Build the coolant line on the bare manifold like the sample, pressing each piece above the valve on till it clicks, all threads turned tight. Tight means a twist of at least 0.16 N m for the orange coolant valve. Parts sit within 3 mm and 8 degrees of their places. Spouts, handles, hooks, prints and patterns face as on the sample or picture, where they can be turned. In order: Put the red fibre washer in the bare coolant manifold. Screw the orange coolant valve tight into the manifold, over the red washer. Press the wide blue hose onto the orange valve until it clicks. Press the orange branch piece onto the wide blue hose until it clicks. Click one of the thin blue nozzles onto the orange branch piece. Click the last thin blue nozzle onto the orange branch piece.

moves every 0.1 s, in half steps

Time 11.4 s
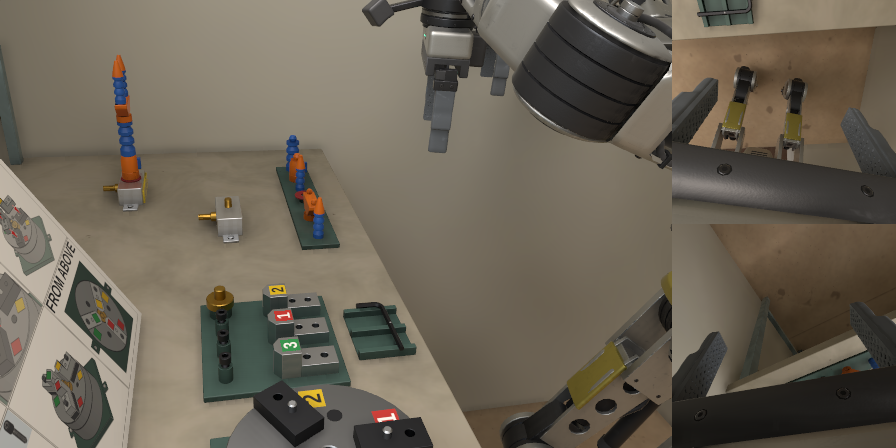C527 R567562497500600500492500400110e623511542 L533562430500600500508500600110e547525362

hold
B501500503
B503500511
B505500522
B508500533
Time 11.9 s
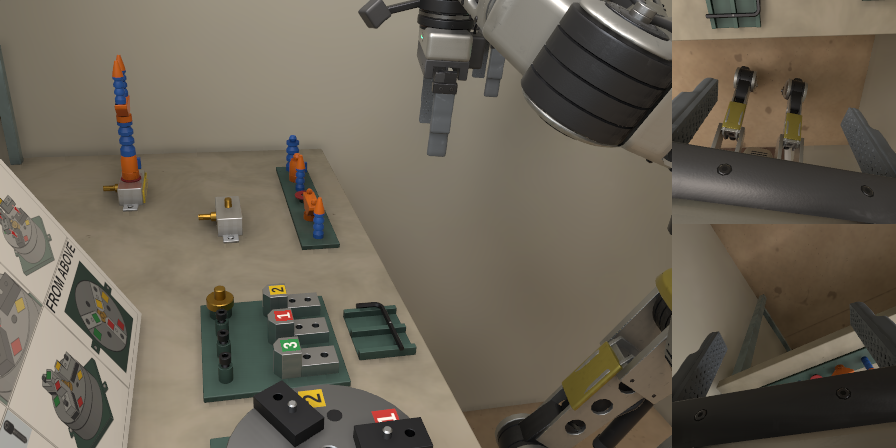C527 R563562495500600500495500400110e618511541 L532562427500600500505500600110e548525359

R498500499 L499500497 B511500543
B513501552
B515501560
R499500497 B517501567
B518501572
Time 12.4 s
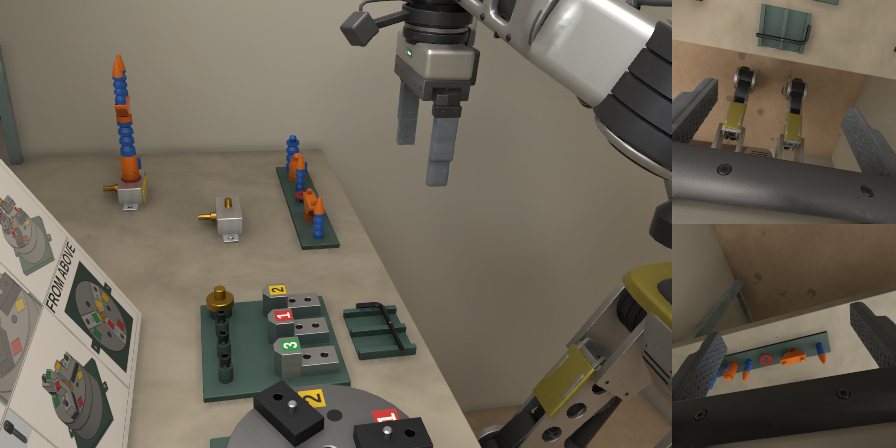C527 R539562476500600500519500402110e586511535 L525562403500600500481500598110e556525342

B518502576
L501500498 B519502578
B519501579
B519501577
B518501574
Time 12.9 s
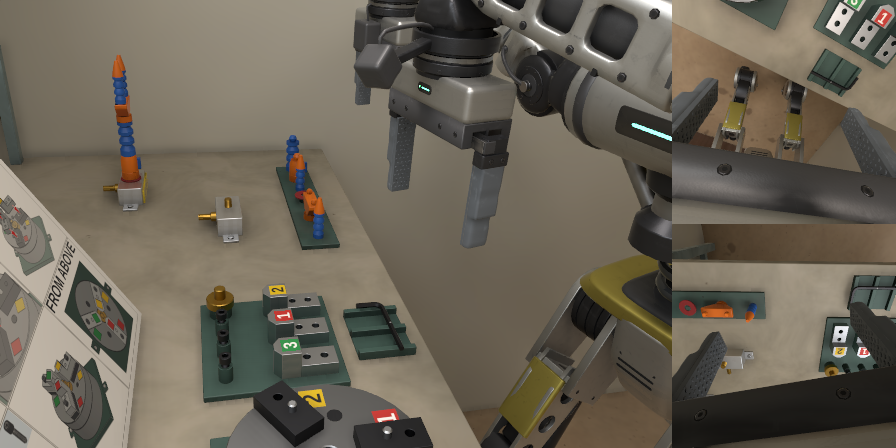C527 R517562445500600500546500411110e545511516 L525562371500600500454500589110e572525322

B518501570
B516501565
B514501558
B512501549
B510500540
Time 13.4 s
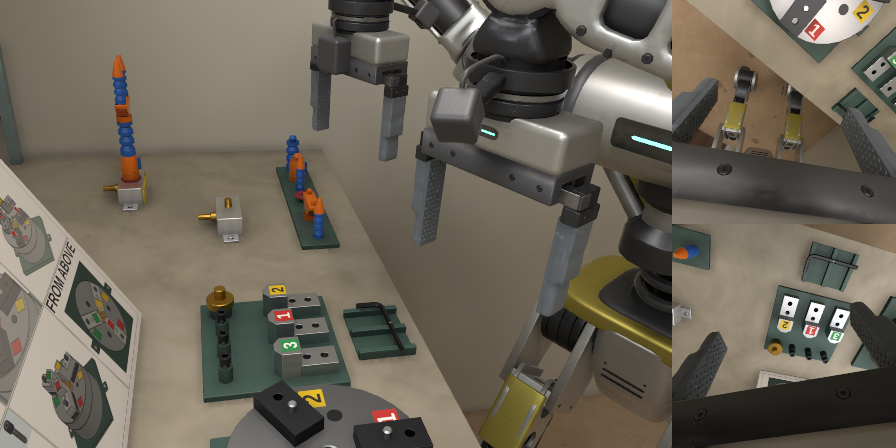C527 R507562419500600500565500424110e517511492 L532562348500600500435500576110e589525310

L499500502 B507500530
R501500503 B505500519
B502500508
L499500502
R499500502
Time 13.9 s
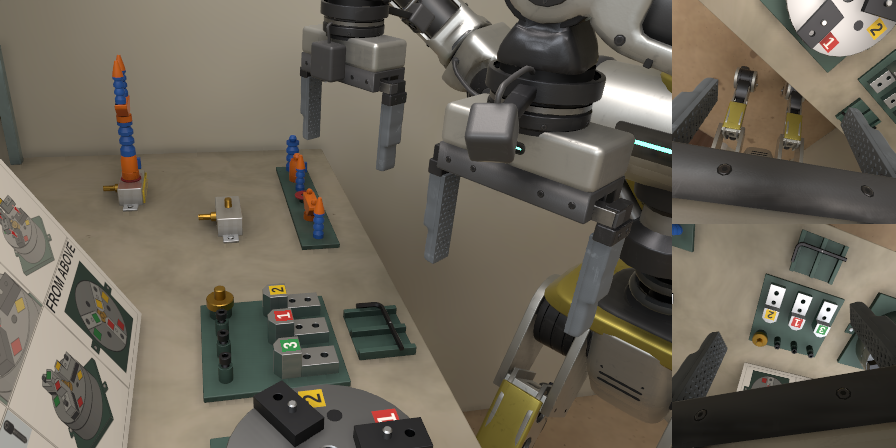C527 R506562413500600500568500427110e511511485 L533562343500600500432500573110e594525308

hold
hold
R498506514500512500500
R496512533500526500500
R490518557500534500500
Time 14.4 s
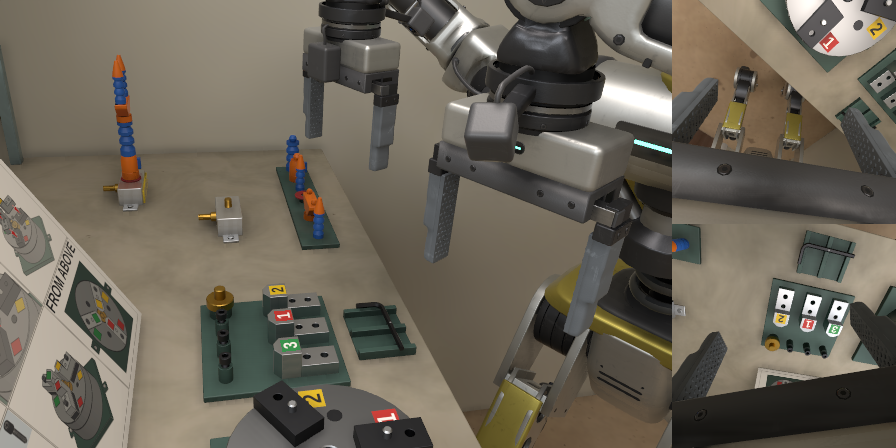C527 R505564416500600500561500421110e511515488 L533562343500600500432500573110e593525308

R489522568500534500500
R492520551500524500500
R495512526502514501500
R498506514502508501500
R500504515500506500500
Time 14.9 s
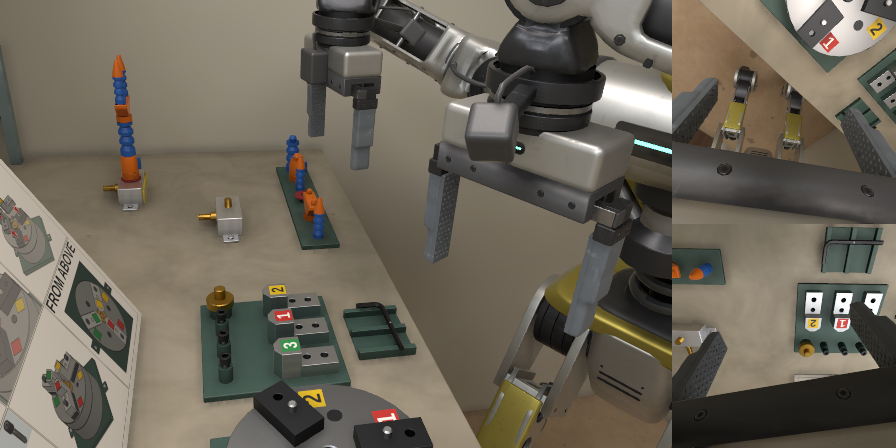C527 R503568428500600500544500410110e509533497 L533562343500600500432500573110e593525308

R497504516500506500500
R498506514503506499500
R498506514502506501500e498526504
R497506516500506500500e503526508
R498504514500506500500e503520508
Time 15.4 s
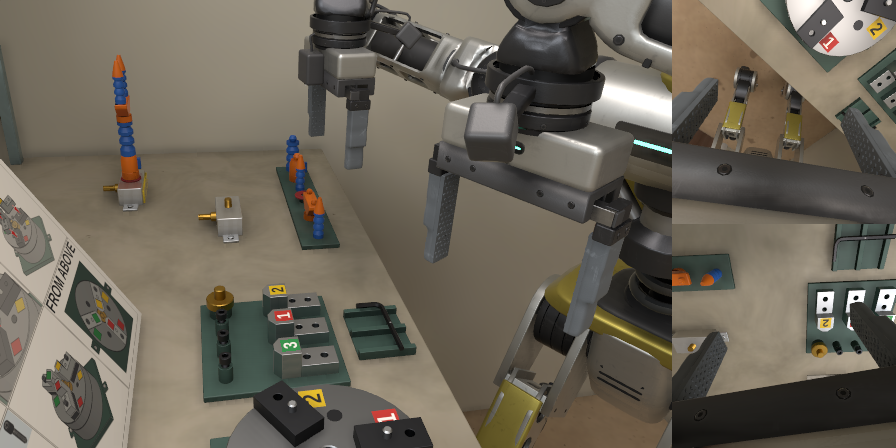C527 R503569432500600500538500408110e508543498 L533562343500600500432500573110e593525308

R499504513500506500500e513498510
R499506513500504500500e529474519
R497506516500506500500e539460524
R494512532500514500500e569444538
R490522561500526500500
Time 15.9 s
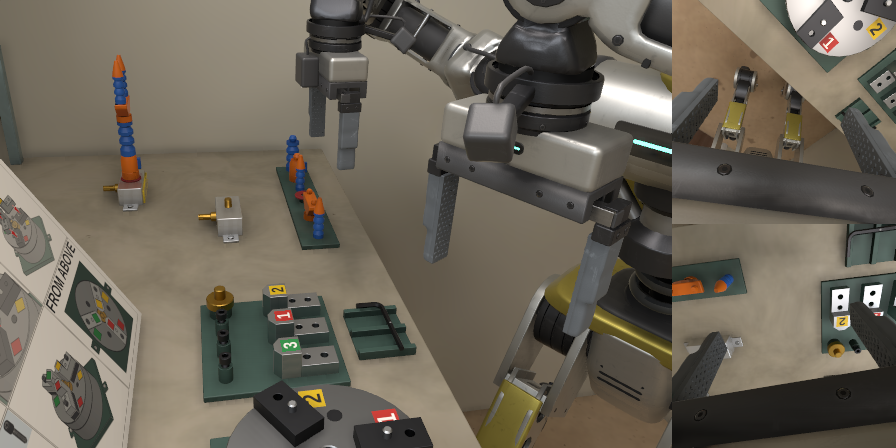C527 R501572438500600500529500404110e518535504 L533562343500600500432500573110e593525308

R487528582500536500500
R486530588500538500500
R486532588500538500460
R486532588500540500460
R486532590502540501460
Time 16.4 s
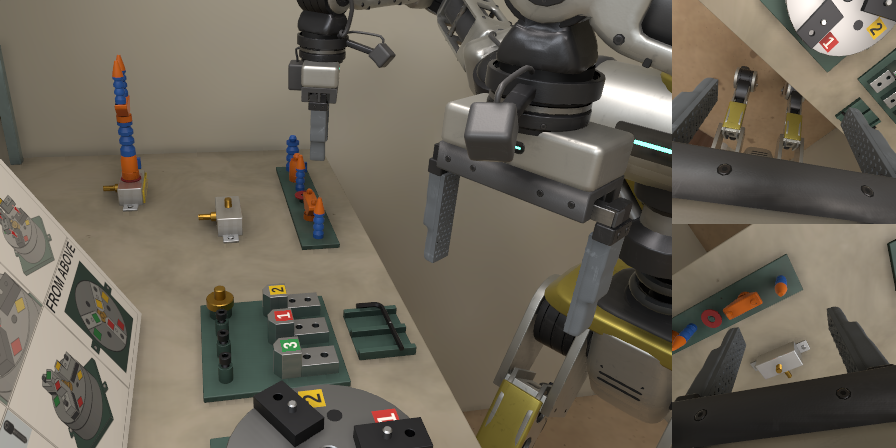C527 R497580462500600499493499400064e546527514 L533562343500600500432500573110e593525308

R485532587502538501479
R485534587500538500500
R486534588500538500500
R487534586502538501500
R486532579502538501500
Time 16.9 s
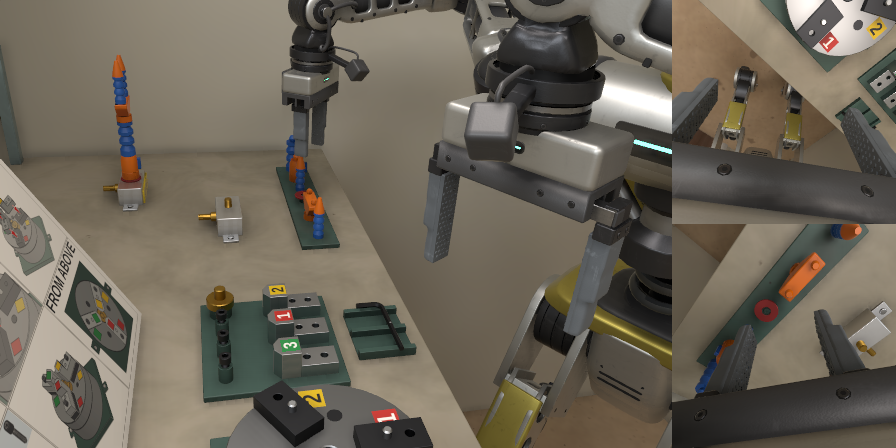C527 R494589484500600499461499408052e558526515 L533562343500600500432500573110e593525308

R487528567502536501500
R491524549500534500500
R496516529500524500500
hold
R499500502502502501500
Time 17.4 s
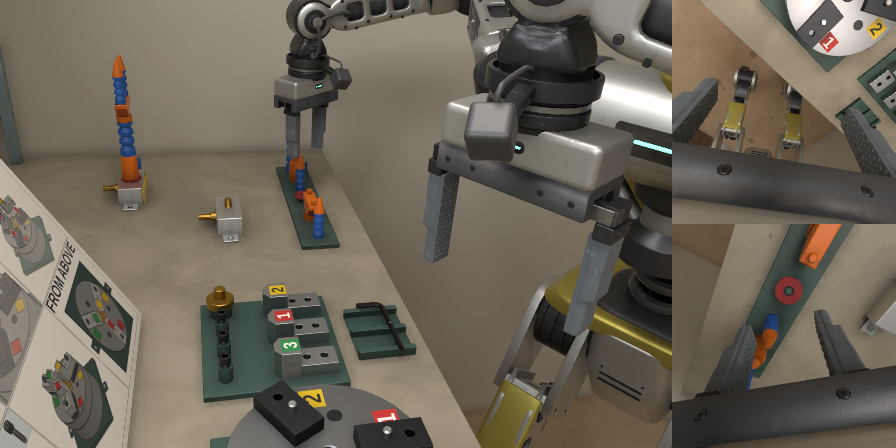C527 R491594495500600499440500420052e560526515 L533562343500600500432500573110e593525308

hold
hold
R501512494
R500530491
R500550489
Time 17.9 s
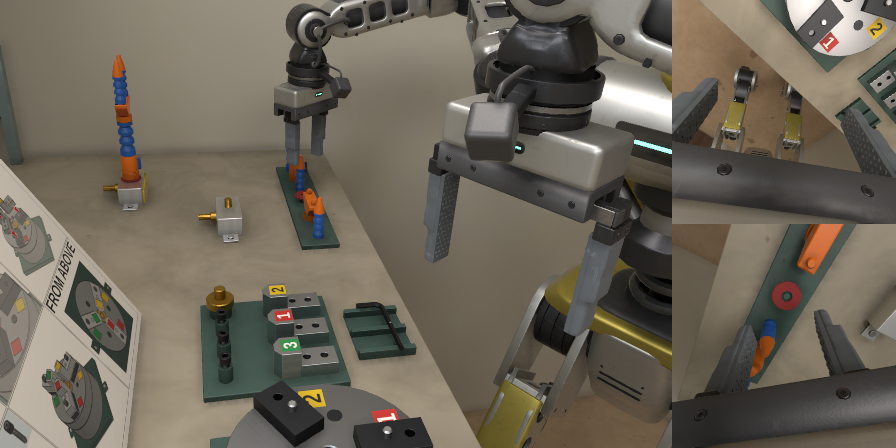C527 R491599494500600500439500420052e559526515 L533562343500600500432500573110e593525308

R500564489
R501564492
R501554494
R501540498e488514503
R500526500e492512503
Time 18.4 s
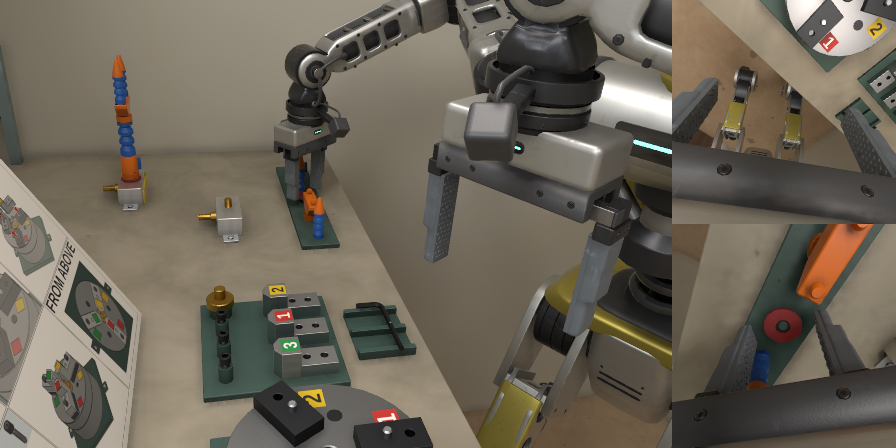C527 R492613493500600500440500420052e554529516 L533562343500600500432500573110e593525308

R500512500
hold
hold
R500500500500500500478
hold
hold
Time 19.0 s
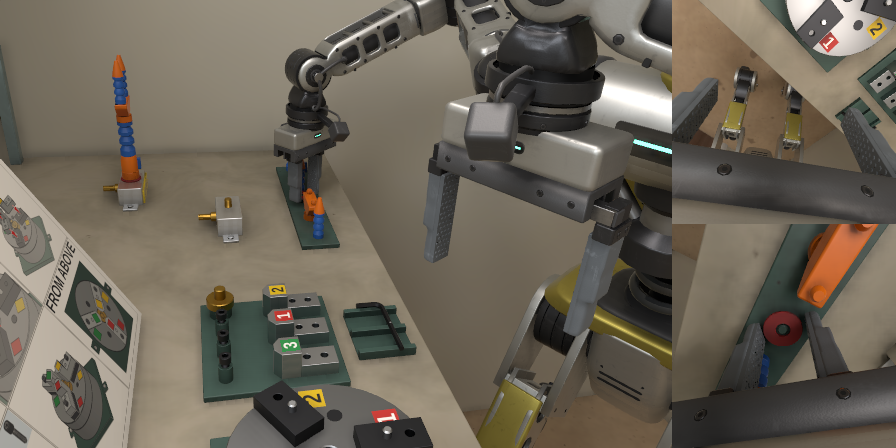C527 R492614493500600500440500420032e554530516 L533562343500600500432500573110e593525308

hold
hold
R500500500500500500497
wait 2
R496482498
R488466492
R462462476
R435464460
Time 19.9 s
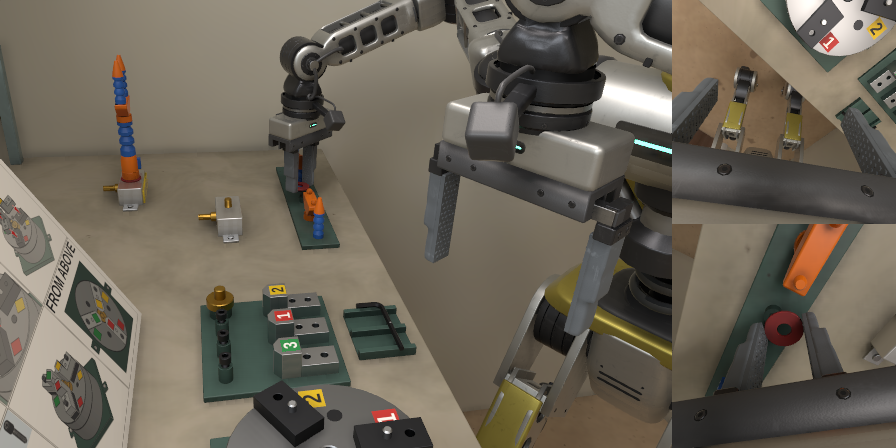C527 R488608490499600500440500420032e551529515 L534562343500600500432500573110e593525308

R419468450
R416472449e414524485
R417476450e412532480
R421480451500500500500e419532476
R439490461e436528477
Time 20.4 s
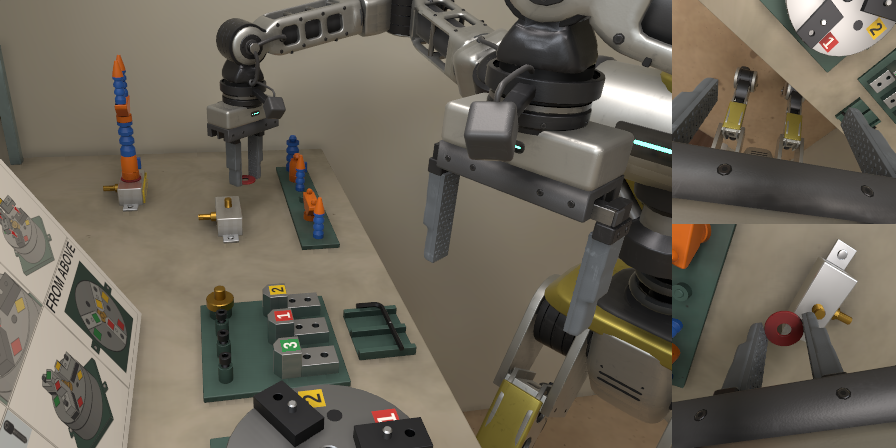C527 R466601476500600500440500420032e529536511 L533562343500600500432500573110e593525308

R459498475
R479500488
R494500495
hold
hold
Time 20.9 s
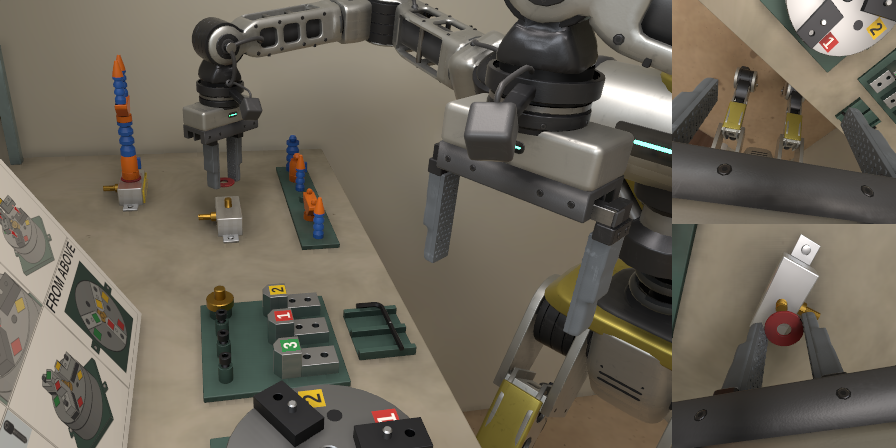C527 R460600473500600500439500420032e523539508 L533562343500600500432500573110e593525308

R505518498
R510534493
R509534495
R503528499
R500526500
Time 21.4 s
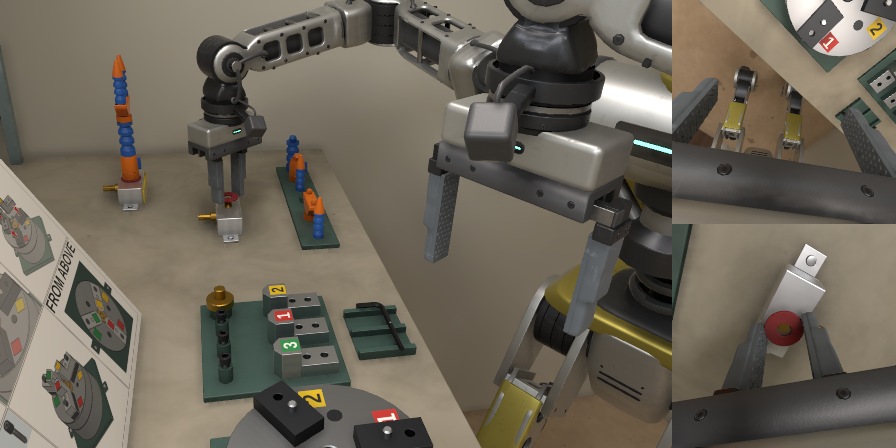C527 R462607472500600500440500420032e523538508 L533562343500600500432500573110e593525308

R500524500
R500514500
R500504500
hold
hold
R500502500500500500516
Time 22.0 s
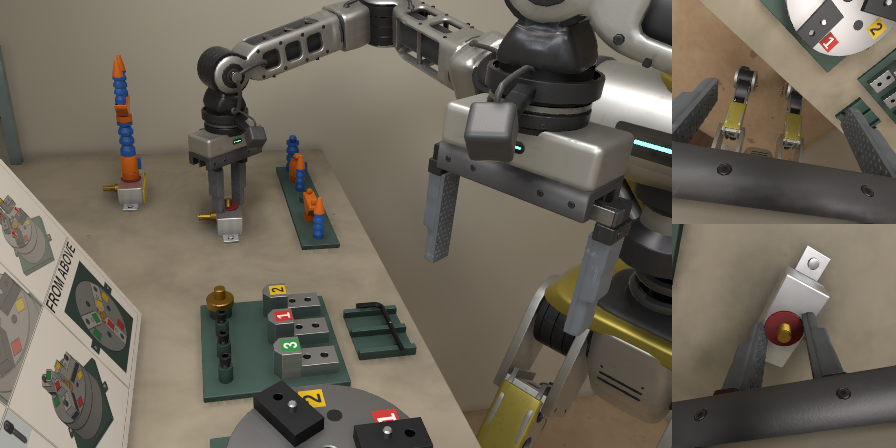C527 R462610472500600500440500420032e522539508 L533562343500600500432500573110e593525308

hold
hold
hold
R501490503
R501470503
R510452518500498500500
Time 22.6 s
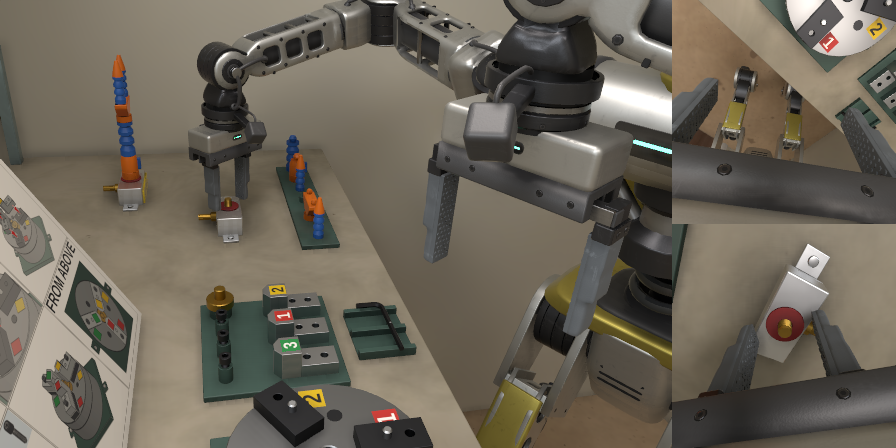C527 R462607472500600500440500420048e523538508 L533562343500600500432500573110e593525308

R528446545500496500500
R542450572500492500500e569476527
R551462587500488500500
R555476593498488499497
R555484593500486500500
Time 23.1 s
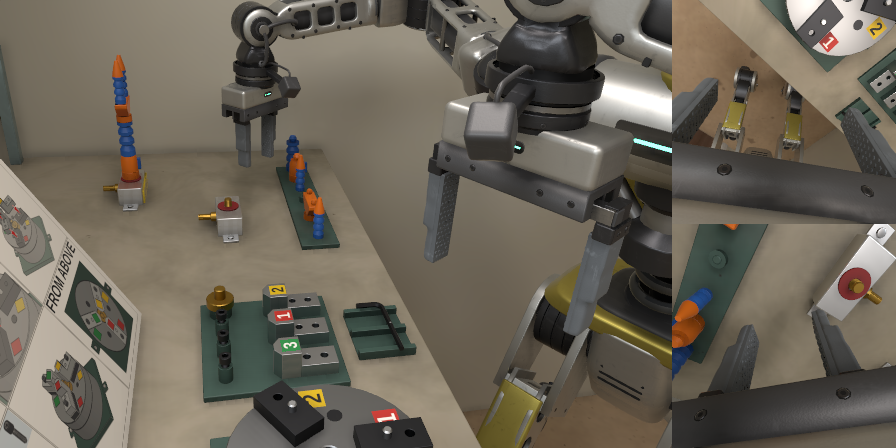C527 R473596491500600500446499416046e541532514 L533562343500600500432500573110e593525308

R555490593501486498500
R555496593501486498500e567500508
R547500581500488500500
R535504560500492500500
R521506536501494498500
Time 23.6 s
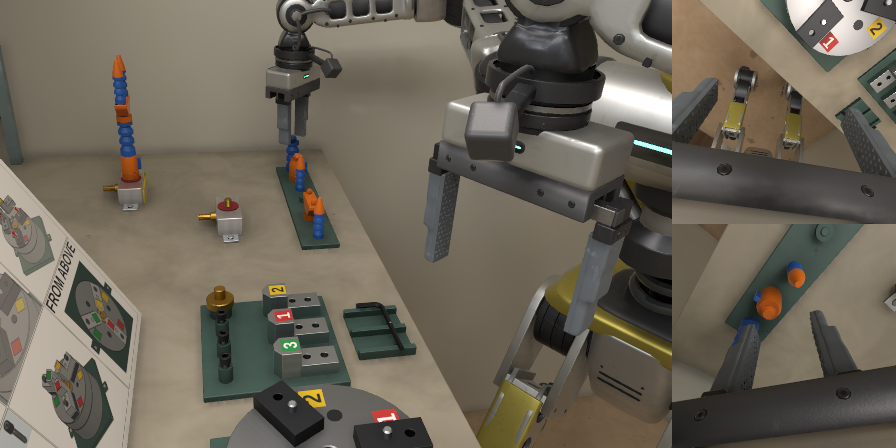C527 R486595513500600499456499410045e557531516 L533562343500600500432500573110e593525308

hold
R501502503
hold
R500500500
R500510500
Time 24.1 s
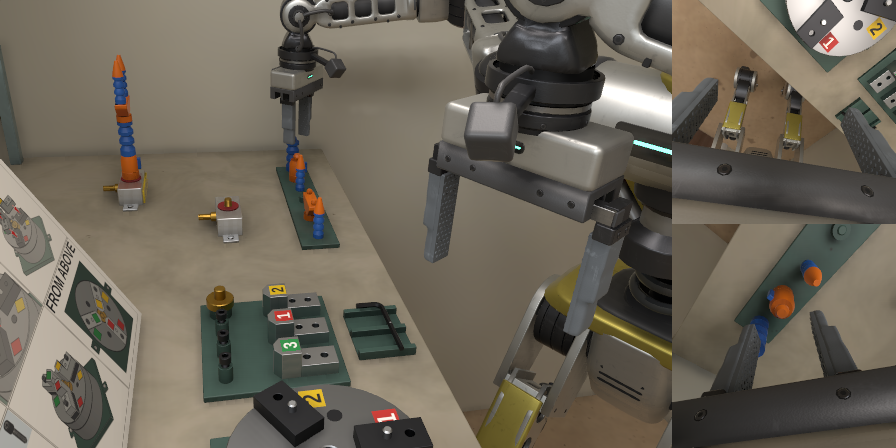C527 R487596515500600500457500410045e558531516 L533562343500600500432500573110e593525308

R502528501
R502548501
R502566501
R500566500
R500548500
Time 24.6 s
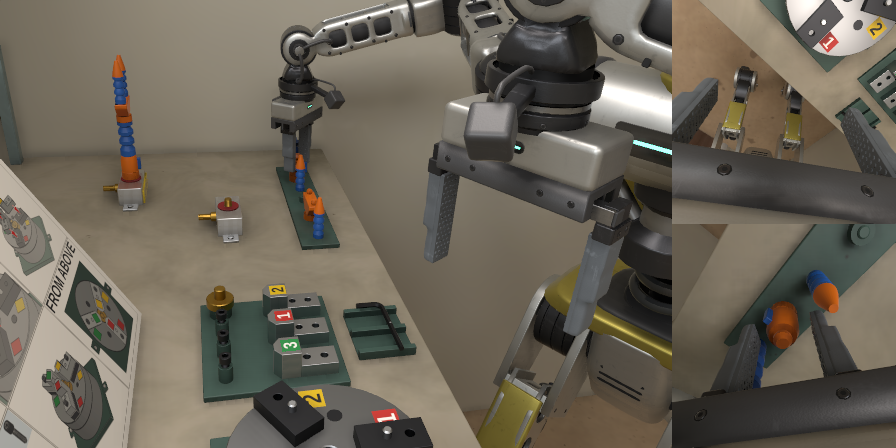C527 R487610515501600500457500409045e556534517 L533562343500600500432500573110e593525308

R499526502
R500510500
hold
hold
R500498500500500500477
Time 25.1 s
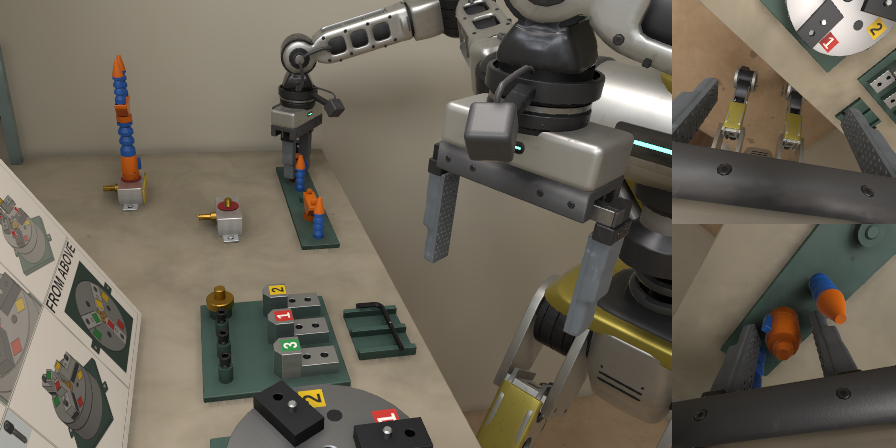C527 R487612516500600500457500410043e555535517 L533562343500600500432500573110e593525308

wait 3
R500500500500500500494
hold
hold
R500480500e508502501
R500456500
R496428494
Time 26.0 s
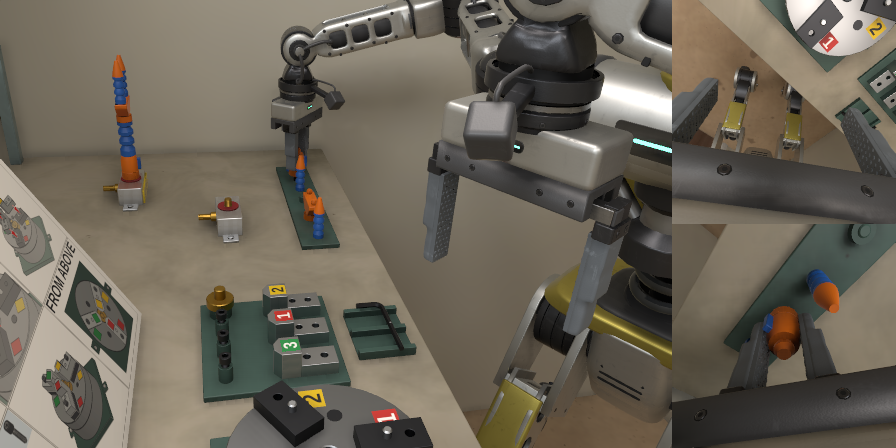C527 R487608516500600500457500410026e557535517 L533562343500600500432500573110e593525308

R490412482
R474418455
R459440431
R448470415500498500500
R445492409e433508492
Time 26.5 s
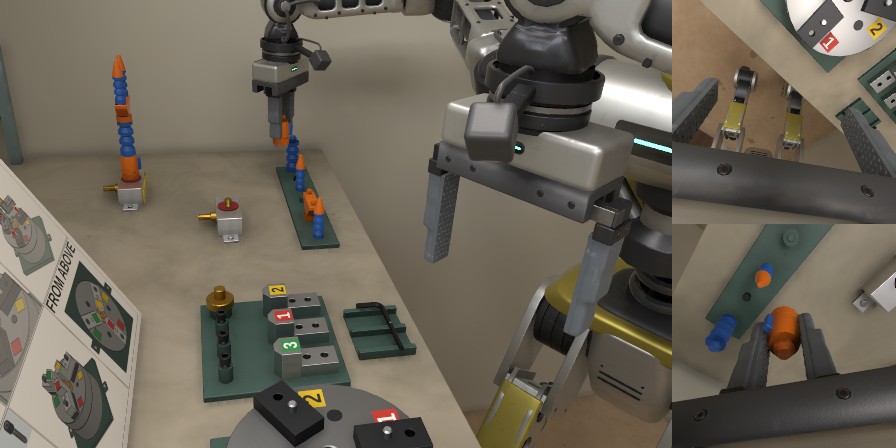C527 R479590502500600500458500409026e549529515 L533562343500600500432500573110e593525308

R445510407e424520490
R445522407
R448532411
R451536419
R462534439
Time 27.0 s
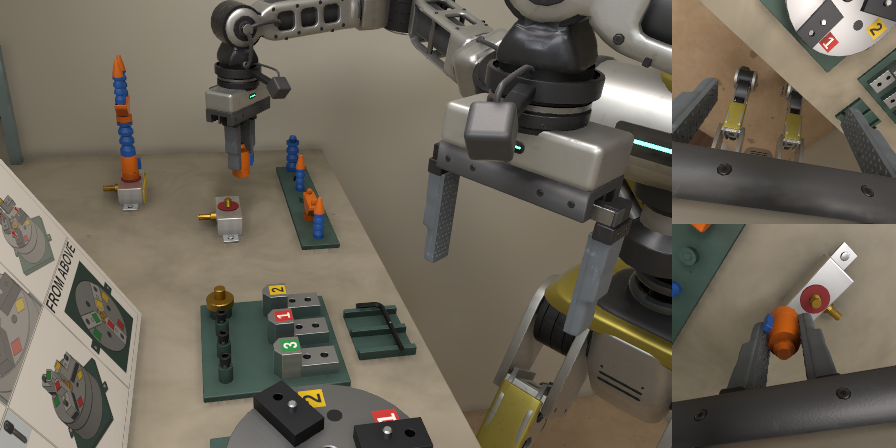C527 R465596477501600500458500409026e528535510 L533562343500600500432500573110e593525308

R475526458
R488514479
hold
hold
hold
hold
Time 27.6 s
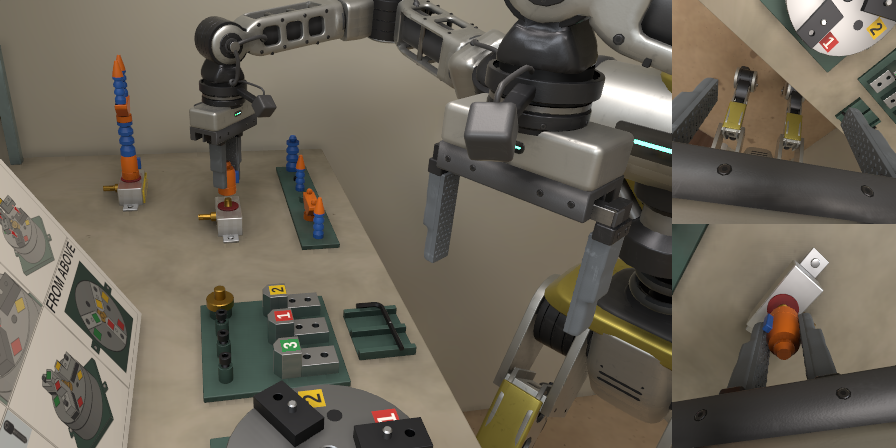C527 R462600472500600500458500409026e523537508 L533562343500600500432500573110e593525308

R502508501500498500500
R501516503
R501518503
R500516500
R500514500
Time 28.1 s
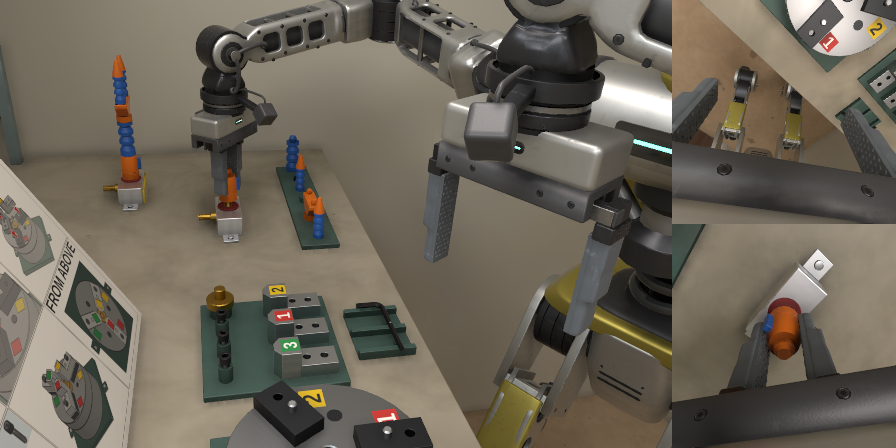C527 R462603472500600500459500409026e523537508 L533562343500600500432500573110e593525308

R500512500
hold
hold
hold
R500506500500534500500
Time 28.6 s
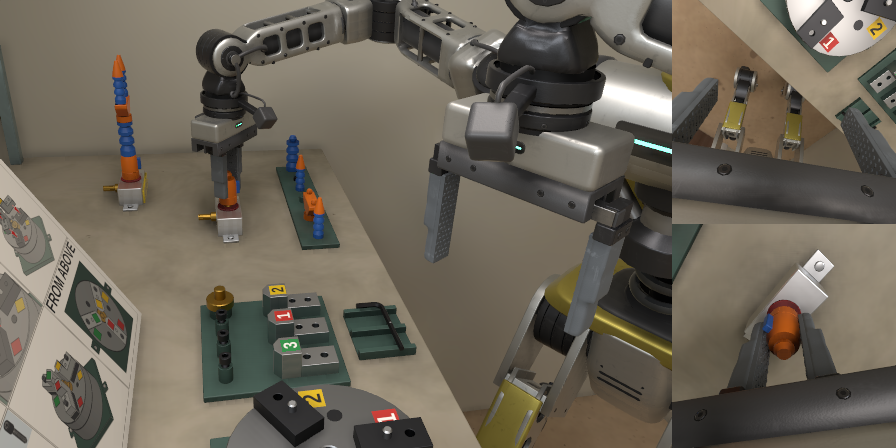C527 R462604472500600500459500409026e523537508 L533562343500600500432500573110e593525308

R500506500500570500500
R500504500500594500500e500502500
R500504500500606500500
R500504500500610500500
R500504500500612500500
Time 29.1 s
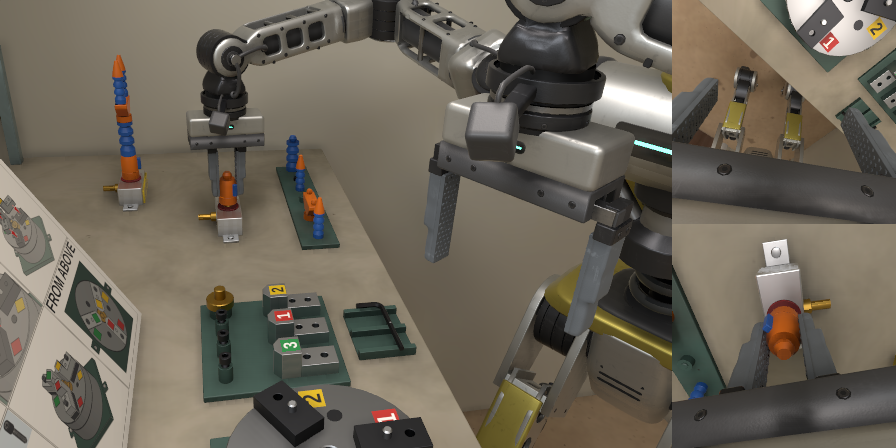C527 R462604472500600500402500480026e523537508 L533562343500600500432500573110e593525308

R500504500500614500500
R500504500500612500500e500500500
R500504500500612500500
R500504500500612500500
R500504500500612500500
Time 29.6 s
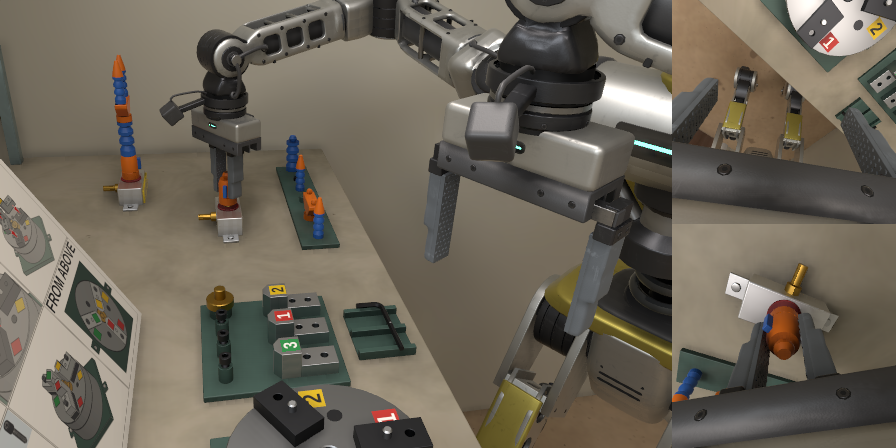C527 R462604472499600500433500575026e523535508 L533562343500600500432500573110e593525308

R500504500500614500500
R500504500500614500500e498500499
R500504500500612500500
R500504500500612500500
R500504500500612500500
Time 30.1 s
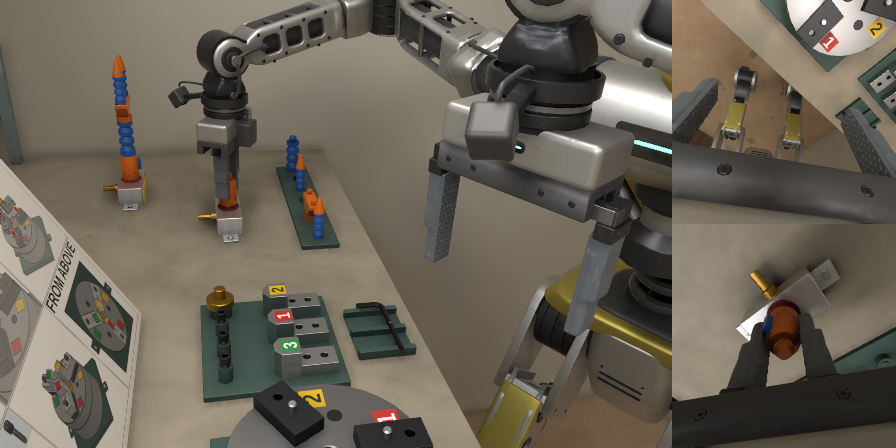C527 R462604472500600500531500595026e523534507 L533562343500600500432500573110e593525308

R500502500500612500500
R500502500500612500500e498500499
R500502500500614500500
R500502500500610500500
R500502500500600500500
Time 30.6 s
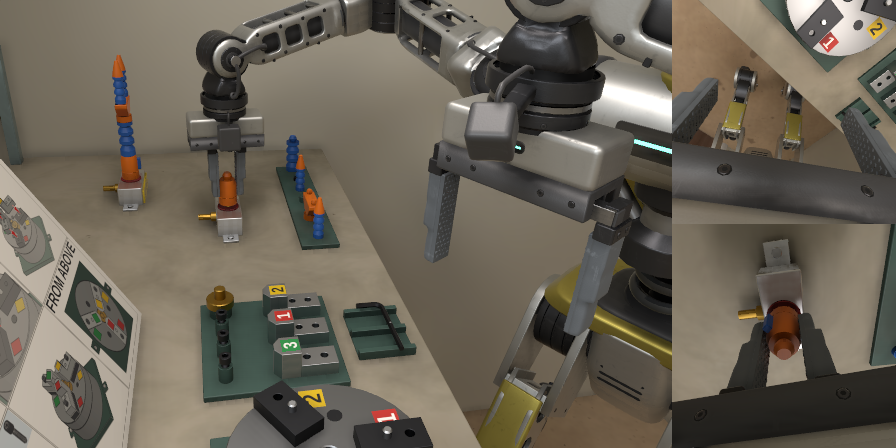C527 R462605472500600501598500522026e522533507 L533562343500600500432500573110e593525308

R500502500500584500500
R500502500500550500500
hold
hold
hold
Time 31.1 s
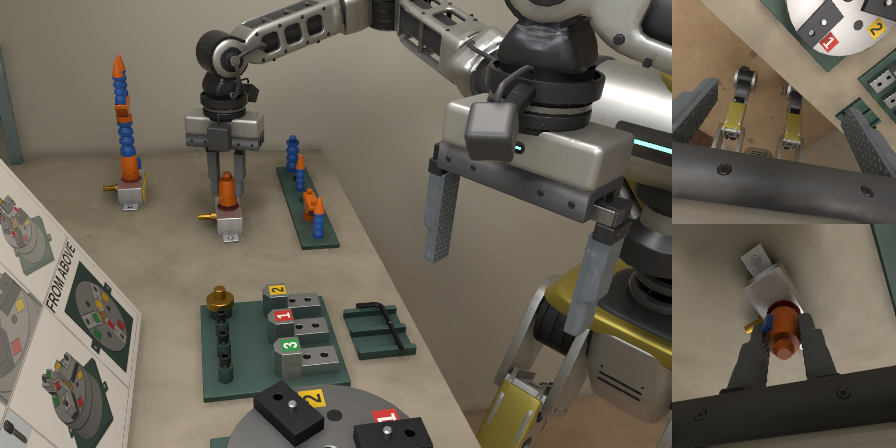C527 R462605472500600500600500491026e522532506 L533562343500600500432500573110e593525308

R500502500500500500519
hold
hold
hold
R500500500500484500500
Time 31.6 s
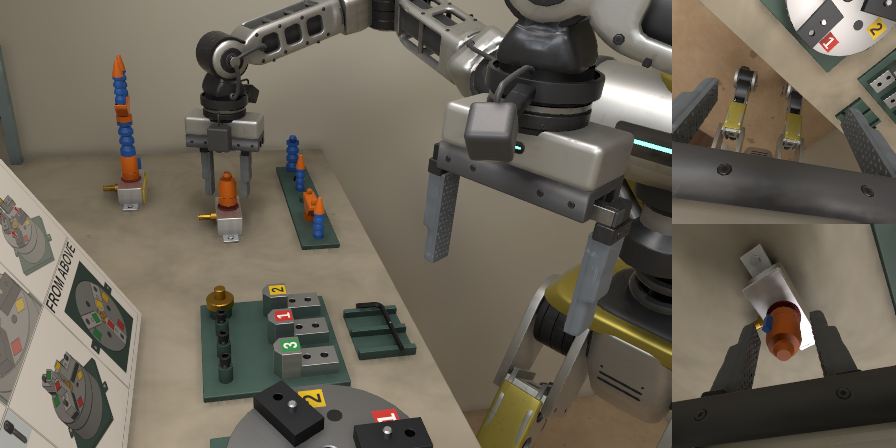C527 R462605472500600500600500492045e522532506 L533562343500600500432500573110e593525308

R500500500500458500500
R500500500500428500500e501508503
R500500500500406500500
R500500500500394500500
R501500498500390500500
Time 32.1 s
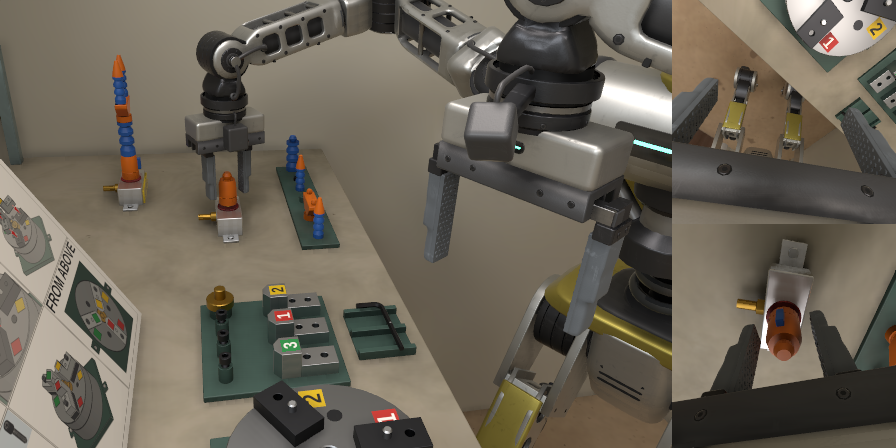C527 R462605472500600500576500565045e523533507 L533562343500600500432500573110e593525308

R501500498500388500500e499508502
R500500500500388500500
R499500502500390500500
R499500502500390500500
R500498500500388500500e501510503
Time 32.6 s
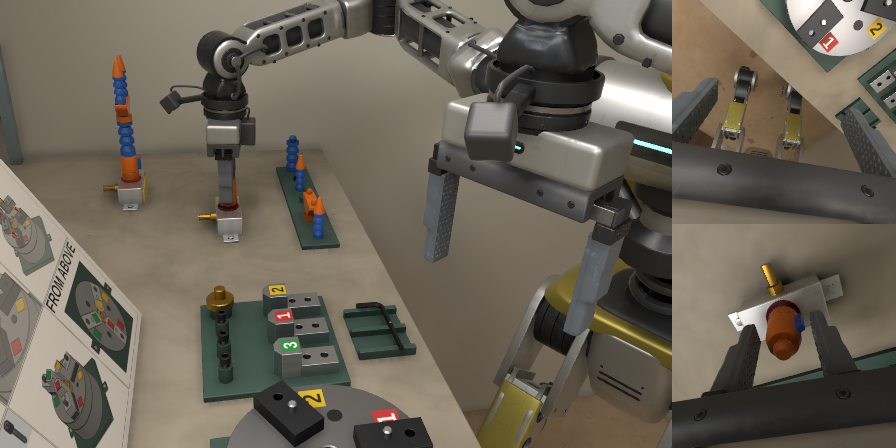C527 R462605472500600500482500598045e523534507 L533562343500600500432500573110e593525308

R500498500500388500500
R500500500500390500500
R500500500500390500500
R500500500500388500500
R500500500500388500500
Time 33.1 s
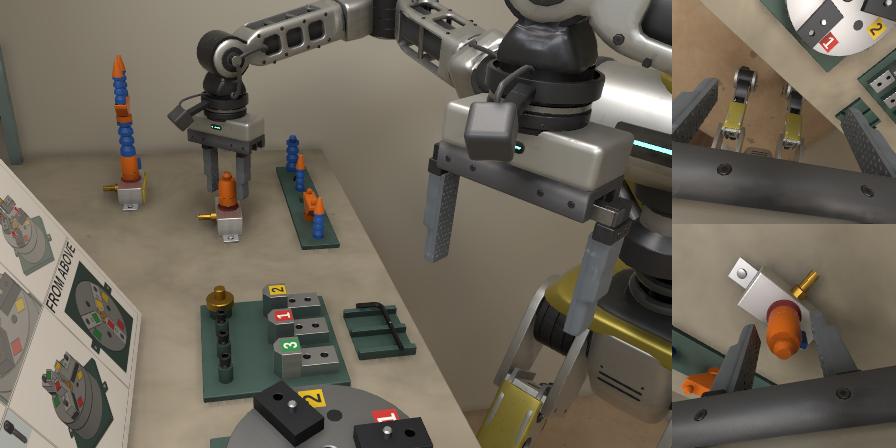C527 R462605472500600500410500543045e523535508 L533562343500600500432500573110e593525308

R500500500500390500500e499510502
R500500500500390500500
R500500500500388500500
R500500500500388500500
R500500500500400500500
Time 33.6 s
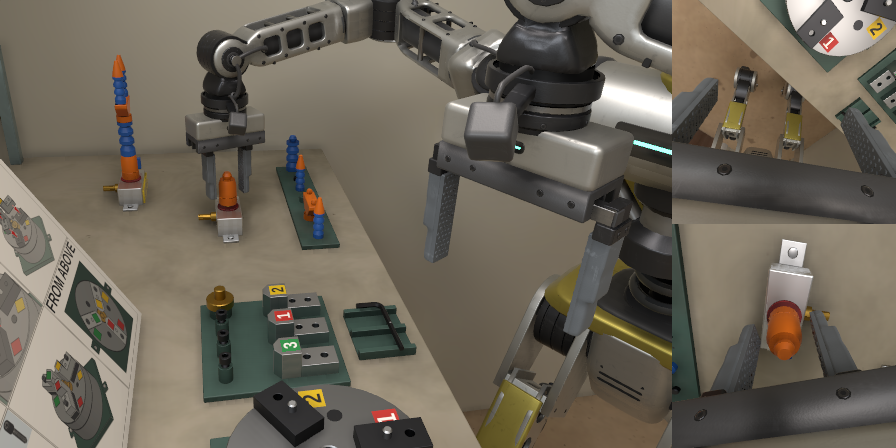C527 R462605472500600500423500436045e523537508 L533562343500600500432500573110e593525308

R500500500500416500500
R500500500500444500500
R500500500500474500500
hold
hold
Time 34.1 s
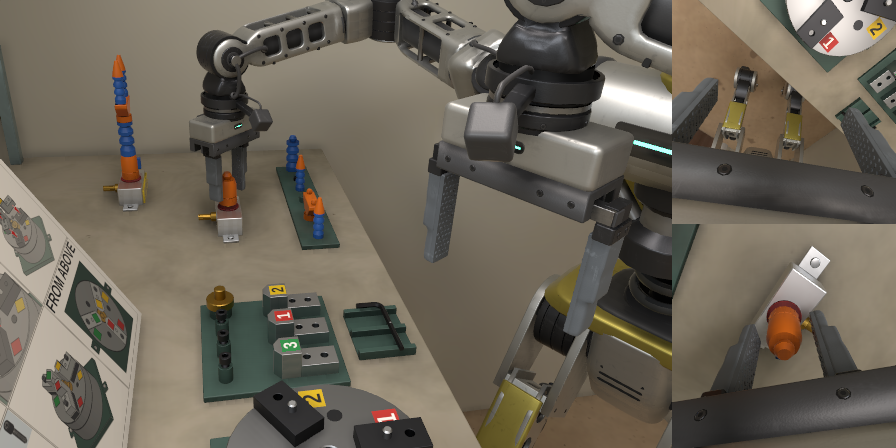C527 R462605472500600500449500414045e523537508 L533562343500600500432500573110e593525308

R500500500500502500477
hold
hold
hold
R500500500500512500500
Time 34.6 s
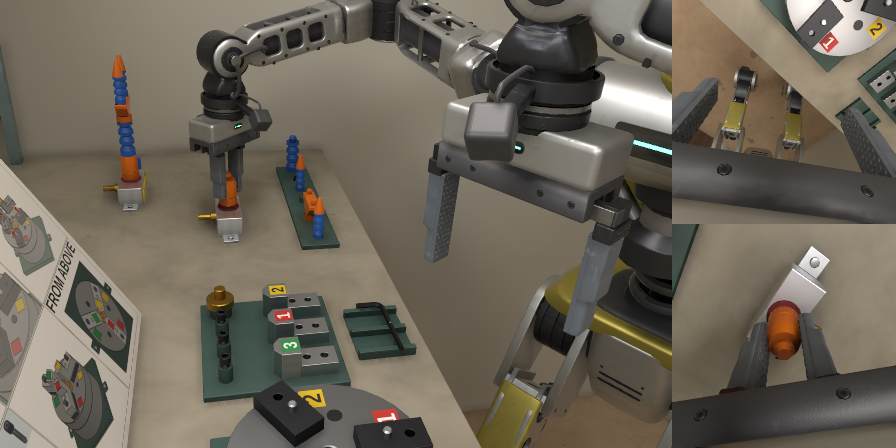C527 R462605472500600500448500415026e523537508 L533562343500600500432500573110e593525308

R500500500500534500494e501508503
R500500500500562500500
R500500500500588500500
R500500500500604500500
R500500500501610498500
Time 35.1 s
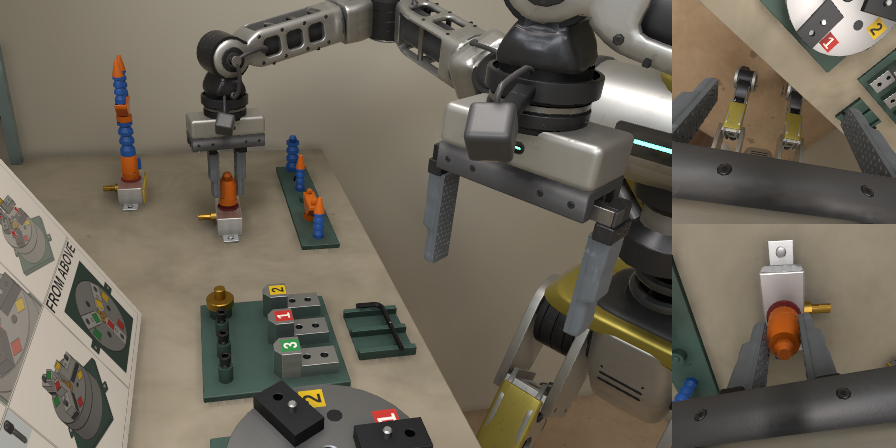C527 R462605472500600500404500472026e523537508 L533562343500600500432500573110e593525308

R500500500500610500500
R500500500500610500500
R500500500500610500500e498500499
R500500500500610500500
R500500500500610500500
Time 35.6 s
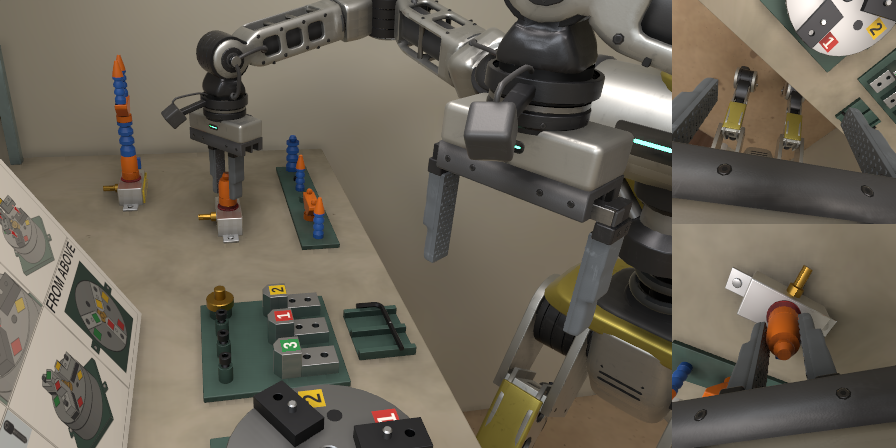C527 R462605472500600500426500568026e523536508 L533562343500600500432500573110e593525308

R500500500500610500500
R500500500500610500500
R500500500500610500500e500500500
R500500500500610500500
R500500500500610500500
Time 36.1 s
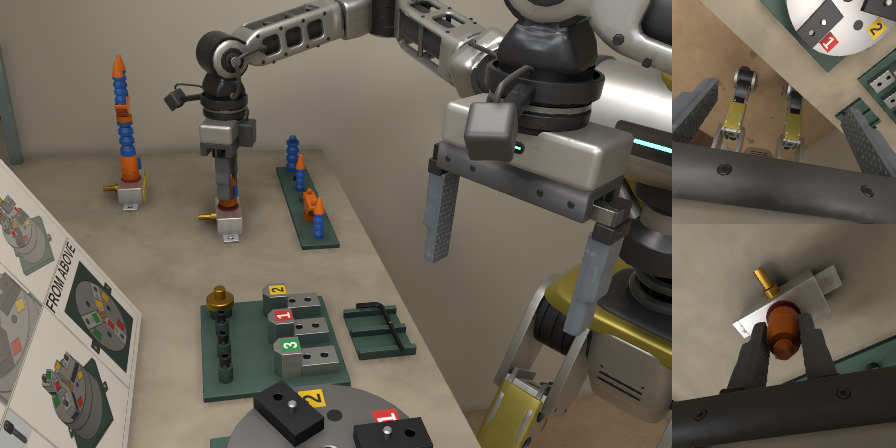C527 R462605472500600500520500598026e523535507 L533562343500600500432500573110e593525308

R501500498500610500500
R501500498500610500500
R501500498500608500500e500500500
R501500498500608500500
R501500498500610500500
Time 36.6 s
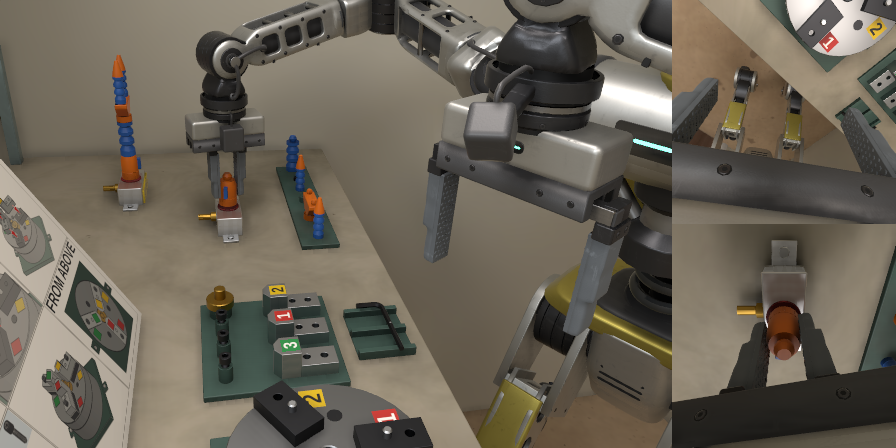C527 R462605472500600500594500534026e522533507 L533562343500600500432500573110e593525308

R501500498500610500500
R501500498500610500500
R501500498500610500500e502500501
R500500500500598500500
R500500500500576500500
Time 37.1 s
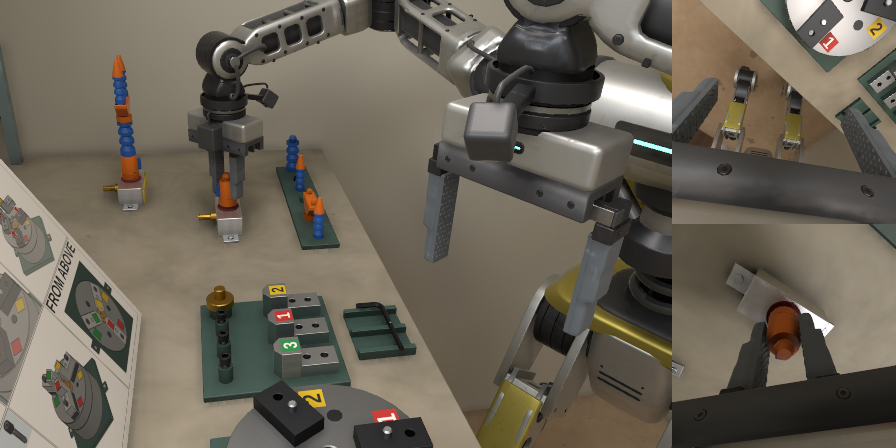C527 R462605472500600500581500442026e522532506 L533562343500600500432500573110e593525308

R500500500500548500500
R500500500500520500500
hold
hold
R500500500500500500519
hold
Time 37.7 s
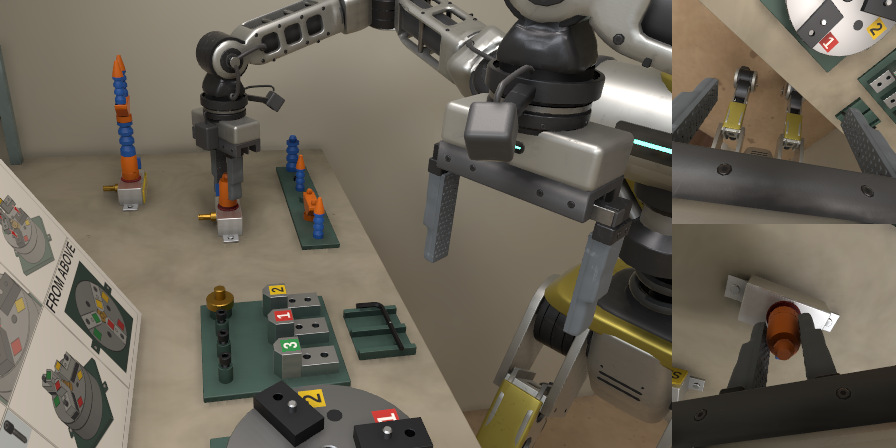C527 R462605472500600500572500431026e522531506 L533562343500600500432500573110e593525308

hold
hold
R500500500500488500500
R500500500500464500500
R500500500500434500500
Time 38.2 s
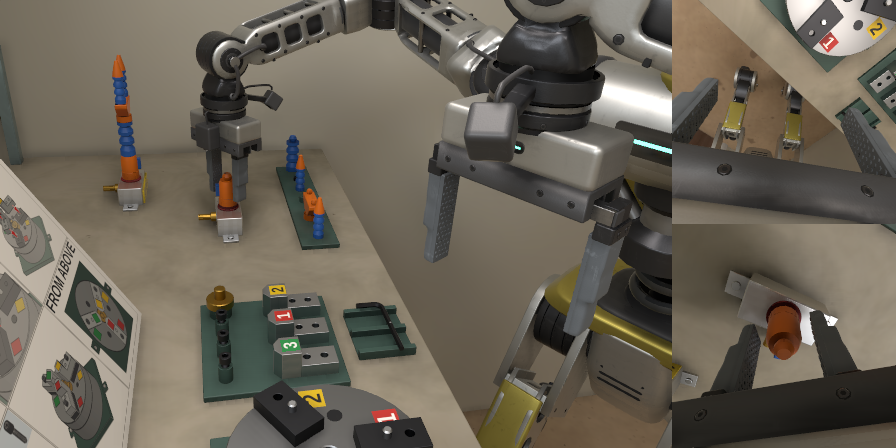C527 R462605472500600500580500440045e522531506 L533562343500600500432500573110e593525308

R500500500500410500500
R500500500500396500500
R500500500500390500500
R500500500500388500500e502514505
R500500500500388500500
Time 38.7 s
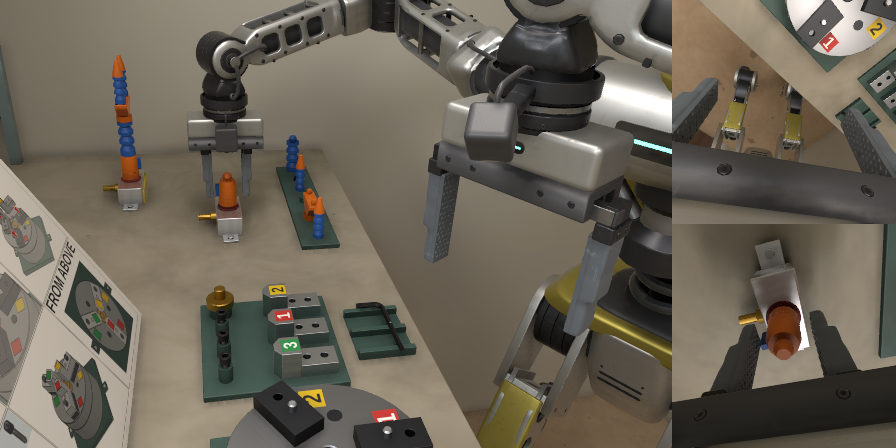C527 R462605472500600500595500530045e522533507 L533562343500600500432500573110e593525308

R501500498500388500500
R500500500500388500500
R500500500500390500500
R500500500500390500500
R500500500500388500500
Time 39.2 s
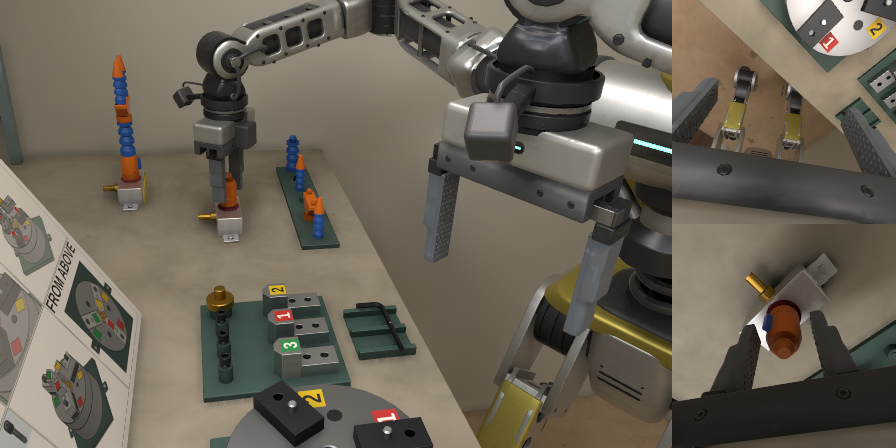C527 R462605472500600500522500598045e523534507 L533562343500600500432500573110e593525308

R500500500500388500500e501510503
R500500500500390500500
R500500500500390500500
R500498500500390500500
R500500500498388499500
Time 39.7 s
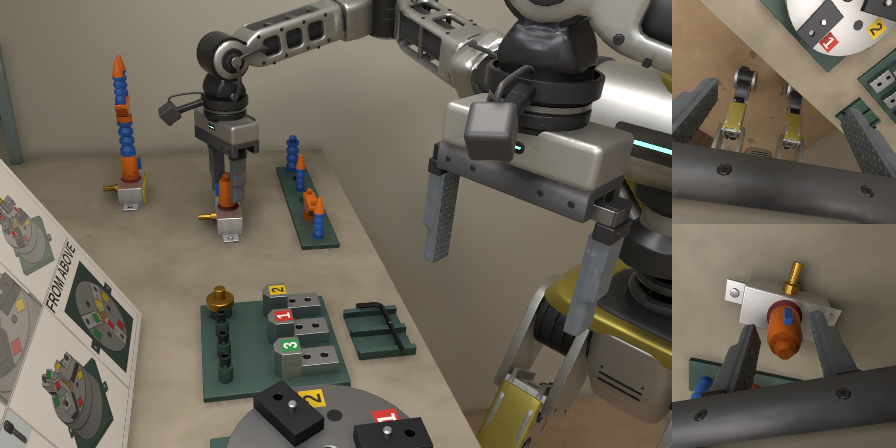C527 R462605472500600500434500575045e523535507 L533562343500600500432500573110e593525308

R500500500498388499500
R498500499500390500500e501508503
R500500500500390500500
R500500500500388500500
R500500500500388500500
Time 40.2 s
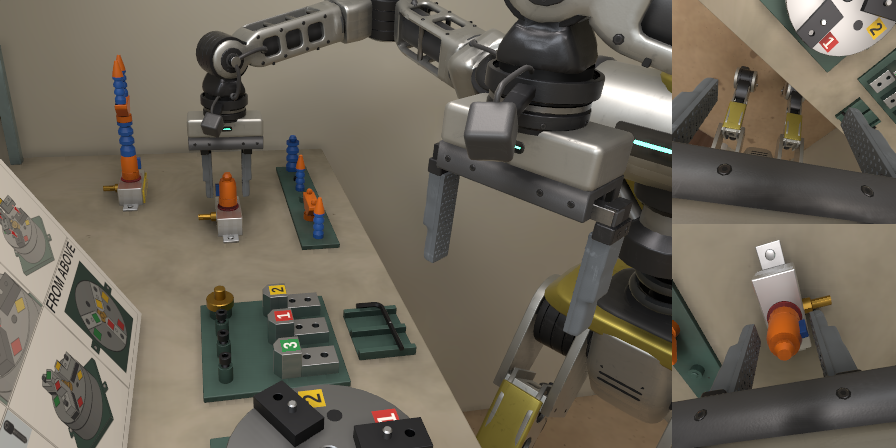C527 R462605472500600500404500471045e523536508 L533562343500600500432500573110e593525308

R500500500500390500500e501508503
R500500500500390500500
R500500500500388500500
R500500500500388500500
R500500500500388500500
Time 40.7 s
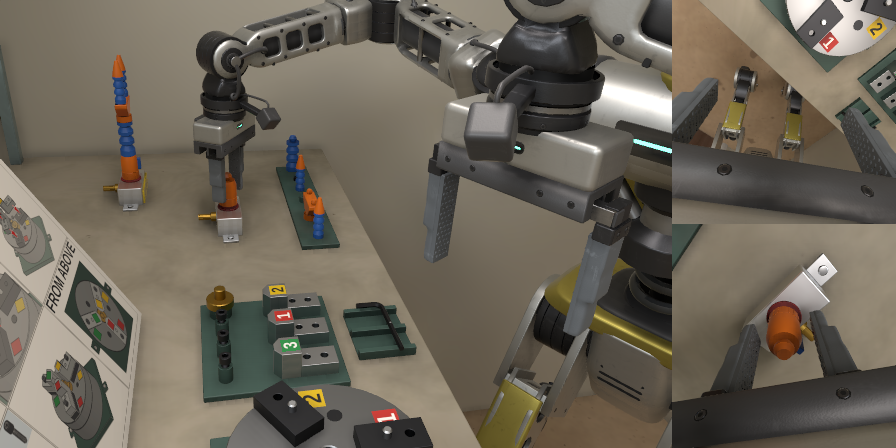C527 R462605472500600500477500403045e523537508 L533562343500600500432500573110e593525308

R500500500500402500500
R500500500500422500500e501510503
R500500500500450500500
R500500500500478500500
R500500500
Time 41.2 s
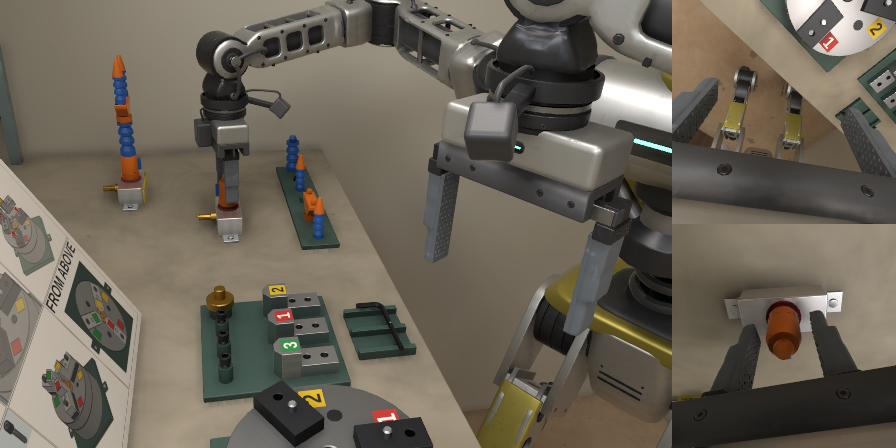C527 R462605472500600500537500407045e523539508 L533562343500600500432500573110e593525308

hold
R500500500500500500477
hold
hold
hold
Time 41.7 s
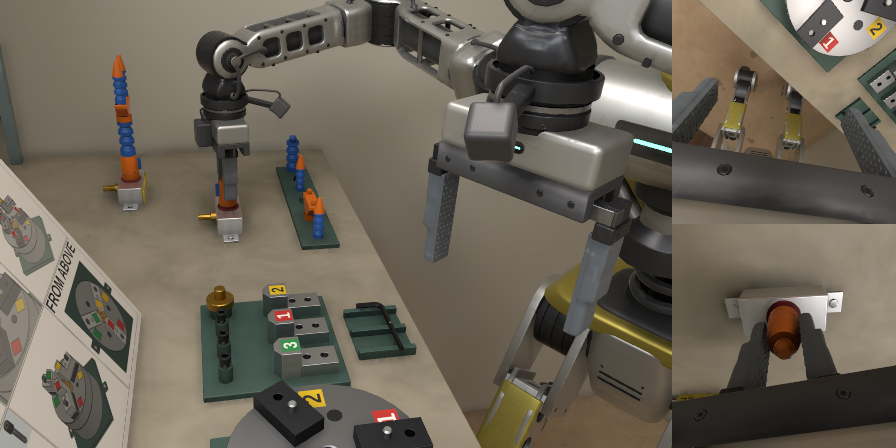C527 R462605472500600500537500407027e523539508 L533562343500600500432500573110e593525308

R500500500500514500500
R500500500500538500494
R500500500500566500500
R500500500500592500500
R500500500500606500500
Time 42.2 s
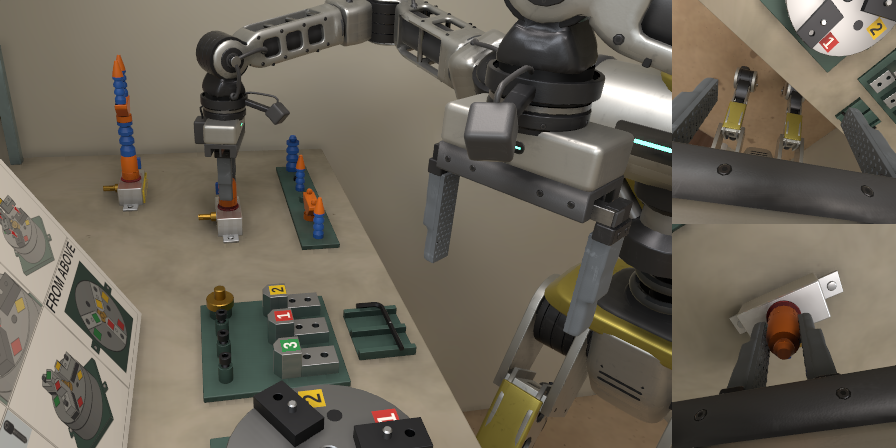C527 R462605472500600500492500400026e523538508 L533562343500600500432500573110e593525308

R500500500500610500500
R500500500500610500500
R500500500500610500500e500502500
R500500500500612500500
R500500500500612500500
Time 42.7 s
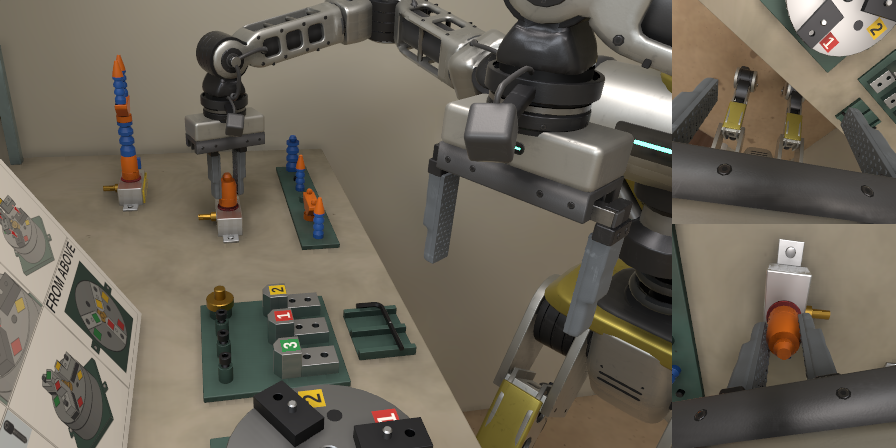C527 R462605472500600500410500456026e523537508 L533562343500600500432500573110e593525308

R500500500500612500500
R500500500500612500500
R500500500500610500500e500500500
R500500500500610500500
R500500500500612500500
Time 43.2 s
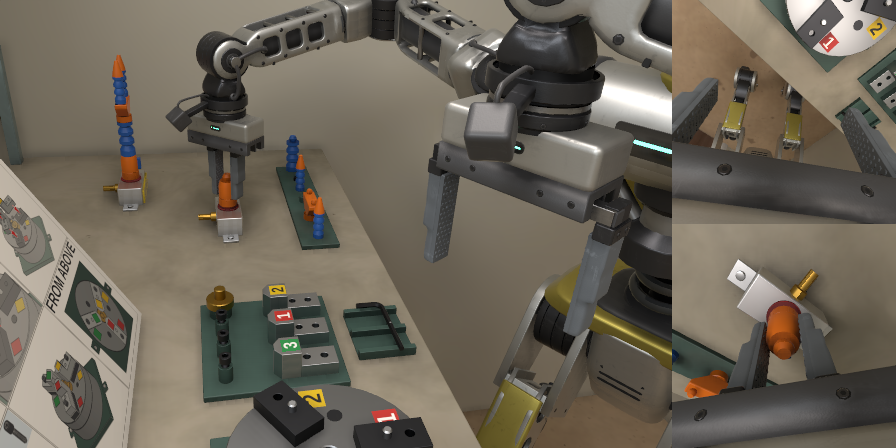C527 R462605472500600500417500555026e523536508 L533562343500600500432500573110e593525308

R500500500500612500500
R500500500500612500500
R500500500500612500500e500500500
R500500500500610500500
R500500500500610500500
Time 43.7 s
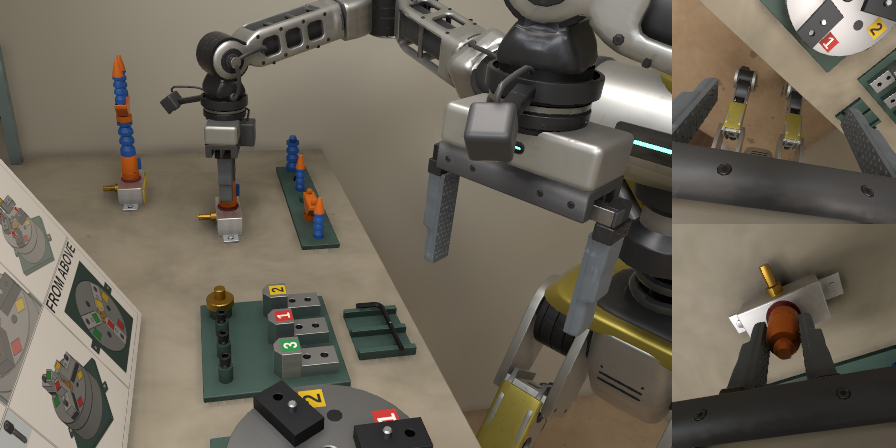C527 R462605472500600500506500600026e523535507 L533562343500600500432500573110e593525308

R500500500500612500500
R500500500500612500500e500498500
R500500500500612500500
R500500500500610500500
R500500500500610500500
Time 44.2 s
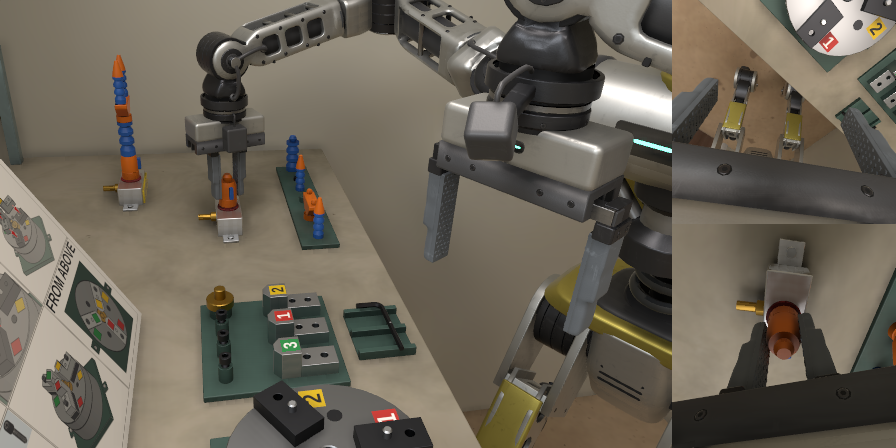C527 R462605472500600500589500545026e522533507 L533562343500600500432500573110e593525308

R500500500500612500500
R500500500500612500500e500500500
R500500500500612500500
R500500500500600500500
R500500500500580500500
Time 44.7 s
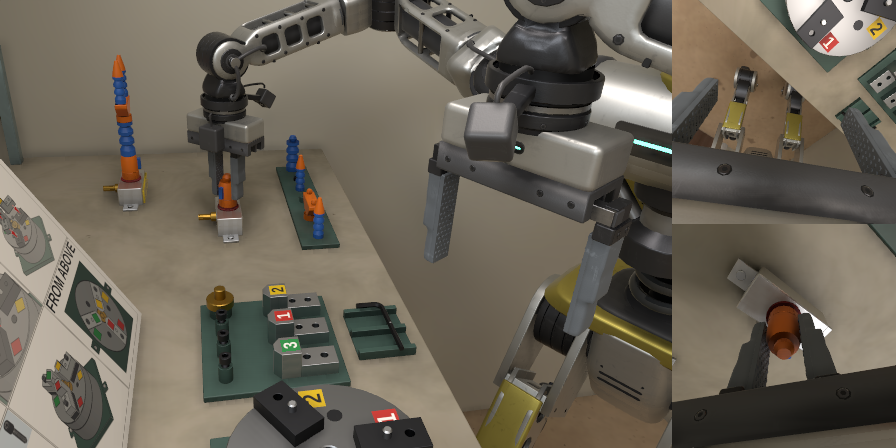C527 R462605472500600500585500448026e522532506 L533562343500600500432500573110e593525308

R500500500500552500500
R500500500500522500500
hold
R500500500500500500500
hold
R500500500500500500519
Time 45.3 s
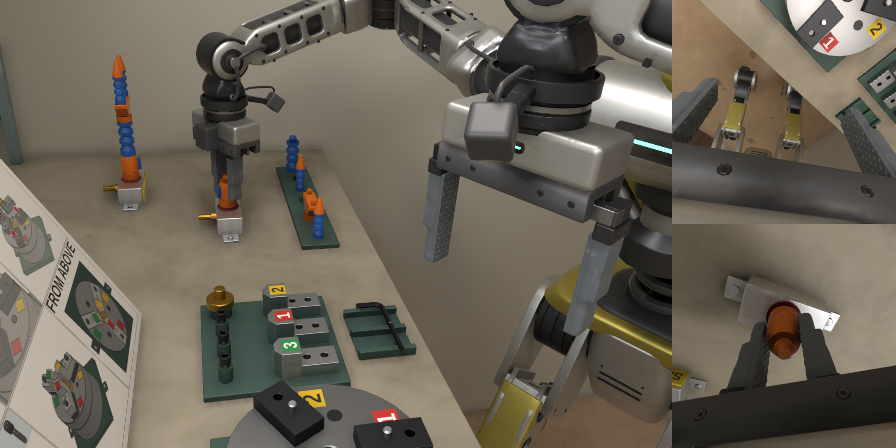C527 R462605472500600500571500430026e522531506 L533562343500600500432500573110e593525308

hold
hold
hold
R500500500500488500500
R500500500500464500500
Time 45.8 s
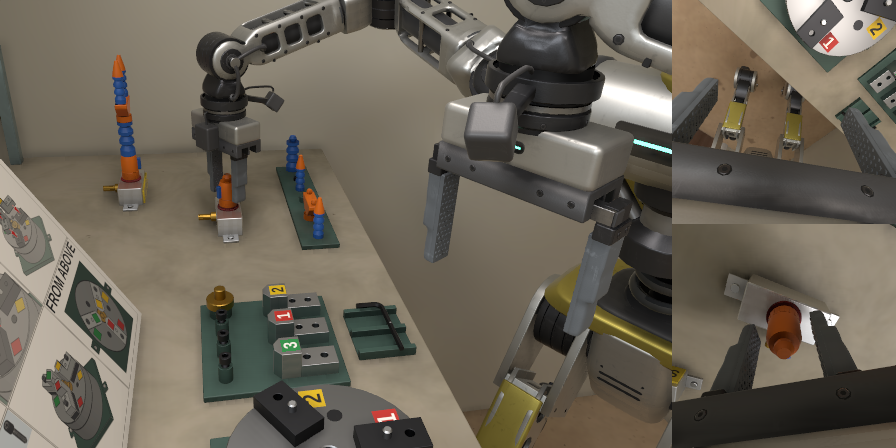C527 R462605472500600500576500435045e522531506 L533562343500600500432500573110e593525308

R500500500500434500500
R500500500500408500500
R500500500500396500500e502514505
R500502500500390500500
R500500500500388500500
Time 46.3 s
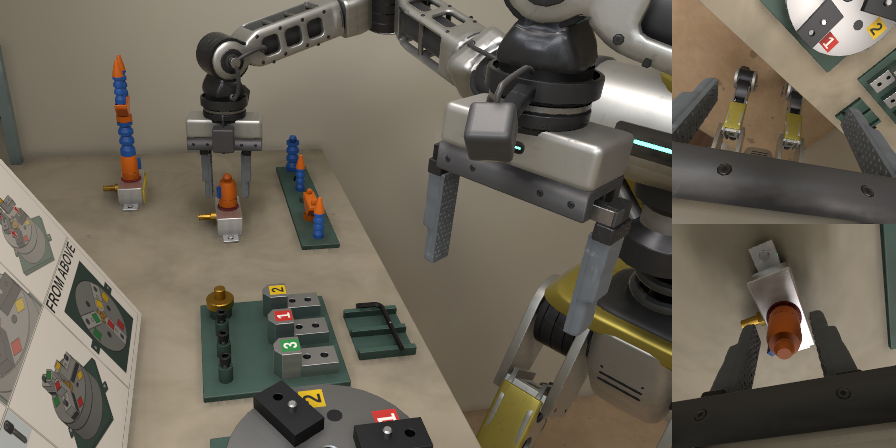C527 R462605472500600500598500519045e522533507 L533562343500600500432500573110e593525308

R500500500500388500500
R501500498500390500500
R500500500500390500500
R500500500500388500500
R500500500500388500500e501508503
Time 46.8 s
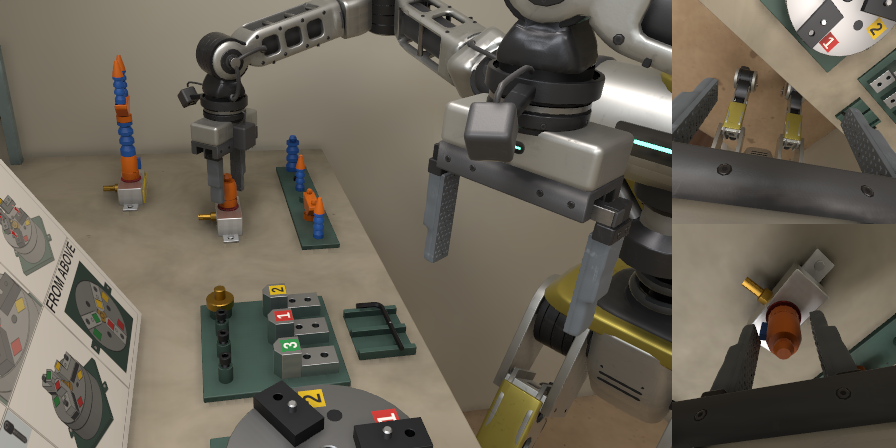C527 R462605472500600500533500594045e522534507 L533562343500600500432500573110e593525308

R500500500500390500500
R500500500500390500500
R500500500500388500500
R500500500500388500500e501508503
R500500500500390500500
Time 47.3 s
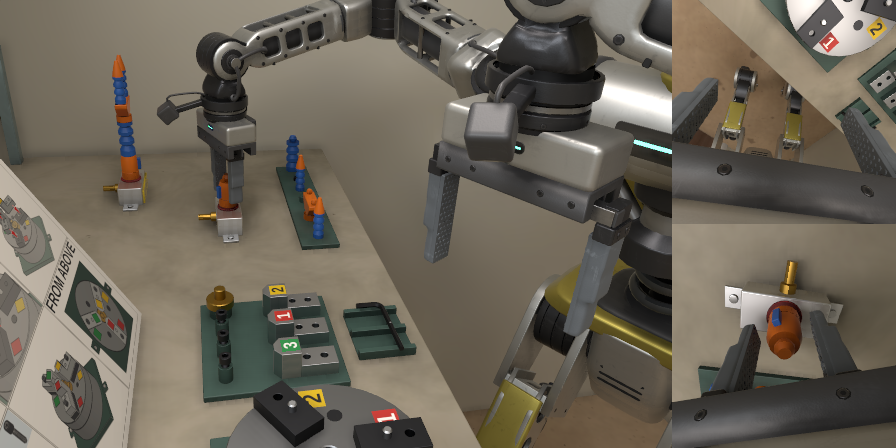C527 R462605472500600500435500576045e523535507 L533562343500600500432500573110e593525308

R500500500500390500500
R500500500500388500500
R500500500498388499500
R500500500498390499500e499510502
R500500500500390500500
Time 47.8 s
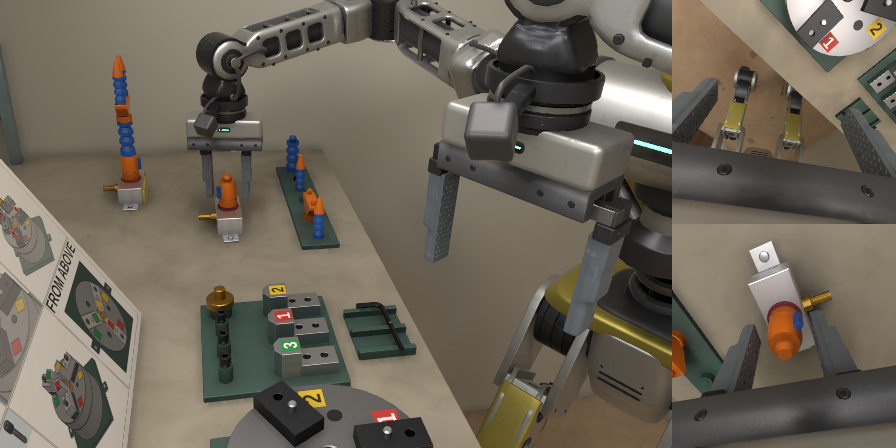C527 R462605472500600500400500493045e523537508 L533562343500600500432500573110e593525308

R500500500500388500500
R500500500500388500500
R500500500500390500500
R500500500500390500500
R500500500500388500500e501508503
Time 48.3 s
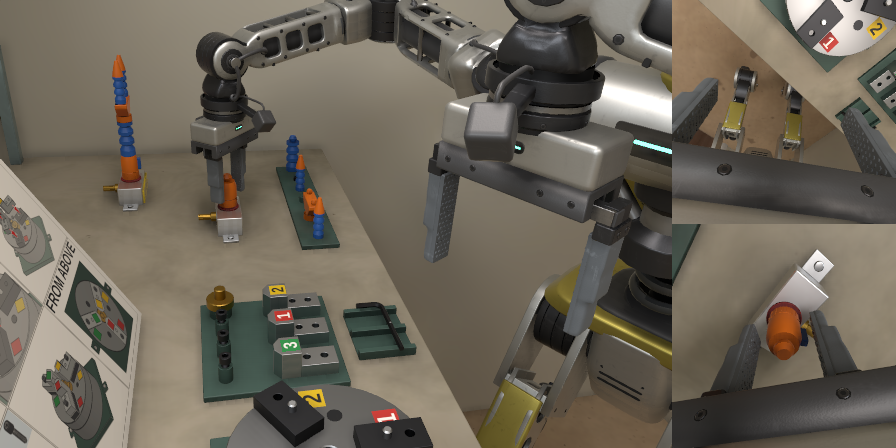C527 R462605472500600500466500406045e523537508 L533562343500600500432500573110e593525308

R500500500500388500500
R500500500500402500500
R500502500500422500500
R500500500500448500500
R500500500500478500500
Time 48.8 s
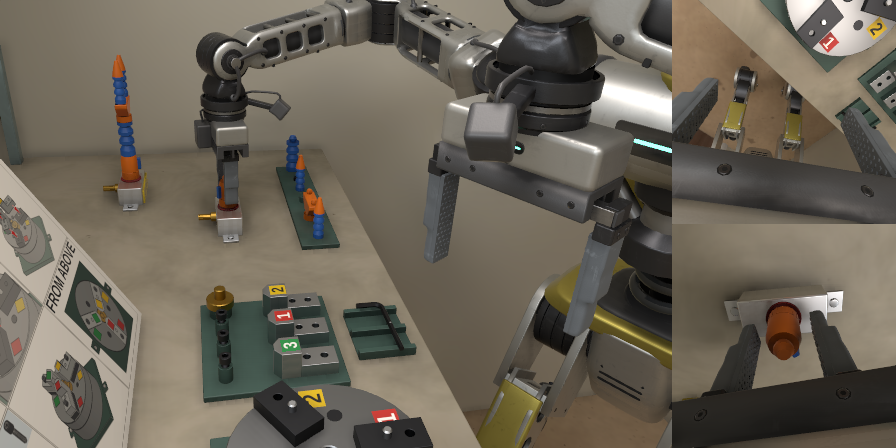C527 R462605472500600500534500406045e523538508 L533562343500600500432500573110e593525308

hold
hold
R500500500500500500477
hold
hold
hold
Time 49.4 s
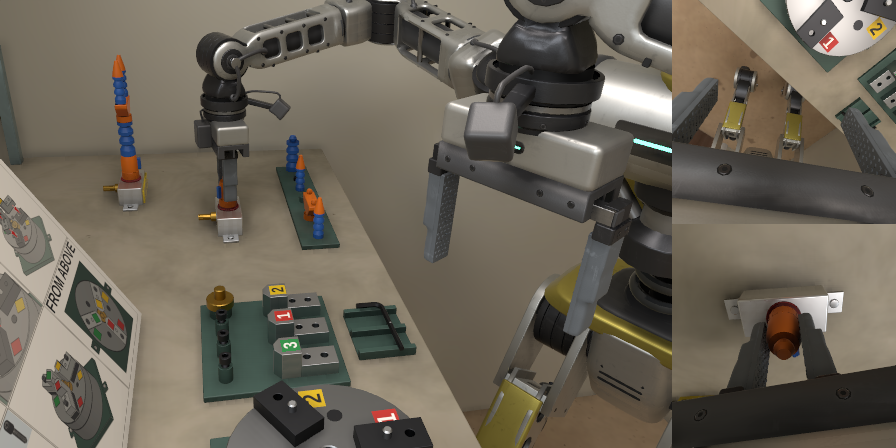C527 R462605472500600500536500407027e523538508 L533562343500600500432500573110e593525308

R500500500500516500494
R500500500500544500500
R500500500500572500500e500502500
R500500500500594500500
R500500500500606500500
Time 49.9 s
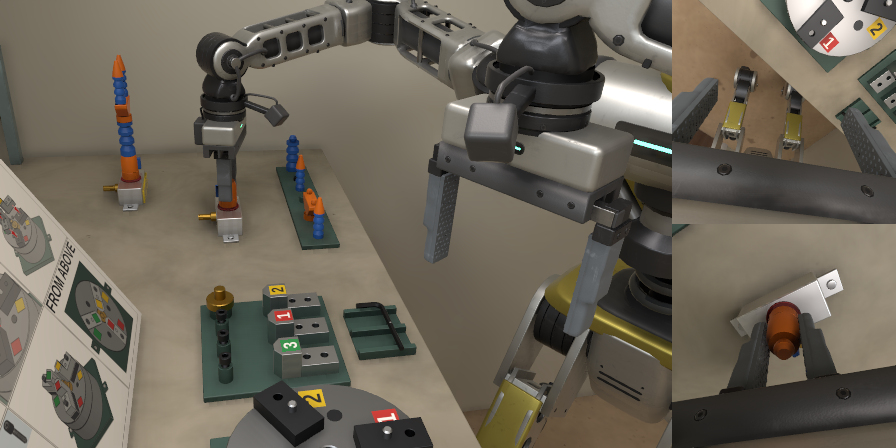C527 R462605472500600500488500401026e523538508 L533562343500600500432500573110e593525308

R500500500500610500500
R500500500500612500500e500500500
R500500500500612500500
R500500500500610500500
R500500500500610500500
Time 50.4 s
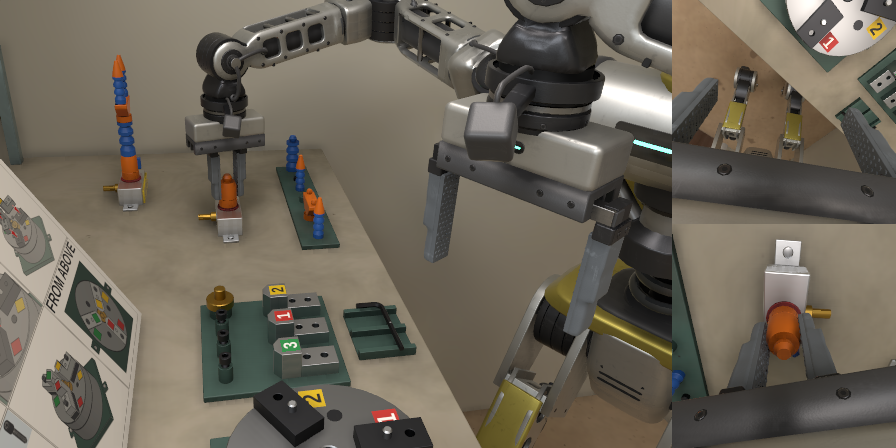C527 R462605472500600500408500460026e523537508 L533562343500600500432500573110e593525308

R500500500500612500500
R500500500500612500500e500500500
R500500500500612500500
R500500500500612500500
R500500500500612500500
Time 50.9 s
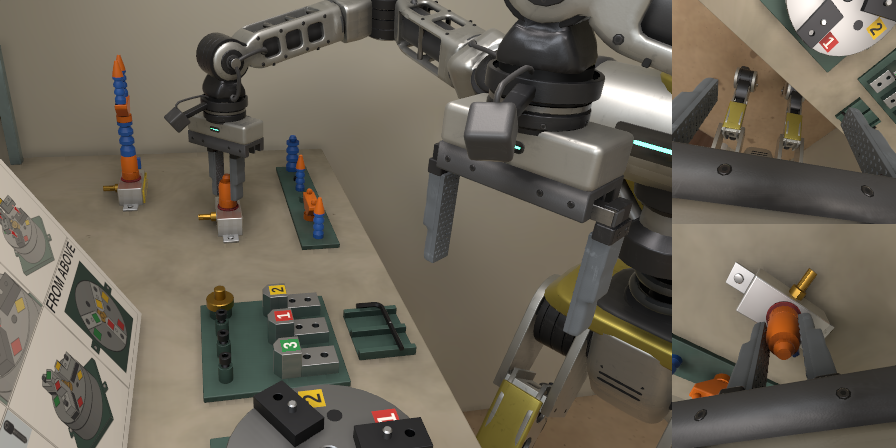C527 R462606472500600500420500560026e523536507 L533562343500600500432500573110e593525308

R500500500500610500500e500500500
R500500500500610500500
R500500500500612500500
R500500500500602500500
R500500500500586500500
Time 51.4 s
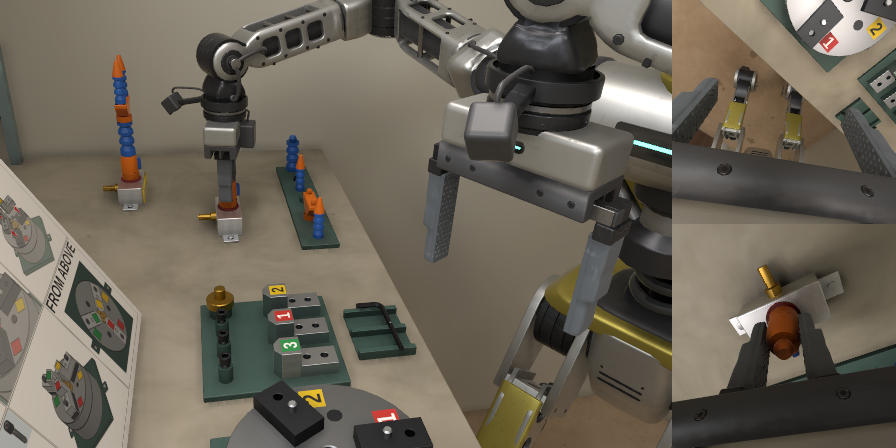C527 R462606472500600500507500600026e523534507 L533562343500600500432500573110e593525308

R500500500500560500500
R500500500500530500500
hold
hold
R500500500500502500519
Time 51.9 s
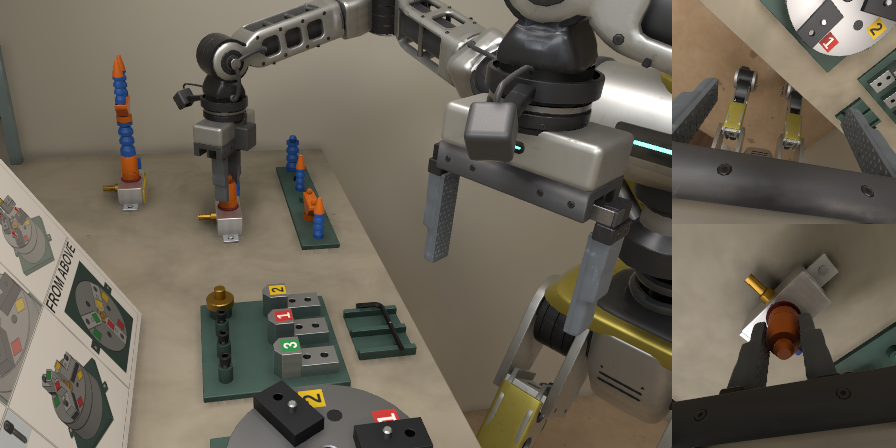C527 R462606472500600500533500594026e523534507 L533562343500600500432500573110e593525308

hold
hold
hold
R500496500
R500480500
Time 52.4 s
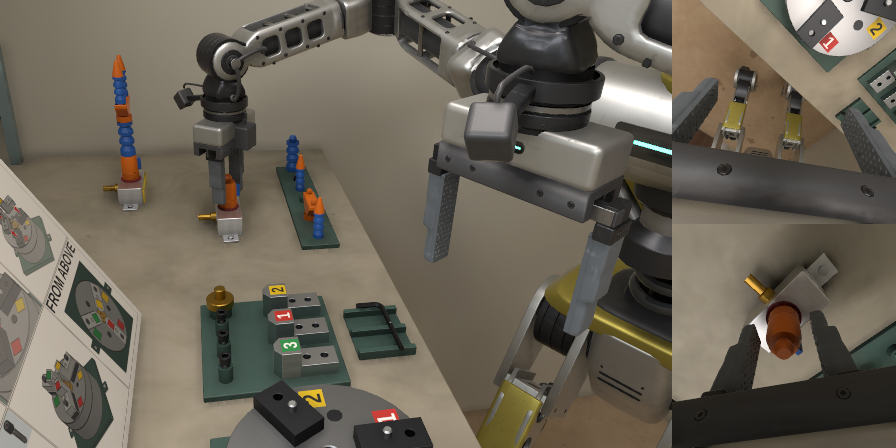C527 R462605472500600500534500594045e523534507 L533562343500600500432500573110e593525308

R500460500e506502505
R503434503500504500500
R506420511500510500500
R517428541500516500500
R528450570500520500500
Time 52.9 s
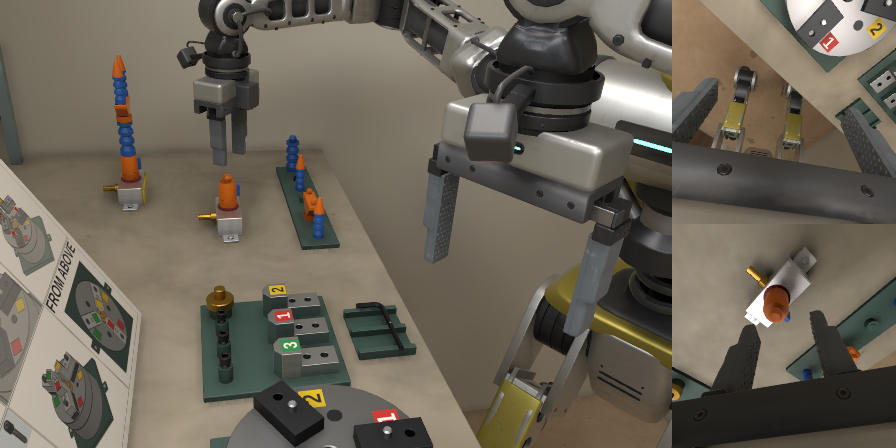C527 R463589476500600500540500592045e528531509 L533562343500600500432500573110e593525308

R535474588500522500500
R539494594500522500497e562486517
R540506597501522498500
R540514597501522498500
R540520597500522500500
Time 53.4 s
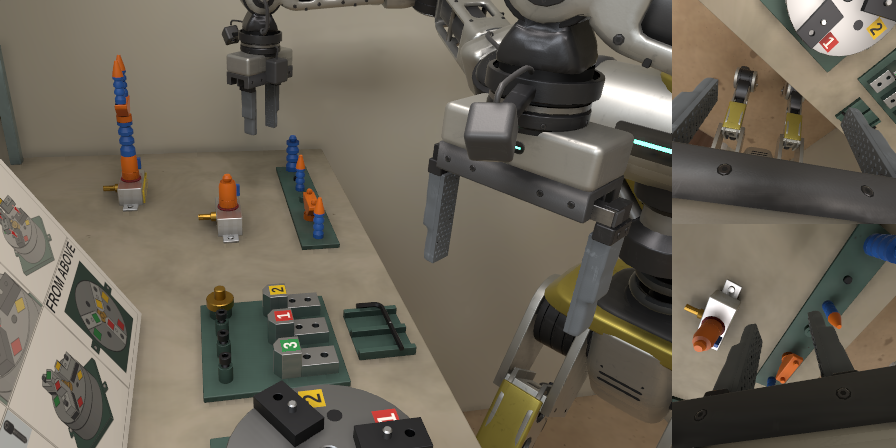C527 R473587501500600500559500581042e544526513 L533562343500600500432500573110e593525308

R540524595500522500500
R538526592500522500500
R534528586502522501500e527514508
R527526567502518501500e519514506
R518522543501512498500
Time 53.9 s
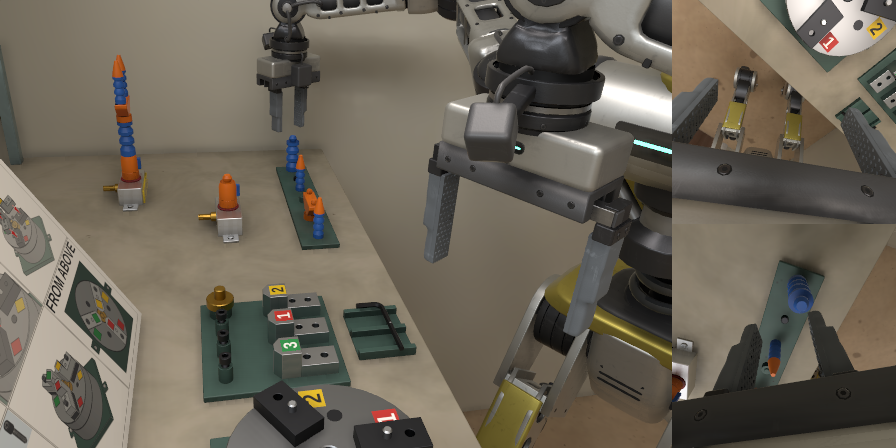C527 R483594525499600500573501568042e554528515 L533562343500600500432500573110e593525308

R508512521501506498500
hold
hold
hold
R502518501
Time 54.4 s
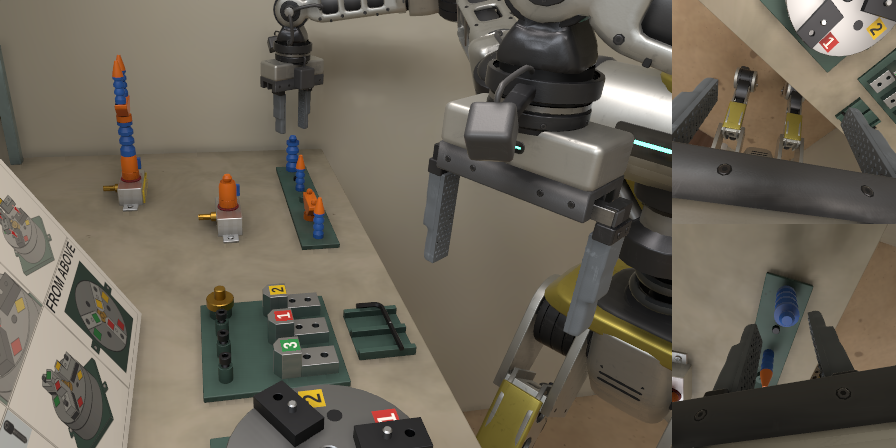C527 R484596527500600500575500566042e554528515 L533562343500600500432500573110e593525308

R504538502
R502556501
R499562502
R500552500
R502534501
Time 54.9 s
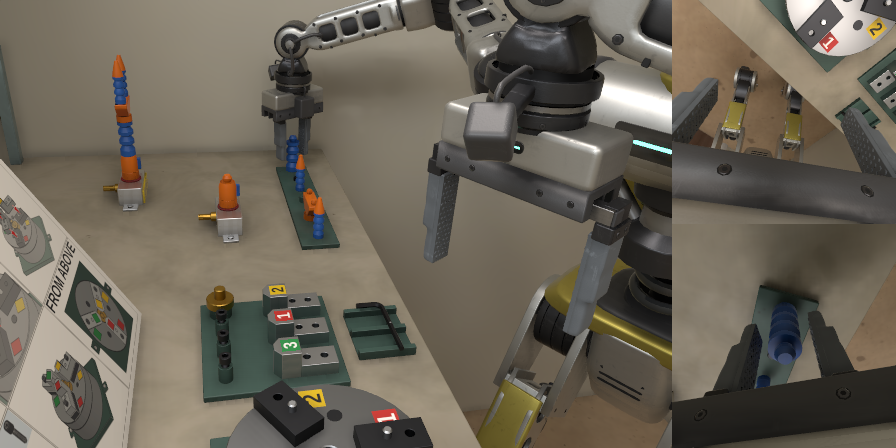C527 R484610528500600500575500566042e552532516 L533562343500600500432500573110e593525308

R500516500
R500504500
hold
R502500501500500500460
R500500500500500500460
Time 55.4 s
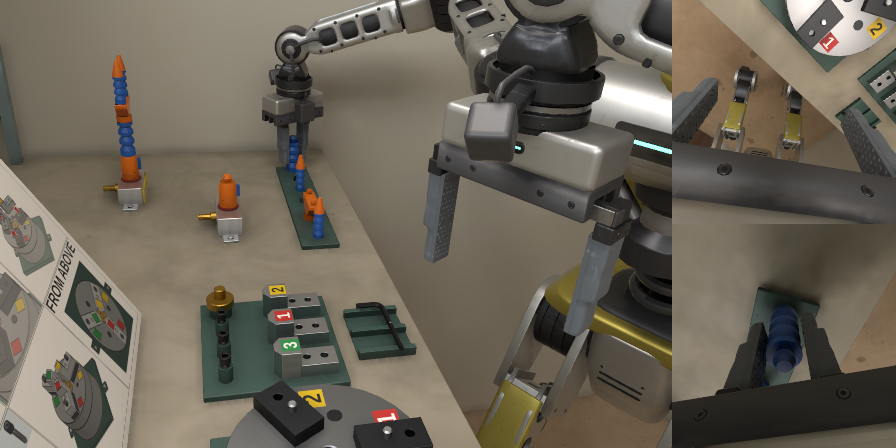C527 R484611528500600500575500566023e551533516 L533562343500600500432500573110e593525308

R500500500500500500470
hold
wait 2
R498482495e506500501
R493464486
R480454456
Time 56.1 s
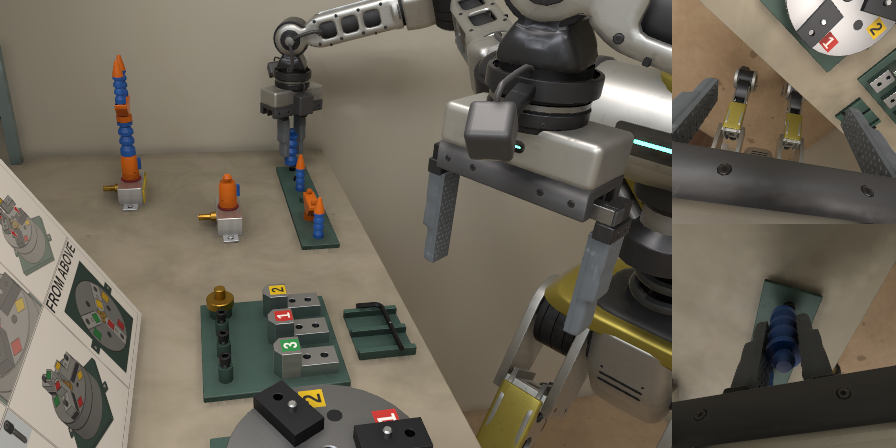C527 R483606525500600500575500566022e552532516 L533562343500600500432500573110e593525308

R471454428
R463456411
R461458408e468492492
R461462406e464498492
R461464406e458500492
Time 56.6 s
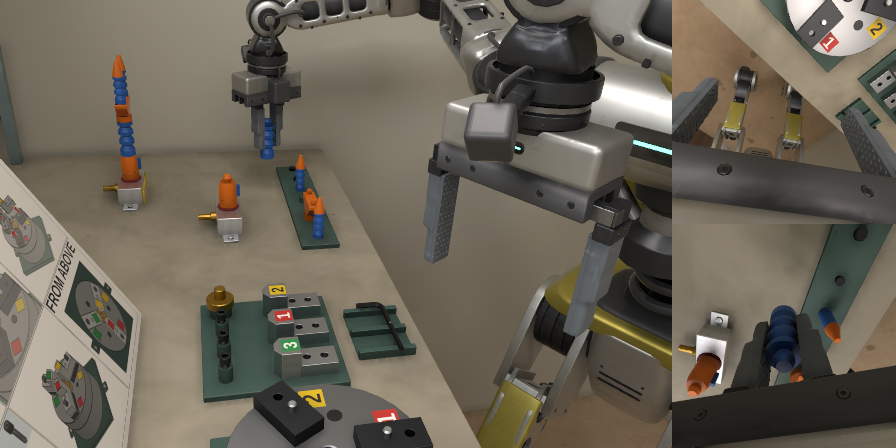C527 R473595501500600500575500566022e545528514 L533562343500600500432500573110e593525308

R461466406e450502489
R461468406e445506486
R461474406e439514484
R462480408e438520481
R470494430
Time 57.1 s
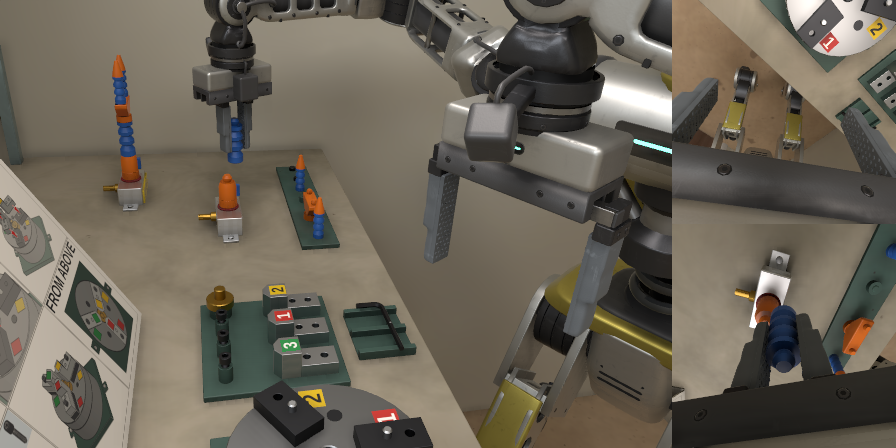C527 R463587476500600500575500566022e529531509 L533562343500600500432500573110e593525308

R481506454
R490506478
hold
hold
hold
hold
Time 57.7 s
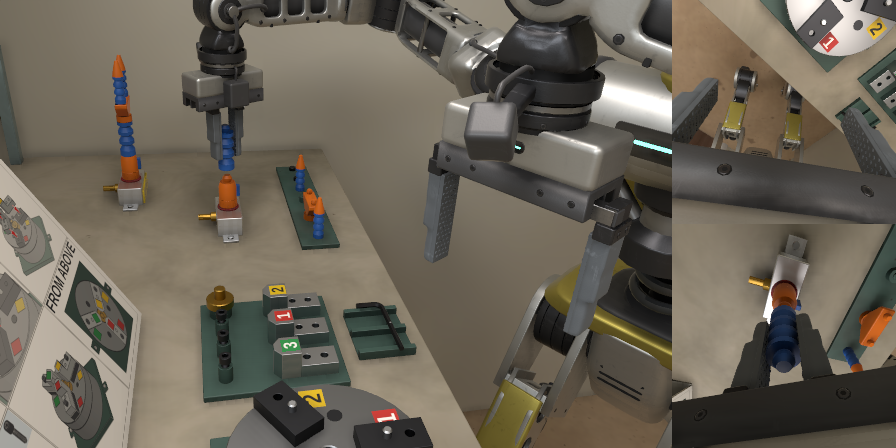C527 R462588471500600500575500566022e524533507 L533562343500600500432500573110e593525308

R502508501
R501516503
R501520503
R499518502
R500518500
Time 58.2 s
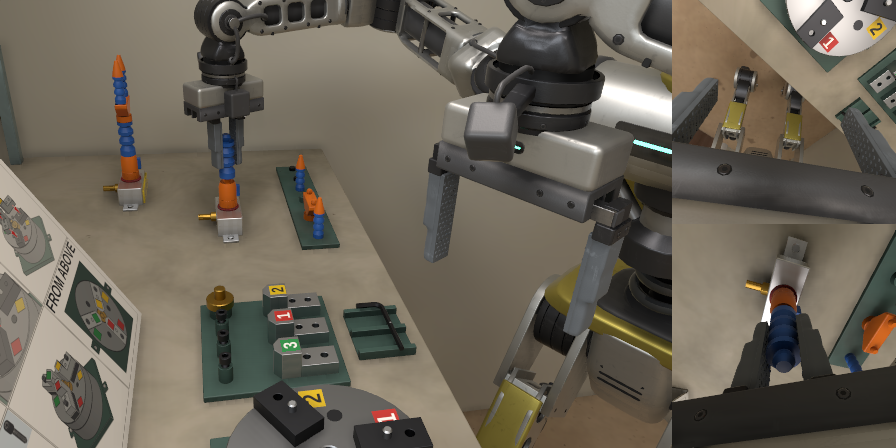C527 R462593472500600500575500566022e524533508 L533562343500600500432500573110e593525308

R500520500
R500522500
R500526500
R500534500
R500540500
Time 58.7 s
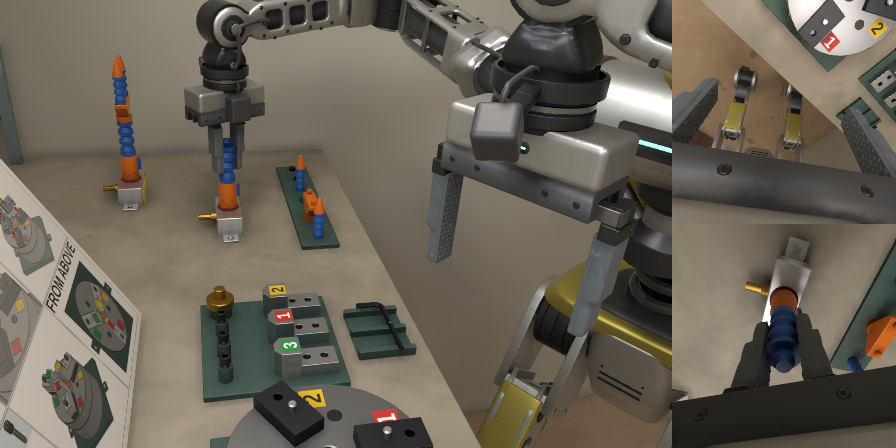C527 R462594472499600500575501566022e524533508 L534562343500600500432500573110e593525308

R500540500
R500538500
R500520500
R500500500
R500496500
hold
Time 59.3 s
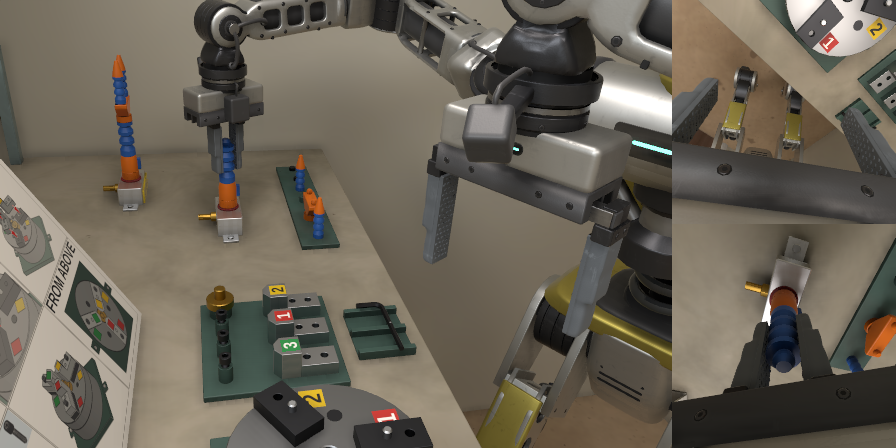C527 R462594472500600500575500566022e524533507 L533562343500600500432500573110e593525308

hold
hold
hold
R500496500500500500516
hold
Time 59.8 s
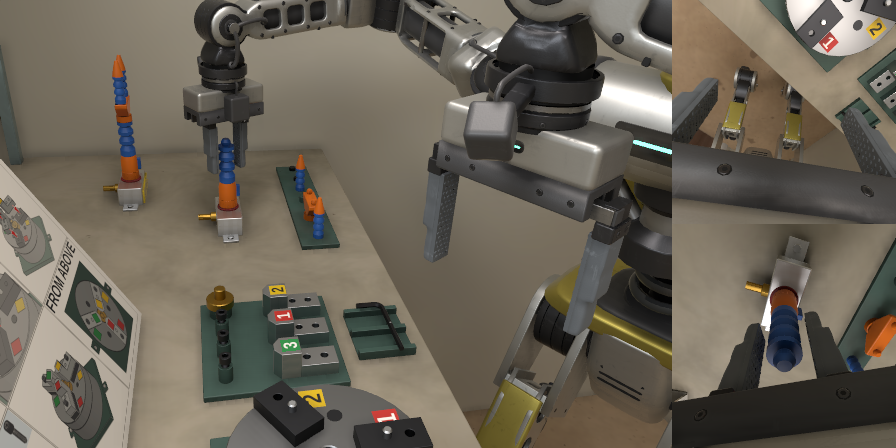C527 R462593472500600500575500566038e524533507 L533562343500600500432500573110e593525308

hold
hold
R500492500
R500474500
R502448501500504500500
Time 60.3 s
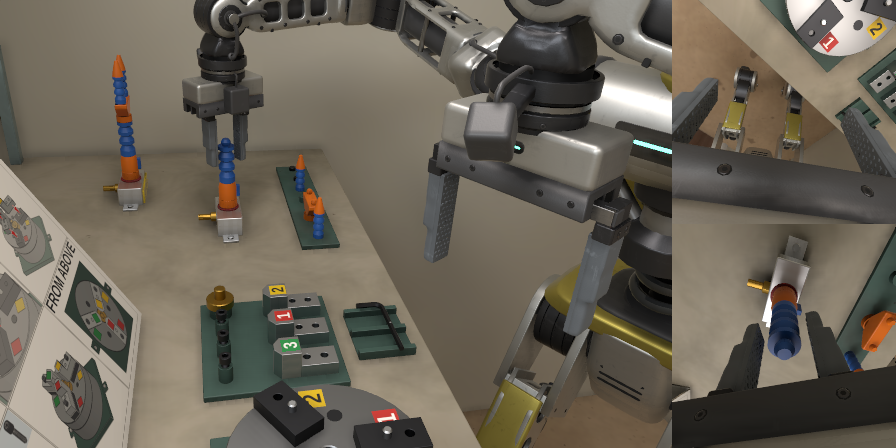C527 R462589472500600500575500566038e524532507 L533562343500600500432500573110e593525308

R504426500500508500500e502500501
R519430502500514500500e513496506
R541454506500522500500
R564490509500526500500
R579526509500526500500
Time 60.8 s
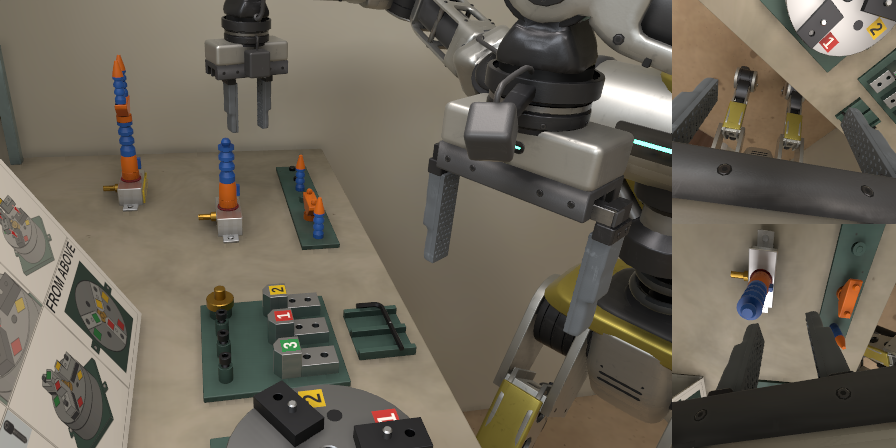C527 R472578473499600500586500551038e532529510 L533562343500600500432500573110e593525308

R584552509500526500500
R581564510501526498500
R573570509499526497500e561494510
R564572509498526499500e551498508
R550566507500524500500e535498505
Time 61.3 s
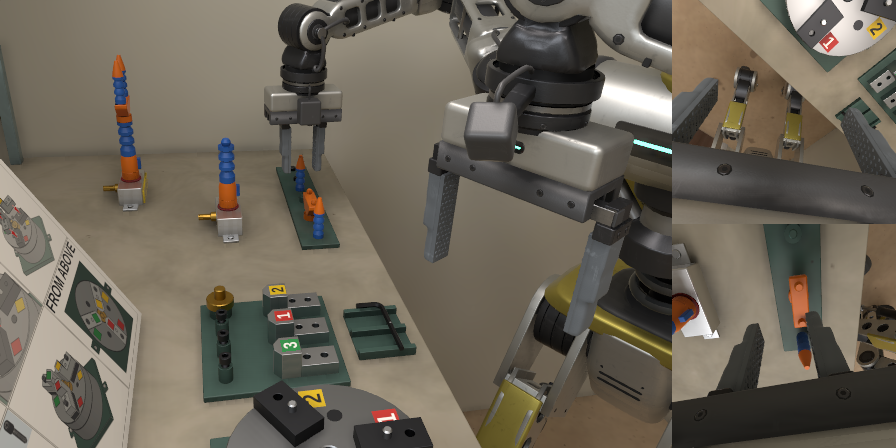C527 R492596476500600500596500528038e550525514 L533561343500600500432500573110e593525308

R533552504500518500500
R517532501500512500500
R504514500
hold
hold
hold
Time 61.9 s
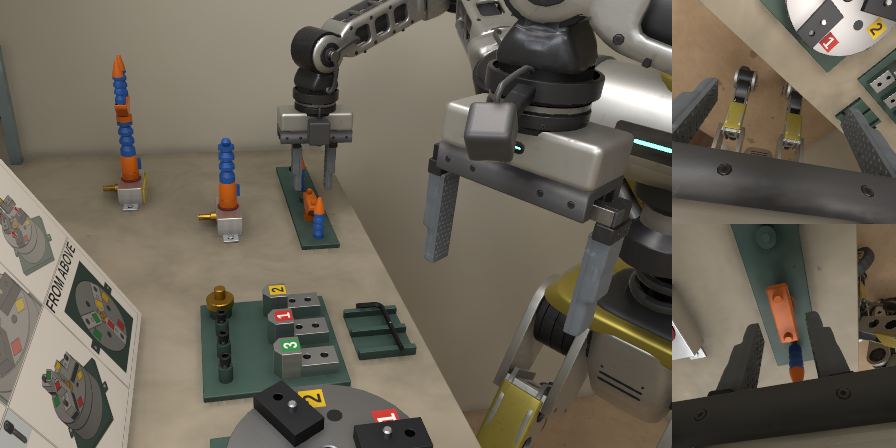C527 R495602476500600500598500521038e553525514 L533562343500600500432500573110e593525308

R499512502
R499526502
R499536502
R500540500
R500532500
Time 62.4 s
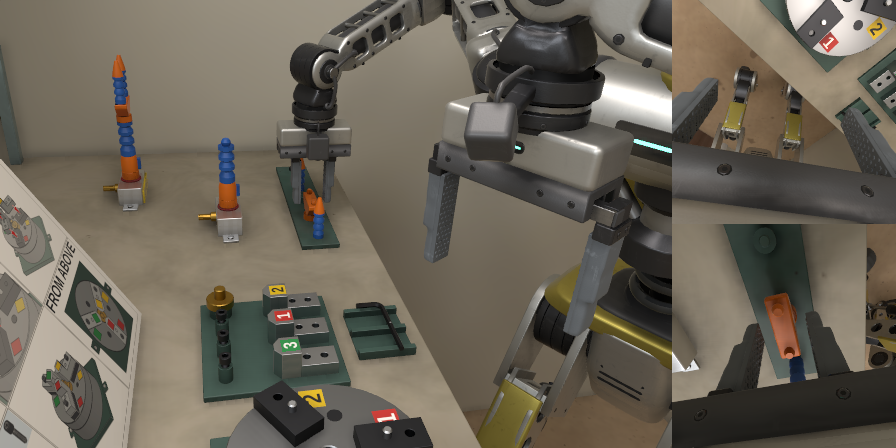C527 R495609477500600500598500521038e550526514 L533562343500600500432500573110e593525308

R500522500
R500512500
hold
hold
R500498500500500500461
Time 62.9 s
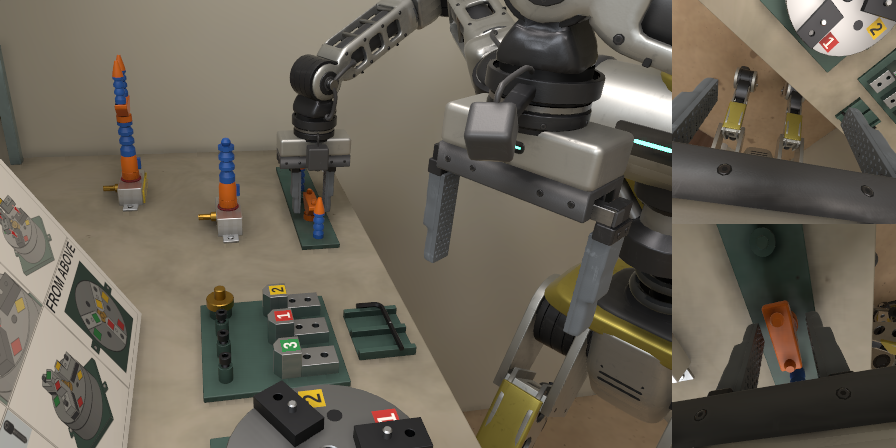C527 R495613477500600500598500521038e548526514 L533562343500600500432500573110e593525308

hold
hold
hold
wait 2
R500484500
R496464500e513500501
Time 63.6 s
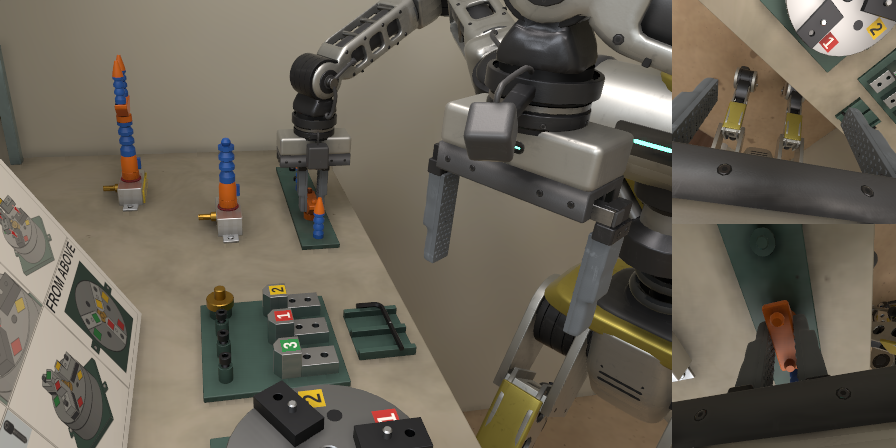C527 R495611477500600500598500521018e549526514 L533562343500600500432500573110e593525308

R481444498e506502501
R465432495e492500499
R455424493e476500496
R449422492e465502495
R442424492e455504493
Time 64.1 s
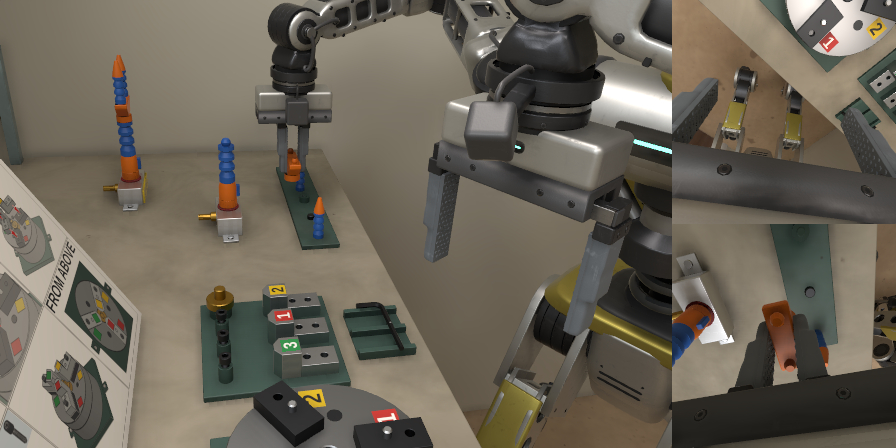C527 R486592475500600500598500521018e546526513 L533562343500600500432500573110e593525308

R438426492
R436430491
R433434492
R433446492
R438462492
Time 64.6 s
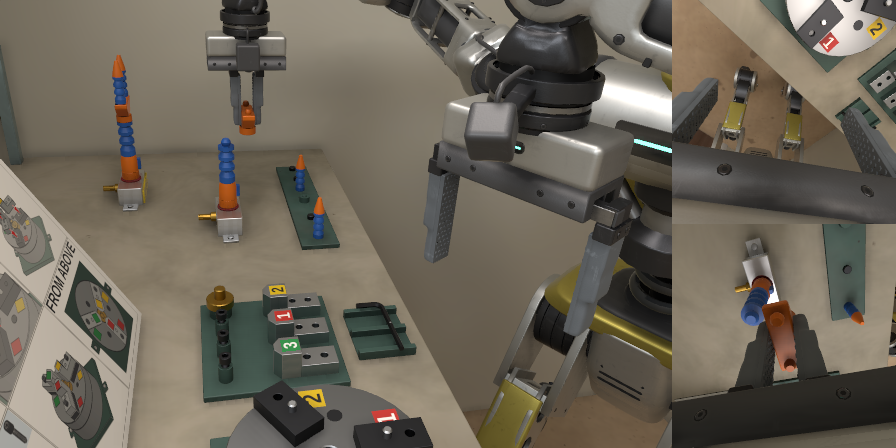C527 R468574473500600500598500521018e530528509 L533562343500600500432500573110e593525308

R457492494
R475516497
R489516500
hold
R500502500
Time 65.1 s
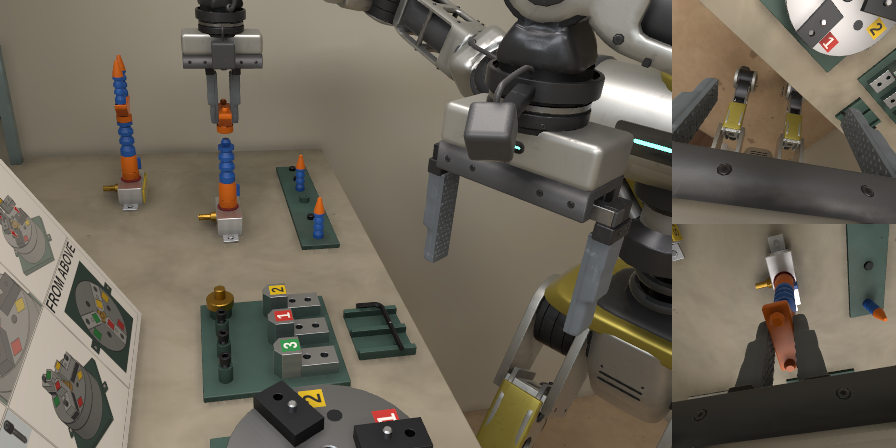C527 R462575472500600500598500521018e524530507 L533562343500600500432500573110e593525308

hold
hold
hold
R502506501
R502514501
R500518500
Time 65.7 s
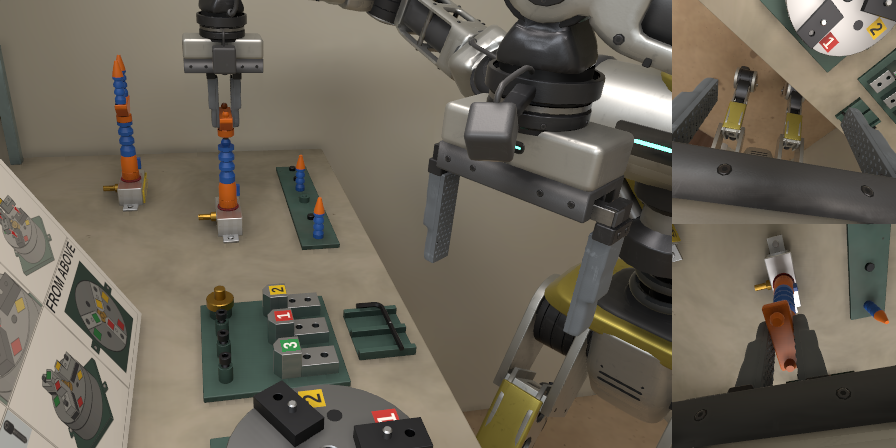C527 R462577472500600500598500521018e524530507 L533562343500600500432500573110e593525308

R500520500
R500520500
R500520500
R500520500
R500524500
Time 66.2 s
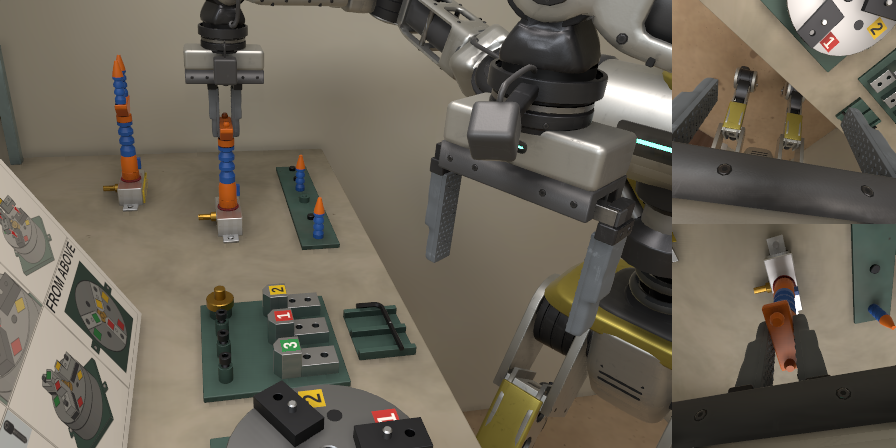C527 R462580472499600500598501521018e525530507 L534562343500600500432500573110e593525308

R500532500
R500540500
hold
R500536500
R500518500e496510500
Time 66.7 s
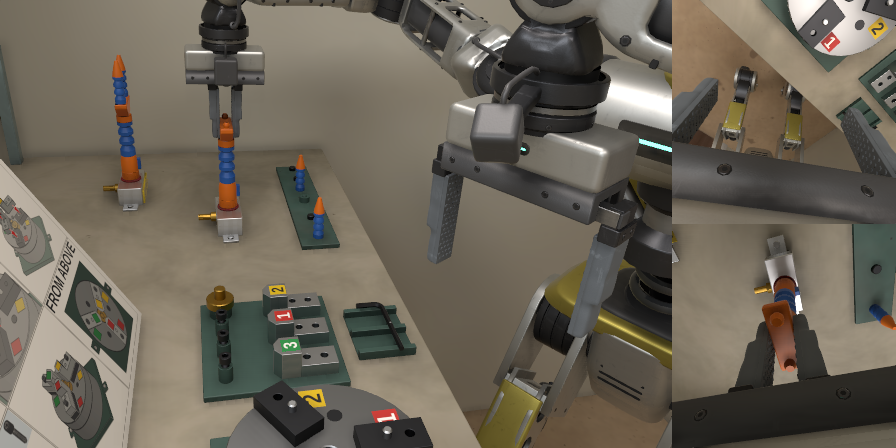C527 R462580472499600500598501521018e525530507 L534562343500600500432500573110e593525308

R500500500
R500496500
R500494500
hold
hold
R503494499500500500517
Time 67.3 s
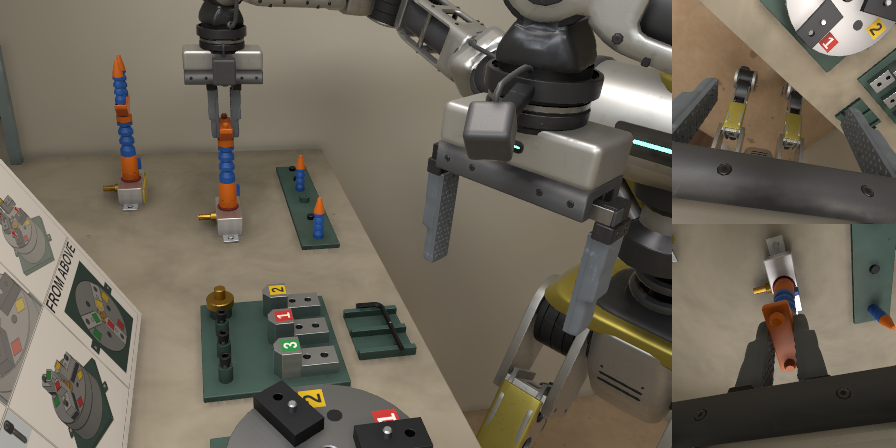C527 R462580472500600500598500521018e524531507 L533562343500600500432500573110e593525308

hold
hold
hold
R497500501
R500480500
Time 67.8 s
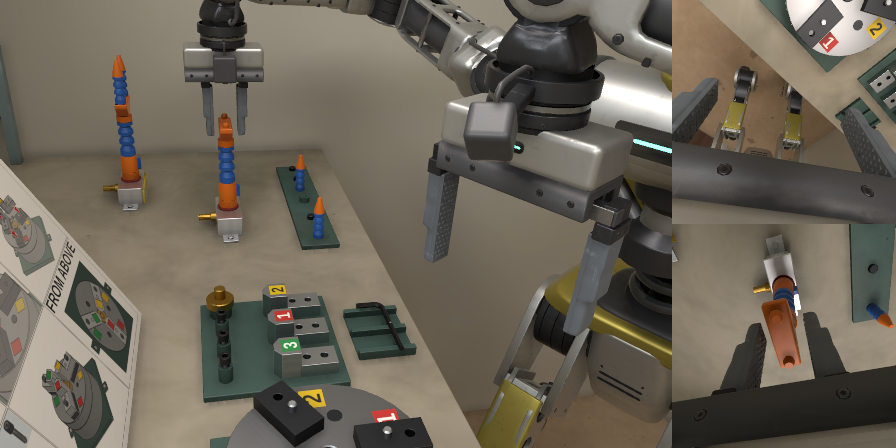C527 R462579472500600500598500521035e524531507 L533562343500600500432500573110e593525308

R500458500
R505440504
R512438512e511474496
R528472535e542464508
R548514555e569476522
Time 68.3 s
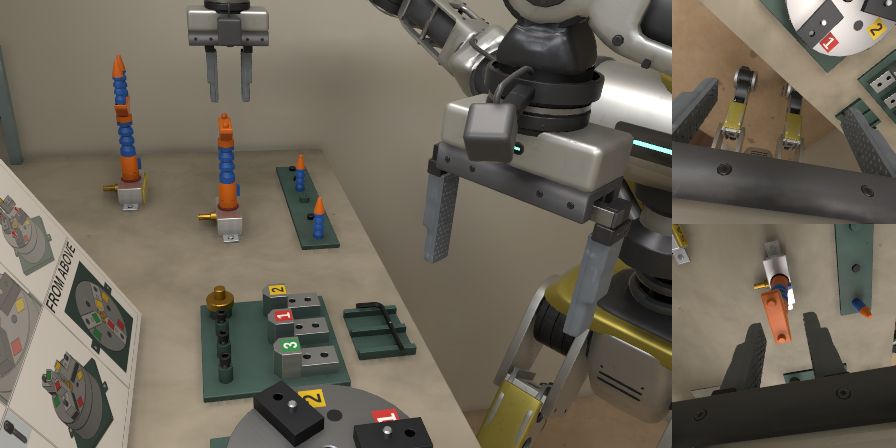C527 R465567476500600500598500521035e528526507 L533562343500600500432500573110e593525308

R556544565e581492530
R559560568
R557568568
R555570567
R554570564
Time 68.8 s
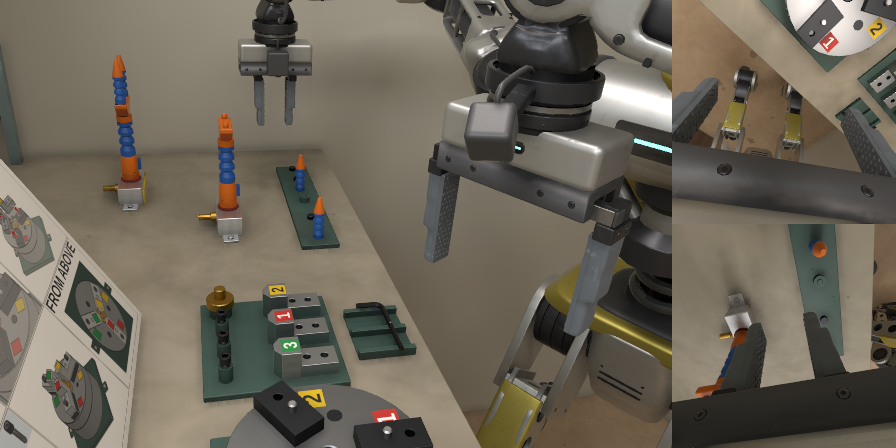C527 R480583494500600500598500521035e549525514 L533562343500600500432500573110e593525308

R551568558e555516509
R539556544
R524542529
R511522514
hold
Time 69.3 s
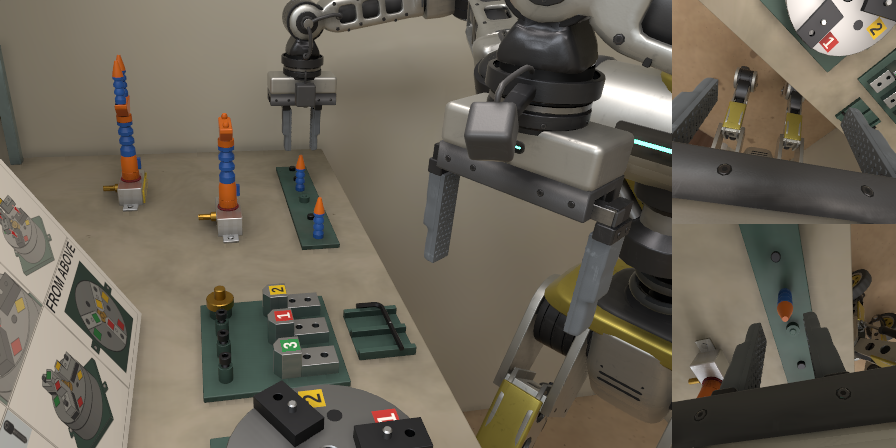C527 R489596504500600500598500521035e559528516 L533562343500600500432500573110e593525308

hold
hold
R500500500
R500504500
R502520501
R501538503
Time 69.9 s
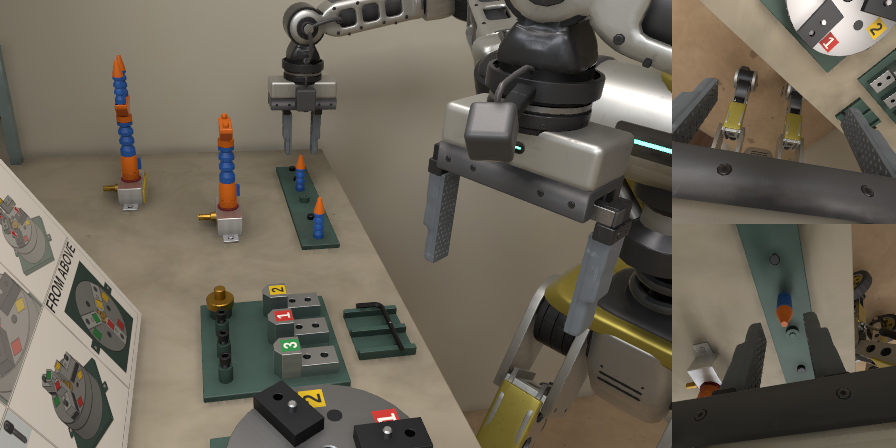C527 R489599505500600500598500521035e559528516 L533562343500600500432500573110e593525308

R499558502
R500570500e484522506
R500558500
R500538500
R502518501
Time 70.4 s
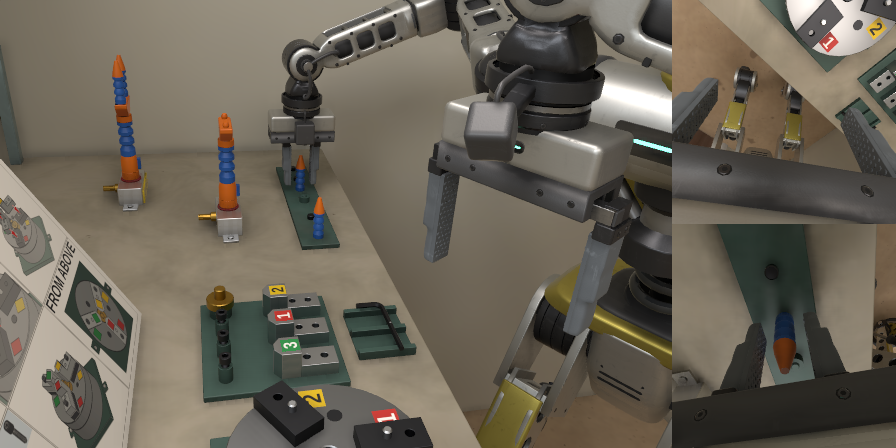C527 R489613505500600500598500521035e555532517 L533562343500600500432500573110e593525308

hold
R500500500
R500500500500500500465
hold
hold
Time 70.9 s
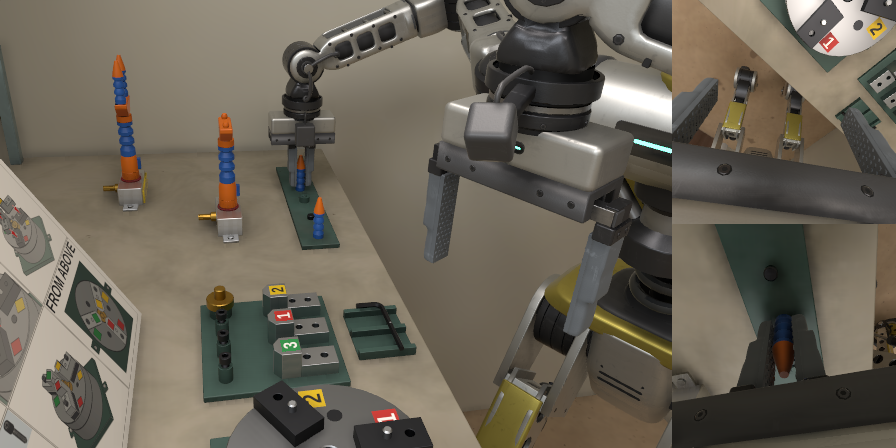C527 R489614505500600500598500521015e555532517 L533562343500600500432500573110e593525308

hold
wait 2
R497480497
R493458492
R480438480
R466422469e482490496
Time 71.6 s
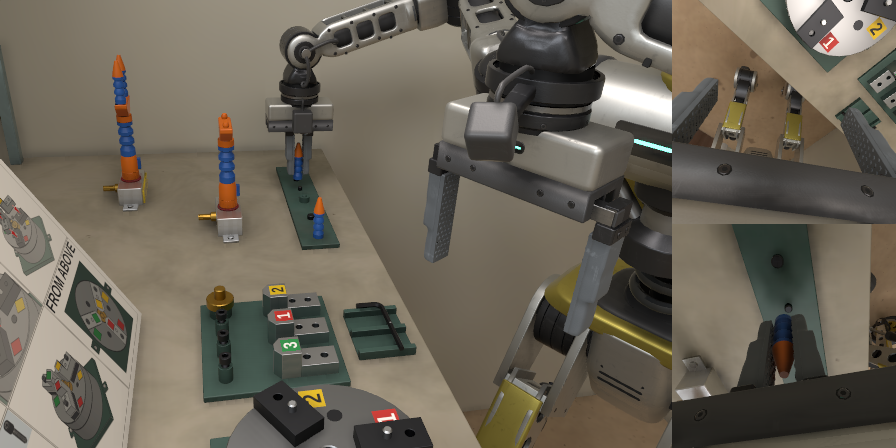C527 R487605503500600500598500521015e555530516 L533562343500600500432500573110e593525308

R456416461e467496496
R454414457
R453414454
R453416454
R449420453
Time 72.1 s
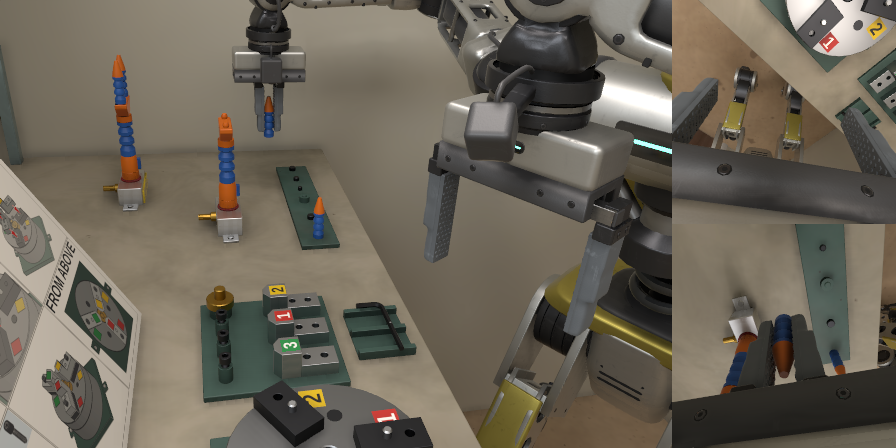C527 R475582491500600500598500521015e543527513 L533562343500600500432500573110e593525308

R448422450
R446430449
R449444453e434494470
R461476465e452494476
R476506476
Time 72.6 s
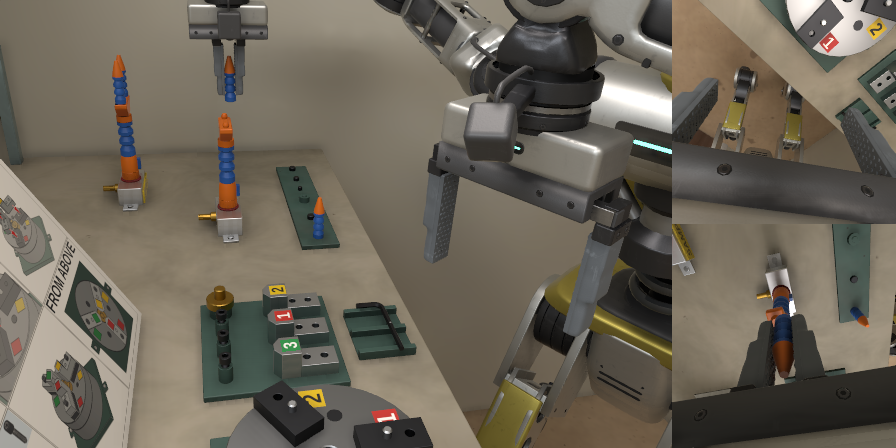C527 R462566478500600500598500521015e527526507 L533562343500600500432500573110e593525308

R487512490
hold
hold
hold
R500508500
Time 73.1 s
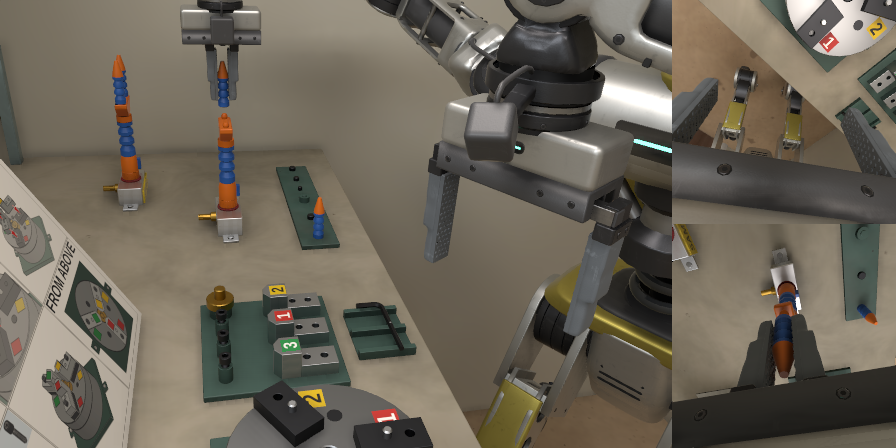C527 R460567477500600500598500521015e525527506 L533562343500600500432500573110e593525308

R500516500
R500520500
R500518500
R500516500
R501518498
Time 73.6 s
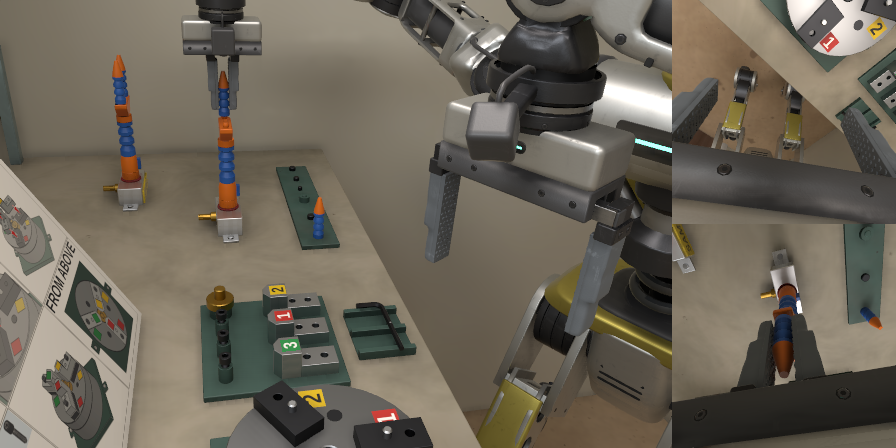C527 R461571477499600500598501521015e526527507 L534562343500600500432500573110e593525308

R500524500
R498530499
R498534499
R498538499
R498534499
R498532499
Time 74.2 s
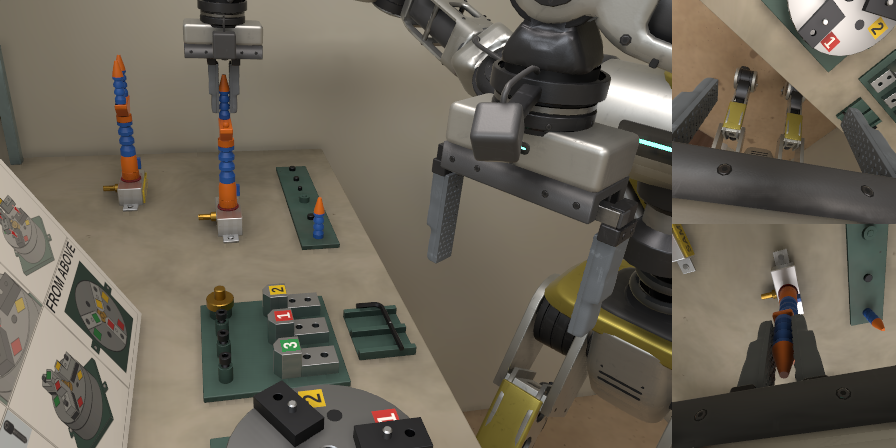C527 R461572477498600500598502521015e526527507 L534562343500600500432500573110e593525308

R498516499
R499500497
R500496500
R500496500
hold
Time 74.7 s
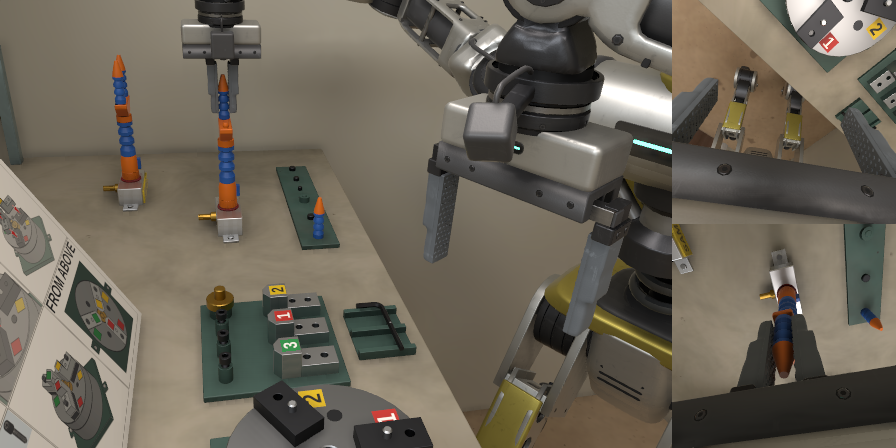C527 R460572477500600500598500521015e526527506 L533562343500600500432500573110e593525308

hold
hold
R500496500500500500516
hold
hold
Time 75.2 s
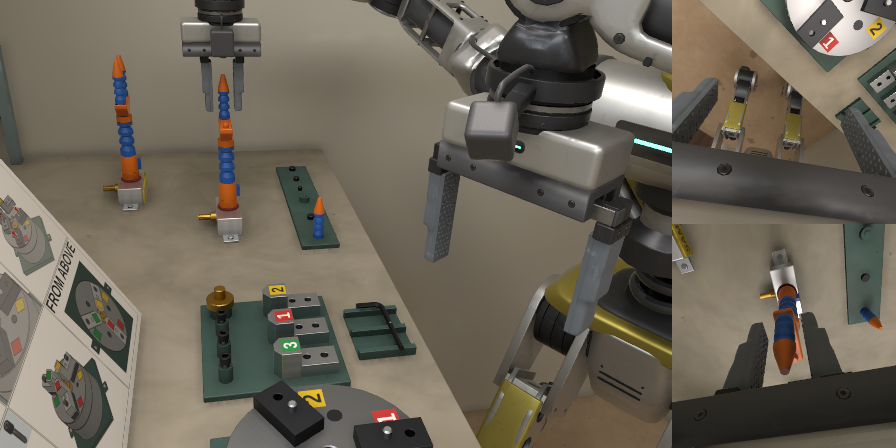C527 R460571477500600500598500521031e525527506 L533562343500600500432500573110e593525308

hold
R500490500
R500470500
R502444501e498482490
R503418499e505452480
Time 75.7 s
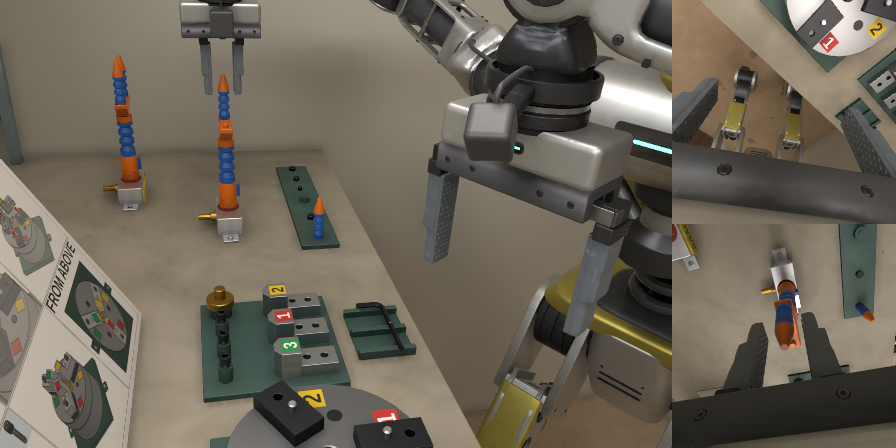C527 R461563477500600500598500521031e525525505 L533562343500600500432500573110e593525308

R511408496e515426472
R525418487e530422472
R542454480e548438482
R558504474e556468503
R568548471e555502525
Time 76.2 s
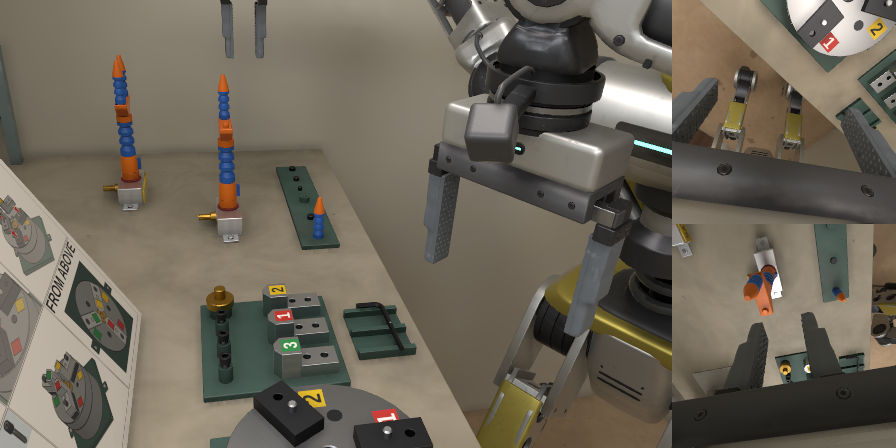C527 R471552472500600501598500521031e534509501 L533562343500600500432500573110e593525308

R568572471e545526536
R563582473500500500503e539528531
R558588474
R557590475
R555590476
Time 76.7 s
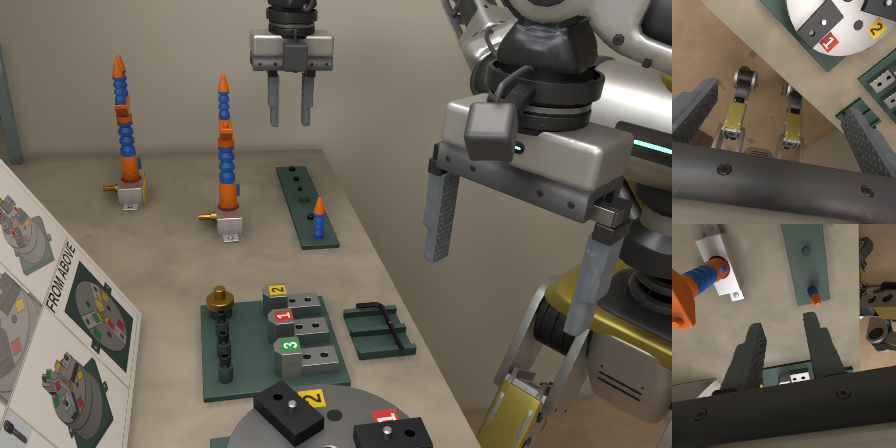C527 R488575465500600501598500521034e545514508 L533562343500600500432500573110e593525308

R552590477
R547590479
R539578482
R530558487
R517536492
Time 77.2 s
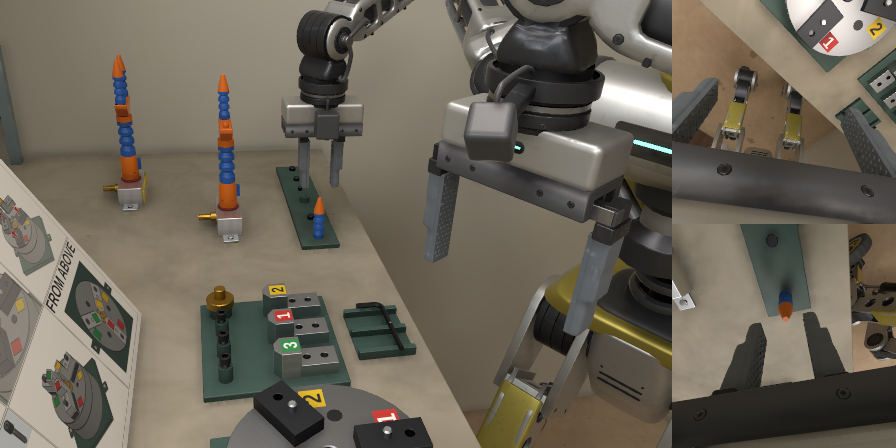C527 R499595461500600501598500521034e547515509 L533562343500600500432500573110e593525308

hold
R500502500
hold
hold
R500520500e491510505
R497542501
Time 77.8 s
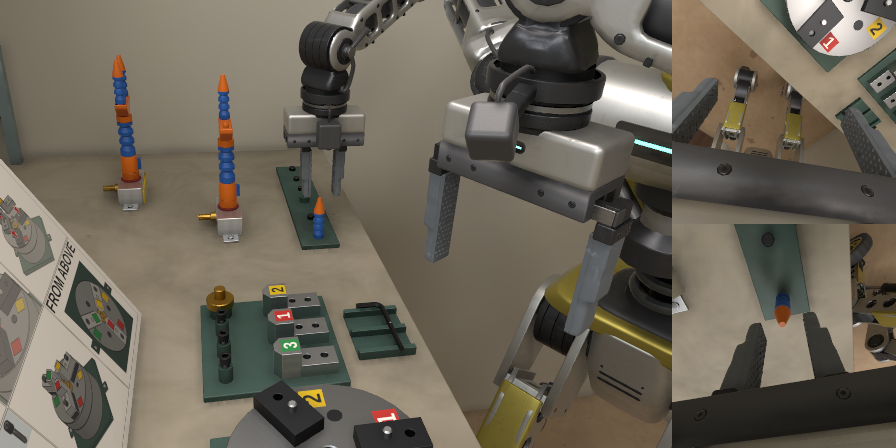C527 R499599461500600500598500521034e545516509 L533562343500600500432500573110e593525308

R497562501
R498570499
R501558498
R500536500
R499516502
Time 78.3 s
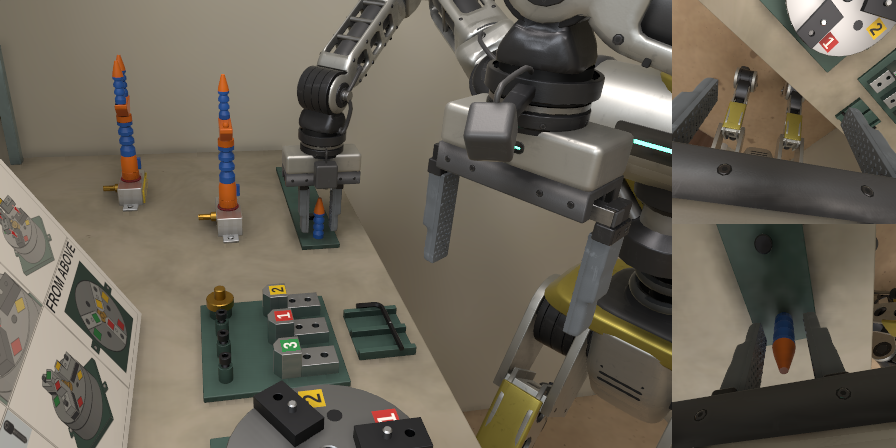C527 R499613461500600500598500521034e537519508 L533562343500600500432500573110e593525308

hold
R500500500
R500500500500500500466
hold
hold
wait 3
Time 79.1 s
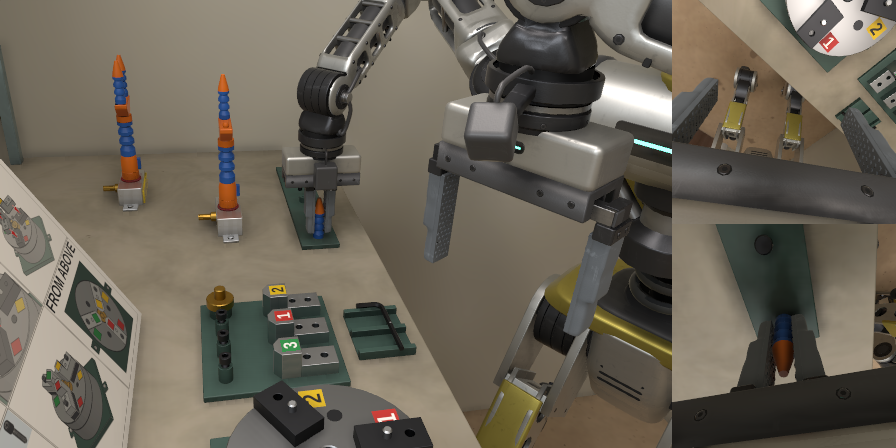C527 R499613461500600500598500521015e536519508 L533562343500600500432500573110e593525308

R500482500
R495460502
R479436504
R462420507e520500505
R450412508
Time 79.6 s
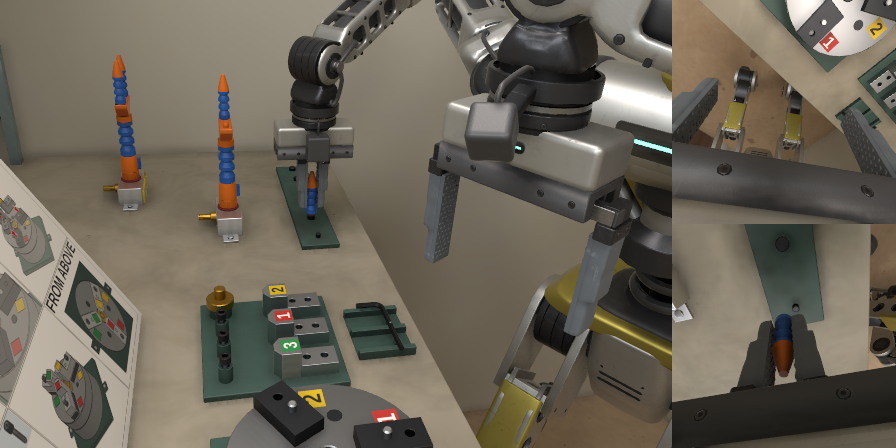C527 R494601462500600501598500521015e541517509 L533562343500600500432500573110e593525308

R445412510
R440412510
R439414510
R434418510
R433422512
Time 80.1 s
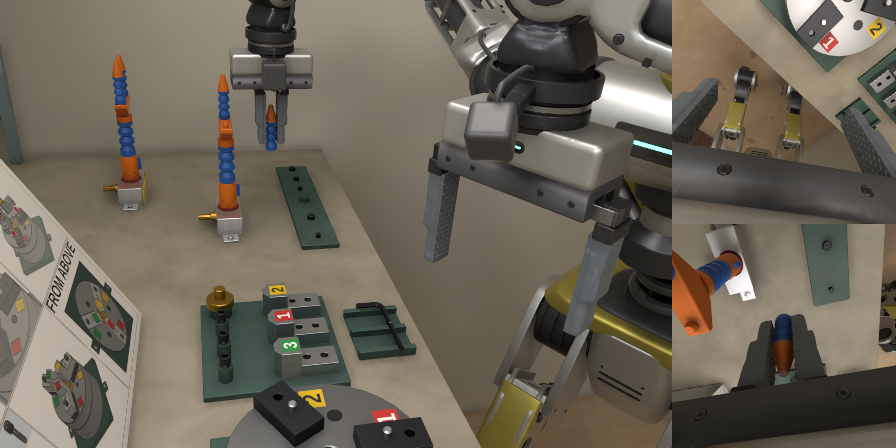C527 R478577464500600500598500521015e536517507 L533562343500600500432500573110e593525308

R431432513e450508484
R433446512
R449478510
R469508506
R486514502
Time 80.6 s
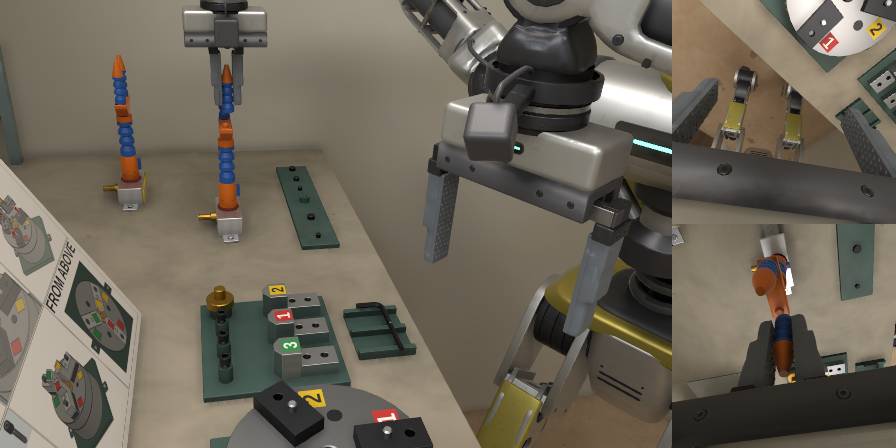C527 R463566466500600500598500521015e525519503 L533562343500600500432500573110e593525308

hold
hold
hold
R499508502
R499516502
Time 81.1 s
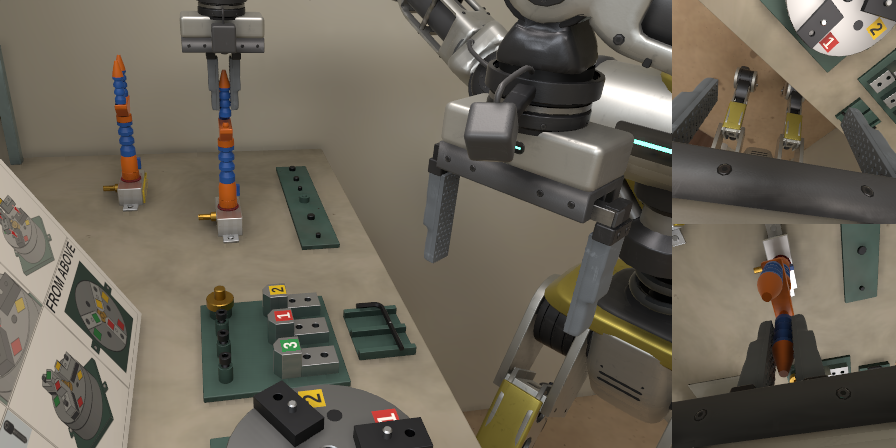C527 R463568467500600500598500521015e525520503 L533562343500600500432500573110e593525308

R500518500
R500518500
R500518500
R500516500
R500522500
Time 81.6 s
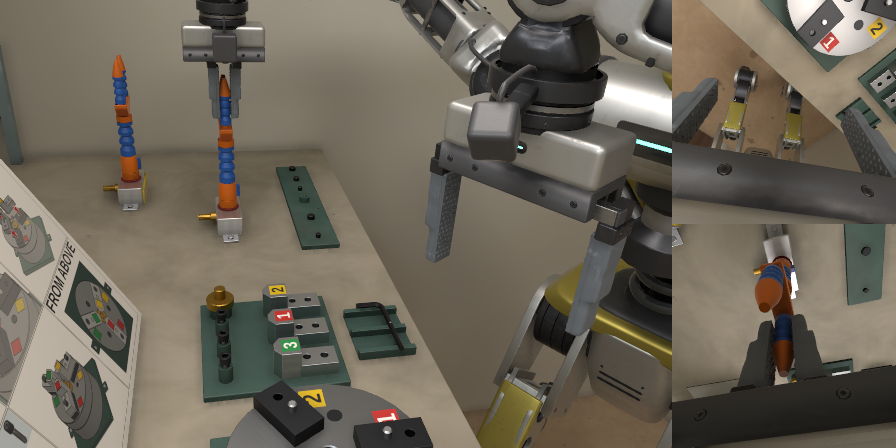C527 R463571467499600500598501521015e525520503 L534562343500600500432500573110e593525308

R500530500
R499534502
R499540502
hold
R499532502
R499516502
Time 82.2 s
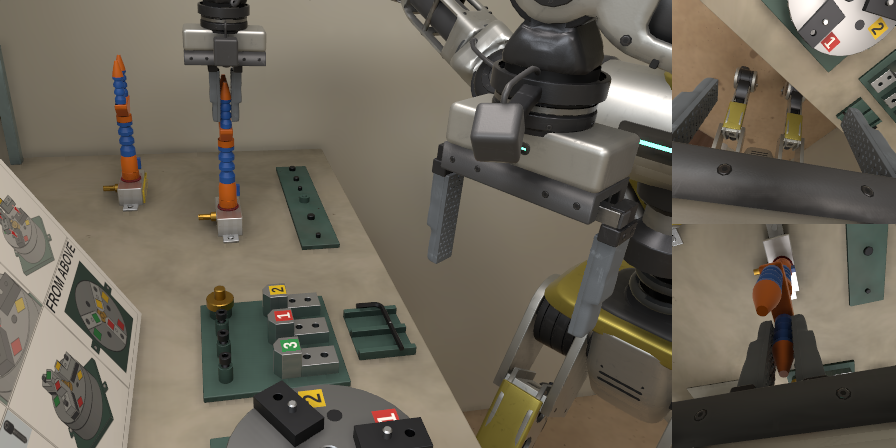C527 R463572467498600500598502521015e525520503 L534562343500600500432500573110e593525308

R499500502
R499496502
R500496500
R500496500500500500500
hold
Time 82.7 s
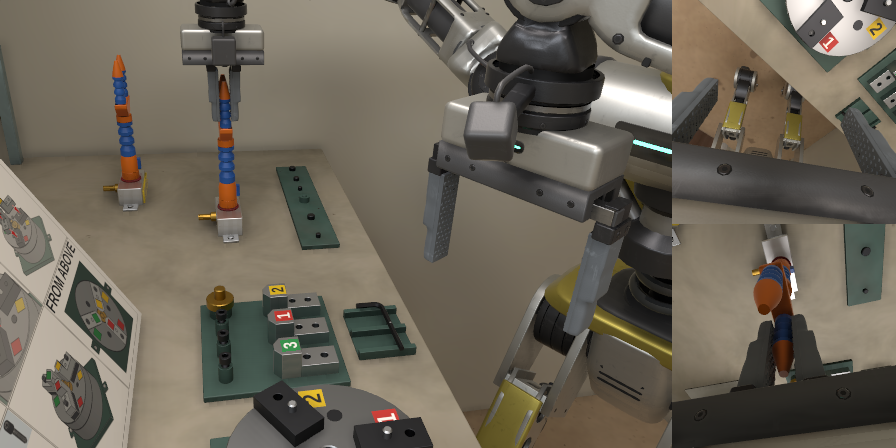C527 R463572467500600500598500521015e525520503 L533562343500600500432500573110e593525308

hold
R500496500500500500516
hold
hold
hold
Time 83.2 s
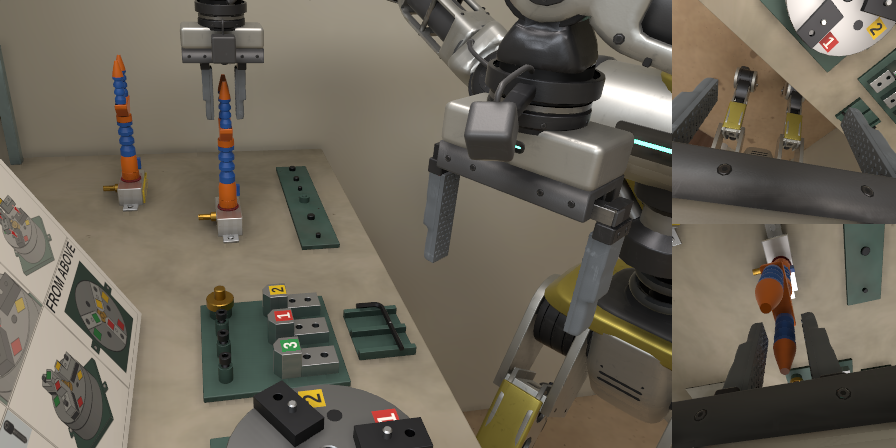C527 R463571467500600500598500521031e525520503 L533562343500600500432500573110e593525308

R500490500
R500472500
R500448500
R500426500
R509420513
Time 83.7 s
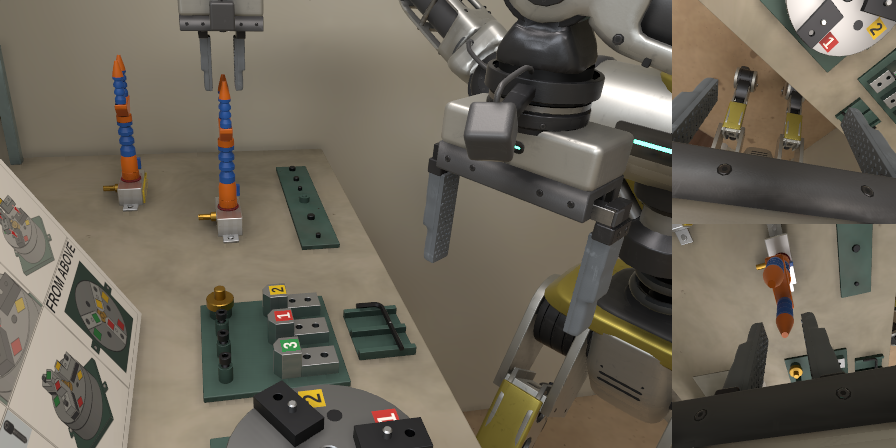C527 R463558467500600500598500521031e525517501 L533562343500600500432500573110e593525308

R520432538e534464498
R531454562500500500540e555462505
R538474576500500500540e565474512
R536492571500500500540e556494517
R526504554500500500540
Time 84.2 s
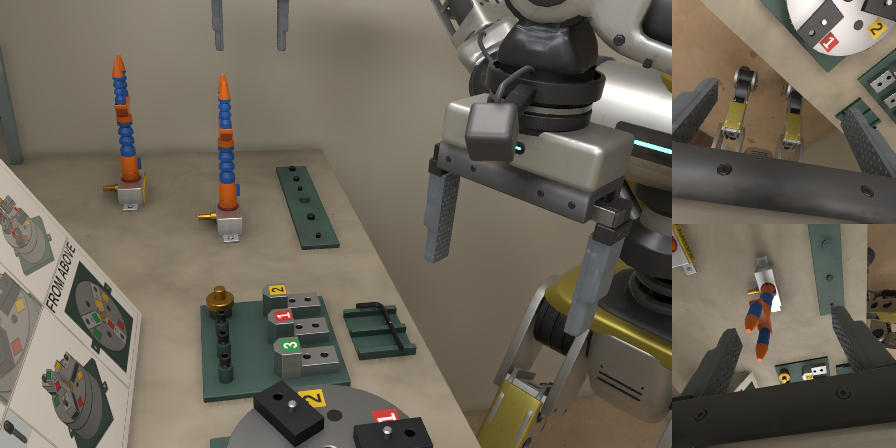C527 R471550484500600500598500521095e538511503 L533562343500600500432500573110e593525308

R516508533
R507506514
hold
hold
hold
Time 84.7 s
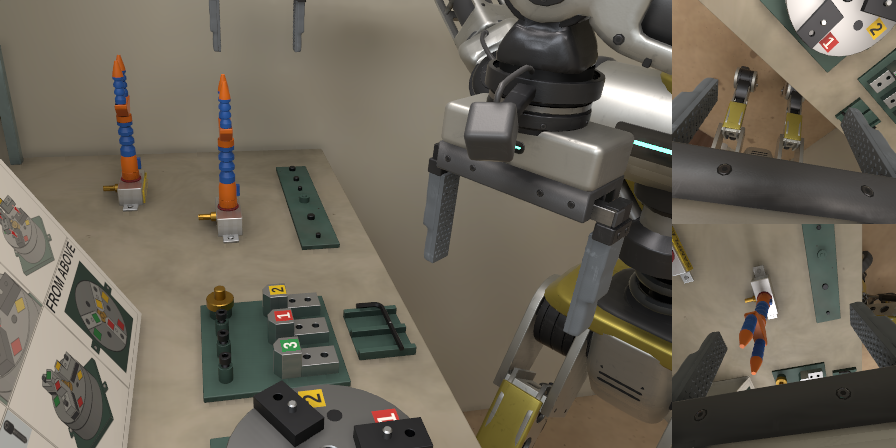C527 R472551487500600500598500521110e541512505 L533562343500600500432500573110e593525308

hold
hold
hold
hold
hold
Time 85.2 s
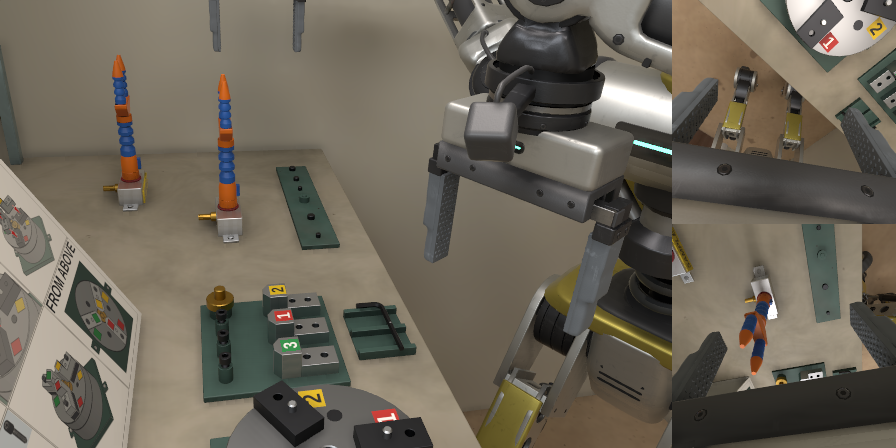C527 R472551487500600500598500521110e541512505 L533562343500600500432500573110e593525308

done
